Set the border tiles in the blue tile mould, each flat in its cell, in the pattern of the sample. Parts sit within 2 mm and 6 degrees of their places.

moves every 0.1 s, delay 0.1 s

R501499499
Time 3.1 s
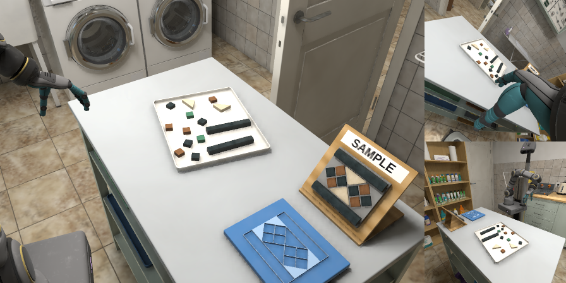C540 R408633432500600500595500532080t513490603i518589604m503589605e403576345

Rm500499500
Ri498500500m500484499
Ri496500500m500463488
Ri496500500m501453468
Ri497500500m502464463
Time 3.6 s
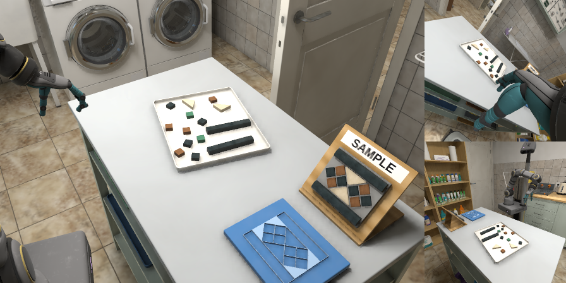C540 R408633432500600500595500532073t513490603i515589604m503563600e403576345

Rm501483472
hold
Rm500498494
Rm500500496
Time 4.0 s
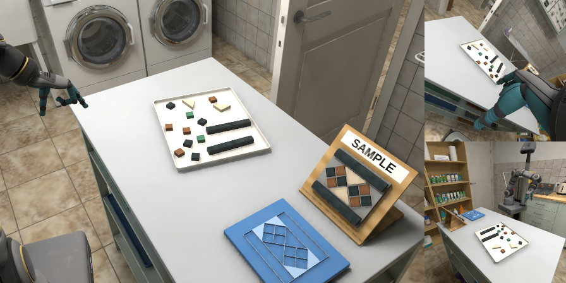C540 R408633432500600500595500532060t513490603i513589604m505537566e403576345

B501504502
B503513509
B506527518
R501501502 B509540526
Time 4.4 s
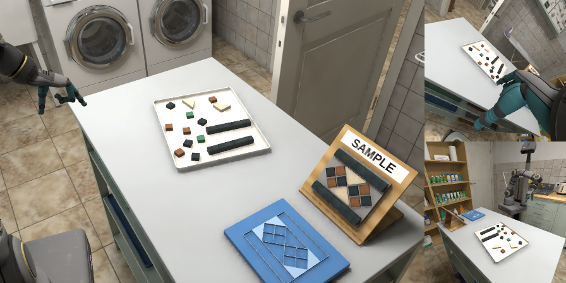C540 R406633435500600500594500533061t513489603i513589604m505537563e402576347

B512552533
B513559538
B514564542
B514565542
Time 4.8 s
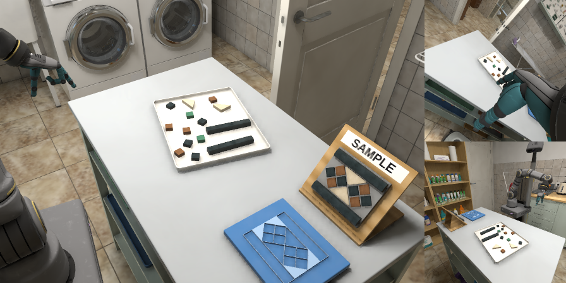C540 R393633457500600500591500542061t513489603i513589604m505537563e398576367

B514563541
B512557537
B510548531
B508536524
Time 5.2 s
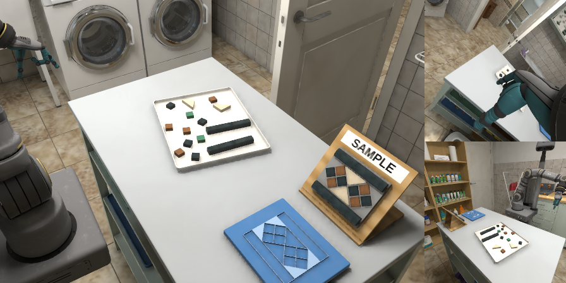C540 R374633481500600500586500552061t513489603i513589604m505537563e389576392

B506522515
hold
hold
hold
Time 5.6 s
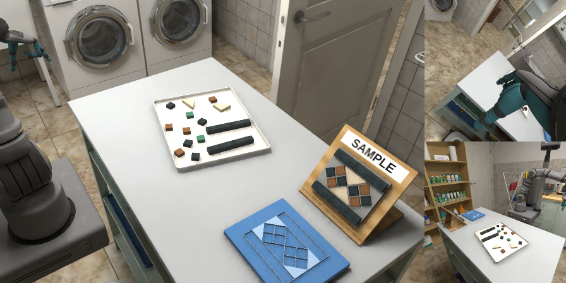C540 R368633487500600500584500555061t513489603i513589604m505537563e385575402

hold
hold
hold
hold
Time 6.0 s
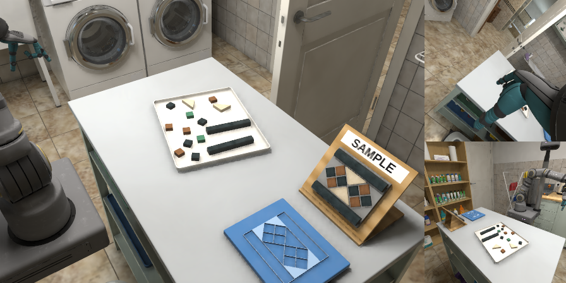C540 R368633487500600500584500555061t513489603i513589604m505537563e385576402

hold
R505500501
R511502503498499501500
R521505506496498501500
R531508509495496502500
R542510511494495502500
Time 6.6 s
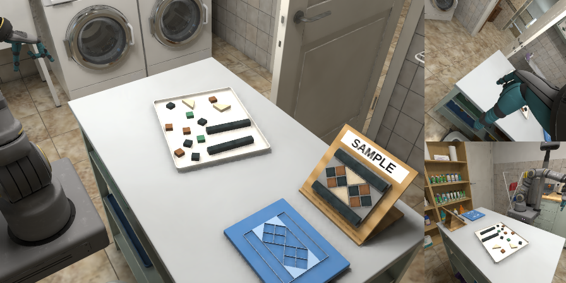C540 R371634488500600498583502556061t513489603i513589604m505537563e385576402

R553511511493494503500e516499505
R563513510493494503500e519499505
R572513508493493504500e522498504
R579513504494492504500e522498502
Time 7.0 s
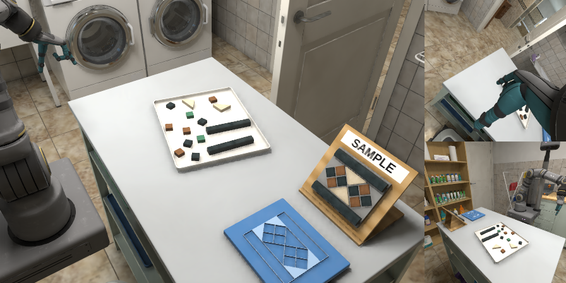C540 R387638492497599489579509561061t513489603i513589604m505537563e390575404

R586512499496491503500e523498499
R592513493498491502500e524498497
R595511486499492500500e523498494
R596510479501492499500e522498492
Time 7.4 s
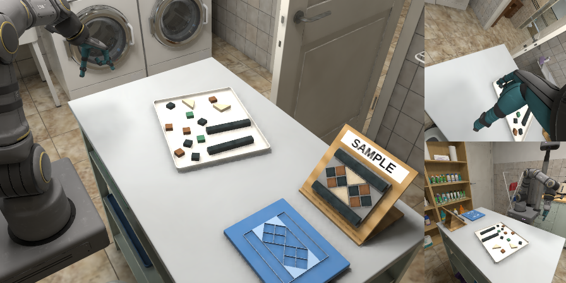C540 R416643492495598483572516568061t513489603i513589604m505537563e398575404

R595508471502493497500e520498489
R592506464502494495500e518498488
R587505459502495493500e516499487
R580504455501496491500e513499487
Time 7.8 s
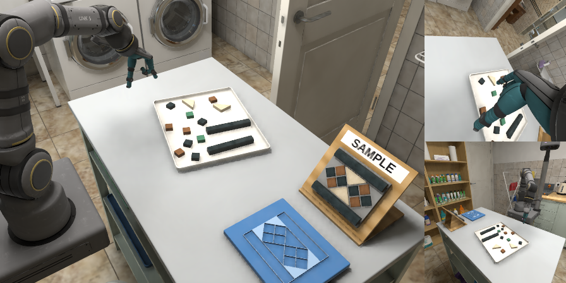C540 R454647482499599484565513575061t513489603i513589604m505537563e407574400

R572502453501497490500e511499487
R563501454500498490500e508498488
R553501456500499491500e507499489
R543500462499500492500
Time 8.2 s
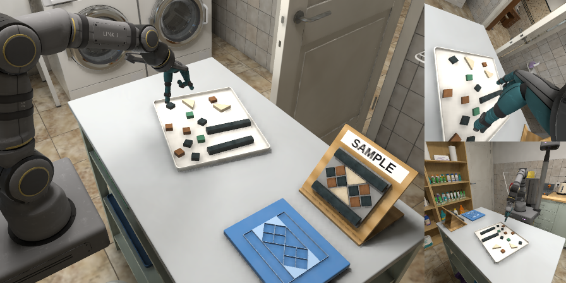C540 R477647468510598485563505577061t513489603i513589604m505537563e410574397

R532499469499500494500
R522499478499500495500
R513499487
hold
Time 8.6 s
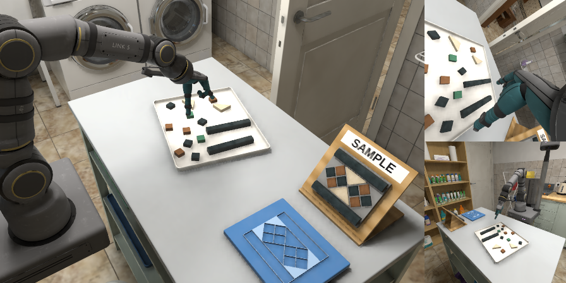C540 R490647456518597484563501577061t513489603i513589604m505537563e412573394

hold
R500500500
hold
hold
R497502505t500505501i500496501
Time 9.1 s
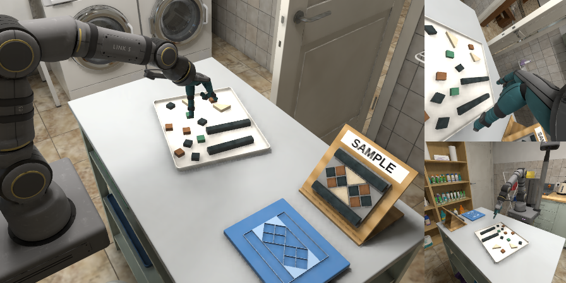C540 R491647455519597484563500577061t513489603i513589604m505537563e412573394

R494505511t500509500i499491499
R489508519501500501500t500511496i500488495
R486511525t500513489i500486487
R482514533502500502500t500512487i500489488
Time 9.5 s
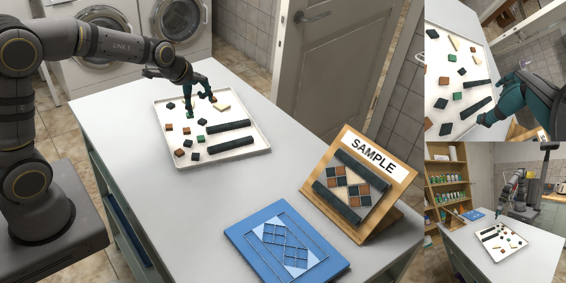C540 R489649459519597485563500577044t513500602i513577602m505537563e412574395

R478517539t500511490i500490492
R475519544502499502500t501511495i501490497
R473520546502499502500t501510498i501495499
R473520547502499502500t501505499i501495500
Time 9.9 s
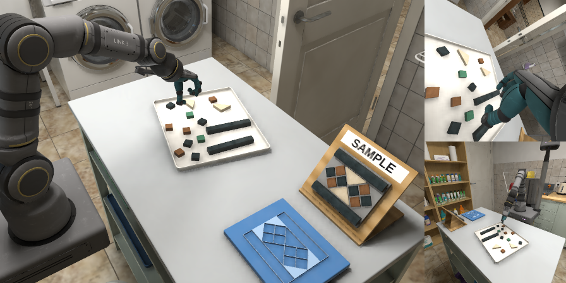C540 R481655474517598486563500578023t514514591i514563591m505537563e414576401

R473520546502500502500t500502500i500497500
R474519545502499502500
R475518543503499502500
R478519538
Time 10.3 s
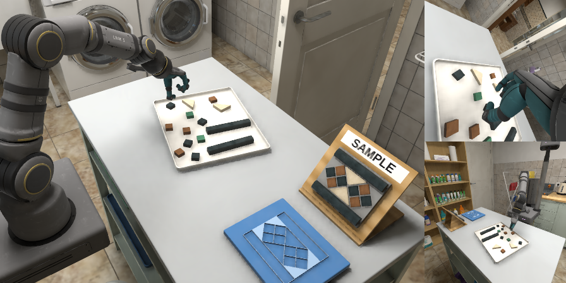C540 R471663490514598488563500578017t514518591i514559591m505537563e414580412

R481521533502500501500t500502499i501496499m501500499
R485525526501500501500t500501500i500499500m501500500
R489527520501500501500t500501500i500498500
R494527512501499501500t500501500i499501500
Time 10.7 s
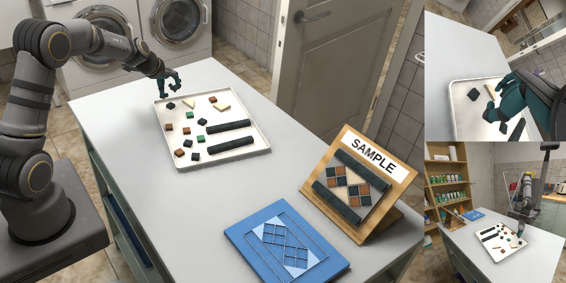C540 R464671502513599490563500578015t514519590i514557591m506537562e414585421

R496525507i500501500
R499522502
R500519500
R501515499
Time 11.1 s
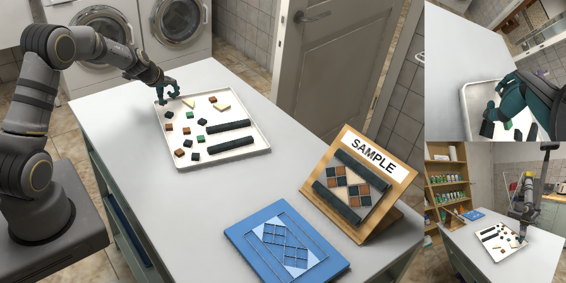C540 R462680505512599490562500578014t514520590i514558591m506537562e413590427

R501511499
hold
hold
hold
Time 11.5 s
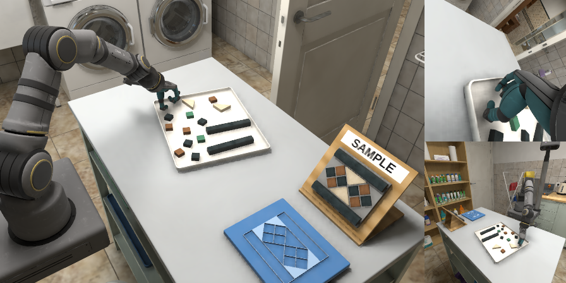C540 R462683505512599491562500579014t514520590i514558591m506537562e413592429

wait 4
R501499499
hold
hold
R501494499
R500489499
R500485499
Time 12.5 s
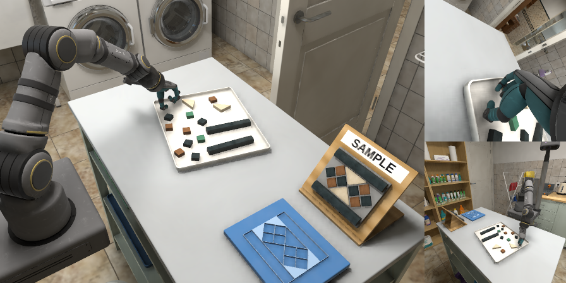C540 R462682504512599491562500579014t514520590i514558591m506537562e413592429

R500485499
R501489500
hold
R501498500
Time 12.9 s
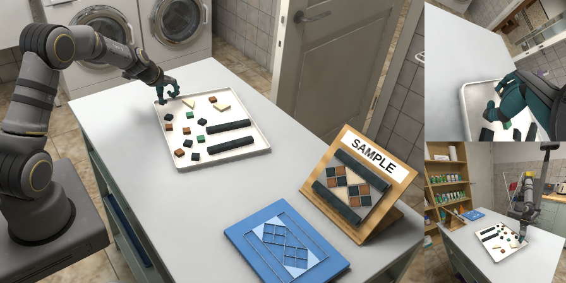C540 R462678504512599491562500579014t514520590i514558591m506537562e413590427

hold
hold
R501493499
R501488497500499501500
R501487487501495504500
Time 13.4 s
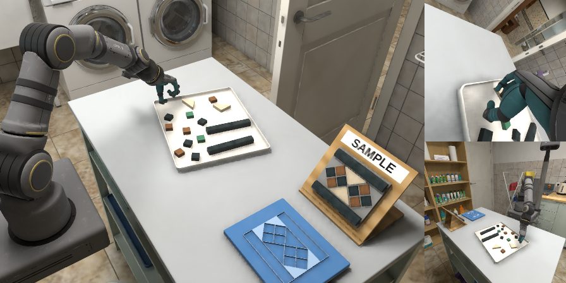C540 R462677505512599491562500579014t514520590i514558591m506537562e414589426

R501492475502490507500
R501497466502486509500
R501501464502485510500
R501508469501486509500
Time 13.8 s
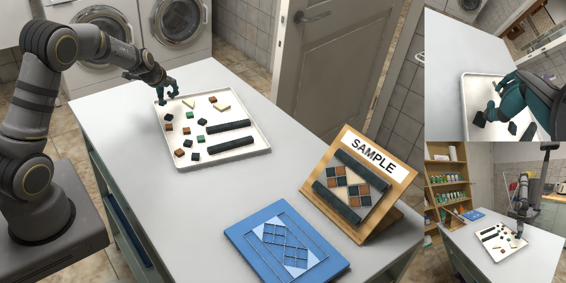C540 R462674496505600493552503585014t514520590i514558591m506537562e419585418

R501514476501490507500
R501518486501494505500
R500518494
R500516498500499501500
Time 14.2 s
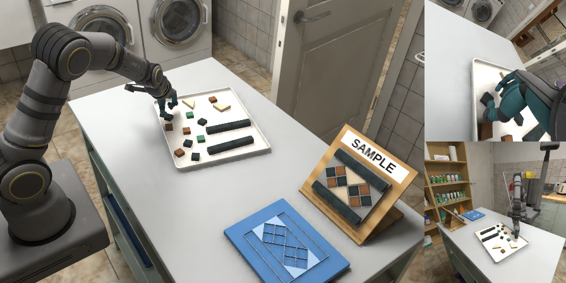C540 R462679488498600495541506591014t514520590i514558591m506537562e428584409

R500512499
R500507499
hold
R501500500
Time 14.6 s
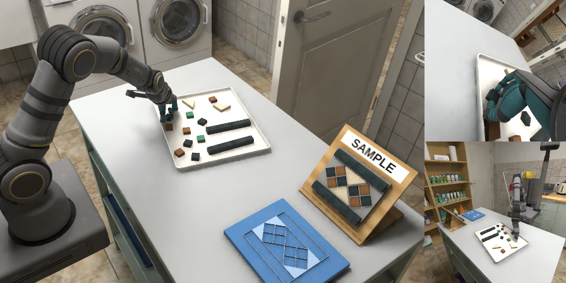C540 R462683488498600495541506591014t514520590i514558591m506537562e429585410

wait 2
Rt501502500i500498500
Rt501505500i501496500
Ri501496500
Ri500496500
Rt500499500i500499500
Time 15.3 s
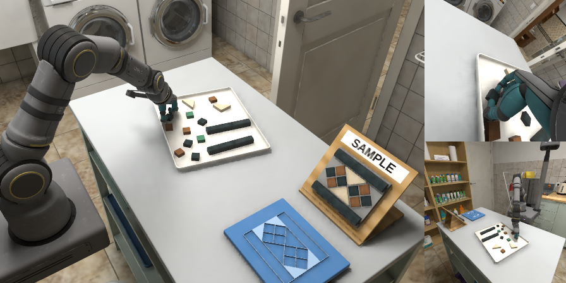C540 R462683488498600495541506591010t515523590i515556591m506537562e429585410

R501499500500500501500t500501499i500497499m500500499
R501493499t500504498i501495498m500500497
R501485499t500506497i501494497
R502474496500501500500t500507498i501493498m500500497
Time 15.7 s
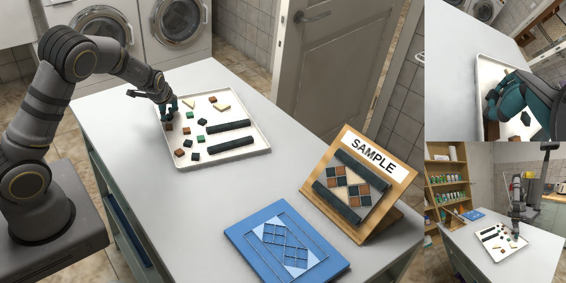C540 R462683488497600494541506591010t514523590i515554591m506537561e430585410

R506466491500503500500m500500497
R513464478500506500500t501507498
R522467464500510500500i501493497m500500497
R530478452500514500500
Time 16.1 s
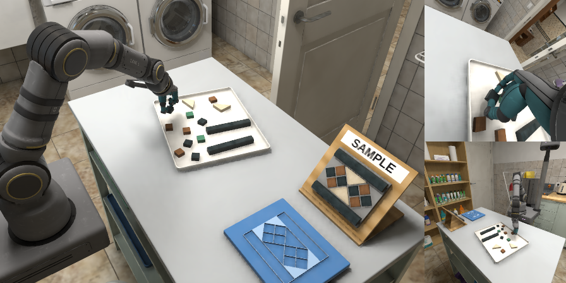C540 R464672486497600495544506590009t514523591i515554592m506537558e427581404

R533488446500516500500
R535496444500516500500m500500498
R535498444499516500500
R536500443499516500500
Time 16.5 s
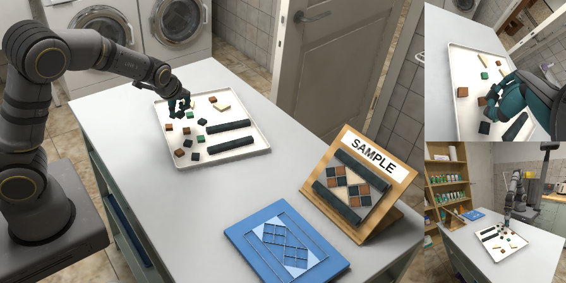C540 R475666468497600496559505581009t515523591i515554592m506537555e422577395

R535500443499517500500t500508497m500501498
R535500443500517500500
R535500443500517500500
R536500443500516500500
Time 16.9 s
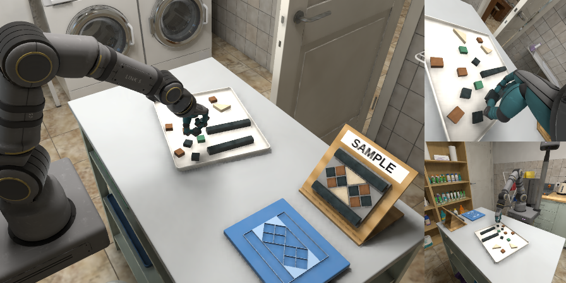C540 R487666448496600496574506567010t514523591i515554592m506538553e420575390

R536499443499516500500
R535499443499516500500
R535500444500517500500
R535501443500517500500
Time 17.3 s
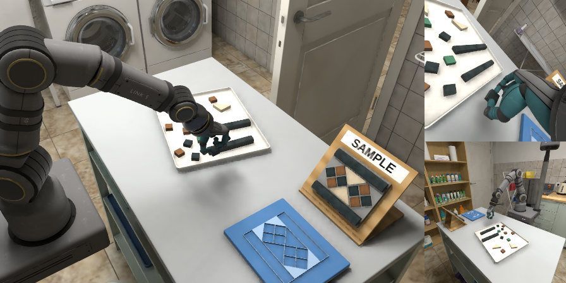C540 R500666428495600497586506551010t514523591i515554592m506538553e422575386

R536500443500517500500
R535499443499516500500
R535500444499516500500
R534500444500517500500e518510487
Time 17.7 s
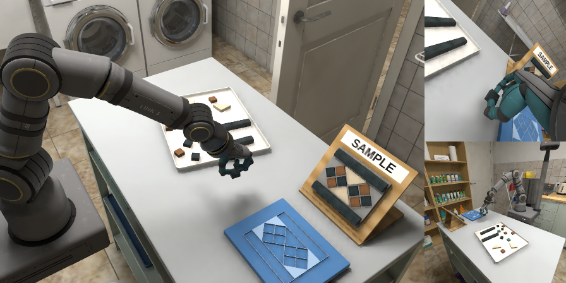C540 R513666408494600499595506532010t514523591i515554592m506538553e426577382

R535500444500517499500
R535500443500517499500
R535500444499516500500
R533500447499515500500
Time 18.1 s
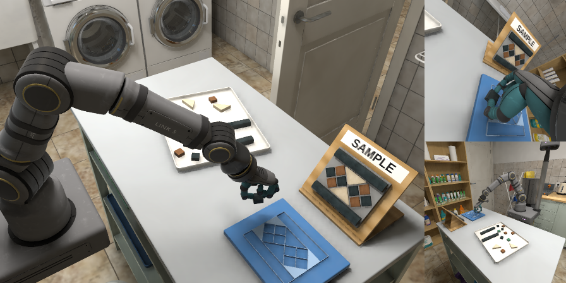C540 R525666388494600500599506512010t514523591i515554592m506538553e433581378

R531500450499515500500
R528502454500514499500
R525504458500512499500
R522509465500510499500
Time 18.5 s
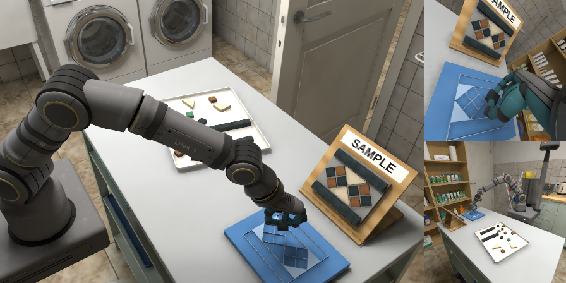C540 R537667370493600501600507493010t514523591i515554592m506538553e442588375

R518512471499509499500
R514516479499507500500
R509517486
R505516492500502500500
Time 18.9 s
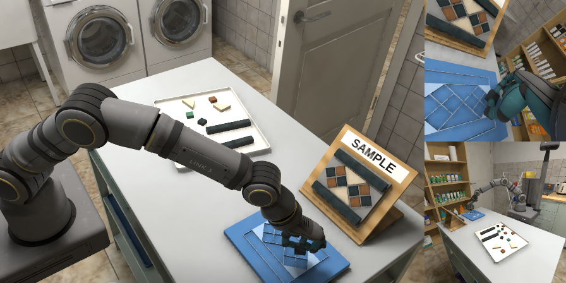C540 R544671358494600501598506482010t514523591i515554592m506538553e448595372

R502514496500501499500
R501509499
hold
hold
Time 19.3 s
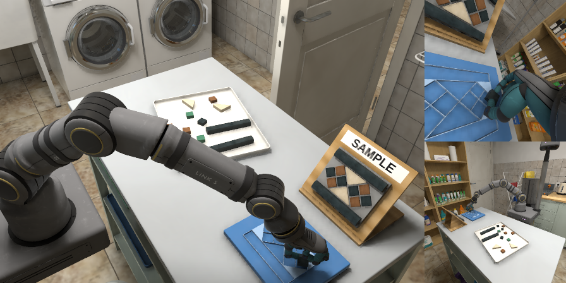C540 R545676356494600501598506480010t514523591i515554592m506538553e450598372

hold
hold
hold
R500499501
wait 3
R500503501
R501506502
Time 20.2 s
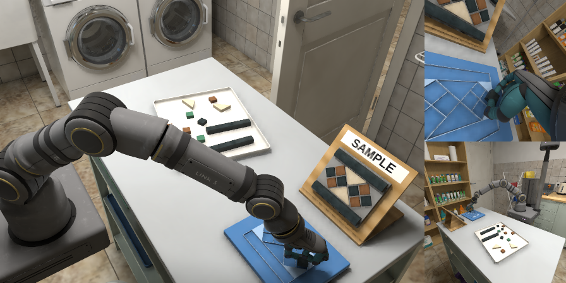C540 R545676356494600501598506480010t514523591i515554592m506538553e450598372

R501508502
R501507501
R500505500
R499504500
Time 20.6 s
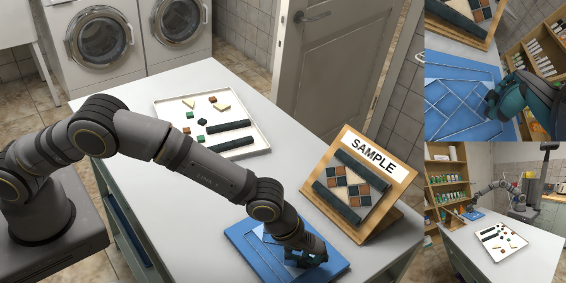C540 R545679357494600501598506480010t514523591i515554592m506538553e451599372

hold
hold
hold
Rt501504499i501496499
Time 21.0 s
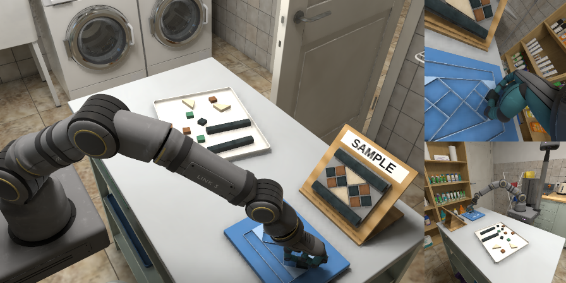C540 R545679357494600501598506480010t514523591i515554592m506538553e451599372

R500500500t500500501i500499500
Rt500499500i500501500
R500499500t500498500i500502500
R500493501t500497500i500503500
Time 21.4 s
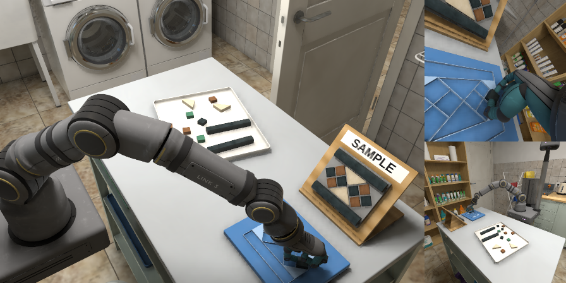C540 R545679357494600501598506480011t514523591i515555592m506538553e451599372

R500485502t499496500i499503500
R497475508500499500500t499494500i499507500m500499504
R493470516500497500500i499506499m500500505
R486472532500495499500m500500505
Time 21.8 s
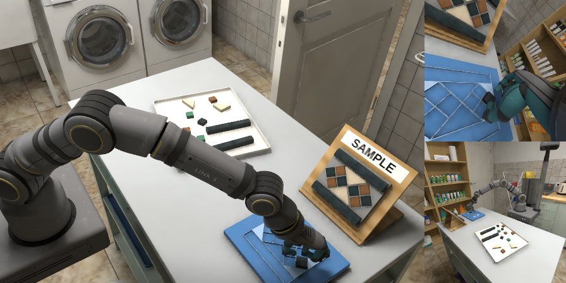C540 R544674358494600501598506480018t514518591i514560592m506537555e450597372

R480479546500492499500m499500505
R476488557500490500500m499499504
R475494561500489500500m500499504
R474498562500490500500
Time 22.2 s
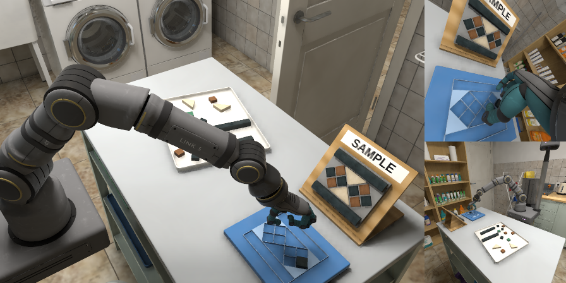C540 R536667377495600500600505492021t513516591i514563591m505536561e441586379

R474499562500490500500
R474500562500490500500
R474500562500489500500
R474500561500489500500
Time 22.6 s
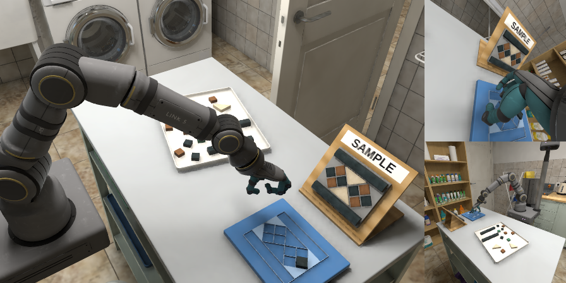C540 R528666396496600500600504503021t513516591i514563591m506536562e435582385

R473500561501489500500
R473500562501490500500
R473500562501490500500
R474500562500489500500
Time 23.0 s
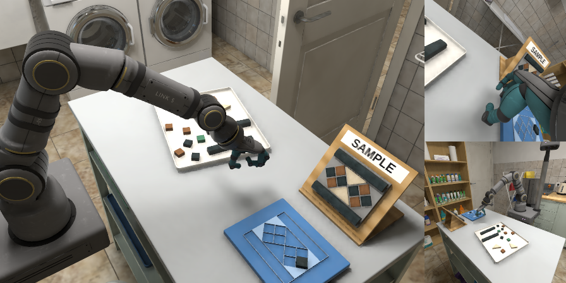C540 R518666418497600500599503516021t513516591i514563591m506536562e430580391

R474500561500489499500
R474500562500489499500
R473500562501490499500
R474500561501490500500
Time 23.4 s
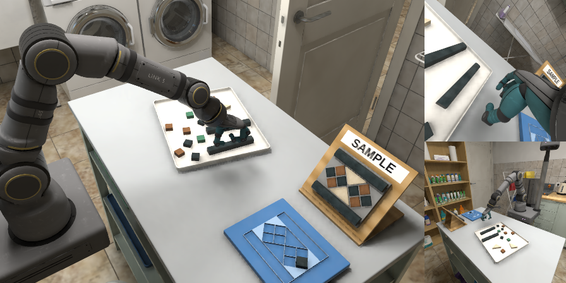C540 R509666440498600499596502529021t513516591i514563591m506536562e426579398

R474500561500489500500
R474499561500489500500
R474499562500489499500
R473500561501490499500e501508520
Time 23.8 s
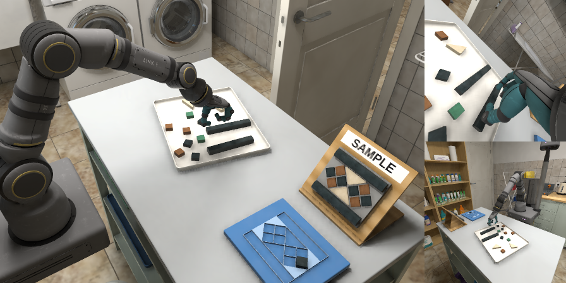C540 R499666462498600499591502541021t513516591i514563591m506536562e424580405

R474500561501490499500
R474500561501490500500
R475500560501489500500
R475502557501490500500
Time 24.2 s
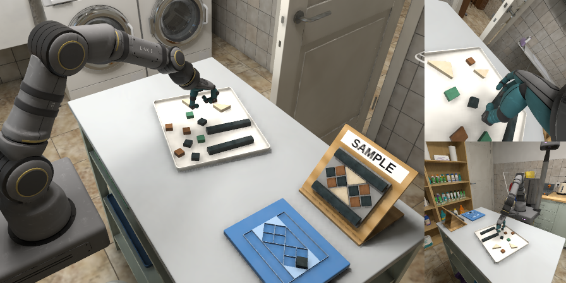C540 R489666484499600499585501552021t513516591i514563591m506536562e425584413

R478505552501491499500
R480512545501492499500
R484518538501493499500
R488525526501495500500
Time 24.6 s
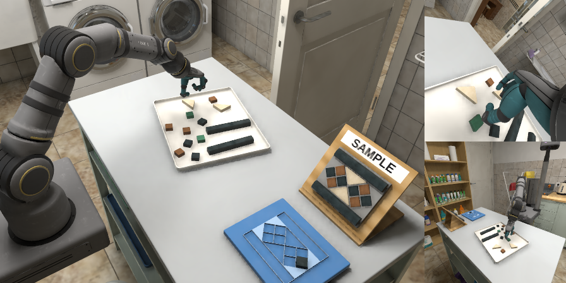C540 R481669502500600499579501561021t513516591i514563591m506536562e425590421

R493528516501497500500
R497527507
R499523503
R500518500
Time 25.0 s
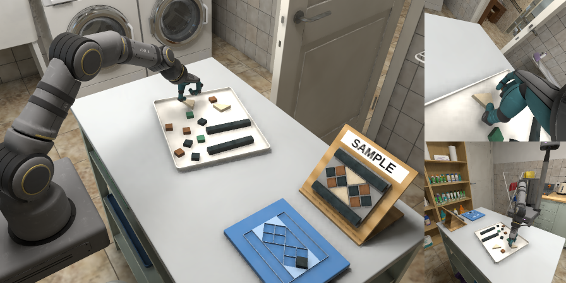C540 R478679509500600500577500564021t513516591i514563591m506536562e426596428

R501513499
R501508499
hold
hold
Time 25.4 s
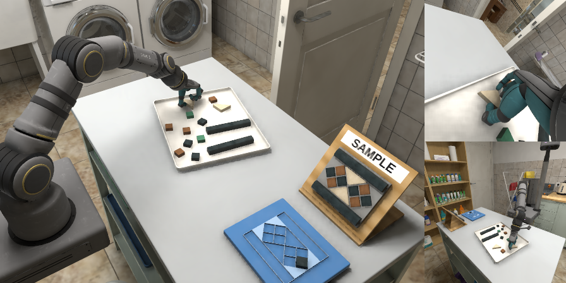C540 R479683509500600500577500564021t513516591i514563591m506536562e426599430

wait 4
R501499498
hold
hold
hold
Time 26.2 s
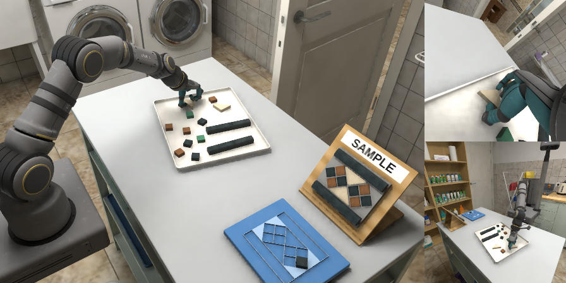C540 R479683508500600500577500564021t513516591i514563591m506536562e426599430

hold
R500499499500499500500t501505499i501495500
hold
Rt501505500
Rt500501500i499500500
Ri500498499
R501498500t500503498i501495498m500500498
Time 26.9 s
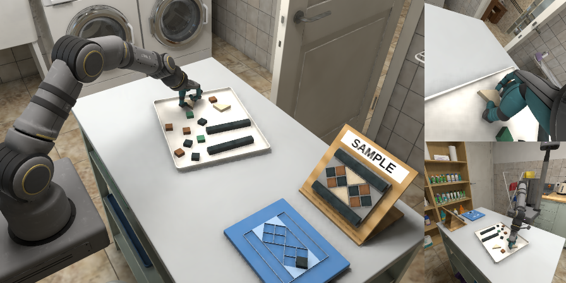C540 R479683508500600500576500565016t514519591i514560592m506536562e426598429

R501493499t500505498i501493497m500500497
R501485499i501494498
R501474496t500507498i501493498m500500497
R503466490m500500497
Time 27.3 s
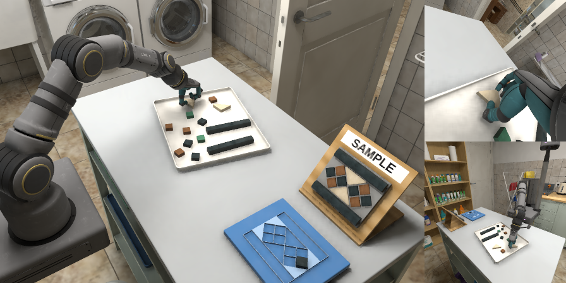C540 R479681508500600500576500565015t514519590i514558591m506536560e426598429

R509463476500501500500
R515467462m500500497
R520477450
R522487443500501500500
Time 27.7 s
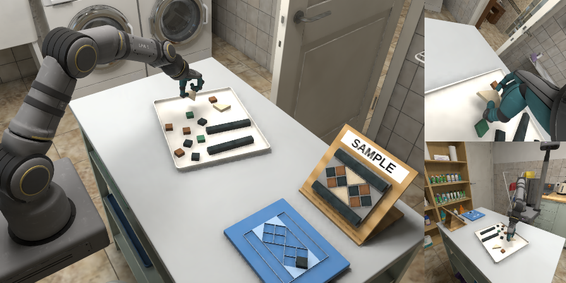C540 R481669501500600500577500564015t514520591i514558591m506536557e426590421

R523495439499502501500m500500498
R524498438
R524500438499502501500
R524500438i501493498m500501499
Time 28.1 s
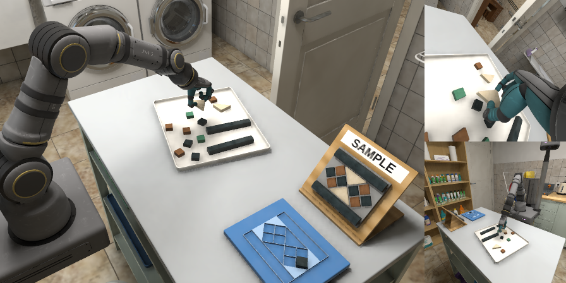C540 R489666481500600500578500563015t514520591i514558591m506537554e426583409

R523500438500502500500
R524500438
R524500439500502500500
R524500439
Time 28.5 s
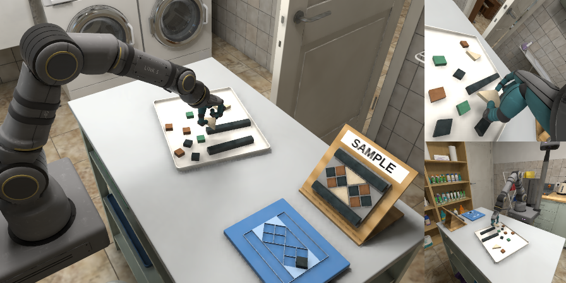C540 R499666456500600500579500561015t514520591i514558591m506537553e428579394

R523500439
R524499438500501500500
R524500438500502500500
R524500438
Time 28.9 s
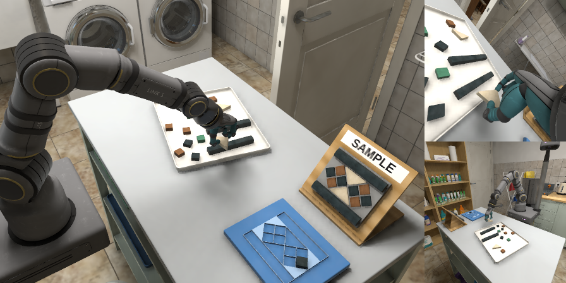C540 R506666437500600500580500560015t514520591i514558591m506537553e429579385

R524500438499502501500
R524500438
R524500439500502500500e506511466
R523500439
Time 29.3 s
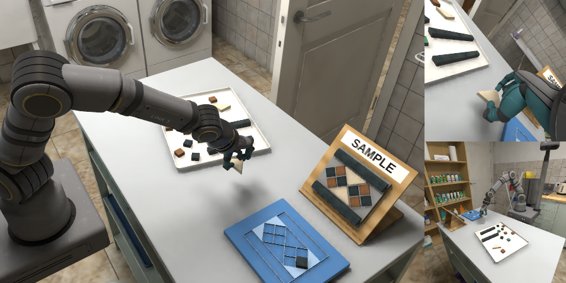C540 R515666416500600500581500559015t514520591i514558591m506537553e432581373

R523500439500502500500
R523499440
R522500443
R521500446500501500500
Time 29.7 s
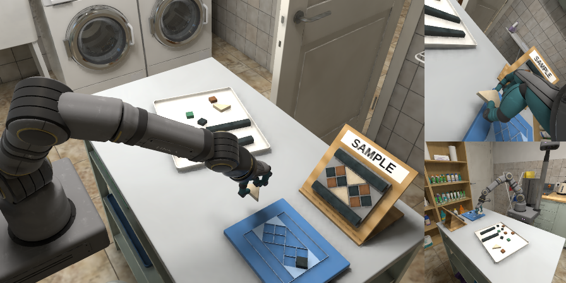C540 R523666394500600500582500557015t514520591i514558591m506537553e434586362

R518502451500502500500
R516505456
R514509462
R512512469
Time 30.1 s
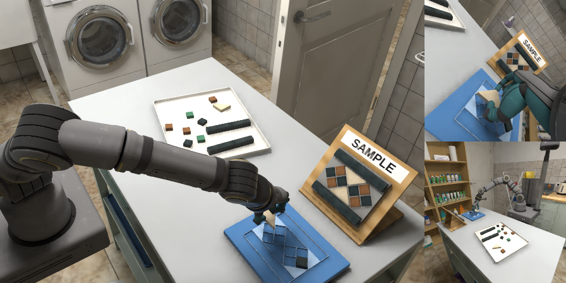C540 R530667376500600500583500556015t514520591i514558591m506537553e437592355

R510515477499501499500
R506517484
R504516492
R502514497500500500500
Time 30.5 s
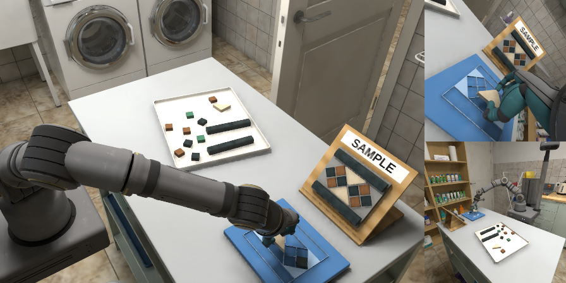C540 R534672366500600500583500555015t514520591i514558591m506537553e440597351

R501508500
hold
hold
hold
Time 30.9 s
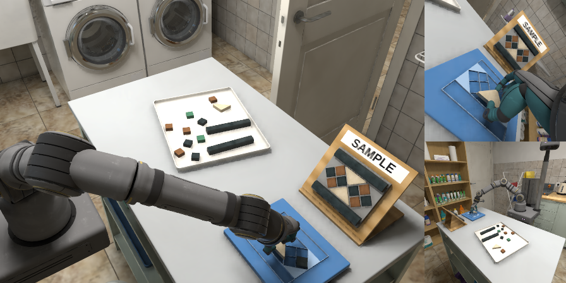C540 R534676365500600500583500555015t514520591i514558591m506537553e441600350

R500500500
hold
R500501501
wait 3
R500501501500501503500
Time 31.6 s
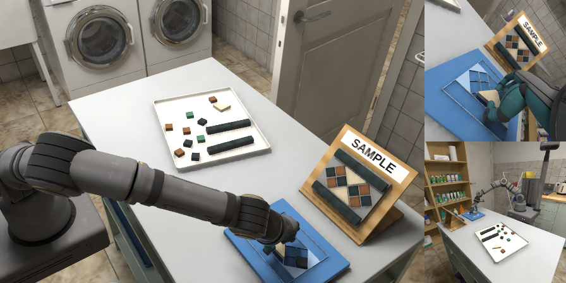C540 R534676365500600500583500555015t514520591i514558591m506537553e441600350

R500502501500502505500
R500503501500502507500
R500503501500502507500
R501504501500502506500
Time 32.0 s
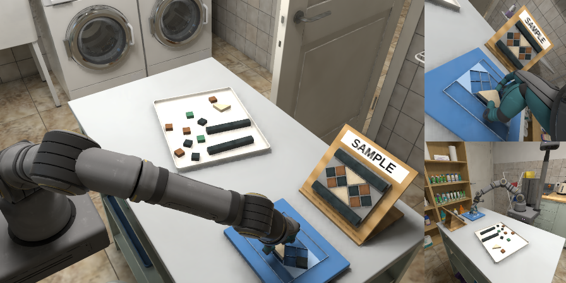C540 R534677366494600500584505554015t514520591i514558591m506537553e443600351

R501505500
R500505500
R500505500
hold
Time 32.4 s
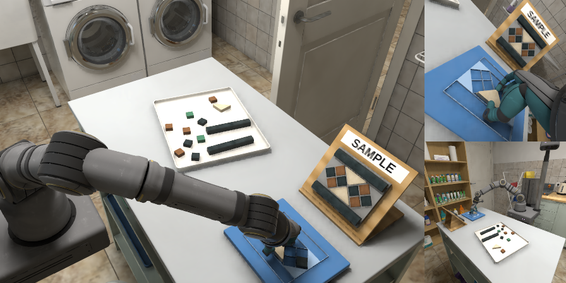C540 R534679366490599500585508552015t514520591i514558591m506537553e445601352

hold
hold
hold
hold
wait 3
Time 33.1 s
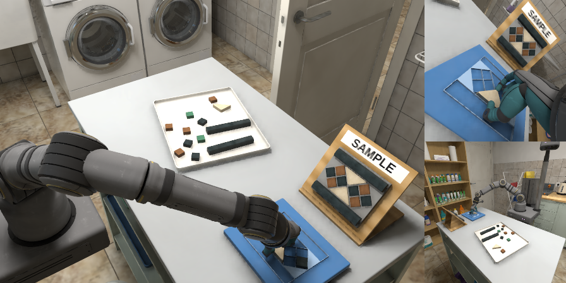C540 R534679366490600500585508552015t514520591i514558591m506537553e445602352

Rt501503499i501496499
Rt501500500i500499500
Rt500499500i500501500
Rt500498500i500502500
R500500501t499497500i499503500
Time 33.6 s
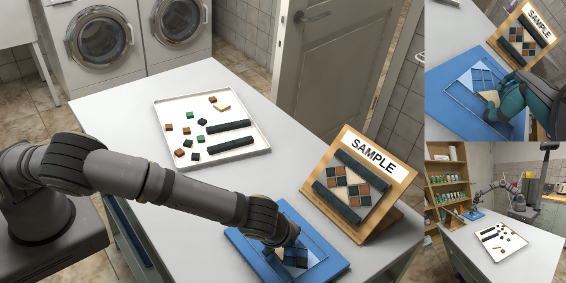C540 R534679366490600500585508552016t514519591i514559592m506537553e445602352

Rt499497500i499503500
Rm500499503
R500498500t501503500i500498500m500499509
R500493500t501503499i501497499
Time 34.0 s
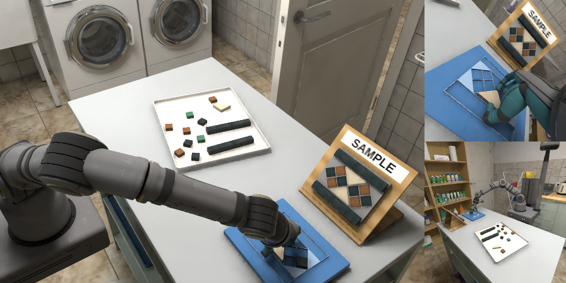C540 R534679366490600500585508552020t513516591i514562592m506537555e445602352

R500485502t501502500i500498500
R498476508t500501500i500498500
R496470517t500503499i500496499m500500499
R492472533500501500500t500499500i500499500m500500501
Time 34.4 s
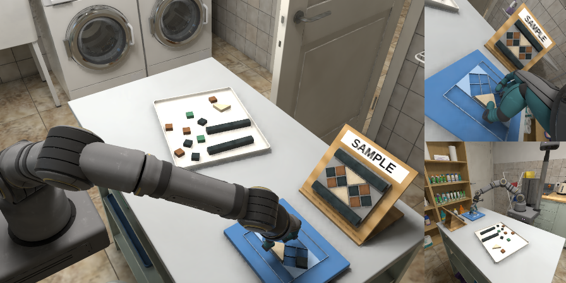C540 R533674367490600500585508552016t514519590i514559591m506536562e444600353

R489478548500501499500t500501500
R486488560t500500501
R485494564500501499500i500501500
R484499565500501499500
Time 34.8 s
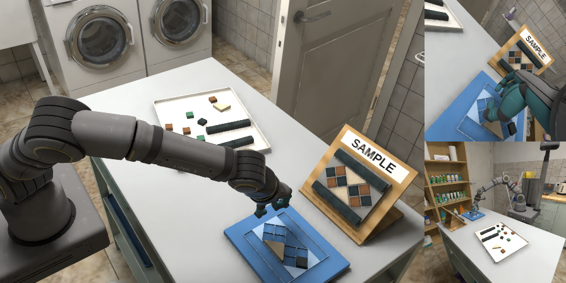C540 R529667384491600500585507551014t514520591i514558591m506536563e440591360

R485500565
R485500565500501499500
R485499565500501499500
R484499565500501498500
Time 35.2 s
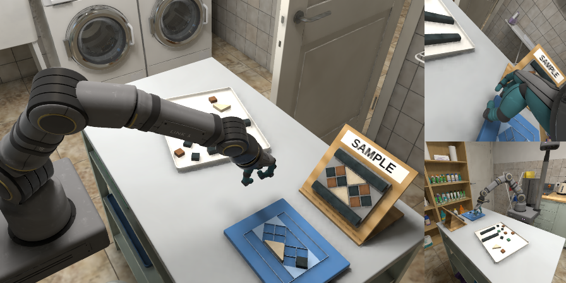C540 R524667407493600500586507550014t514520591i514559591m506536563e438586371

R484500565
R484500565500501499500
R485499565500501499500
R485499565500501499500
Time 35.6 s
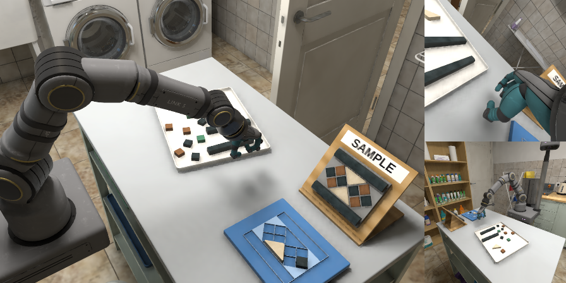C540 R518667430494600500587505549014t514520591i514559591m506536563e436583383

R485500565500501498500
R484500564
R484500564501501498500
R484499564
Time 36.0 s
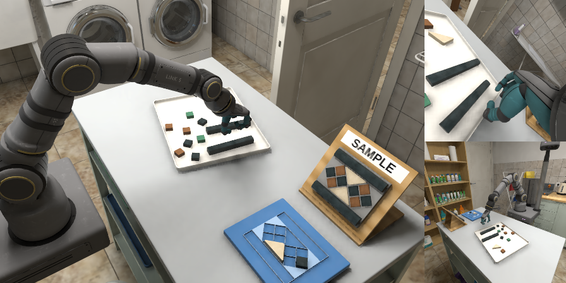C540 R511666456496600500588504548014t514520591i514559591m506536563e435584400

R485500565500501498500e499513535
R485500565
R485500564500501499500
R484500563500501499500
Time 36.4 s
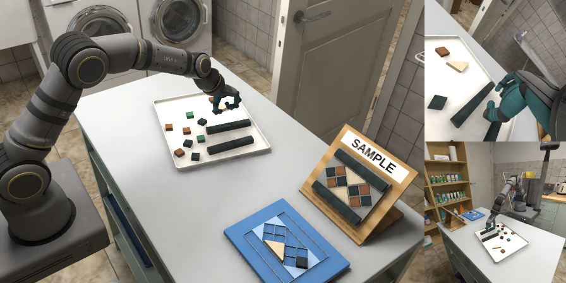C540 R506667477497600500588503547014t514520591i514559591m506536563e435588409

R485500563500501498500
R485502560500501498500
R487505555501501498500
R489512546
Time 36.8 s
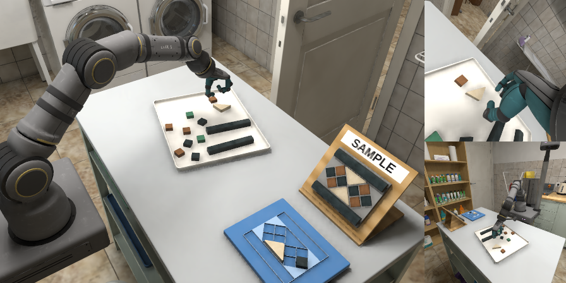C540 R501667499499600499589502546014t514520591i514559591m506536563e434597422

R491519539501501499500
R493525527
R496528518
R499527507
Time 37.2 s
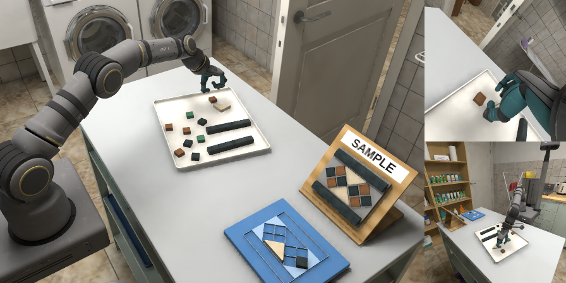C540 R497674512499600500589501545014t514520591i514559591m506536563e434610432

R500523503
R501518500
R501512499
R501507499
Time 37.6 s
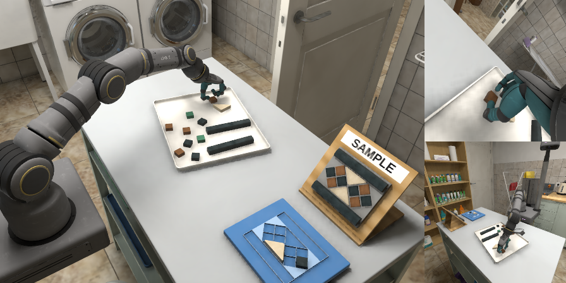C540 R497682514500600500589500545014t514520591i514559591m506536563e434616435

hold
R500500499
hold
hold
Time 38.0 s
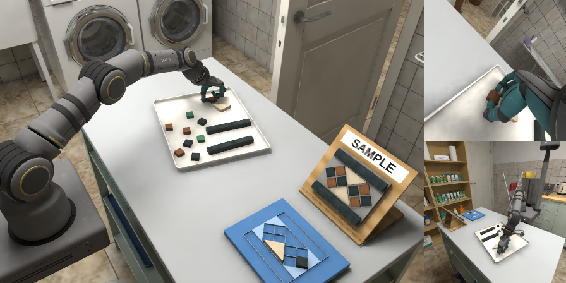C540 R497683514500600500589500545014t514520591i514559591m506536563e434616435

Rt501503499i500498500
R500499499t501505499i501495500
Rt501505500
Ri500495500
Rt500499499i500499499m500500499
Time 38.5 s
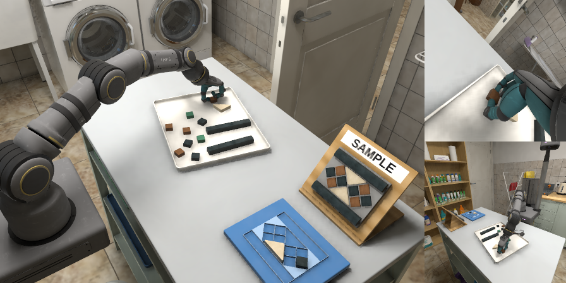C540 R497683513500600500589500545010t514523590i515556592m506536563e434616435

R500498500t500502498i500497498m500500498
R500493500t500505497i501494497m500500497
R500484499i501495498m500500497
R502473495t501507498i501494498m500500497
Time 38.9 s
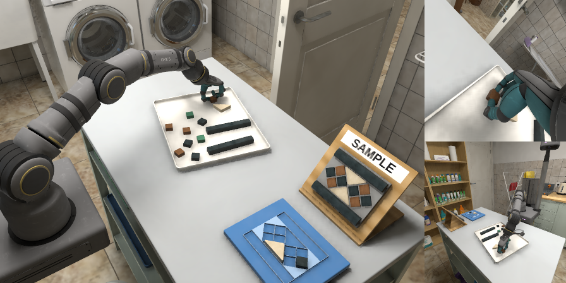C540 R497683514500600500589500545009t514523590i515555591m506536561e434616435

R504465489500501500500i501493498m500500497
R509463474500503500500
R513467460500505500500m500500497
R517478446500507501500
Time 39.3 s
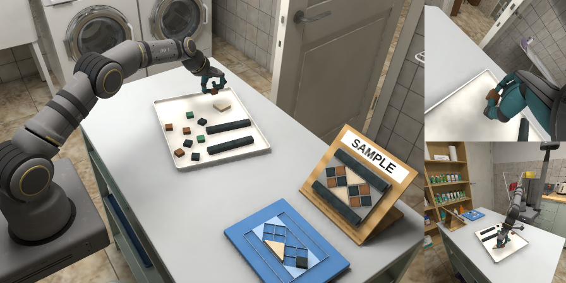C540 R498672510500600500590500544009t515524590i515554592m506536557e433609432

R519488440499508501500
R521495436499508501500m500500498
R521498436499508501500
R521499435499508501500
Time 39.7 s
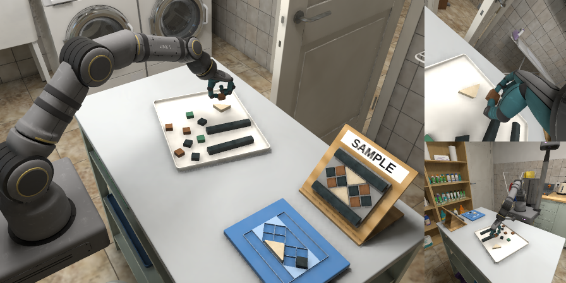C540 R505666490500600500593500536009t515524590i515554592m506536555e433595422

R521500436499508501500t500507497m500501499
R521500436499508501500
R521500436500508501500
R521499436500509501500
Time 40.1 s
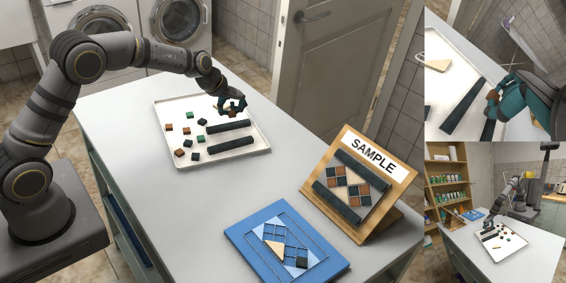C540 R512666468499600500596501526009t515524590i515554592m506537553e433588412

R521499436500509501500
R521500436499508501500
R521500436499508501500
R521500436500508501500
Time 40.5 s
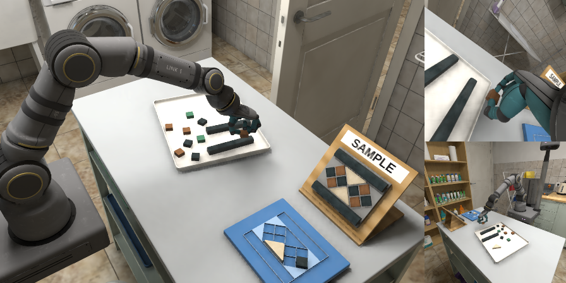C540 R520666445498600500599502516009t515524590i515554592m506537553e434585404

R520500436500508501500
R520500436500508501500
R521499436499508501500e510502475
R521499437499508501500
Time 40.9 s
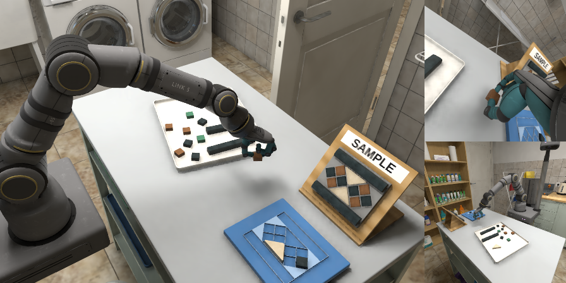C540 R527667422496600500600504506009t515524590i515554592m506537553e436584396

R521499436500509501500
R520500436500509501500
R521500437500508500500
R520500439500507500500
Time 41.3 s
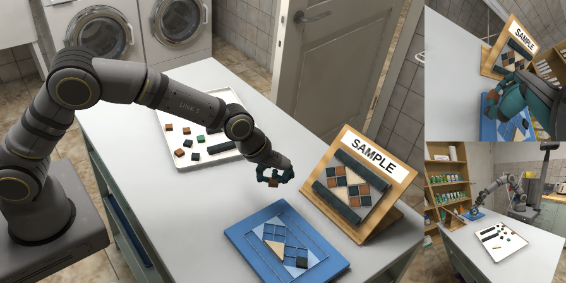C540 R535666399495600500600505496009t515524590i515554592m506537553e440586387

R519500442500507500500
R517502448500507500500
R515504453500506500500
R513508460500505500500
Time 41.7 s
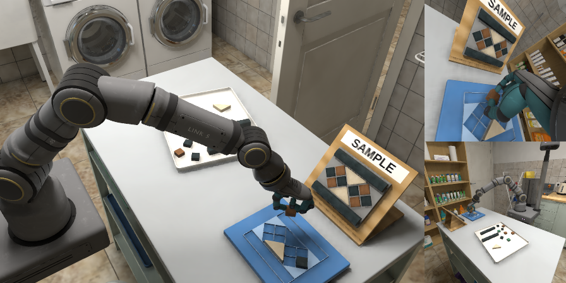C540 R542667379495600501599505487009t515524590i515554592m506537553e445590380

R511511466500505500500
R508516475
R505518483499503500500
R503517491
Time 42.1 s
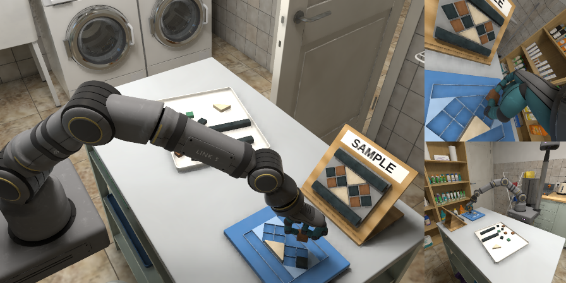C540 R546670366494600502598506481009t515524590i515554592m506537553e449595375

R502514496
hold
R500504500
hold
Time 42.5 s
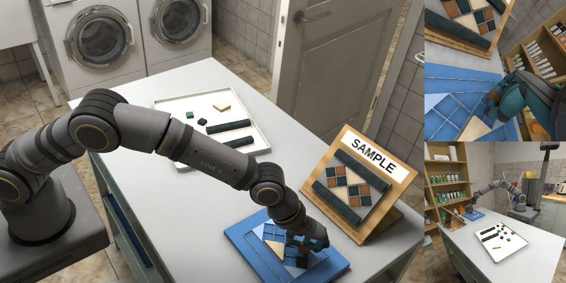C540 R547676363494600501598506480009t515524590i515554592m506537553e451598374

hold
hold
R499503500500499499500
R499505500500499497500
R499507500
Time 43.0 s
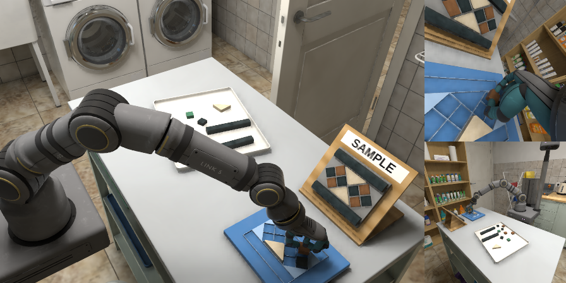C540 R547676363495600501598505480009t515524590i515554592m506537553e451598374

R500507500
R500506500
R500505500
hold
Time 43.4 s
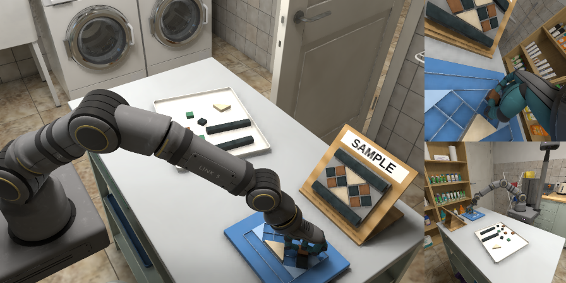C540 R546679363497600501598503481009t515524590i515554592m506537553e451598374

hold
hold
R500500500
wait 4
R500500500t500503499i501496498
Rt500501500i500499500
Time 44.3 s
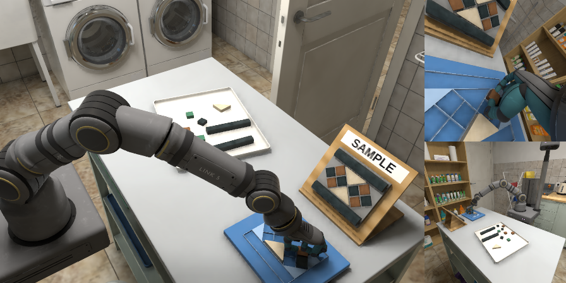C540 R546680363497600501598503481009t515524590i515554592m506537553e451598374

Rt500499500i500501500
R500498500t500498500i500502500
R500493500t500497500i500503500
R499485501t500497500
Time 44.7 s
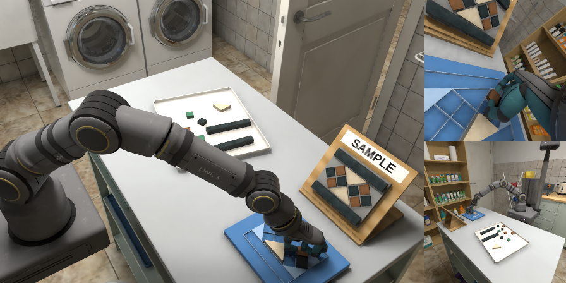C540 R546679363497600501598503481012t514522591i515556592m506537553e451598374

R496476505t500498500i500503500m500499502
R491470513m500500505
R481471527499501500500i500501500m500499506
R472477540498501500500m500500505
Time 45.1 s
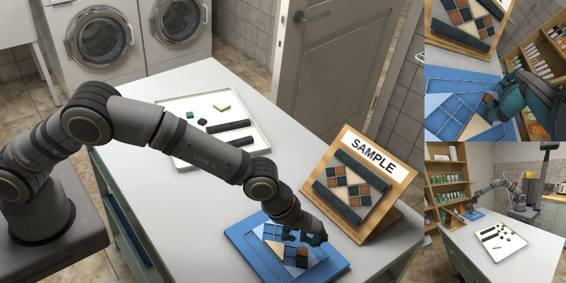C540 R544671366497600501598503480015t514520591i514559592m506537556e448594375

R465487550497501500500m500500504
R463494553497501501500m500500503
R462498554497501501500
R462499554498502501500
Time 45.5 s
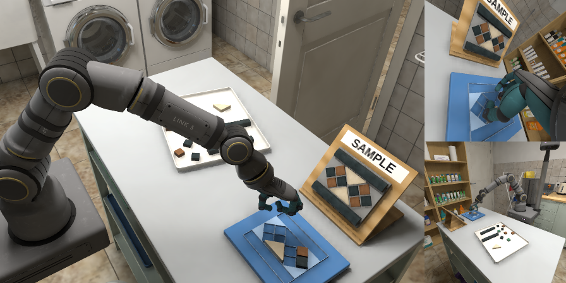C540 R532667382498600498598502479015t514520591i514559592m506537561e439584386

R462500555498502501500e472487525
R462500555497502501500e473490521
R462500555
R462500554497501500500
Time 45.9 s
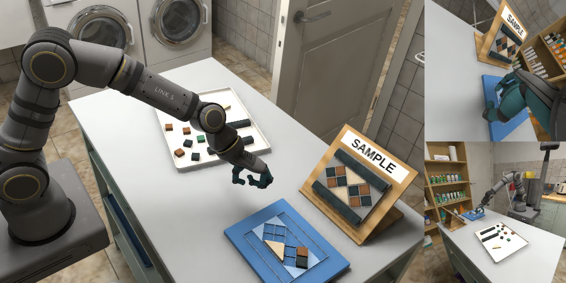C540 R518666402497600494597502477015t514520591i514559592m506536562e428579395

R462500554498501500500
R462500554497502501500
R462500554
R462500554497502501500
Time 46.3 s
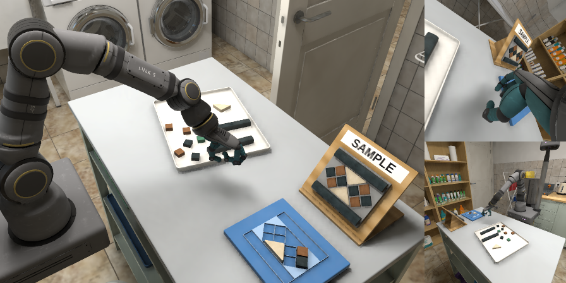C540 R504666421497600491597501475015t514520591i514559592m506536562e420577400

R462500554
R463501553497501500500
R465503550498501501500
R468506546498501501500
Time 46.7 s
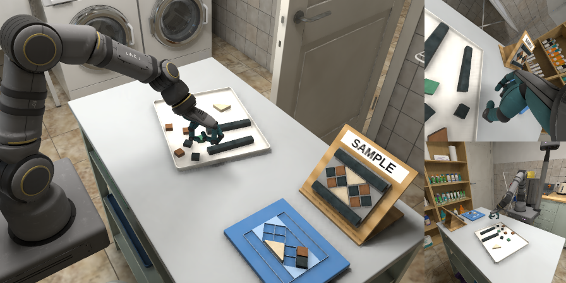C540 R491667440497599488597500474015t514520591i514559592m506536562e416578405

R473512539498501501500
R477519532
R484526522499501500500
R490528514
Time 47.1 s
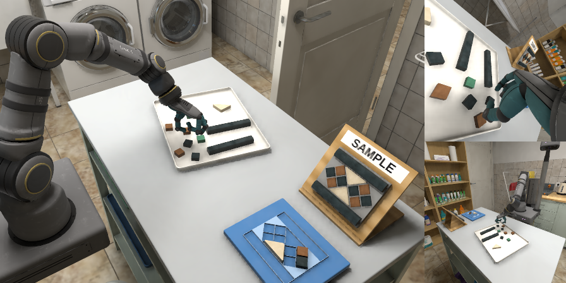C540 R481671454496599486596500473015t514520591i514559592m506536562e415581413

R496527507
R499523503
R500518500
R500513499
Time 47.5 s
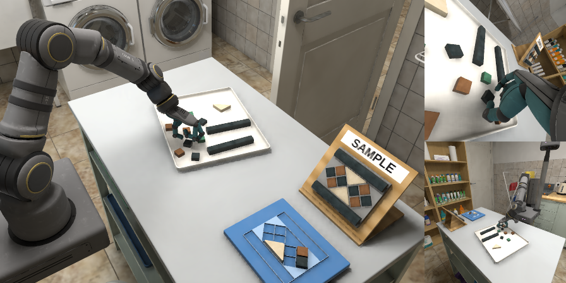C540 R479681456496599486596500472015t514520591i514559592m506536562e416585419

R501507499
hold
hold
hold
hold
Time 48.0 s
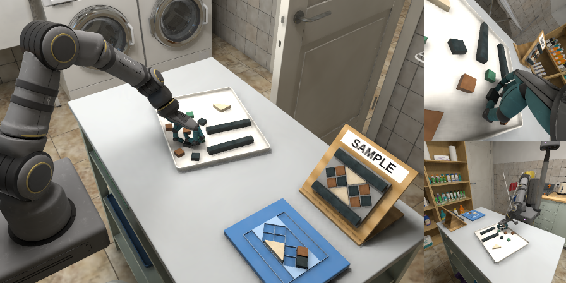C540 R479683456496599486596500472015t514520591i514559592m506536562e417586421

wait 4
R501499499t500505500i500495500
hold
Ri500495500
Rt500501500i500499500
Rt500500499i501497498
R501499500t500503498i501494497m500500498
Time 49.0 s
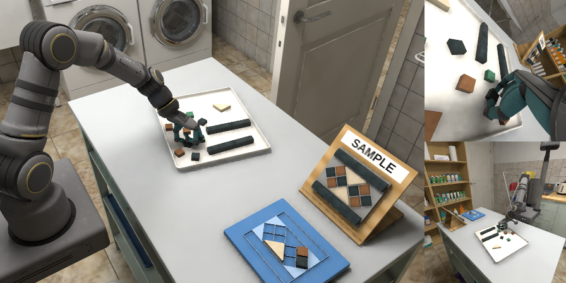C540 R479683456496599486596500472010t514523591i514555592m506536562e417586420

R501493499t500505497i501493496m500500497
R501486499i501494498
R502475496t501507498i501493498m500500497
R505467492500499500500m500500497
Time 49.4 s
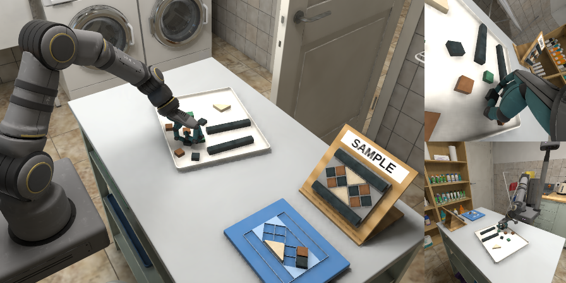C540 R479681456496599486596500472009t514523590i515554591m506536559e417585420

R513464480
R521467467m500500497
R529477456500499501500
R534487449
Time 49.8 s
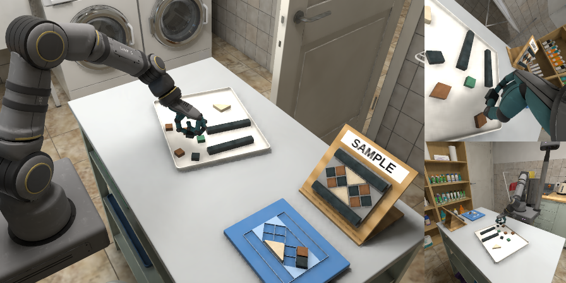C540 R483670450496599486596500473009t515523591i515554592m506537556e415580412

R535496446499498500500t500507497m500500498
R536499445
R535499446
R535499446500499500500m500501499
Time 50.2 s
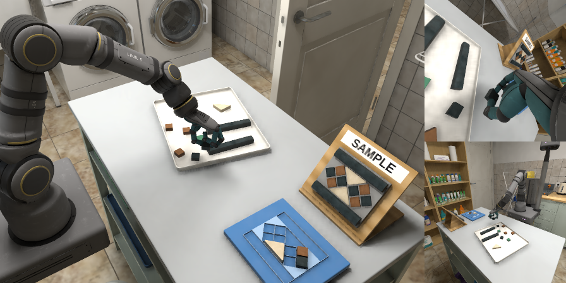C540 R495666432496599485597500475009t515523591i515554592m506537554e417577404

R535500446500498500500
R536500446
R536500446
R535499447500499500500
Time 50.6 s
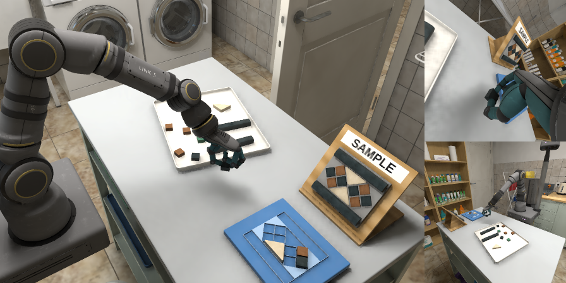C540 R508666413496599485597500477010t515523591i515554592m506538553e421578400

R533500449
R531500452500498499500
R528503457
R525504461
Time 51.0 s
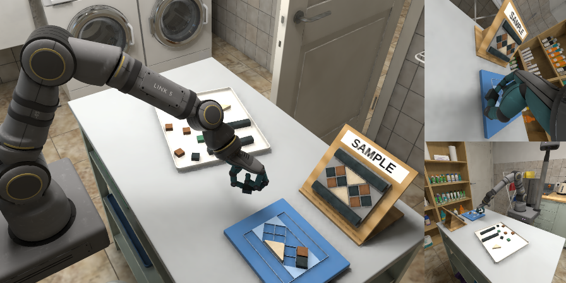C540 R520666395496599485598501478010t515523591i515554592m506538553e428580397

R522509467500499500500
R518512473
R514515480
R509517487
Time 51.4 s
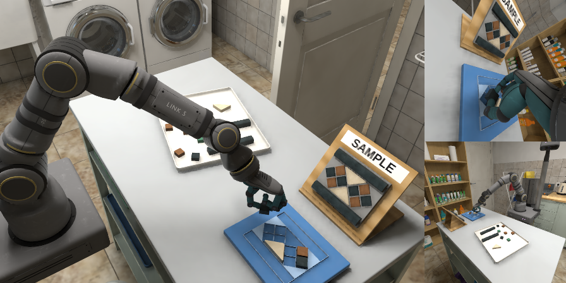C540 R528669382496599485598500479010t515523591i515554592m506538553e435583392

R505516493
R502514497
R501508499
hold
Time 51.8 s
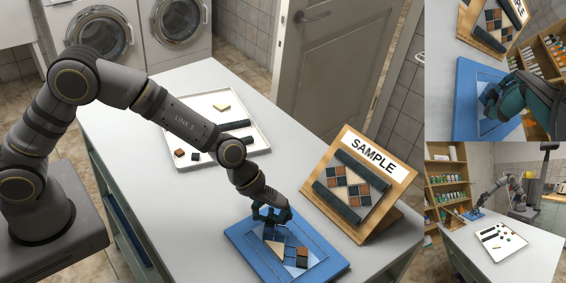C540 R530675379497599485598500480010t515523591i515554592m506538553e439586392

hold
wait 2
R500502500501499500500
R500505500
R500507500
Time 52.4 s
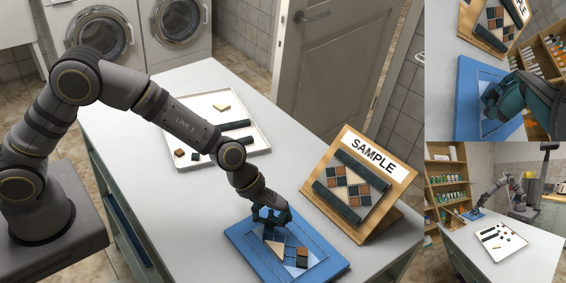C540 R530676379497599485598500480010t515523591i515554592m506538553e440586392

R500507500
R500506500
R500505500
hold
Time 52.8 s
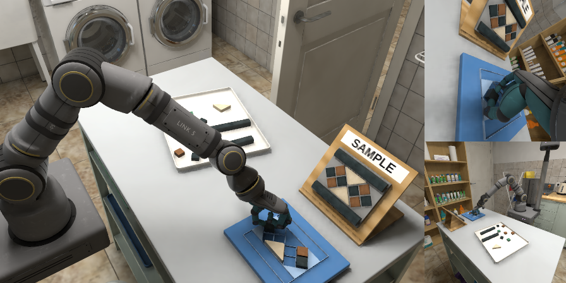C540 R530678379497599486598500480010t515523591i515554592m506538553e441587392

hold
R500501500
hold
hold
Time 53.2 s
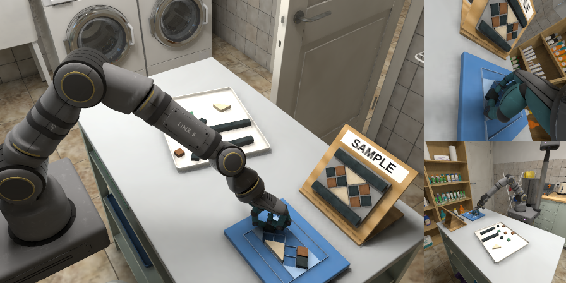C540 R530679379497599486598500481010t515523591i515554592m506538553e441588392

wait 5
Rt500503499i501496499
Rt501500500i500499500
Rt500499500i500501500
R500499501t500498500i500502500
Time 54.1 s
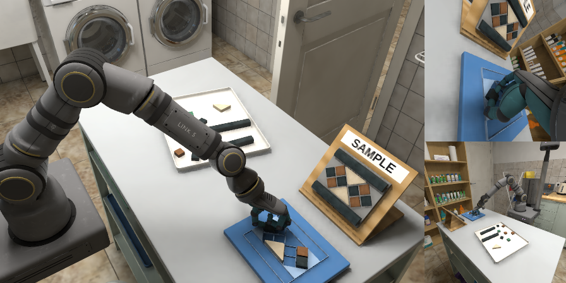C540 R530679379497599486598500480010t515523591i515554592m506538553e441588392

R500493501t499497500i499502500
R499485501t499497500i499503500
R496475506500499500500i499503499m500500501
R492469515500498500500i500502499m500499505
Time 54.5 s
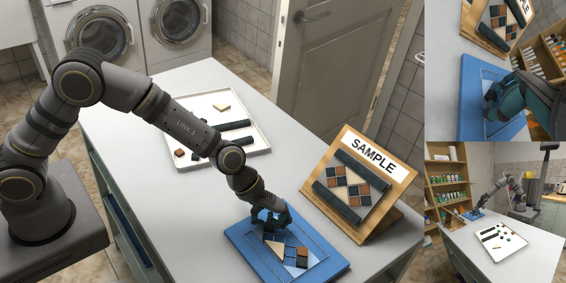C540 R530677379497599486598500480014t514520591i514557593m506538553e440587392

R484472530500496500500m500500505
R476478543500495500500t500501500m500500505
R470488553500494500500m500500505
R467494557500493501500
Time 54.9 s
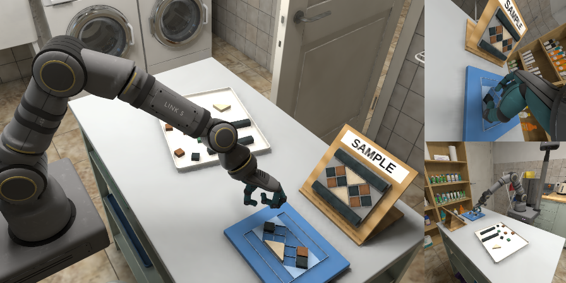C540 R525668388498599486599500484016t514519591i514559592m506537558e432581393

R467499559500493501500m500500503
R467500559500493501500
R467500559500493500500
R467500558500493500500
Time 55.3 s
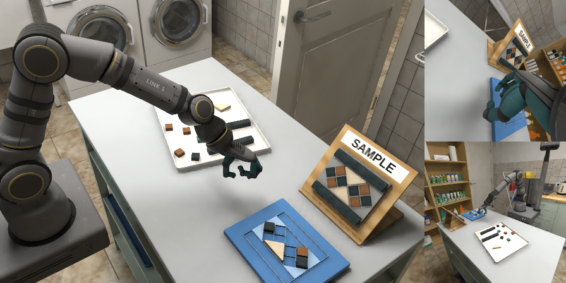C540 R513666408499599485600500493015t514520591i514559592m506537562e423578398

R467500558500493500500e488497506
R467500558500493501500
R468500558500493501500
R467500559500493501500
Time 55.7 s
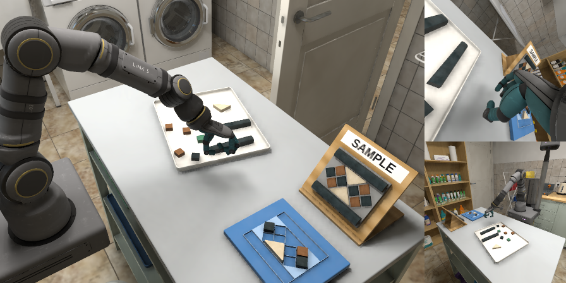C540 R501666429501599485600500501015t514520591i514559592m506537562e418576401

R467500559500493500500
R468500558500493500500
R470502554500493500500
R472506550500494500500
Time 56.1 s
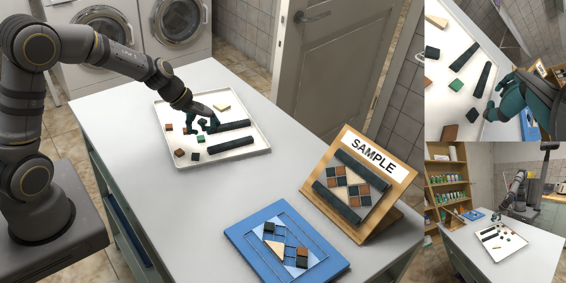C540 R489666450502599485599500510015t514520591i514559592m506537562e415577405

R475512543501495500500
R480518536501496500500
R486525526500497501500
R491528517500498500500
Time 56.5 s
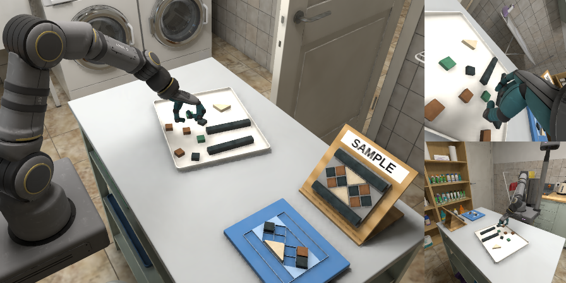C540 R480670466503599485599500516015t514520591i514559592m506537562e415580413

R496528508
R499524502501499500500
R500518500
R501513499
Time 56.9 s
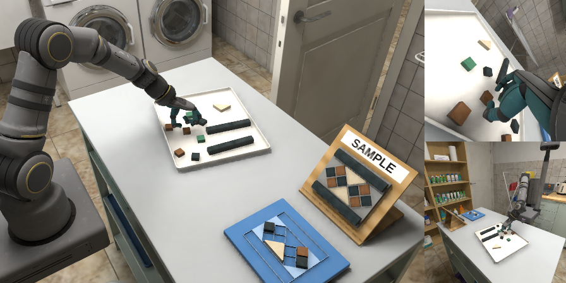C540 R477680471503599485598500518015t514520591i514559592m506537562e416585419

R500507499
R501503499
hold
hold
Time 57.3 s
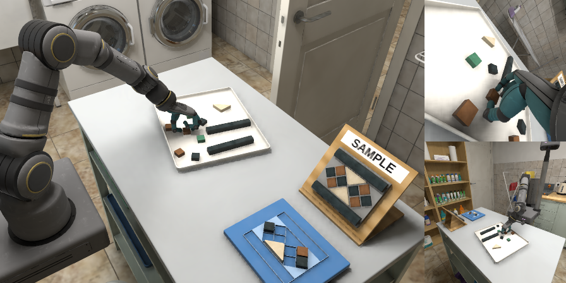C540 R477683471503599485598500519015t514520591i514559592m506537562e416586421

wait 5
R501499499
hold
hold
hold
Rt501505500i501495500
hold
Ri501495500
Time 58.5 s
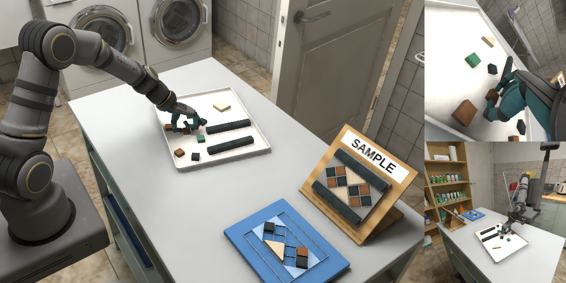C540 R478683471503599486598500519012t514522591i515556592m506537562e417586421

Rt500499499i500499499
Rt500501498i500497498m500500499
R500499500t500504497i501495497m500500497
R500493499t500506498i501494498
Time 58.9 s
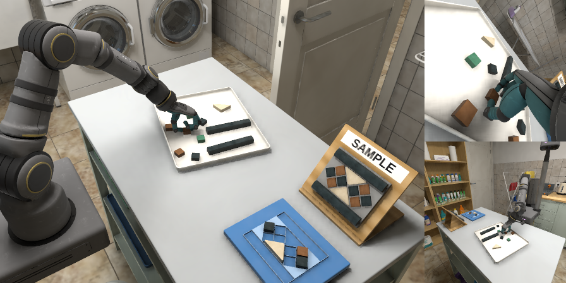C540 R478683471503599486598500519010t514523590i515555591m506537562e417586421

R500485499t501507498i501494498m500500497
R503473495i501493498m500500497
R506465490500501500500
R513463476500503500500m500500497
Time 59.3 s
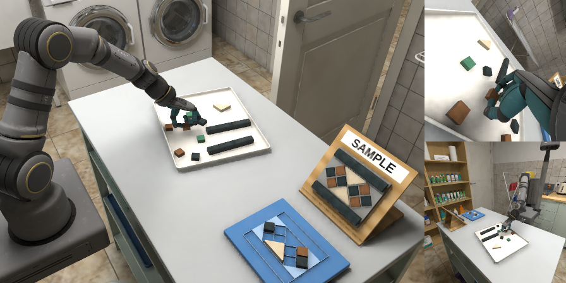C540 R478677470503599486598500519009t515523590i515554591m506537558e416584418

R520468462500505500500
R527479449499506500500
R530489443499506500500m500500498
R531496440500507500500
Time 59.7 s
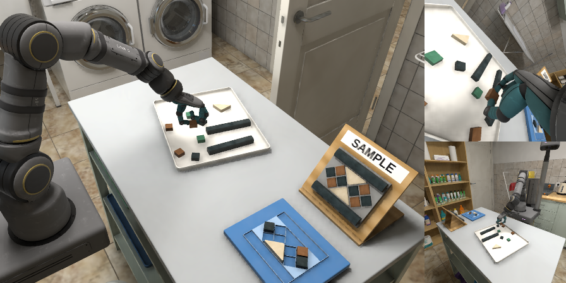C540 R485667457502599485599500513009t515523590i515554592m506537555e415578409

R531498440500507500500
R531499440500507500500m500501498
R532500440500507500500
R532500440500507500500
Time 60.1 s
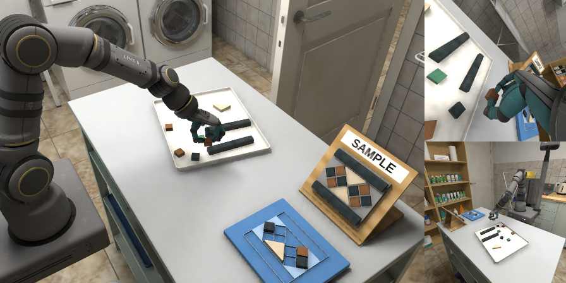C540 R496666436501599485600500505010t515523590i515554592m506538553e416576402

R532500440500507500500
R531500440499507500500
R531500440499507500500
R531499441500507500500
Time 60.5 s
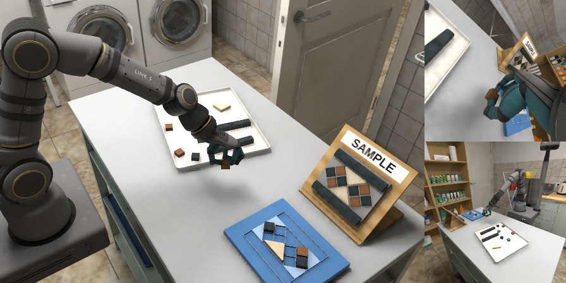C540 R507666414499599485600500496010t515523590i515554592m506538552e419576398

R531500441500506500500
R530499443500506500500
R528500446500506500500
R526501451500506499500
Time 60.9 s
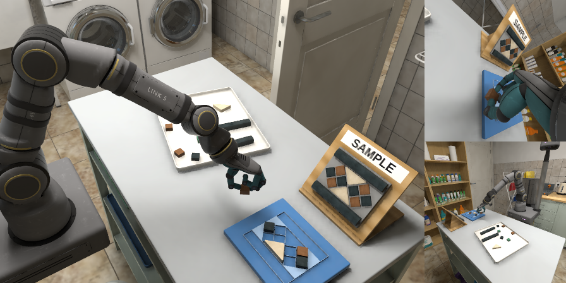C540 R518666394498599485599501488010t515523590i515554592m506538552e425578394

R523504456500505499500
R520508462499504499500
R517512468500504500500
R513515476
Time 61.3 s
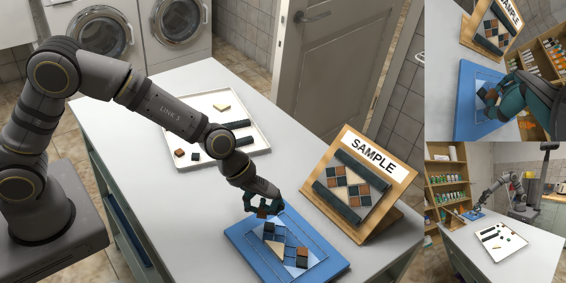C540 R526668378497599485598500483010t515523590i515554592m506538552e433581390

R509517483500502500500
R505517491
R502514496
R501509499
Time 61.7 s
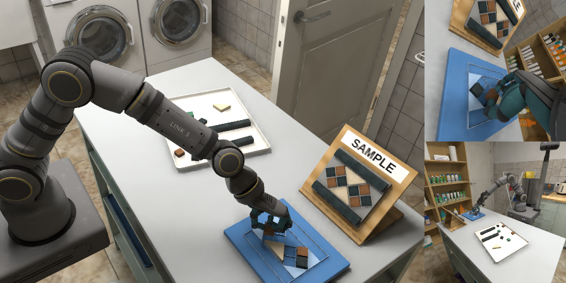C540 R529674373497599485598500480010t515523590i515554592m506538552e438585389

hold
hold
hold
R499503500
R499506500500501500500
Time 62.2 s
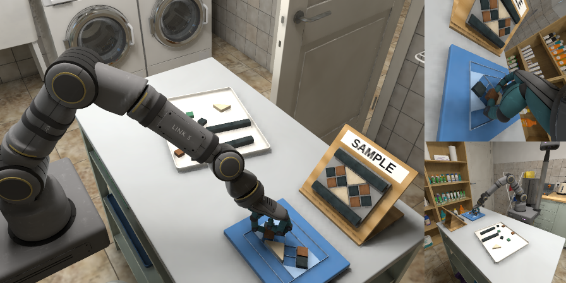C540 R529676372497599485598500480010t515523590i515554592m506538552e440586389

R499508501
R500507501
R500506501
R500505499
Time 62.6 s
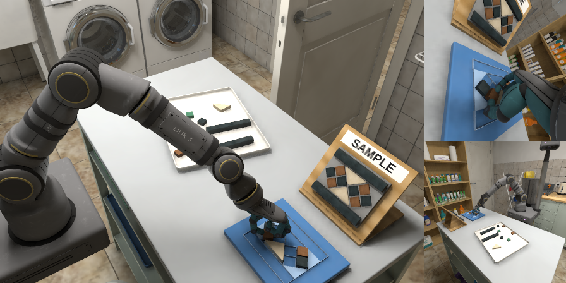C540 R529678373497599485598500479010t515523590i515554592m506538552e440586390

hold
hold
hold
hold
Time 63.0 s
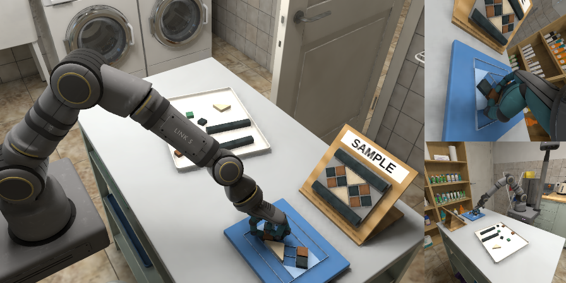C540 R529679372497599485598500479010t515523590i515554592m506538552e441587390

hold
Rt500503499i501496499
Rt500499500i500499500
Ri500501500
R500499500t500498500i500502500
R500493500t500497500i500503499
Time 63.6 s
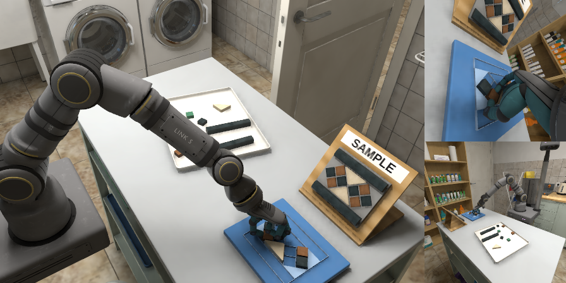C540 R529679372497599485598500479011t515522591i515555592m506538552e441587390

R499485501
R496475506500502500500i499503500m500499502
R491469513500504500500t499500500m500499505
R481471527500507500500
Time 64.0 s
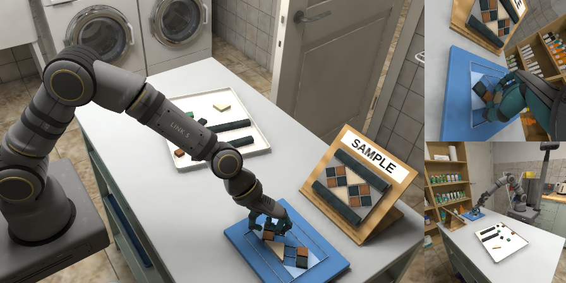C540 R528674373497599485598500478015t515520591i515558591m506538553e439585390

R471478539500510500500m500500505
R464488549500512500500m500500505e469487521
R462495552500513500500m500500505
R461499553500513501500
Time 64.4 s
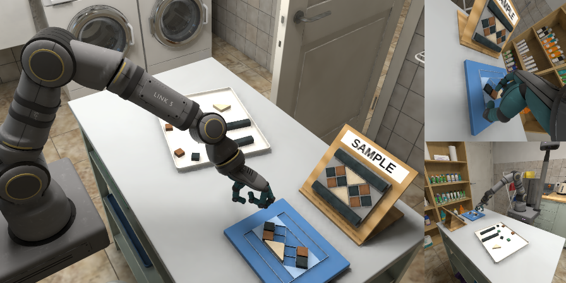C540 R518667387496599486594500467015t514520591i514559592m506537560e428580396

R461500553500514501500
R460500554500514501500
R460500554499514501500
R460500554499514501500
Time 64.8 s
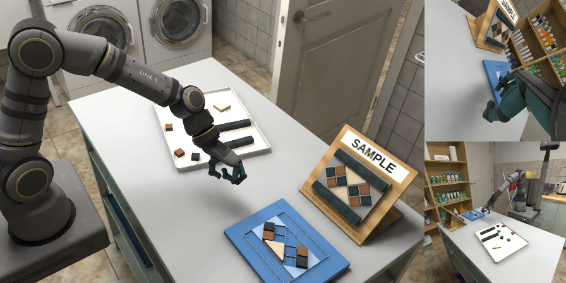C540 R503666406493599487587500452015t514520591i514559592m506537562e420577401

R461500554500514500500
R461500553500514500500
R462501553500513501500
R463503549500512501500
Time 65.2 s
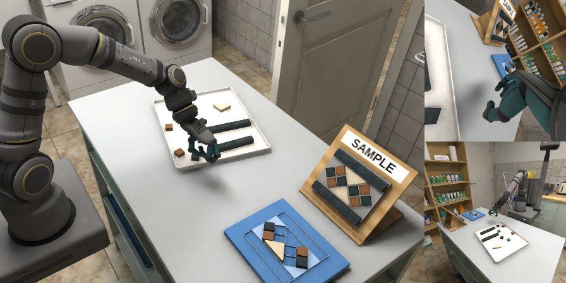C540 R489666425492599488578499437015t514520591i514559592m506537562e416578406

R466506546500511501500
R471513539500510501500
R476519532500509501500
R484525522
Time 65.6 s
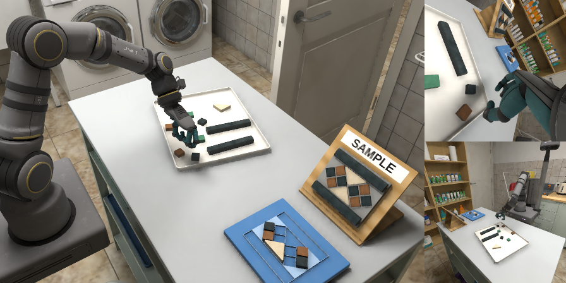C540 R477669441489599489569500427015t514520591i514559592m506537562e415581414

R490527514500504500500
R495527507
R498524502
R500519500
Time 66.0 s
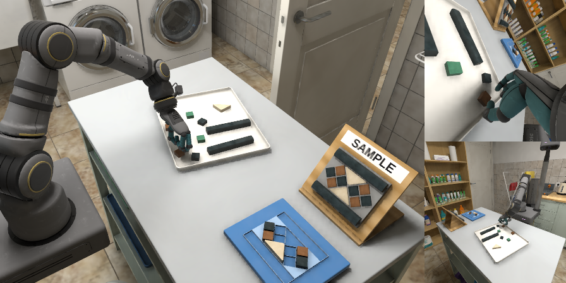C540 R473679446489599490565499424015t514520591i514559592m506537562e416586421

R501513499
R501507499
hold
hold
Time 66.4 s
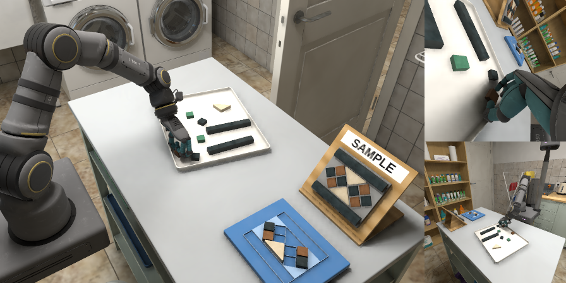C540 R473683446489599490565500424015t514520591i514559592m506537562e417588424

hold
R500500500t500505500i500495500
hold
Ri500495500
Rt500499500i500499500
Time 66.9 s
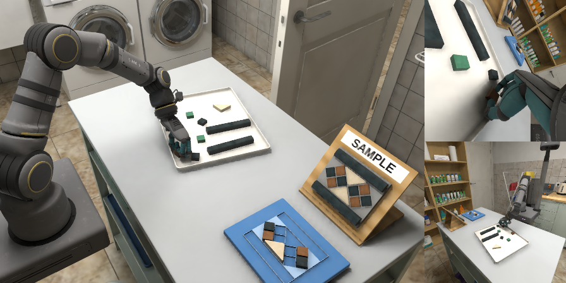C540 R473683446489599490565500424010t514523591i514556592m506537562e417588424

Rt500500499i501497498
Rt500503498i501494497m500500497
R501493499t500506497i501493497
R501485499501499500500i501495498
R503472496501497500500t501505499i501495499m500500497
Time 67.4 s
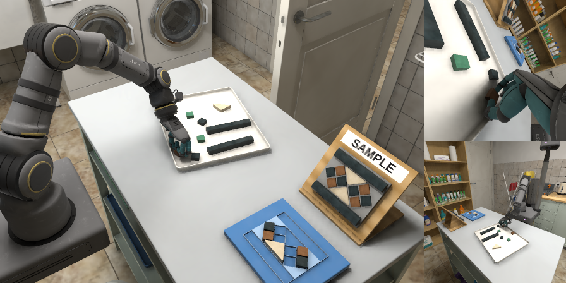C540 R473683446489599490565500424010t514523590i515554591m506537560e417588423

R506465491500494500500t500503499i500497499
R513464482500488500500i500497499m500500497
R519470474500482500500m500500497
R523480470500478500500i501496499
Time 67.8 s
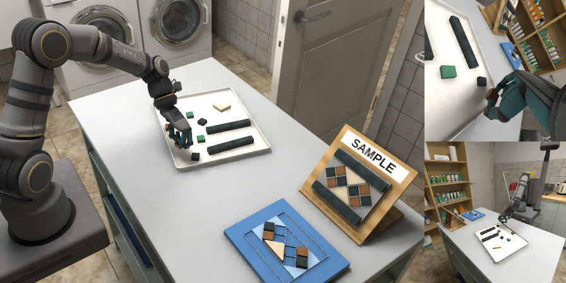C540 R475672443489599490570500429010t514523590i515554592m506537557e415583417

R524488468499477500500t501504499i501495498
R524495468499477500500m500500498
R524497468500477500500t501505498i501494497
R524499468500477500500t500506497i501493497m500501498
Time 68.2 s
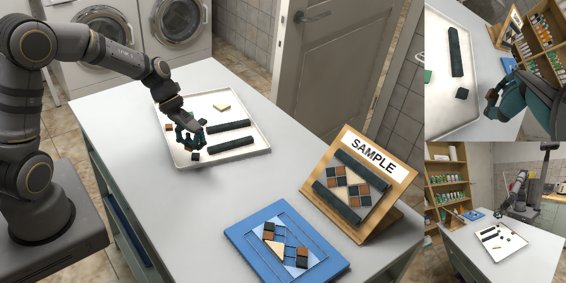C540 R483667433493599487587500451009t515523590i515554592m506537555e413577406

R524499468500477500500
R524500468500477500500
R524500468500477500500
R524500468500477499500
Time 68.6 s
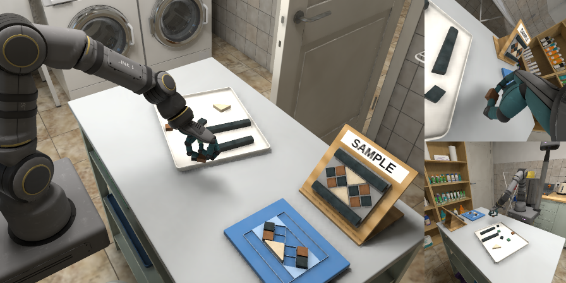C540 R492666421496599485597500477010t515523590i515554592m506538553e412574398

R523500468500477500500
R523500468501477500500
R523500468501477500500
R523499469500479500500
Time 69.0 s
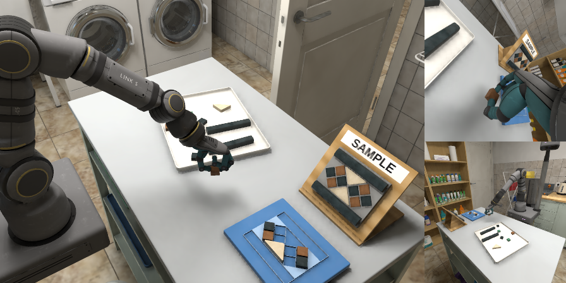C540 R500667410500599485600501506010t515524590i515554592m506538553e414574393

R522499471499480499500
R521499472499480500500
R521500471500479500500t500504498i501495498
R523500469501478500500t500504499
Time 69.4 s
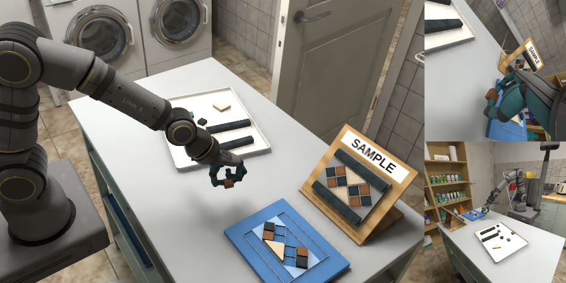C540 R508667400504599485595501531010t515524590i515554591m506538553e419574387

R524499468501477499500
R524499468501477499500t500505498i501494498e521513464
R524499467500476499500t500506497i501494497
R524499468500476500500i501493497
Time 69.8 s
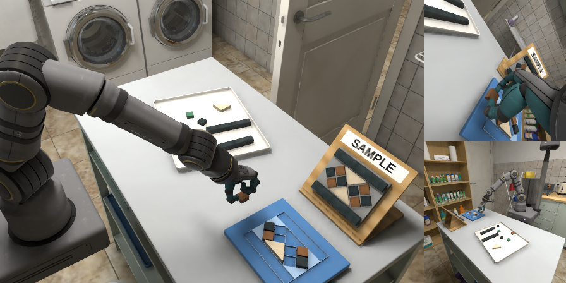C540 R516666389508599487583500555010t515523591i515554591m506538553e426578374

R524500467500476500500
R524500467500477500500
R524501467500477500500
R524501468500477499500
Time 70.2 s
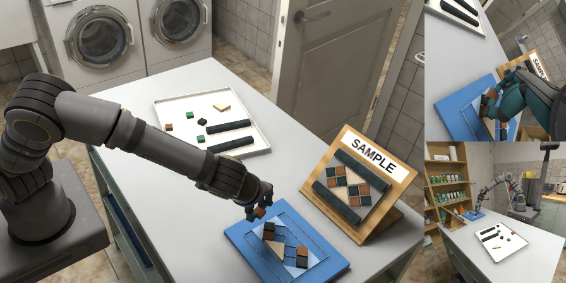C540 R525666378511599490564500577010t514524590i515554591m506538553e435586363

R524503468500477500500
R523506468500478500500
R522509470500480500500
R519513475500483499500
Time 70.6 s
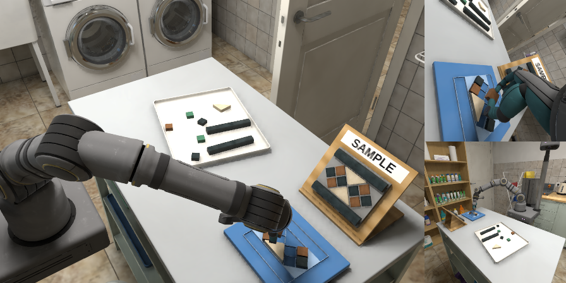C540 R534667366513599494539500592009t514524590i515554591m506538553e445600356

R514516481500487499500
R509518488499491499500
R505516494
R502512498499498500500t501505498i501495498
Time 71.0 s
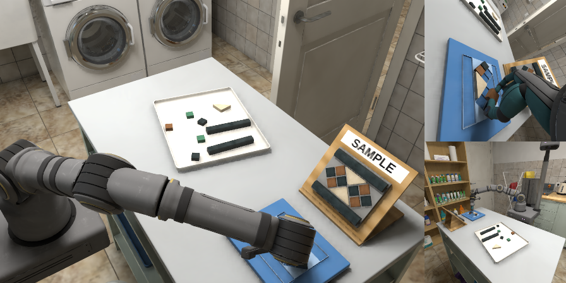C540 R539673359515599497522499598010t514524590i515554591m506538553e455617355

R501506499t501503499i501497499
Rt500502499i500497499m500499501
Rm500499502
hold
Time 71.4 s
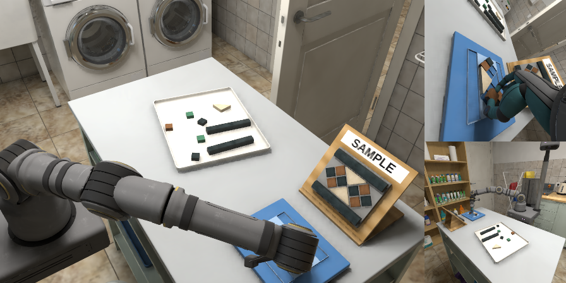C540 R540676358515599497520500598010t515523591i515554592m506538553e456620355

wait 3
R500499501
hold
hold
R500500501
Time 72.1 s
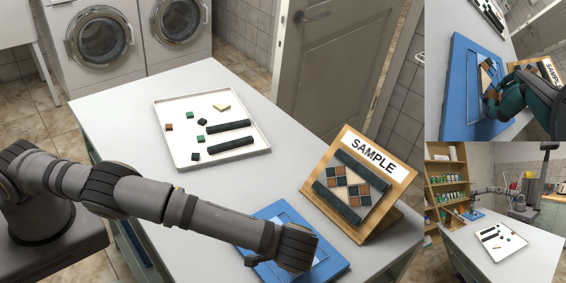C540 R540676358515599497520500598009t515523591i515554592m506537555e456620355

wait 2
R500502501497501503500
R500504501495501505500
R500507502
R500507501497500502500
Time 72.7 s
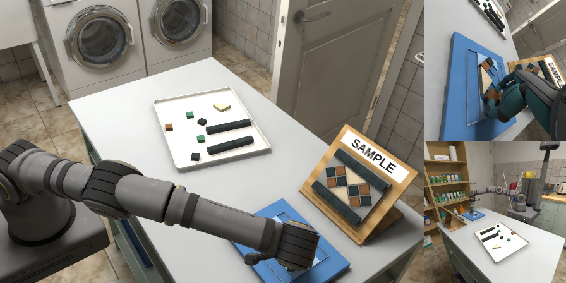C540 R539677358512599494521503598009t515523591i515554592m506537555e457621356

R500506500
R500504500
hold
hold
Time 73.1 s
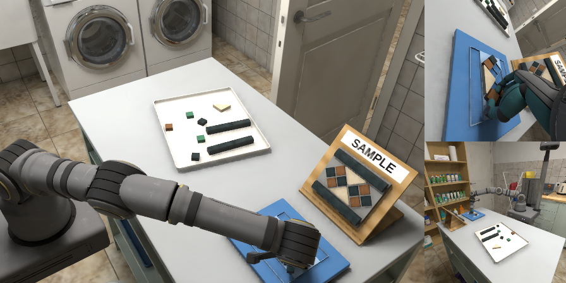C540 R539679358510599491520506598009t515523591i515554592m506537555e457622357

hold
Rt500501499i500498499
Rt501500500i500499500
Rt500499500i500501500
R500498501t500498500i500502500
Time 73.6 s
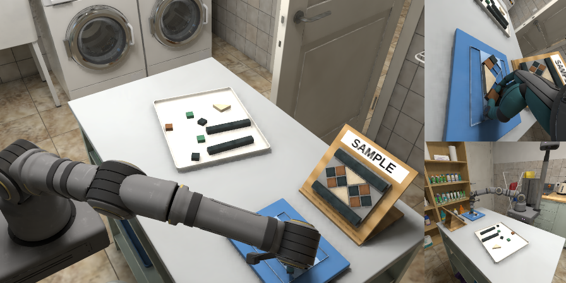C540 R539679358510599491521506598010t515523591i515554592m506537555e457622357

R500493500t500497500i500503500
R499485501t499497500i499503500
R496476506i499503500m500499503
R491470515500499500500m500500505
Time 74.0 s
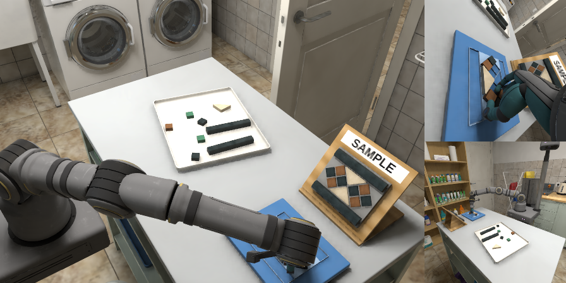C540 R539677358510599491520506598014t515520591i514557592m506537555e457621357

R482471529501497501500m500500505
R473479543501496501500m500500505
R467488552501495502500
R465495555501495502500
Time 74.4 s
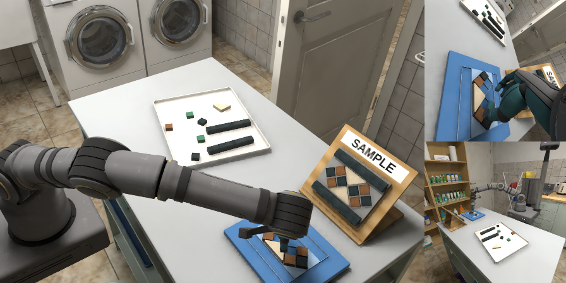C540 R534668367510599492518506598016t514519591i514559592m506537560e452607358

R464498556501494502500
R464500556502495502500
R464500557502495502500
R464500557502495502500
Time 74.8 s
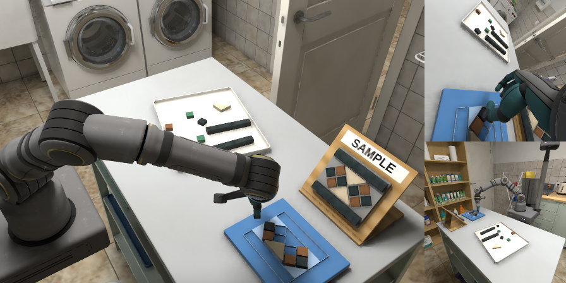C540 R521666387509599494512505599015t514519591i514559592m506536562e443593362

R465500556501494502500
R465499556501494502500
R465500557501494502500
R465500556501495502500
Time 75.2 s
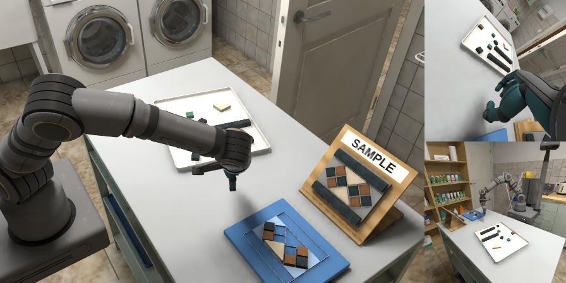C540 R508666407508600496505504600015t514519591i514559592m506536562e437586368

R464500556501495502500
R465499556501495502500
R464499556501495502500
R465500556502495502500
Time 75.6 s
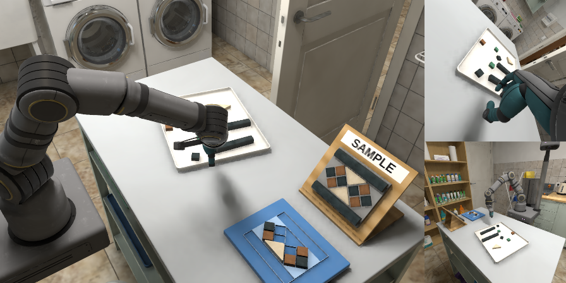C540 R495666427506600497499503600015t514519591i514559592m506536562e433581374

R464500556502495502500
R465500556501495502500
R465499556501494502500
R466500555501494502500
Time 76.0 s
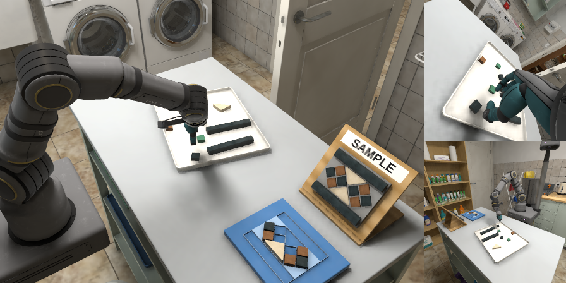C540 R482666447504600498493502600015t514519591i514559592m506536562e432580381

R468502552501495502500
R470506548501496502500
R474512541501497501500
R478519534501497501500
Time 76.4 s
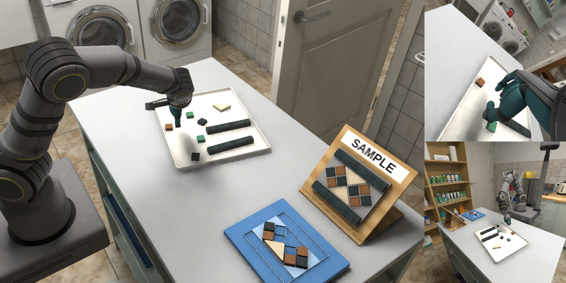C540 R470667466501600499486501599015t514519591i514559592m506536562e433581388

R485524524501498501500
R491527515501498501500
R496526507
R499524502
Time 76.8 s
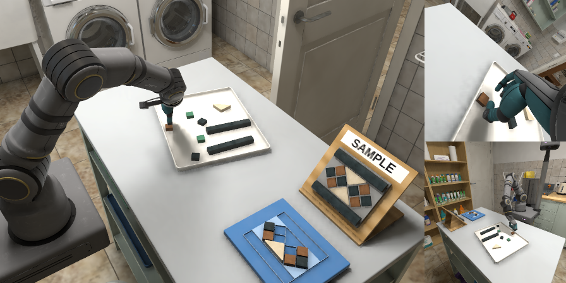C540 R464675476500600500483500599015t514519591i514559592m506536562e438585394

R500518500
R500513499
R500507500
hold
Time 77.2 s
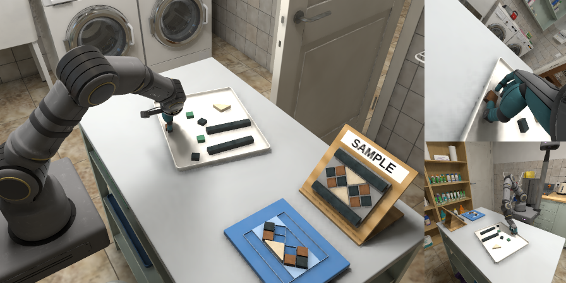C540 R463682476500600500483500598015t514519591i514559592m506536562e442589395

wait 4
R501499499
hold
hold
hold
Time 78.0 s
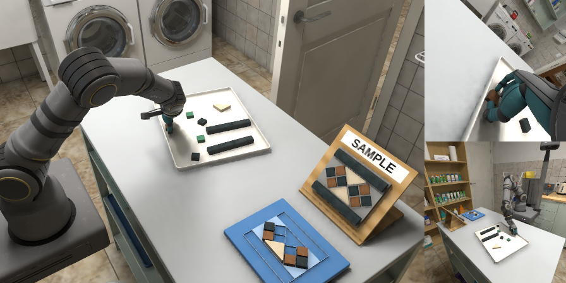C540 R463683476500600500483500598015t514519591i514559592m506536562e443589395

R501500499t500503500i500497500
R501500498t501505500i501495500
Ri501495500
R500500499i501494500
Rt500499499i500498499
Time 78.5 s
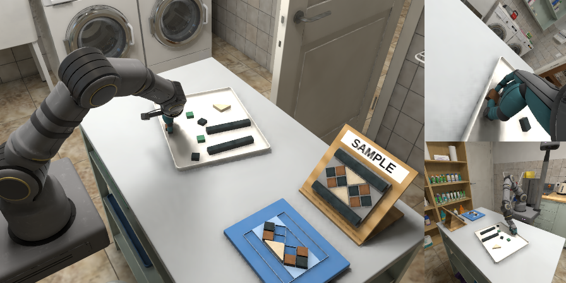C540 R463683476500600500483500598010t514523591i515555592m506536562e443589395

R500499500t500502498i501496497m500500499
R500493500t500505497i501494496m500500497
R501485499t500506498
R503473496t500507498i501493498m500500497
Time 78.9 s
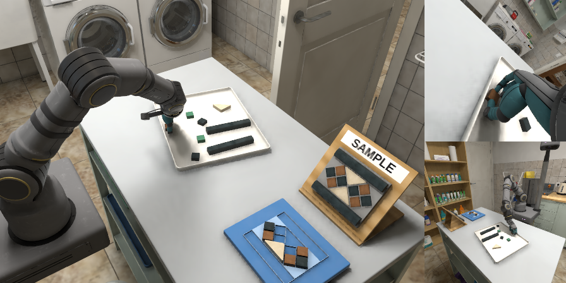C540 R463683476500600500483500598010t515523590i515554591m506536561e443589395

R507466491500501500500m500500497
R515463479499502500500
R525468466499504500500i501493497m500500497
R533478455499505500500
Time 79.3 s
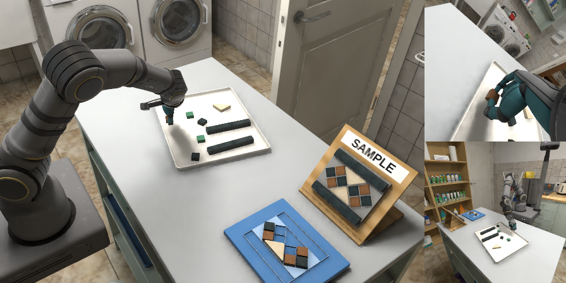C540 R466672473500600500484500599009t514523590i515554592m506537557e437584392

R538489449499506500500
R539496447499506500500m500500498
R540499446499506500500
R540500447499506500500
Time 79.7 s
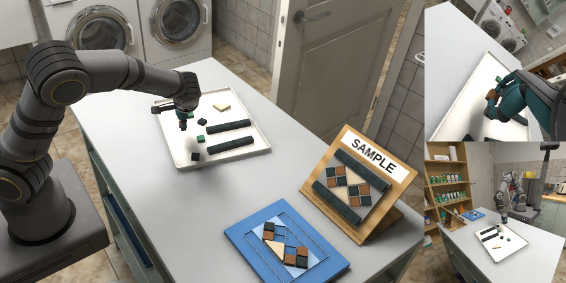C540 R478666456501600499490501600009t514523591i515554592m506537555e434581384

R541500447499506501500m500501499
R540500447499506501500
R540500446498506500500
R540500446498506500500
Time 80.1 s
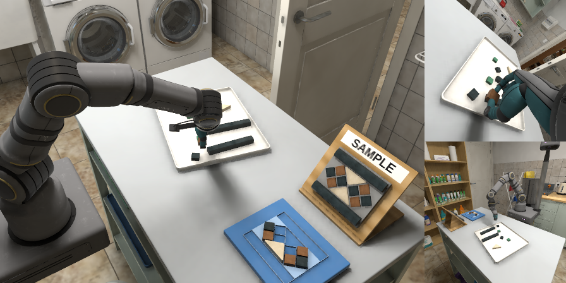C540 R492666437500600498498502600010t514523591i515554592m506537553e436583377

R540500447498506500500
R540500446499506500500
R540500447499506500500
R540500446499506500500
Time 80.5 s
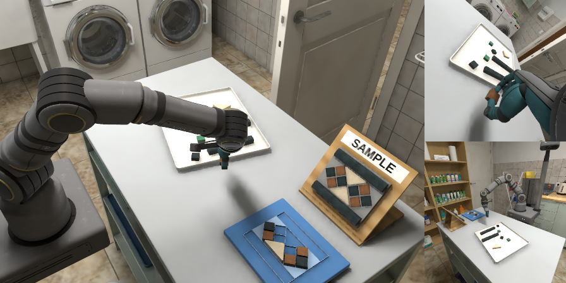C540 R507666418499600497505503600010t514523591i515554592m506538553e441587372

R540500448499506500500
R538500449499505499500
R536500452499505499500
R532502456499505500500
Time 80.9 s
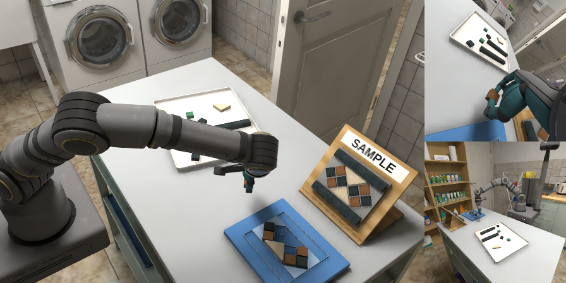C540 R521666399499600496512504599010t514523591i515554592m506538553e447595367

R529504461499505500500
R525508467499504500500
R521512472499503499500
R516516480499502500500
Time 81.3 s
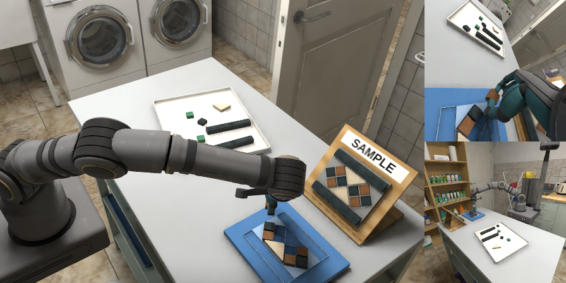C540 R533668384498600495518505598010t514523591i515554592m506538553e456609364

R511518486499502500500
R506516493
R503514496
R501508499
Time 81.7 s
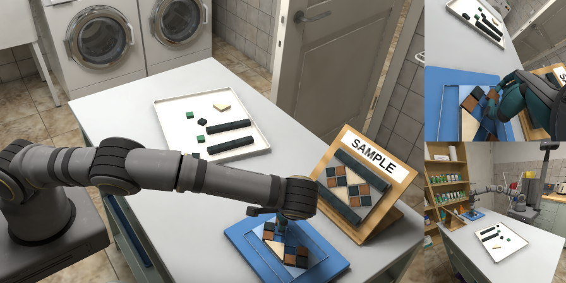C540 R536674379498600494520506598010t514523591i515554592m506538553e458615364

hold
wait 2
R500500500
hold
hold
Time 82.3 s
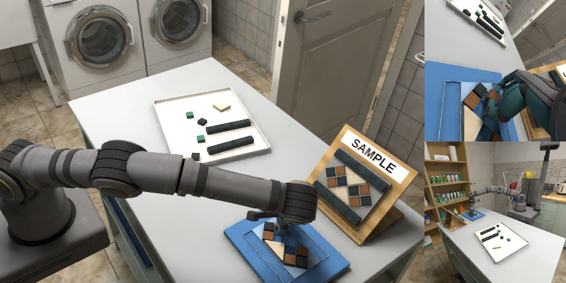C540 R537676378498600494520506598010t514523591i515554592m506538553e458616364

R500500501
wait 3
R500503499502500499500
R500505499503500499500
R500507499
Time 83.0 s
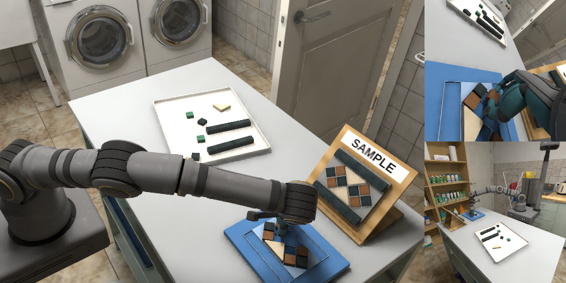C540 R537676379499600495520506598010t514523591i515554592m506538553e458616364

R500507500
R500506500
R500505500
hold
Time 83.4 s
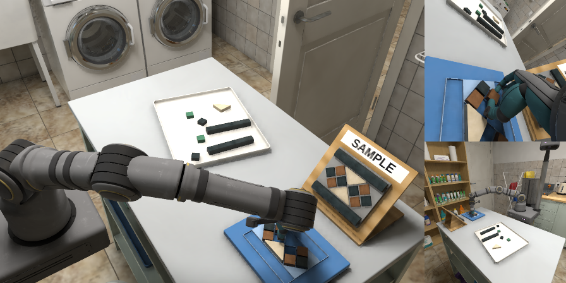C540 R537679378499600497520503598010t514523591i515554592m506538553e458618363

hold
hold
Rt501505498i501494497
Rt500502499i500498499
Rt500499500i500501500
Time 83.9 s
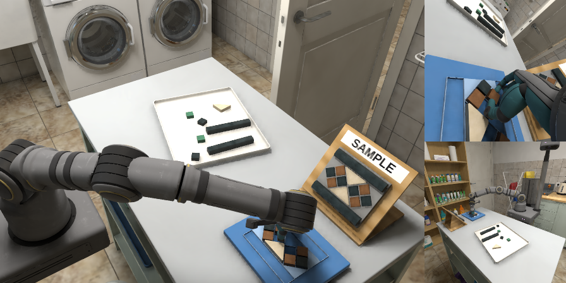C540 R537679378499600497520503598010t514523591i515554592m506538553e459618363

R500499500t500498500
R500493500t500497500i500502500
R499485501i500502500
R497475507500501500500t499498500i499503500
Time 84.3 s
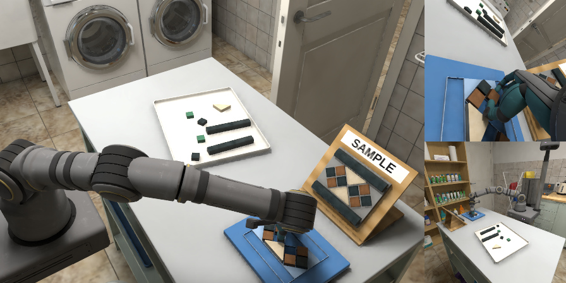C540 R537679378499600497520503598012t514521591i514555592m506538553e458618363

R493470515i500503500m500499504
R487471531501503501500m500499506
R480478544501505502500m500499506
R476487555501507503500m499500505
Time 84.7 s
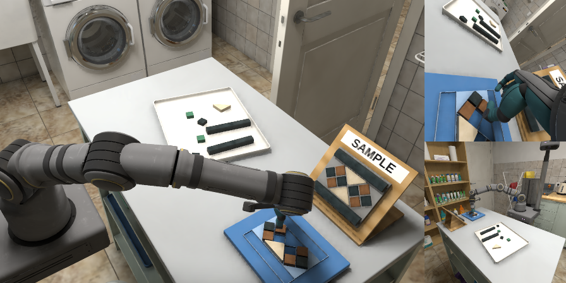C540 R535670383499600497521503598015t514520591i514559592m506536556e455610364

R473494559501507503500i500500499m499500504
R473498561502507502500
R473500560502507502500
R473500560502507502500
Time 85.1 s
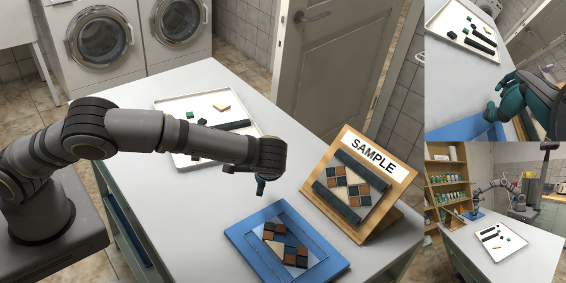C540 R525667403496600499530503595015t514519591i514559591m505536562e448596369

R473500560501507503500
R473500560501507502500
R473500560502507502500
R474499560502507502500
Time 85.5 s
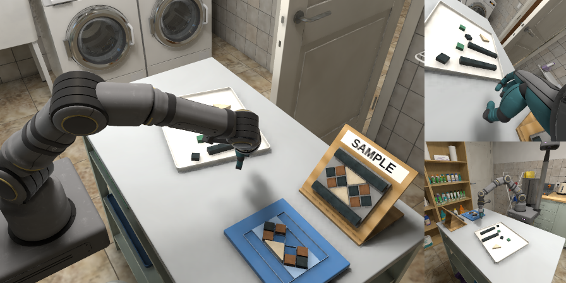C540 R515667424493600500538502592015t514519591i514559591m505536562e443589376

R473499560502507502500
R473499561502507502500
R473500560502507502500
R474500560502507502500
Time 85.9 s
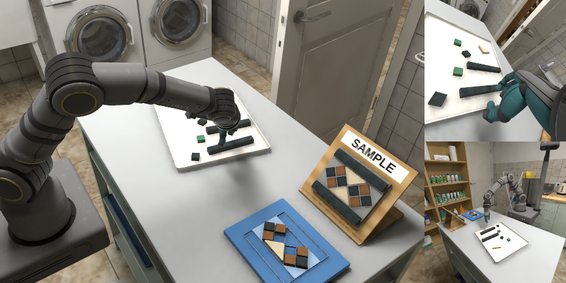C540 R506667446491600503546501589015t514519591i514559591m505536562e440585384

R474500558502506502500
R475502555502506501500
R477505551502506501500
R481512544502505501500
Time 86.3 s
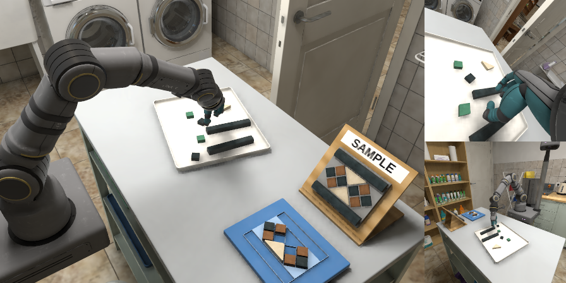C540 R496667467489599506553501585015t514519591i514559591m505536562e437585395

R484519536501504501500
R489526525501503501500
R493528516
R497526507
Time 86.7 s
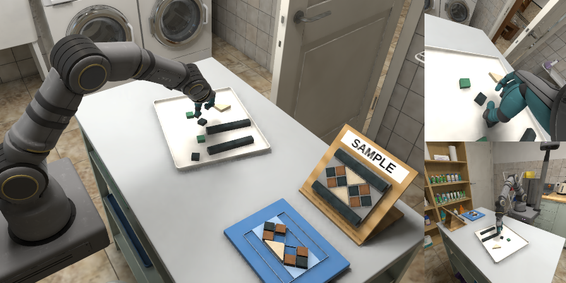C540 R490673481488599508558501582015t514519591i514559591m505536562e437587404

R499523502
R500518500
R500513500
R501507500
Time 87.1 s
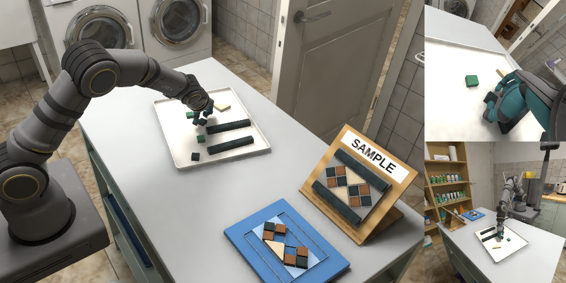C540 R489682483488599509558500581015t514519591i514559591m505536562e441591406

hold
R501500499
hold
hold
hold
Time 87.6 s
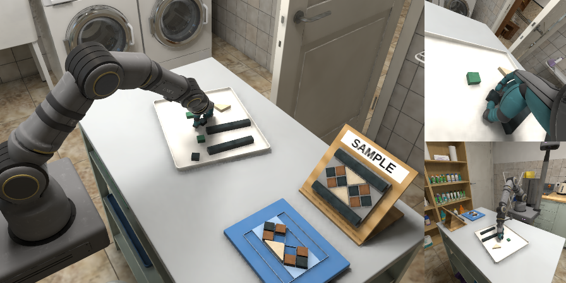C540 R489684483488599509558500581015t514519591i514559591m505536562e442592406

hold
R500499499t501505500i500495500
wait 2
Rt500501500i500499500
Rt500500499i500498499
R500498500t500503498i501495498m500500498
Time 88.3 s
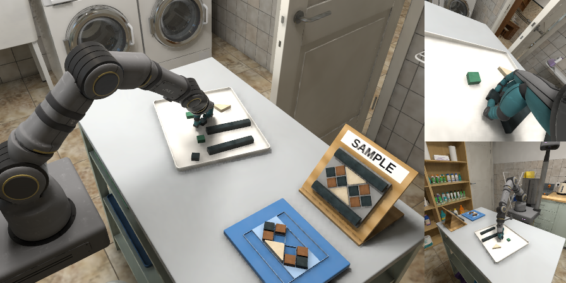C540 R489683483488599509558500581010t514523591i514556592m505536562e442592406

R500493500t500505497i501493497m501500497
R500485499500501500500
R501474496t501506498i501493498m500500497
R504466490500503500500
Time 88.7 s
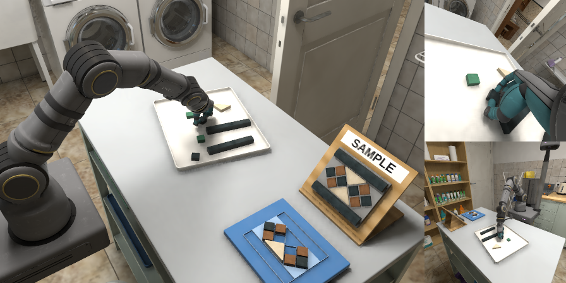C540 R489681483488599509558500581009t514523590i515554591m505536560e440591406

R510463476499507501500m500500497
R516467462499511501500
R521478449498515502500
R524488443498517502500i501493497m500500497
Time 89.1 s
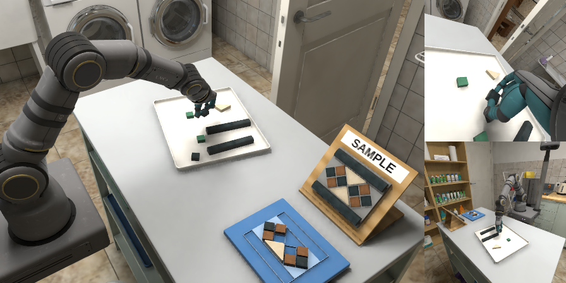C540 R492669476488599509564501577009t515523590i515554592m505536557e434585402

R526496439498518503500
R526499439498518502500
R526500438498518502500
R525500439498518502500m500501499
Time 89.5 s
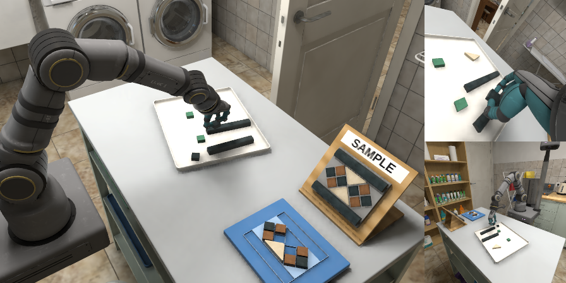C540 R500666455487599510579504561009t515523590i515554592m505536554e431580395

R525500438498518503500
R526500438498518503500
R526500439498518503500
R526500439499518503500
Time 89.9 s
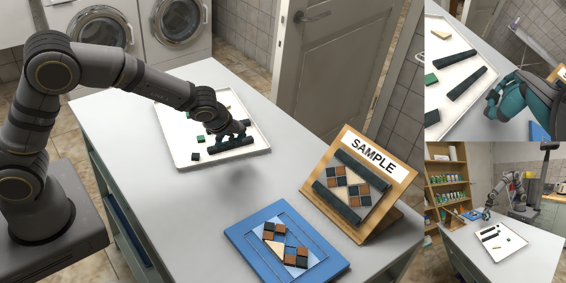C540 R509667433487599511590508542009t515523590i515554592m505537553e430579391

R525500439499518503500
R526500438499518503500
R525500439499518503500
R525500440499518502500
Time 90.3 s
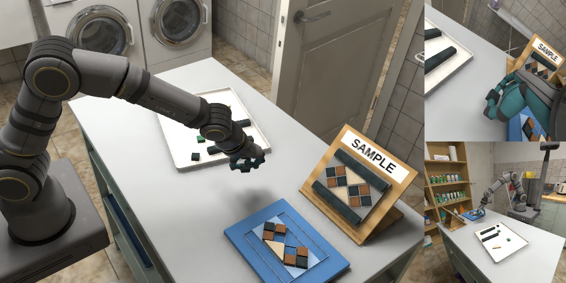C540 R519667412485598513597512521010t515523590i515554592m505537553e433581387

R524500442499517502500
R523500445499516502500
R521502450500515502500
R519504455500513502500
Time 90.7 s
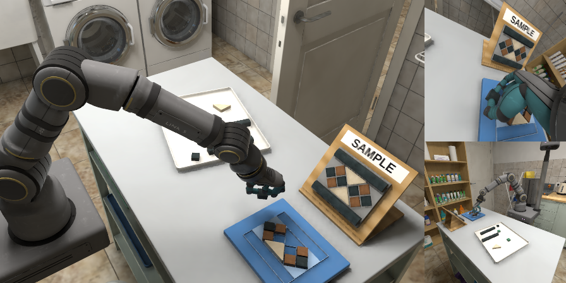C540 R527667391485598515599515500010t515523590i515554592m505537553e438584384

R516508462500511501500
R513511468500509501500
R509515476500507501500
R507517483500505501500
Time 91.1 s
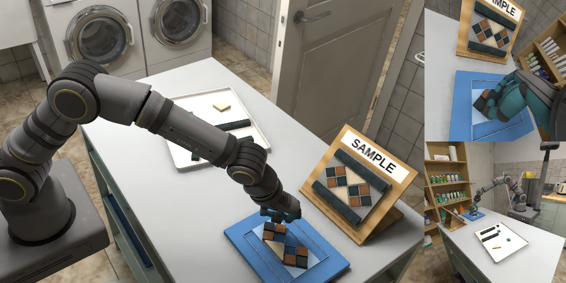C540 R534669377485597518597517485010t515523590i515554592m505537553e443588381

R504516491500503500500
R502514497
R501509500
hold
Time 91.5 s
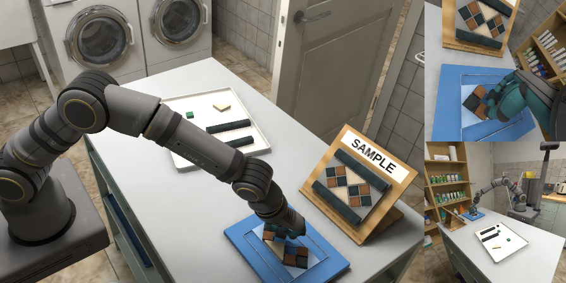C540 R535675372485597519596518481010t515523590i515554592m505537553e447592380

hold
R500499500
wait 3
R499502500500500502500
R499505500500500503500
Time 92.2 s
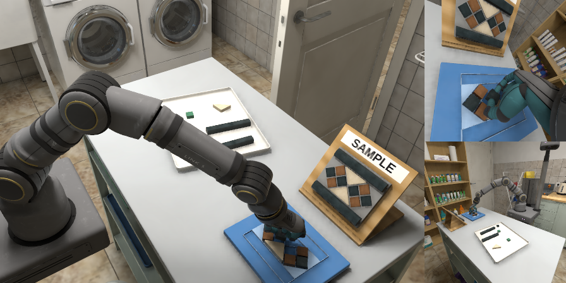C540 R536676372486597518597518481010t515523590i515554592m505537553e447592380

R500507500500500503500
R500507501
R501505501
hold
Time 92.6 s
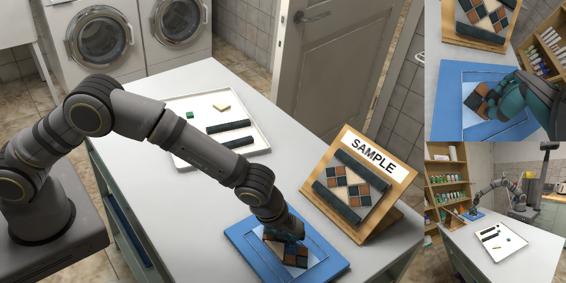C540 R535678372483597518596521481010t515523590i515554592m505537553e448594380

R501501500
R500501500
R500501500
hold
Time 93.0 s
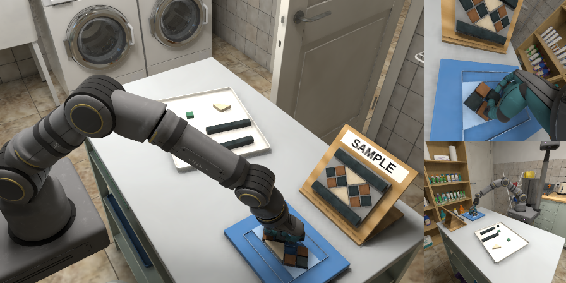C540 R535679372483597518596521481010t515523590i515554592m505537553e449594380

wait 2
Rt500503499i501496498
Rt500499500i500499500
Ri500501500
R500499500t500498500i500502500
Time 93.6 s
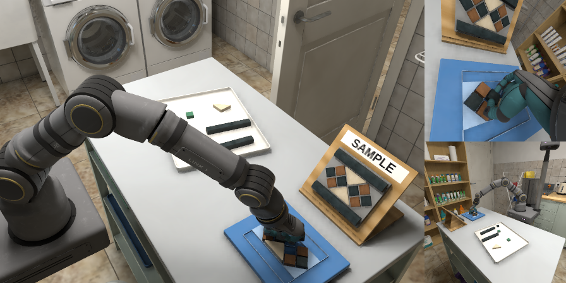C540 R535679372483597518596521481010t515523591i515554592m505537553e449594380

R500493500t500498500i500503500
R499486501t500497501
R496477506499500500500t500499500i500503500m500499503
R491472513498499499500m500500505
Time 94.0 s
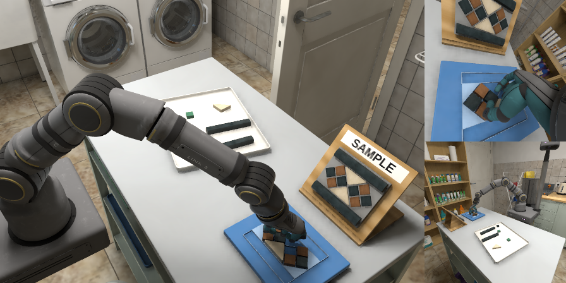C540 R535676372483597518596521481015t515520591i514557592m505537553e448593380

R482473525497498498500m500500506
R474478537495497498500m500500505
R467487547494496498500t499500500m500500505
R464494552493496497500
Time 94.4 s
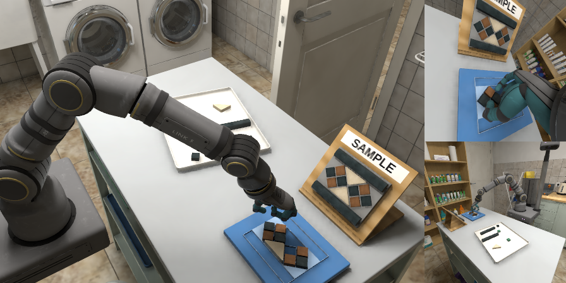C540 R529667381485598514597517482015t515520591i515559592m505537560e440586384

R463498553493496497500
R463499553493496497500
R463500553493496497500
R463500553493496497500
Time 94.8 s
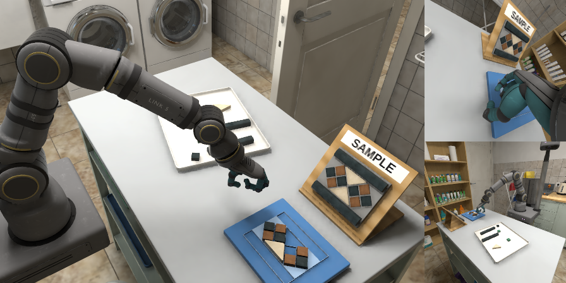C540 R515666400489599505598512486015t514520591i515559592m505537562e428579393

R464500553493497497500
R464500553493497497500
R464500553494497497500
R464501552494497497500
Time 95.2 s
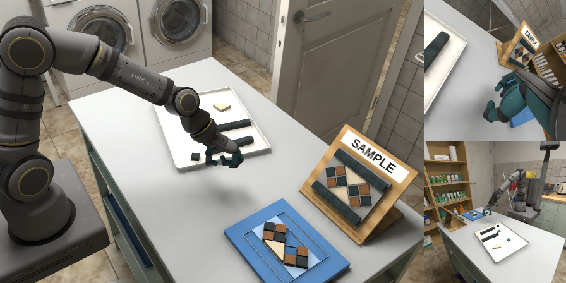C540 R502667418493600495599506489015t514520591i515559592m505537562e417576400

R466504548494497497500
R470508543494497497500
R475515537496498498500
R480520530497498499500
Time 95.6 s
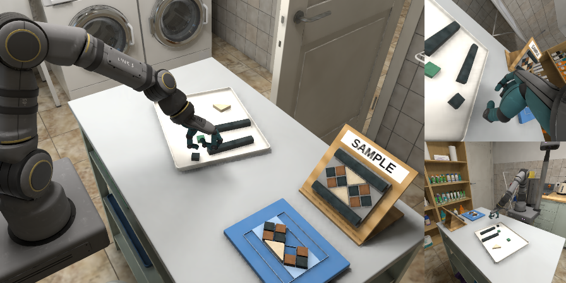C540 R490668435498599488600501493015t514520591i515559592m505537562e411576404

R486525520498499499500
R491527512
R496526505
R499522502500500500500
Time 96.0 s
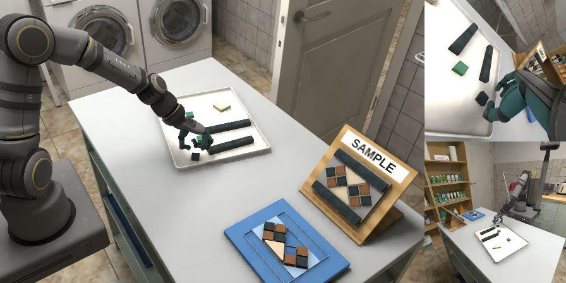C540 R485677442499599485600500494015t514520591i515559592m505537562e410579413

R501517500
R501512500
R501507499
hold
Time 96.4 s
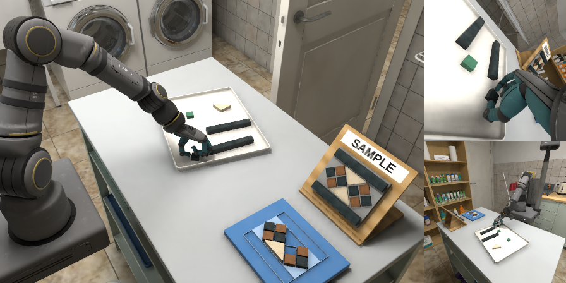C540 R485683442499599485600500494015t514520591i515559592m505537562e411582418

R500500499
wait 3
Rt501503500i500497500
Rt501505500i500495500
Ri500495500
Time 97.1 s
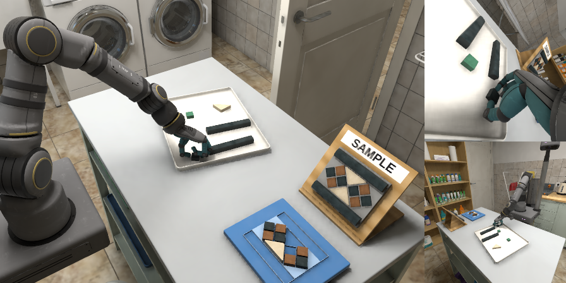C540 R485683442499599485600500494013t514521591i515558592m505537562e411582418

Ri500495500
Rt500499499i500498499
R501498500t500502498i501496497m500500498
R501493500t500505497i501494496m500500497
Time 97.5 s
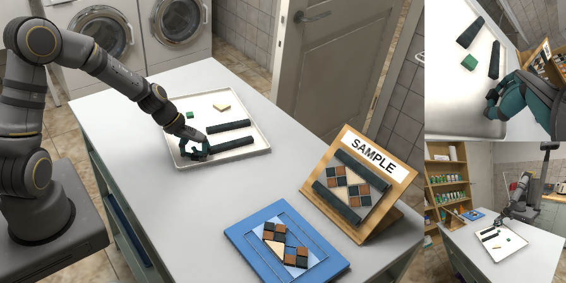C540 R485683442499599485600500494011t514522591i515554592m505537562e411582418

R502484499500499500500
R504473495500498500500t501507498i501494498m500500497
R507465490500495501500
R515465479500489502500i501493498m500500497
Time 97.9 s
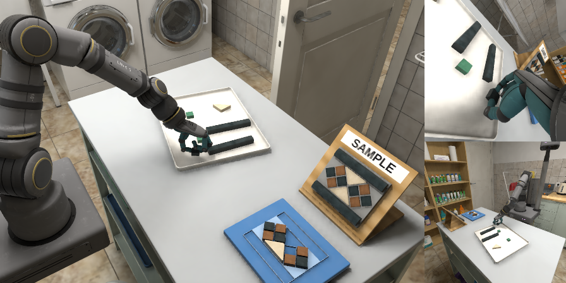C540 R486677441500599485600500495009t514523590i515554591m505537559e410580415

R522469468500483502500
R528480460499479503500
R530489457499478503500m500500498
R531496456499477503500
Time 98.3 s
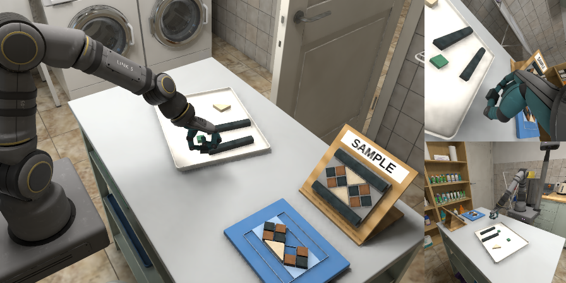C540 R493667430499599485599503516009t515523590i515554592m505537556e411575401

R532498456499477502500
R532499455499477502500t500507497m500500498
R532499455499477502500
R532499455499477502500
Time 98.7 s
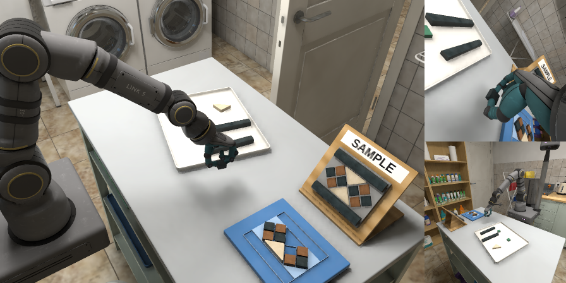C540 R504667415500599483590507542009t515524590i515554592m505537554e418575393

R532499455499476502500
R531500455499476502500
R531500455498476502500
R531500456498477502500
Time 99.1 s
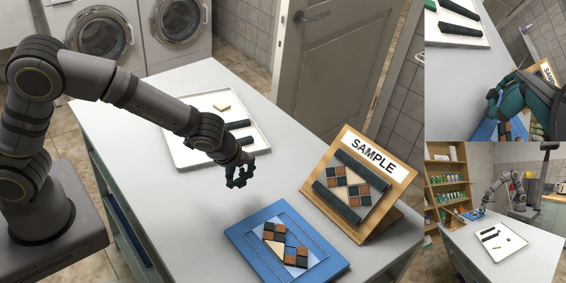C540 R516666400502598483574510566009t514524590i515554592m505537553e428578384

R531500456498477502500
R531501456498477501500
R530501456497477501500
R529502458497478501500
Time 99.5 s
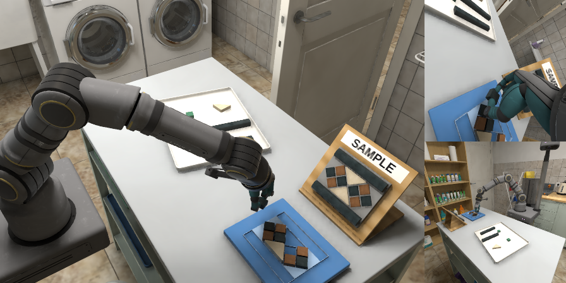C540 R527666384506598481552513584009t514524590i515554592m505537553e439586375

R528503461497479501500
R525507465498482501500
R521511469498484500500
R516515477498488500500
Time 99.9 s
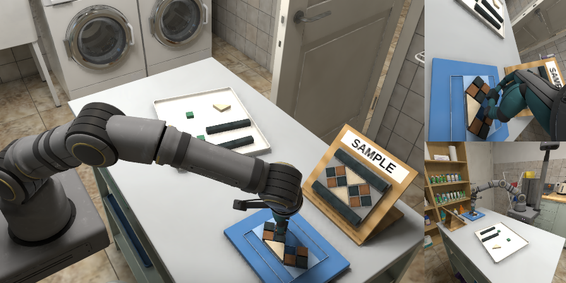C540 R537668370509598480529516594009t514524590i515554592m505537553e451600368

R511517484498492499500
R507516492499496499500
R503514496
R502508499500499500500
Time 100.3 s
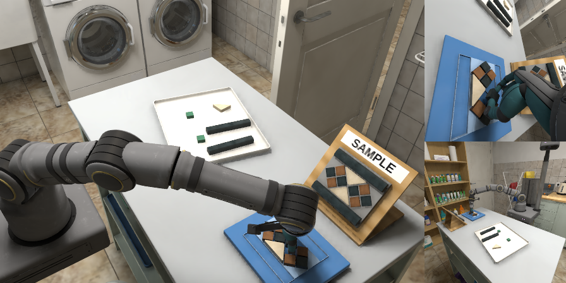C540 R540674365511597480520518596009t514524590i515554592m505537553e457612365

hold
hold
hold
hold
hold
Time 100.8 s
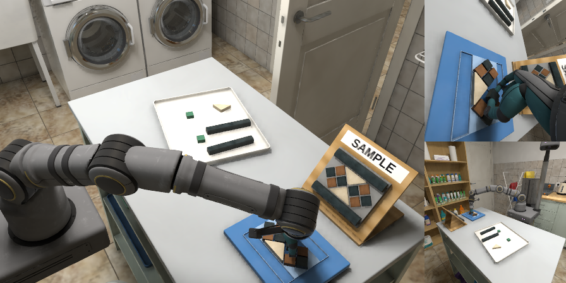C540 R541676365511597480519518596009t514524590i515554592m505537553e458614365

hold
hold
R500499501
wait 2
R499503501498500500500
R499506501497500501500
R499508501
R500507500
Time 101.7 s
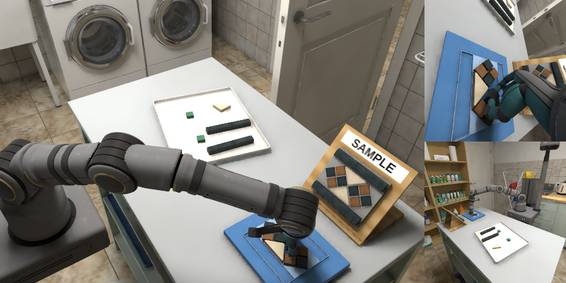C540 R541676365511597478519519596009t514524590i515554592m505537553e458614365

R500505500499500500500
hold
R500501501
hold
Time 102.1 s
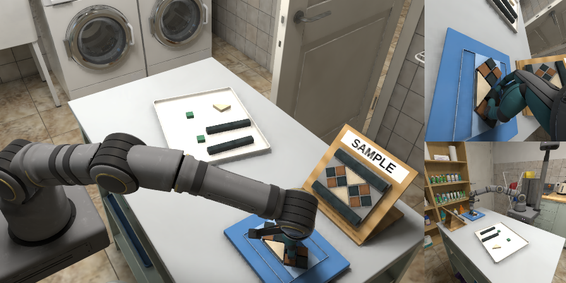C540 R541678365510597477519521596009t514524590i515554592m505537553e458614366

R500501500
hold
hold
hold
Rt500504498i501494497m500501500
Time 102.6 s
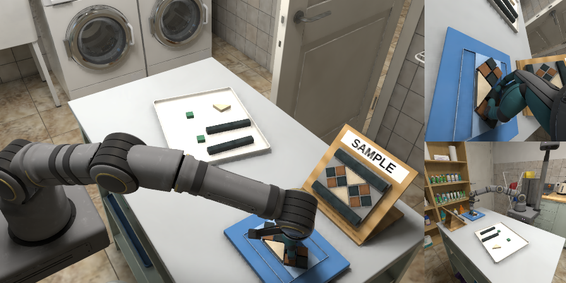C540 R540679365510597477519521596009t514524590i515554592m505537553e458614366

Rt500502499i500498499m500501500
Rt500499500i500501500m500499500
R500498501t500498500i500501500m500499500
R500492501t500497500i500502500
R499485502t500497501i500502500
R498476508t499494500i499506500m500500501
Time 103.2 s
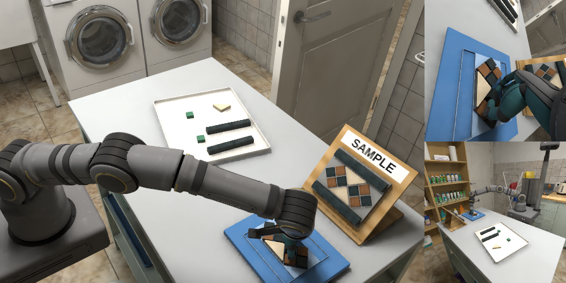C540 R540678365510597477519521596012t514522590i514556592m505537553e458614366

R495471517501500500500i499506499m500500505
R492472534502499501500
R488479548503499501500m500500505
R485489560503498502500m500500505
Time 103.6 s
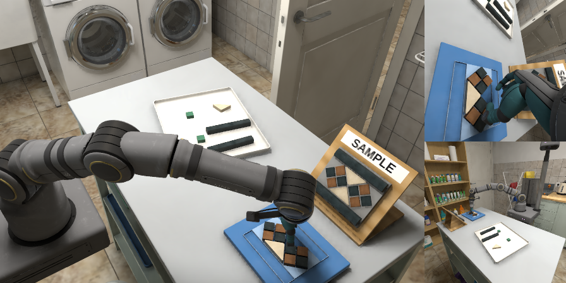C540 R539669370511597478519520596020t513516590i514562591m505536557e456608368

R484495563503499502500
R483499565503498502500
R483499565504498502500
R483499565m500500501
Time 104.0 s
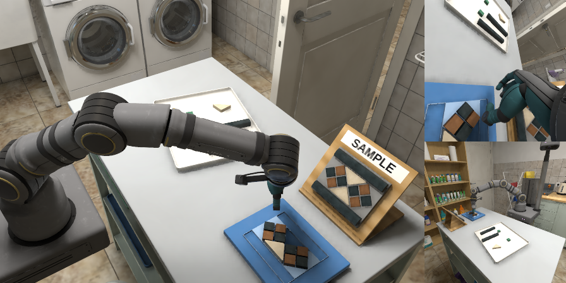C540 R533666392509598481517517597021t513516590i514563591m505536562e452598375

R484499564504499502500
R484500565504499501500
R484500565504498501500
R483500564503498501500
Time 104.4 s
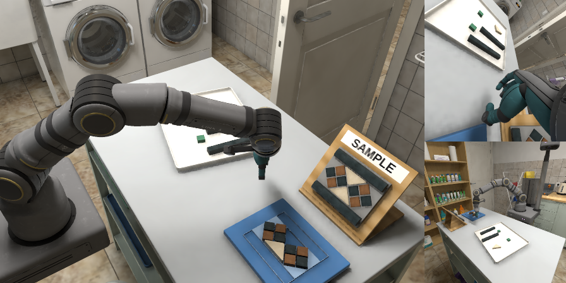C540 R527666415507599485515513598021t513516590i514563591m505536562e449595382

R483499564503498502500
R484499564503498502500
R484499564504498502500
R484500564504498502500
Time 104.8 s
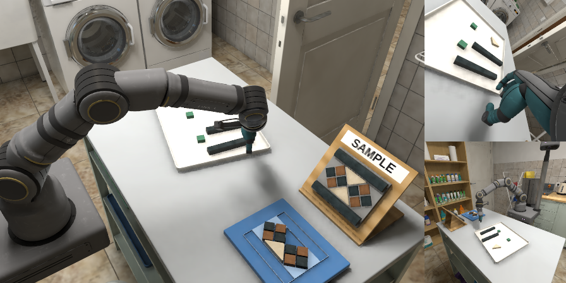C540 R521666438506599489512510599021t513516590i514563591m505536562e449594390

R484500564
R484500564503499501500
R484500564503498501500
R484500564504498502500
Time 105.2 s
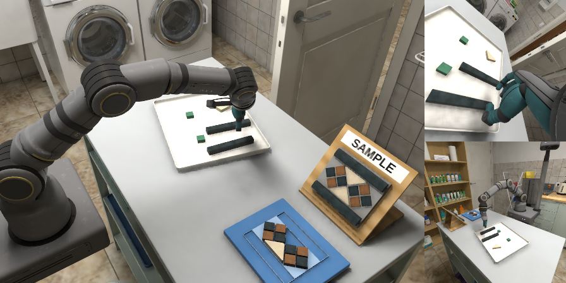C540 R515666461504600493510507599021t513516590i514563591m505536562e449597399

R484500563504498502500
R485502559504499501500
R486505555503499501500
R488512547503499501500
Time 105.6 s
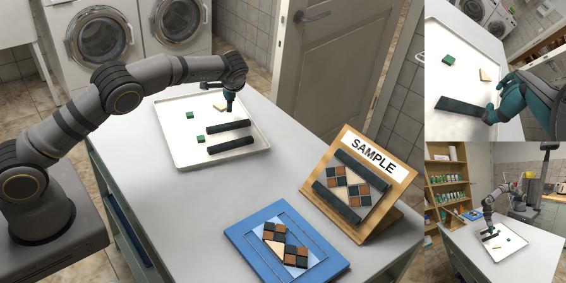C540 R508667486501600497508503600021t513516590i514563591m505536562e450607413

R490519539
R494525527502499500500
R496527518
R499526509
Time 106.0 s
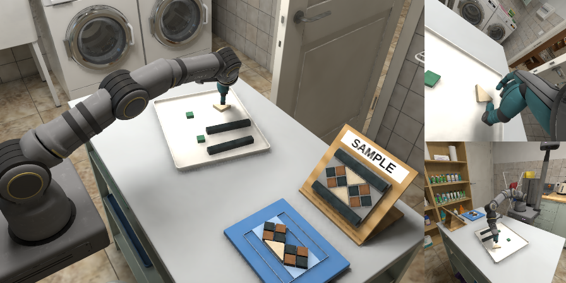C540 R505673499500600499507501600021t513516590i514563591m505536562e450616420

R499523503501500500500
R500518500
R500513499
hold
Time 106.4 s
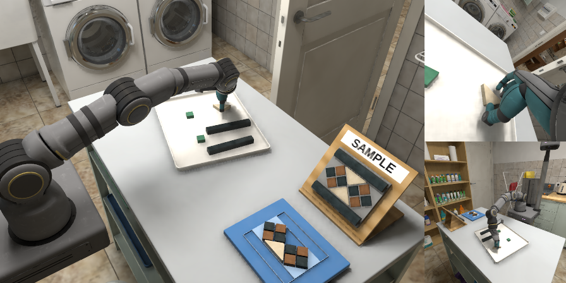C540 R505681502500600500506500600021t513516590i514563591m505536562e450621422

R500503499
hold
hold
hold
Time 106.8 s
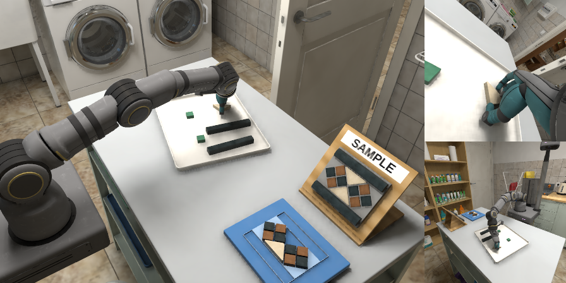C540 R504683501500600500506500600021t513516590i514563591m505536562e450622422

hold
hold
R501499499
hold
hold
R500500499
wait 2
Rt500503500i500498500
R500499498t501505500i501495500
hold
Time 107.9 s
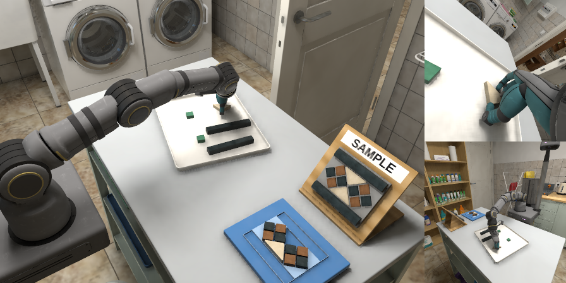C540 R505683501500600500506500600019t513517590i514562591m505536562e450622421

Ri501495500
Rt500499500i500499500
R500499500t500502499i500497499m500500498
R500493500t500505498i501495498m500500497
R501485499t500506498i501494498
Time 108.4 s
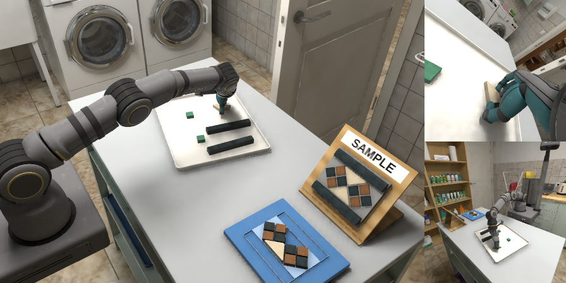C540 R505683501500600500506500600015t514519590i514558591m505536561e450621421

R502472495500501500500t500507498i501493498m500500497
R503464489500502501500m500500497
R507463474499505501500
R511467459498508501500t501507498i501493497m500500497
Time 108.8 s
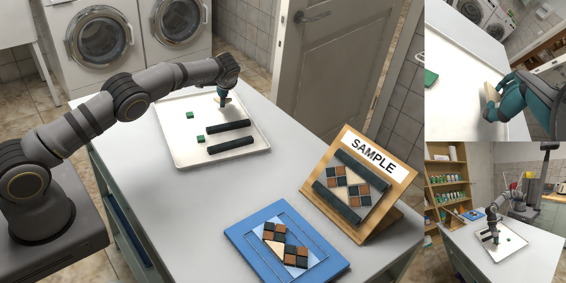C540 R505674499500600500508500600015t514520590i514558592m505536558e450617420

R515478445498511500500
R517488438498513500500
R518496435497513501500m500500498
R518498435497513501500
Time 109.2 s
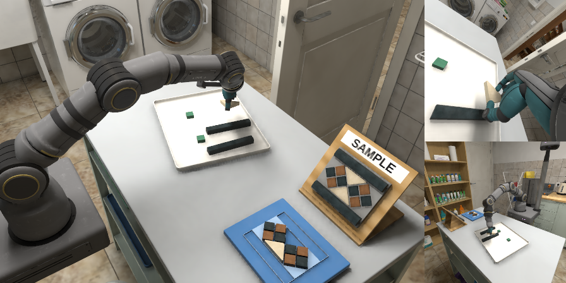C540 R511667480500600498522502598015t514520591i514558591m506536555e449602409

R518499435497513501500
R518499435497513501500m500501499e493483478
R519500435497513502500
R519500436497513502500
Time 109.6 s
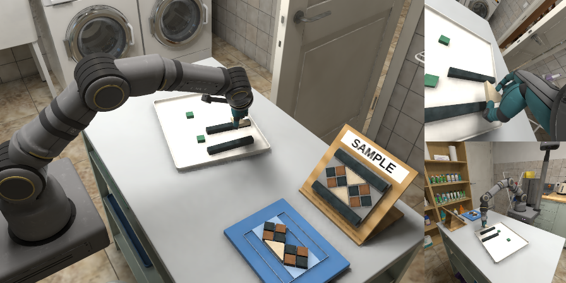C540 R517666457498600495537506593015t514520591i514558591m506537554e446594399

R519499436497513502500
R518499435497513501500
R518499435498513501500
R518500435498513501500
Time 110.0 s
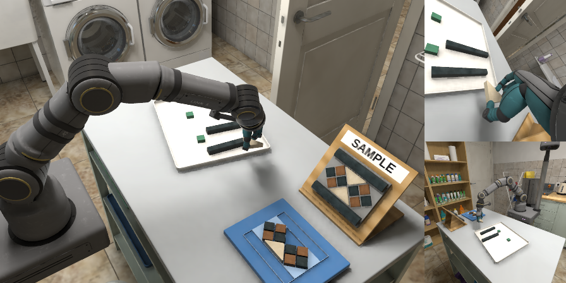C540 R524666434495600492551509585015t514520591i514558591m506537553e445591392

R519500436498513502500
R519500436497513502500
R519500436497513502500
R518500436498513502500
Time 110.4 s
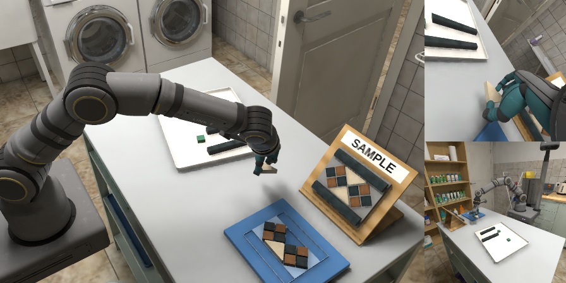C540 R531666411492599491564512576015t514520591i514558591m506537553e446591385

R518500438498513502500
R517500441498512501500
R515501447498511501500
R514503452499509501500
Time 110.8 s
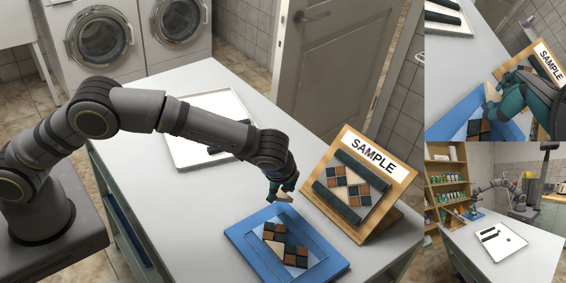C540 R537666389488599490575515565015t514520591i514558591m506537553e449595379

R512506459499508501500
R510510465499507501500
R508514474499506501500
R505517481
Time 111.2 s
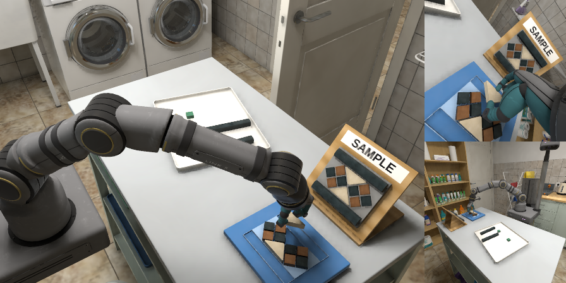C540 R541669374486598490580517557015t514520591i514558591m506537553e453600375

R503517490499502500500
R501514495
R501508499
hold
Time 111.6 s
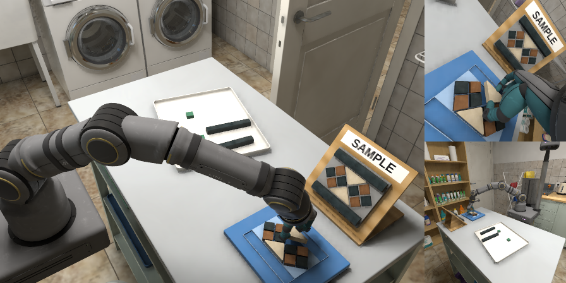C540 R542675371485598490582518555015t514520591i514558591m506537553e455604373

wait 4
R500500501
hold
hold
R499503500501500501500
R499507500501500502500t499507497m500500499
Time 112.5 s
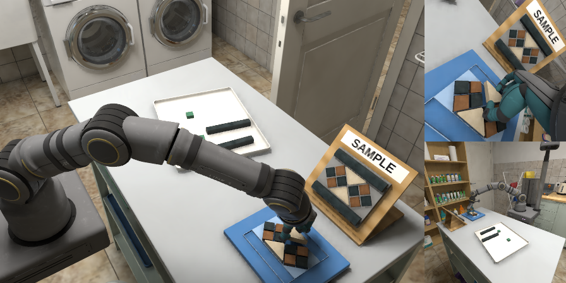C540 R542675371485598490582518555015t514520591i514558591m506537553e455604373

R499509500
R500508500
R500506500
R500505500
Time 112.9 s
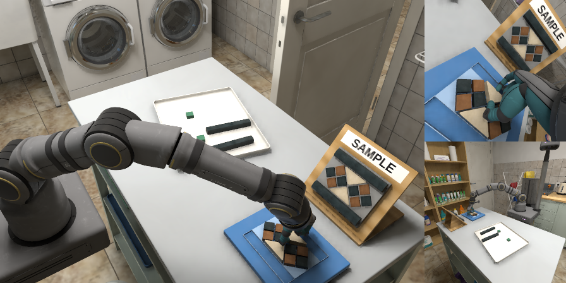C540 R542678371483598491582519555015t514520591i514558591m506537552e456606372

R500503501
hold
hold
Rt500503499i501496499
Rt500501500i500499500
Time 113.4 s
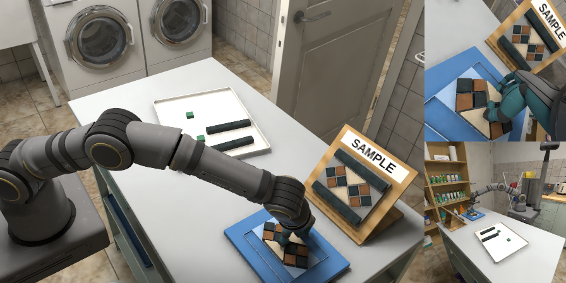C540 R542679371484598491582519555015t514520591i514558591m506537552e456606372

Rt500499500i500501500
Rt500498500i500502500
Rt500497500i500503500
R500499500t500496500i500503500
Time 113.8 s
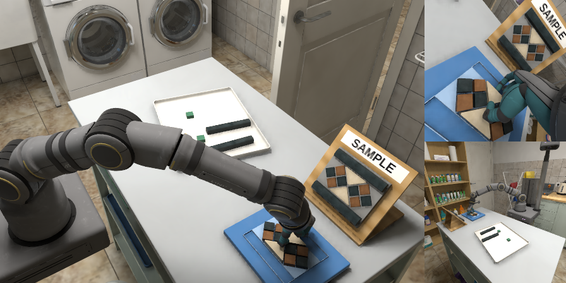C540 R542679371483598491582519555017t513519591i514560591m506537552e456606372

hold
R499498500t501501500i499500500m500499510
R500493500t500504499i500497499m500499509
R499486501t500502500i500498500m500500508
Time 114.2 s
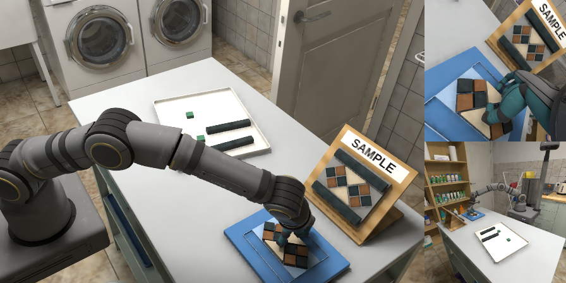C540 R542679371483598491582519555020t514516591i514561591m506536557e456606372

R498477506500498500500t500501500
R495471515501495499500t500503499i500497499m499500500
R491472530501489499500t500499500i500499500m500500501
R487478545501484498500t500502499i500497499m500500499
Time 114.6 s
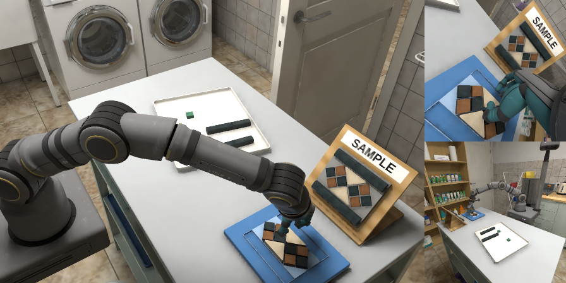C540 R541671374485598491580518558015t514520590i514558591m505537562e454603373

R483487556501481498500t500500501i500501501m500500501
R482494560502479498500
R481498561503478498500
R481499561503478498500
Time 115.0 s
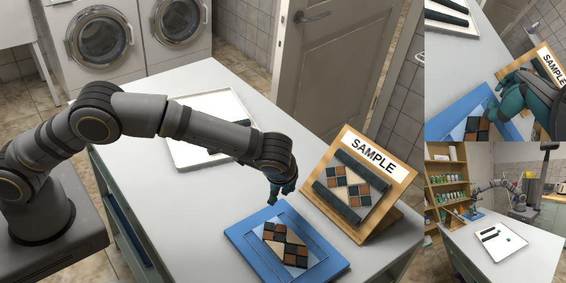C540 R535666393490599489564515575015t514520591i514559591m505536562e450596378

R481499562503478498500
R481500562503478499500
R481500562503478499500
R481500561503478499500
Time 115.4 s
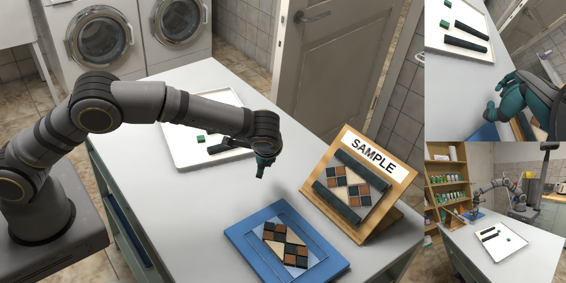C540 R528666415495599490542511590015t514520591i514559592m505536563e449594382

R481500561503478499500
R481500561503478499500
R482500561503479499500
R482499561504479500500
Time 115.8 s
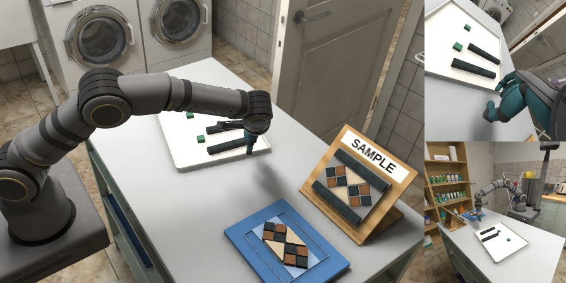C540 R521666437499600493516508598015t514520591i514559592m505536563e450596388

R482499560504479500500
R482500559504479500500
R483503555503480500500
R485507550503482500500
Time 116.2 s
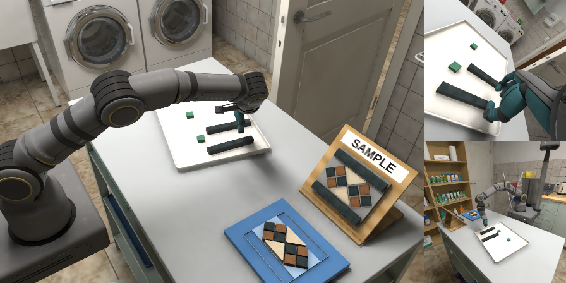C540 R515666459500600497490503599015t514520591i514559592m505536563e453602396

R487513543503485500500
R489519535502488500500
R493524524501491500500
R496527515501494500500
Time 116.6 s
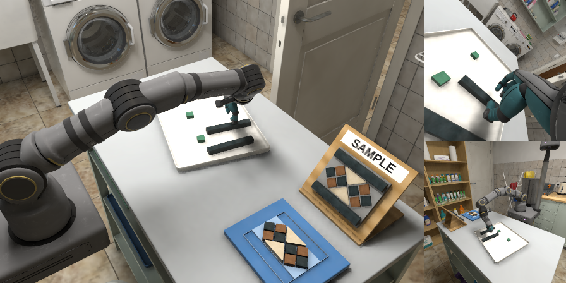C540 R510671474500600499472501596015t514520591i514559592m505536563e456612406

R498525507
R499522503
R500517500
R501513499
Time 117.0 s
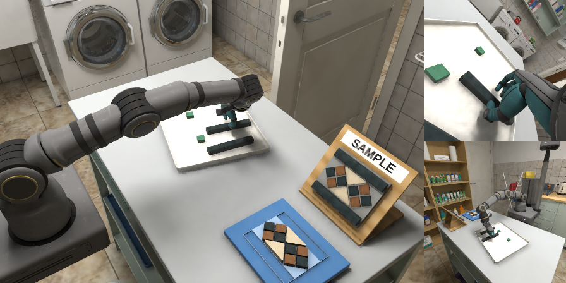C540 R509680477500600500468500595015t514520591i514559592m505536563e457619409

hold
R500502500
hold
hold
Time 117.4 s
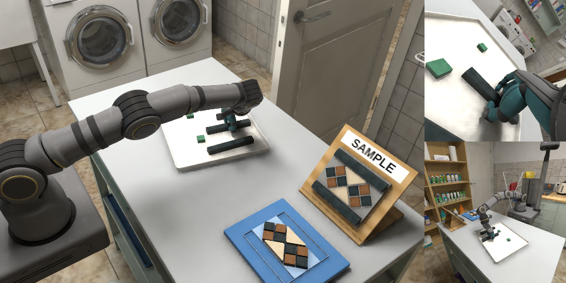C540 R509683477500600500468500595015t514520591i514559592m505536563e457621409

hold
hold
hold
R500499499
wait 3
R501500498t501505500i500495500
hold
Ri501495500
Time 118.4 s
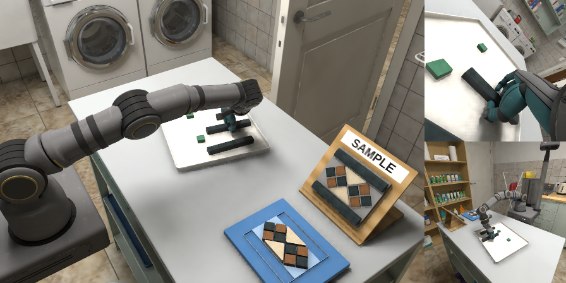C540 R509683477500600500468500595014t514520591i514558592m505536563e457621409

Rt500500499
Ri501497499m500500499
Rt500503498i500495498m500500497
Rt501506498i501494497
R500498499m500500497
R500492499t501507498i501493497m500500497
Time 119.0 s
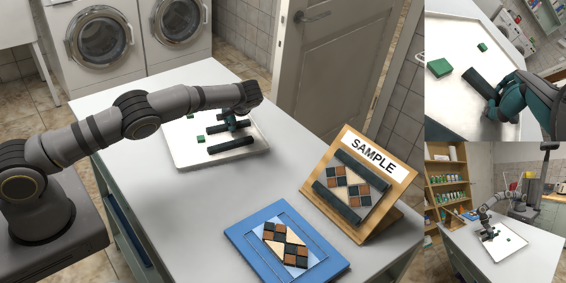C540 R509683476500600500468500595009t514523590i515554591m505537560e457621409

R500484499
R501472497500501500500m500500497
R503463491500503500500
R508460477499509500500
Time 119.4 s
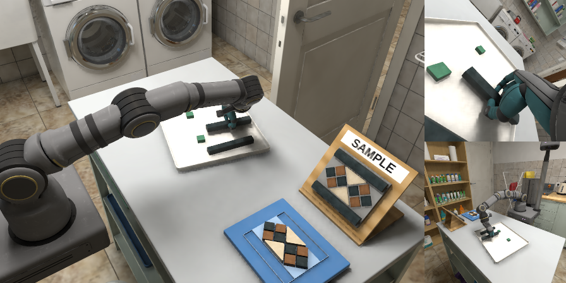C540 R510679476500600500469500595009t515523591i515554592m505537557e457618409

R514464462498514500500t500507497m500500498
R519475449497519500500
R522486442497521500500
R523494439497522500500m500501498
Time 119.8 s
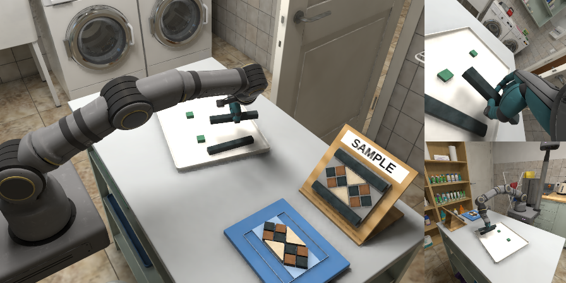C540 R514666465500600498483502599009t515524591i515554592m505537555e455607401

R523498438497523500500
R523499438497523500500
R523499439497523501500
R523499439496522501500
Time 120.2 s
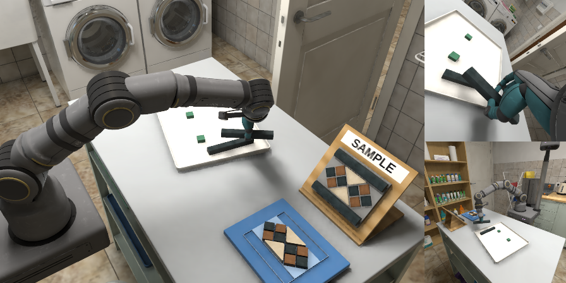C540 R522665443499600495511505599009t515524591i515554592m505538553e452599391

R523499439496522501500e497495488
R523500438496522501500
R523499439497523501500
R524499439497523501500
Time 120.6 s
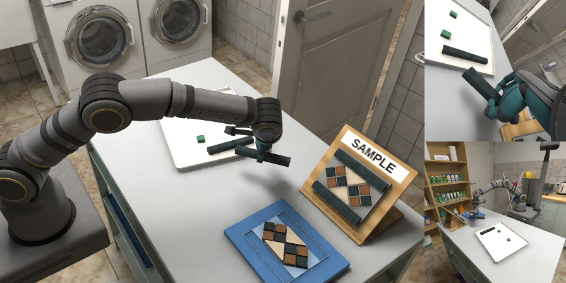C540 R530665421496600491538510592009t515524591i515554592m505538553e451597385

R524499439497523501500
R523500441497522502500
R521500444498520502500
R520501449498519502500
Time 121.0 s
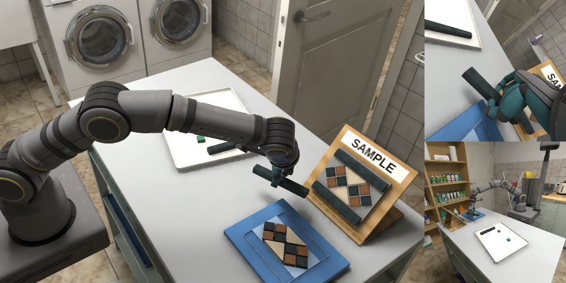C540 R539665399491599490562514578009t515524591i515554592m505538553e453599381

R518504454498517501500
R515508461498515501500
R513512467499512501500
R509515475499509501500
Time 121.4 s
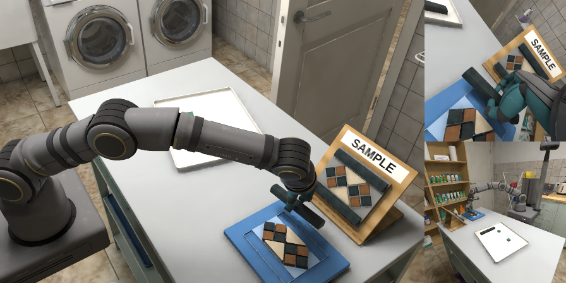C540 R545666382487599490577517562009t515524591i515554592m505538553e456605377

R507518483499506500500
R503517491499503500500
R502514496
R500508499500501500500
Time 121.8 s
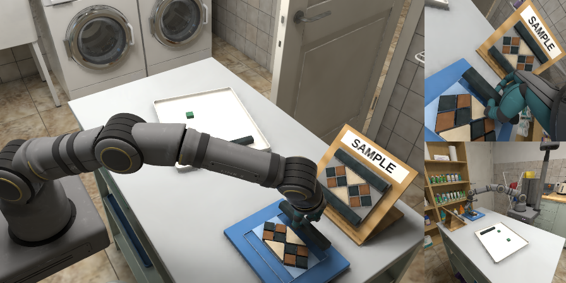C540 R548672375485598490582518555009t515524591i515554592m505538553e459611374

hold
hold
hold
hold
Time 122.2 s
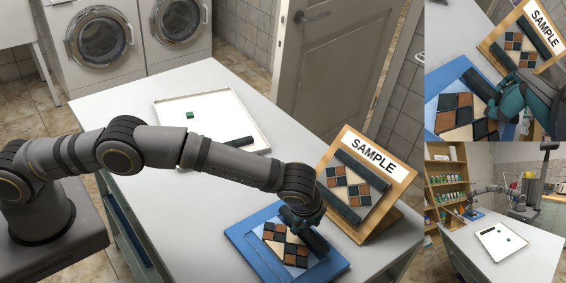C540 R548675375485598490582518554009t515524591i515554592m505538553e459612374

hold
R499503500501499500500
R499506499501499501500
R499509499
R499508499
R499506500
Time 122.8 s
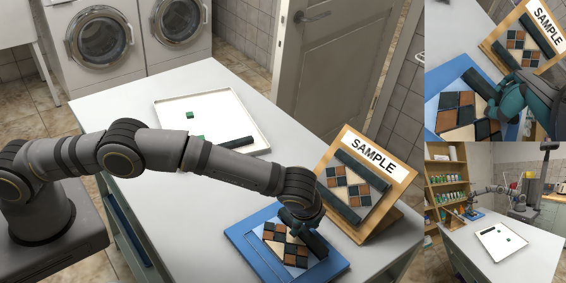C540 R548677375484598491582518555009t515524591i515554592m505538553e459613374

R500504500
R501501501
R502500501
R502500501
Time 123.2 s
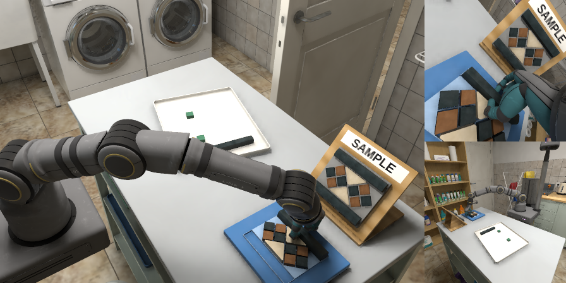C540 R548679375484598491582518555009t515524591i515554592m505538553e460613374

hold
hold
hold
R500500500t500505498i501494497
Rt500502499i500498499
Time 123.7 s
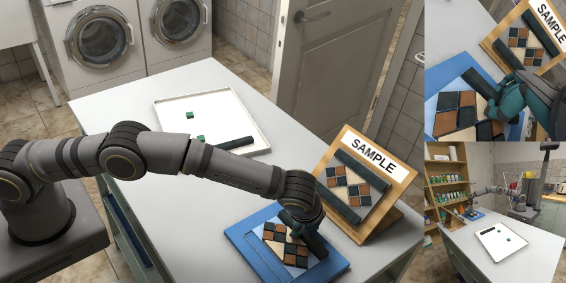C540 R548679375484598491581518555009t515524591i515554592m505538553e460614374

R500499500t500499500i500501500
R500498500t500498500
R500492500t500497500i500502500
R500485502500499500500t500497500i500503500
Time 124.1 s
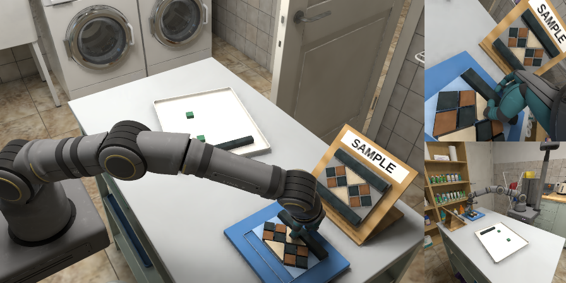C540 R548678375484598491582518555011t515522591i515555592m505538553e460614374

R496475508500496500500t499498500i499504500m500499503
R492470517501492499500m500500505
R486473530501486498500m500500506
R481481540502481498500i500501500m500500505
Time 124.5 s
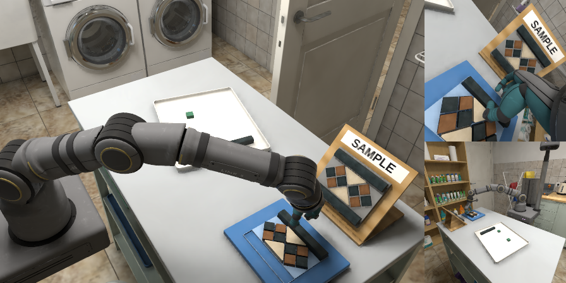C540 R547670378486599491578517560015t514520591i514559592m505537556e458610374

R477490546502478498500m500500504
R477495547502477498500m500499503
R477498547502477498500m500500502
R477499547503476499500
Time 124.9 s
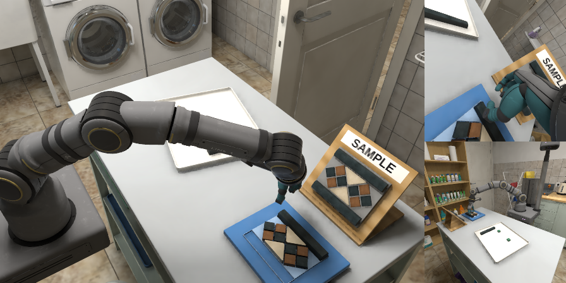C540 R539666394491599489560514579015t514520591i514559592m505537561e454601377

R477499547503476499500m500500501
R478500547503476499500
R478500547503477499500
R478500547503477499500
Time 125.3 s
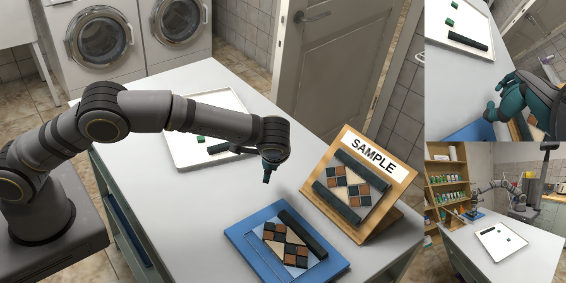C540 R531666411496599491535510593016t514520591i514559592m505536562e452598380

R478499547503477500500
R478500547503477500500
R478500547503477500500
R478500547503477500500
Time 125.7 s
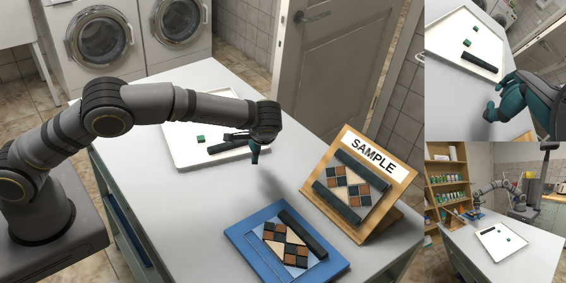C540 R523666428499600493507507600016t514520591i514559592m505536562e452598384

R478501547504477500500
R478504545504478500500
R480511542503479501500
R482517538503481501500
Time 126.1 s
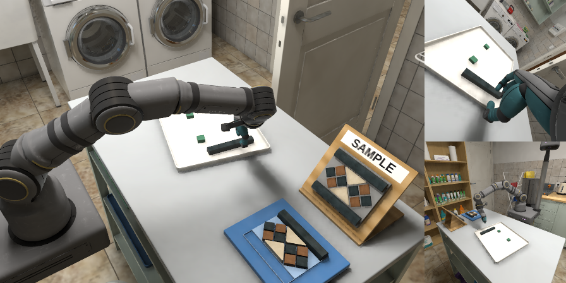C540 R515667444501600498479502598016t514520591i514559592m505536562e454601389

R487524528502486501500
R491527519502491500500
R496527509501495500500
R499524504
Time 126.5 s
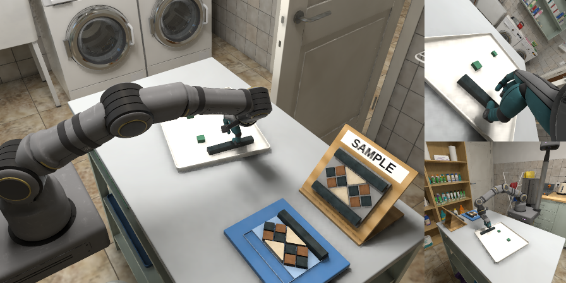C540 R511676454500600500463500593016t514520591i514559592m505536562e457607395

R500519500
R500514500
R500507499
hold
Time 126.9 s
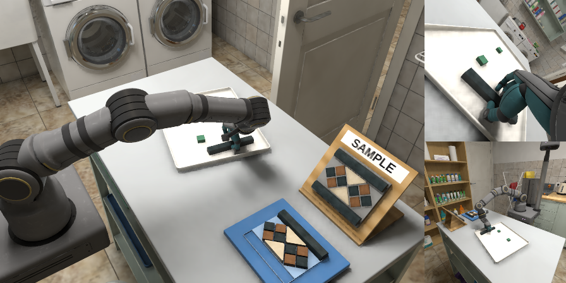C540 R510682455500600500462500592016t514520591i514559592m505536562e458611396

hold
R500500500
R500500500
Rt500503500i500497500
Rt501505500i501495500
Ri501495500
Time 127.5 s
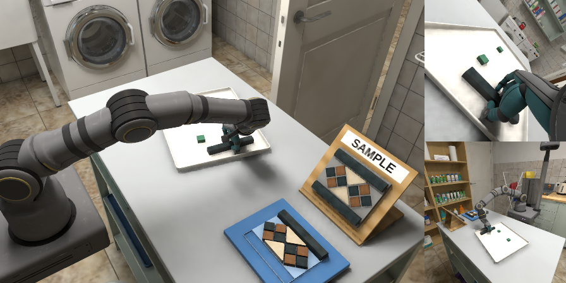C540 R510683455500600500462500592014t514521591i514558592m505536562e458612396

Ri501495500
Rt500498500i500499500
Rt500500499i500497498m500500499
Rt500504498i500495497m500500497
Rt500506498i501494497
R500498500m500500497
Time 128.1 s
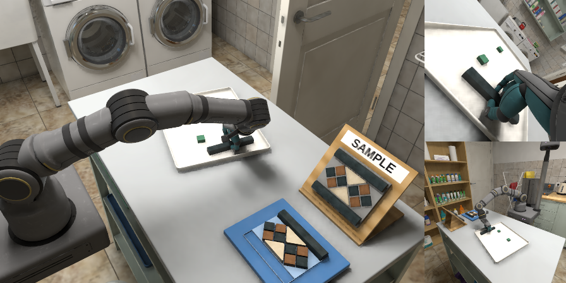C540 R510683455500600500462500592009t514523590i515554591m505536561e458612396

R500492500t501507498i501493498m500500497
R500484499
R501473496500502500500m500500497
R502464490500504500500i501492497
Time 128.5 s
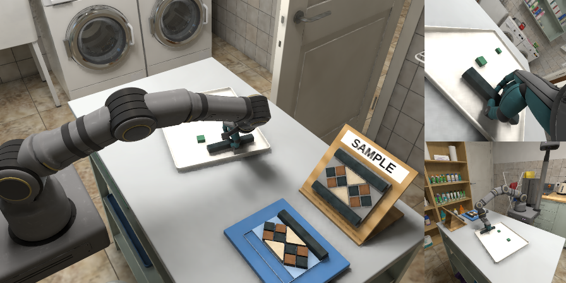C540 R510680455500600500462500592009t514523591i515554592m505537557e458611396

R504461477501510500500
R506464463502515501500t500507497m500500498
R508475452503520501500
R509485448503522501500
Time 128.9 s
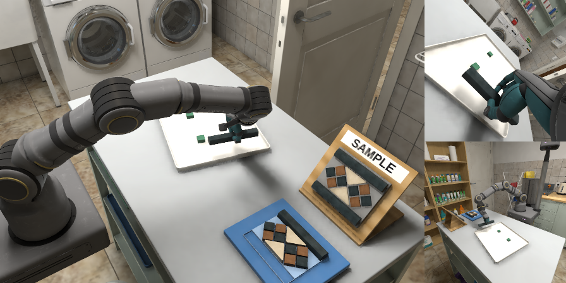C540 R512667446500600502474498597009t515523591i515553592m505537555e454602390

R509494446503522501500m500501498
R509498446503522501500
R510499446503522500500e484484479
R510499446502523500500
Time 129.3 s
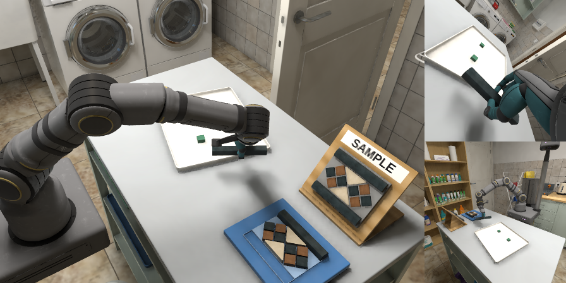C540 R515665427500600506502494600009t514523591i515553592m505538553e448593380

R509499446502523500500
R509500446502523500500
R509500446503522499500
R509500446503522498500
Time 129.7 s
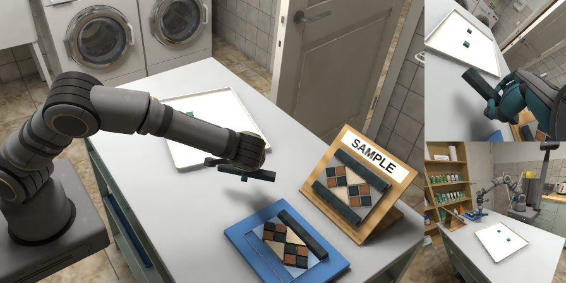C540 R519665408502600508530491595009t514523591i515553592m505538553e443589373

R509499446502522498500
R509499447502523498500
R509499447502523499500
R509500447502523499500
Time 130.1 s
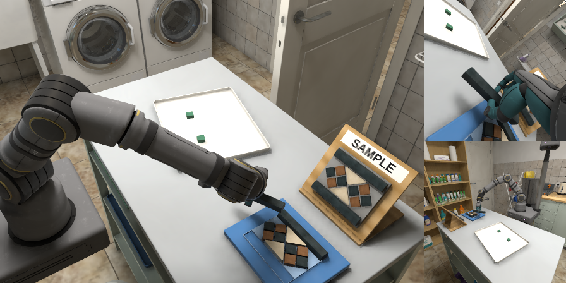C540 R523665389507599510554487583009t514523591i515553592m505538553e438587367

R509502449502521498500
R508504453502520498500
R507508459501517498500
R506511466501515498500
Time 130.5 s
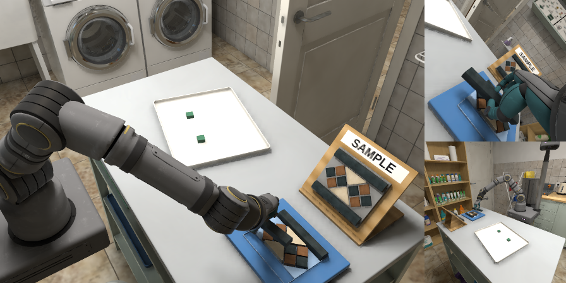C540 R526666371512599511574484566009t514523591i515553592m505538553e436587363

R504515475500511499500
R503517483500508499500
R502517491
R501514496
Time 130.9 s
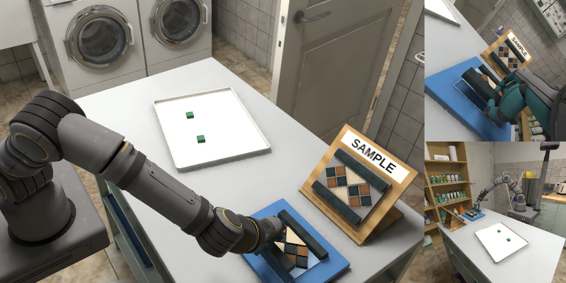C540 R527671362515598510582483555009t514523591i515553592m505538553e437589359

R500508499
hold
hold
hold
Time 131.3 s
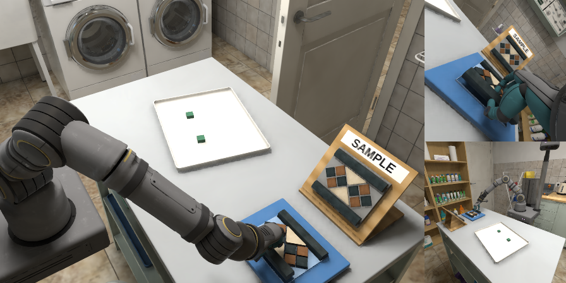C540 R527674361515598509582482555009t514523591i515553592m505538553e438590358

hold
hold
hold
R501500501
R501500501501501500500
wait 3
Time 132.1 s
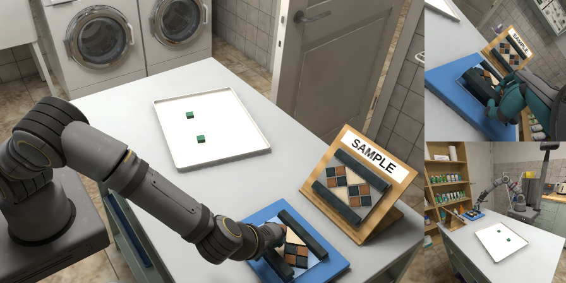C540 R528675361515598510582482554009t514523591i515553592m505538553e438590358

R501502501500499500500
R501506502501498501500
R501508502
R501508501
R501505500
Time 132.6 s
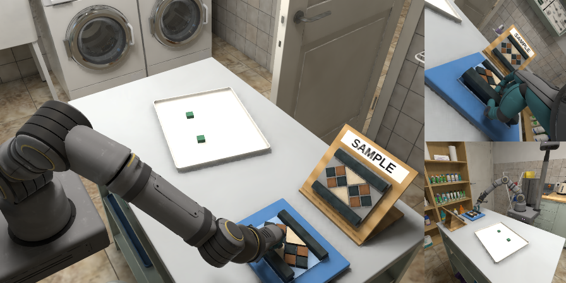C540 R528677362514598511581482555009t514523591i515553592m505538553e439592357

R500503500
R499502499
R498501499
hold
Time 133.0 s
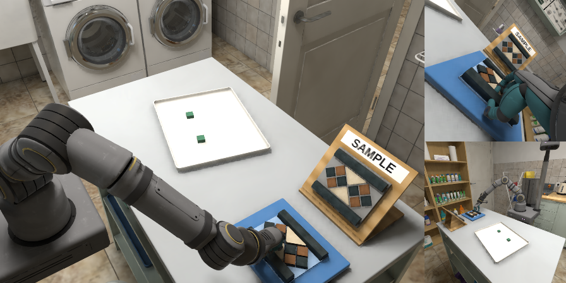C540 R528678362514598511581482555009t514523591i515553592m505538553e439593356

R499500500
hold
hold
hold
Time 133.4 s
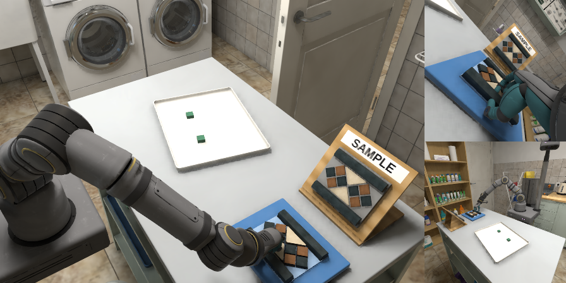C540 R528678361514598511581482555009t514523591i515553592m505538553e439593356

Rt500505498i501494497
Rt500502499i500498499
Rt500499500i500501500
Rt500498500
R500496500t500497500i500502500
R500491500t500497500i500502500
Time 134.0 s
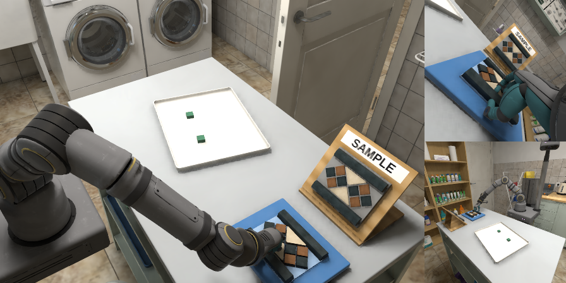C540 R527678361514598511581482555011t514522591i514555593m505538553e439593356

R500484500t499497500i499504500
R501478499t500499500i500504499m500499504
R506472487i500503499m500500505
R511468474m500500505
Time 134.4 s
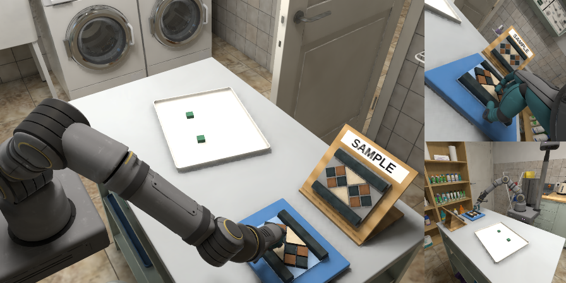C540 R527674361514598511581482555016t514519591i514558592m505537553e438591358

R516466463m500500505
R516468463m500500505
R511478474
R505489488m500500502
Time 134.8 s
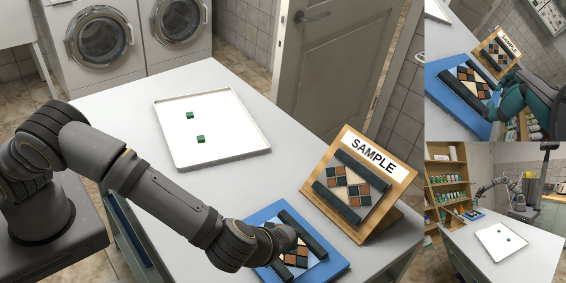C540 R532662351514598511581482555016t514519591i514560592m505537560e439592357

hold
hold
hold
hold
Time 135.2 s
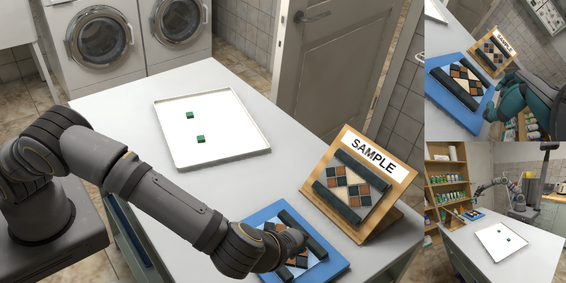C540 R533659347514598511581482555016t514519591i514560592m505537562e440593356

hold
hold
hold
hold
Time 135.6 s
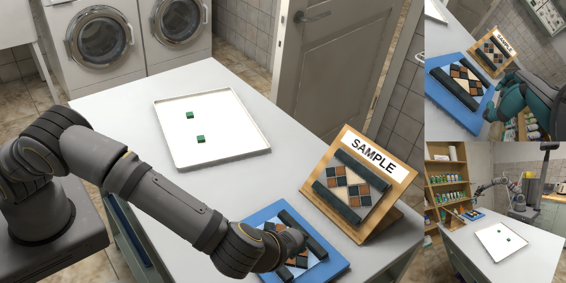C540 R533659347514598511581482555016t514519591i514560592m505537562e440593356

hold
hold
hold
hold
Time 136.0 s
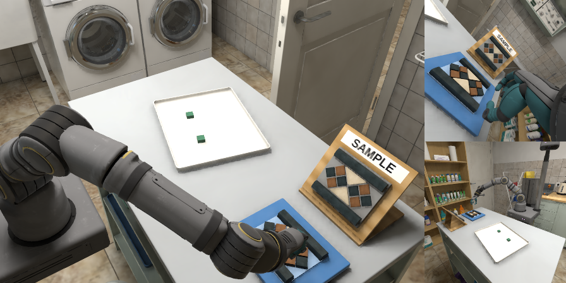C540 R533659347514598511581482555016t514519591i514560592m505537562e440593356

done
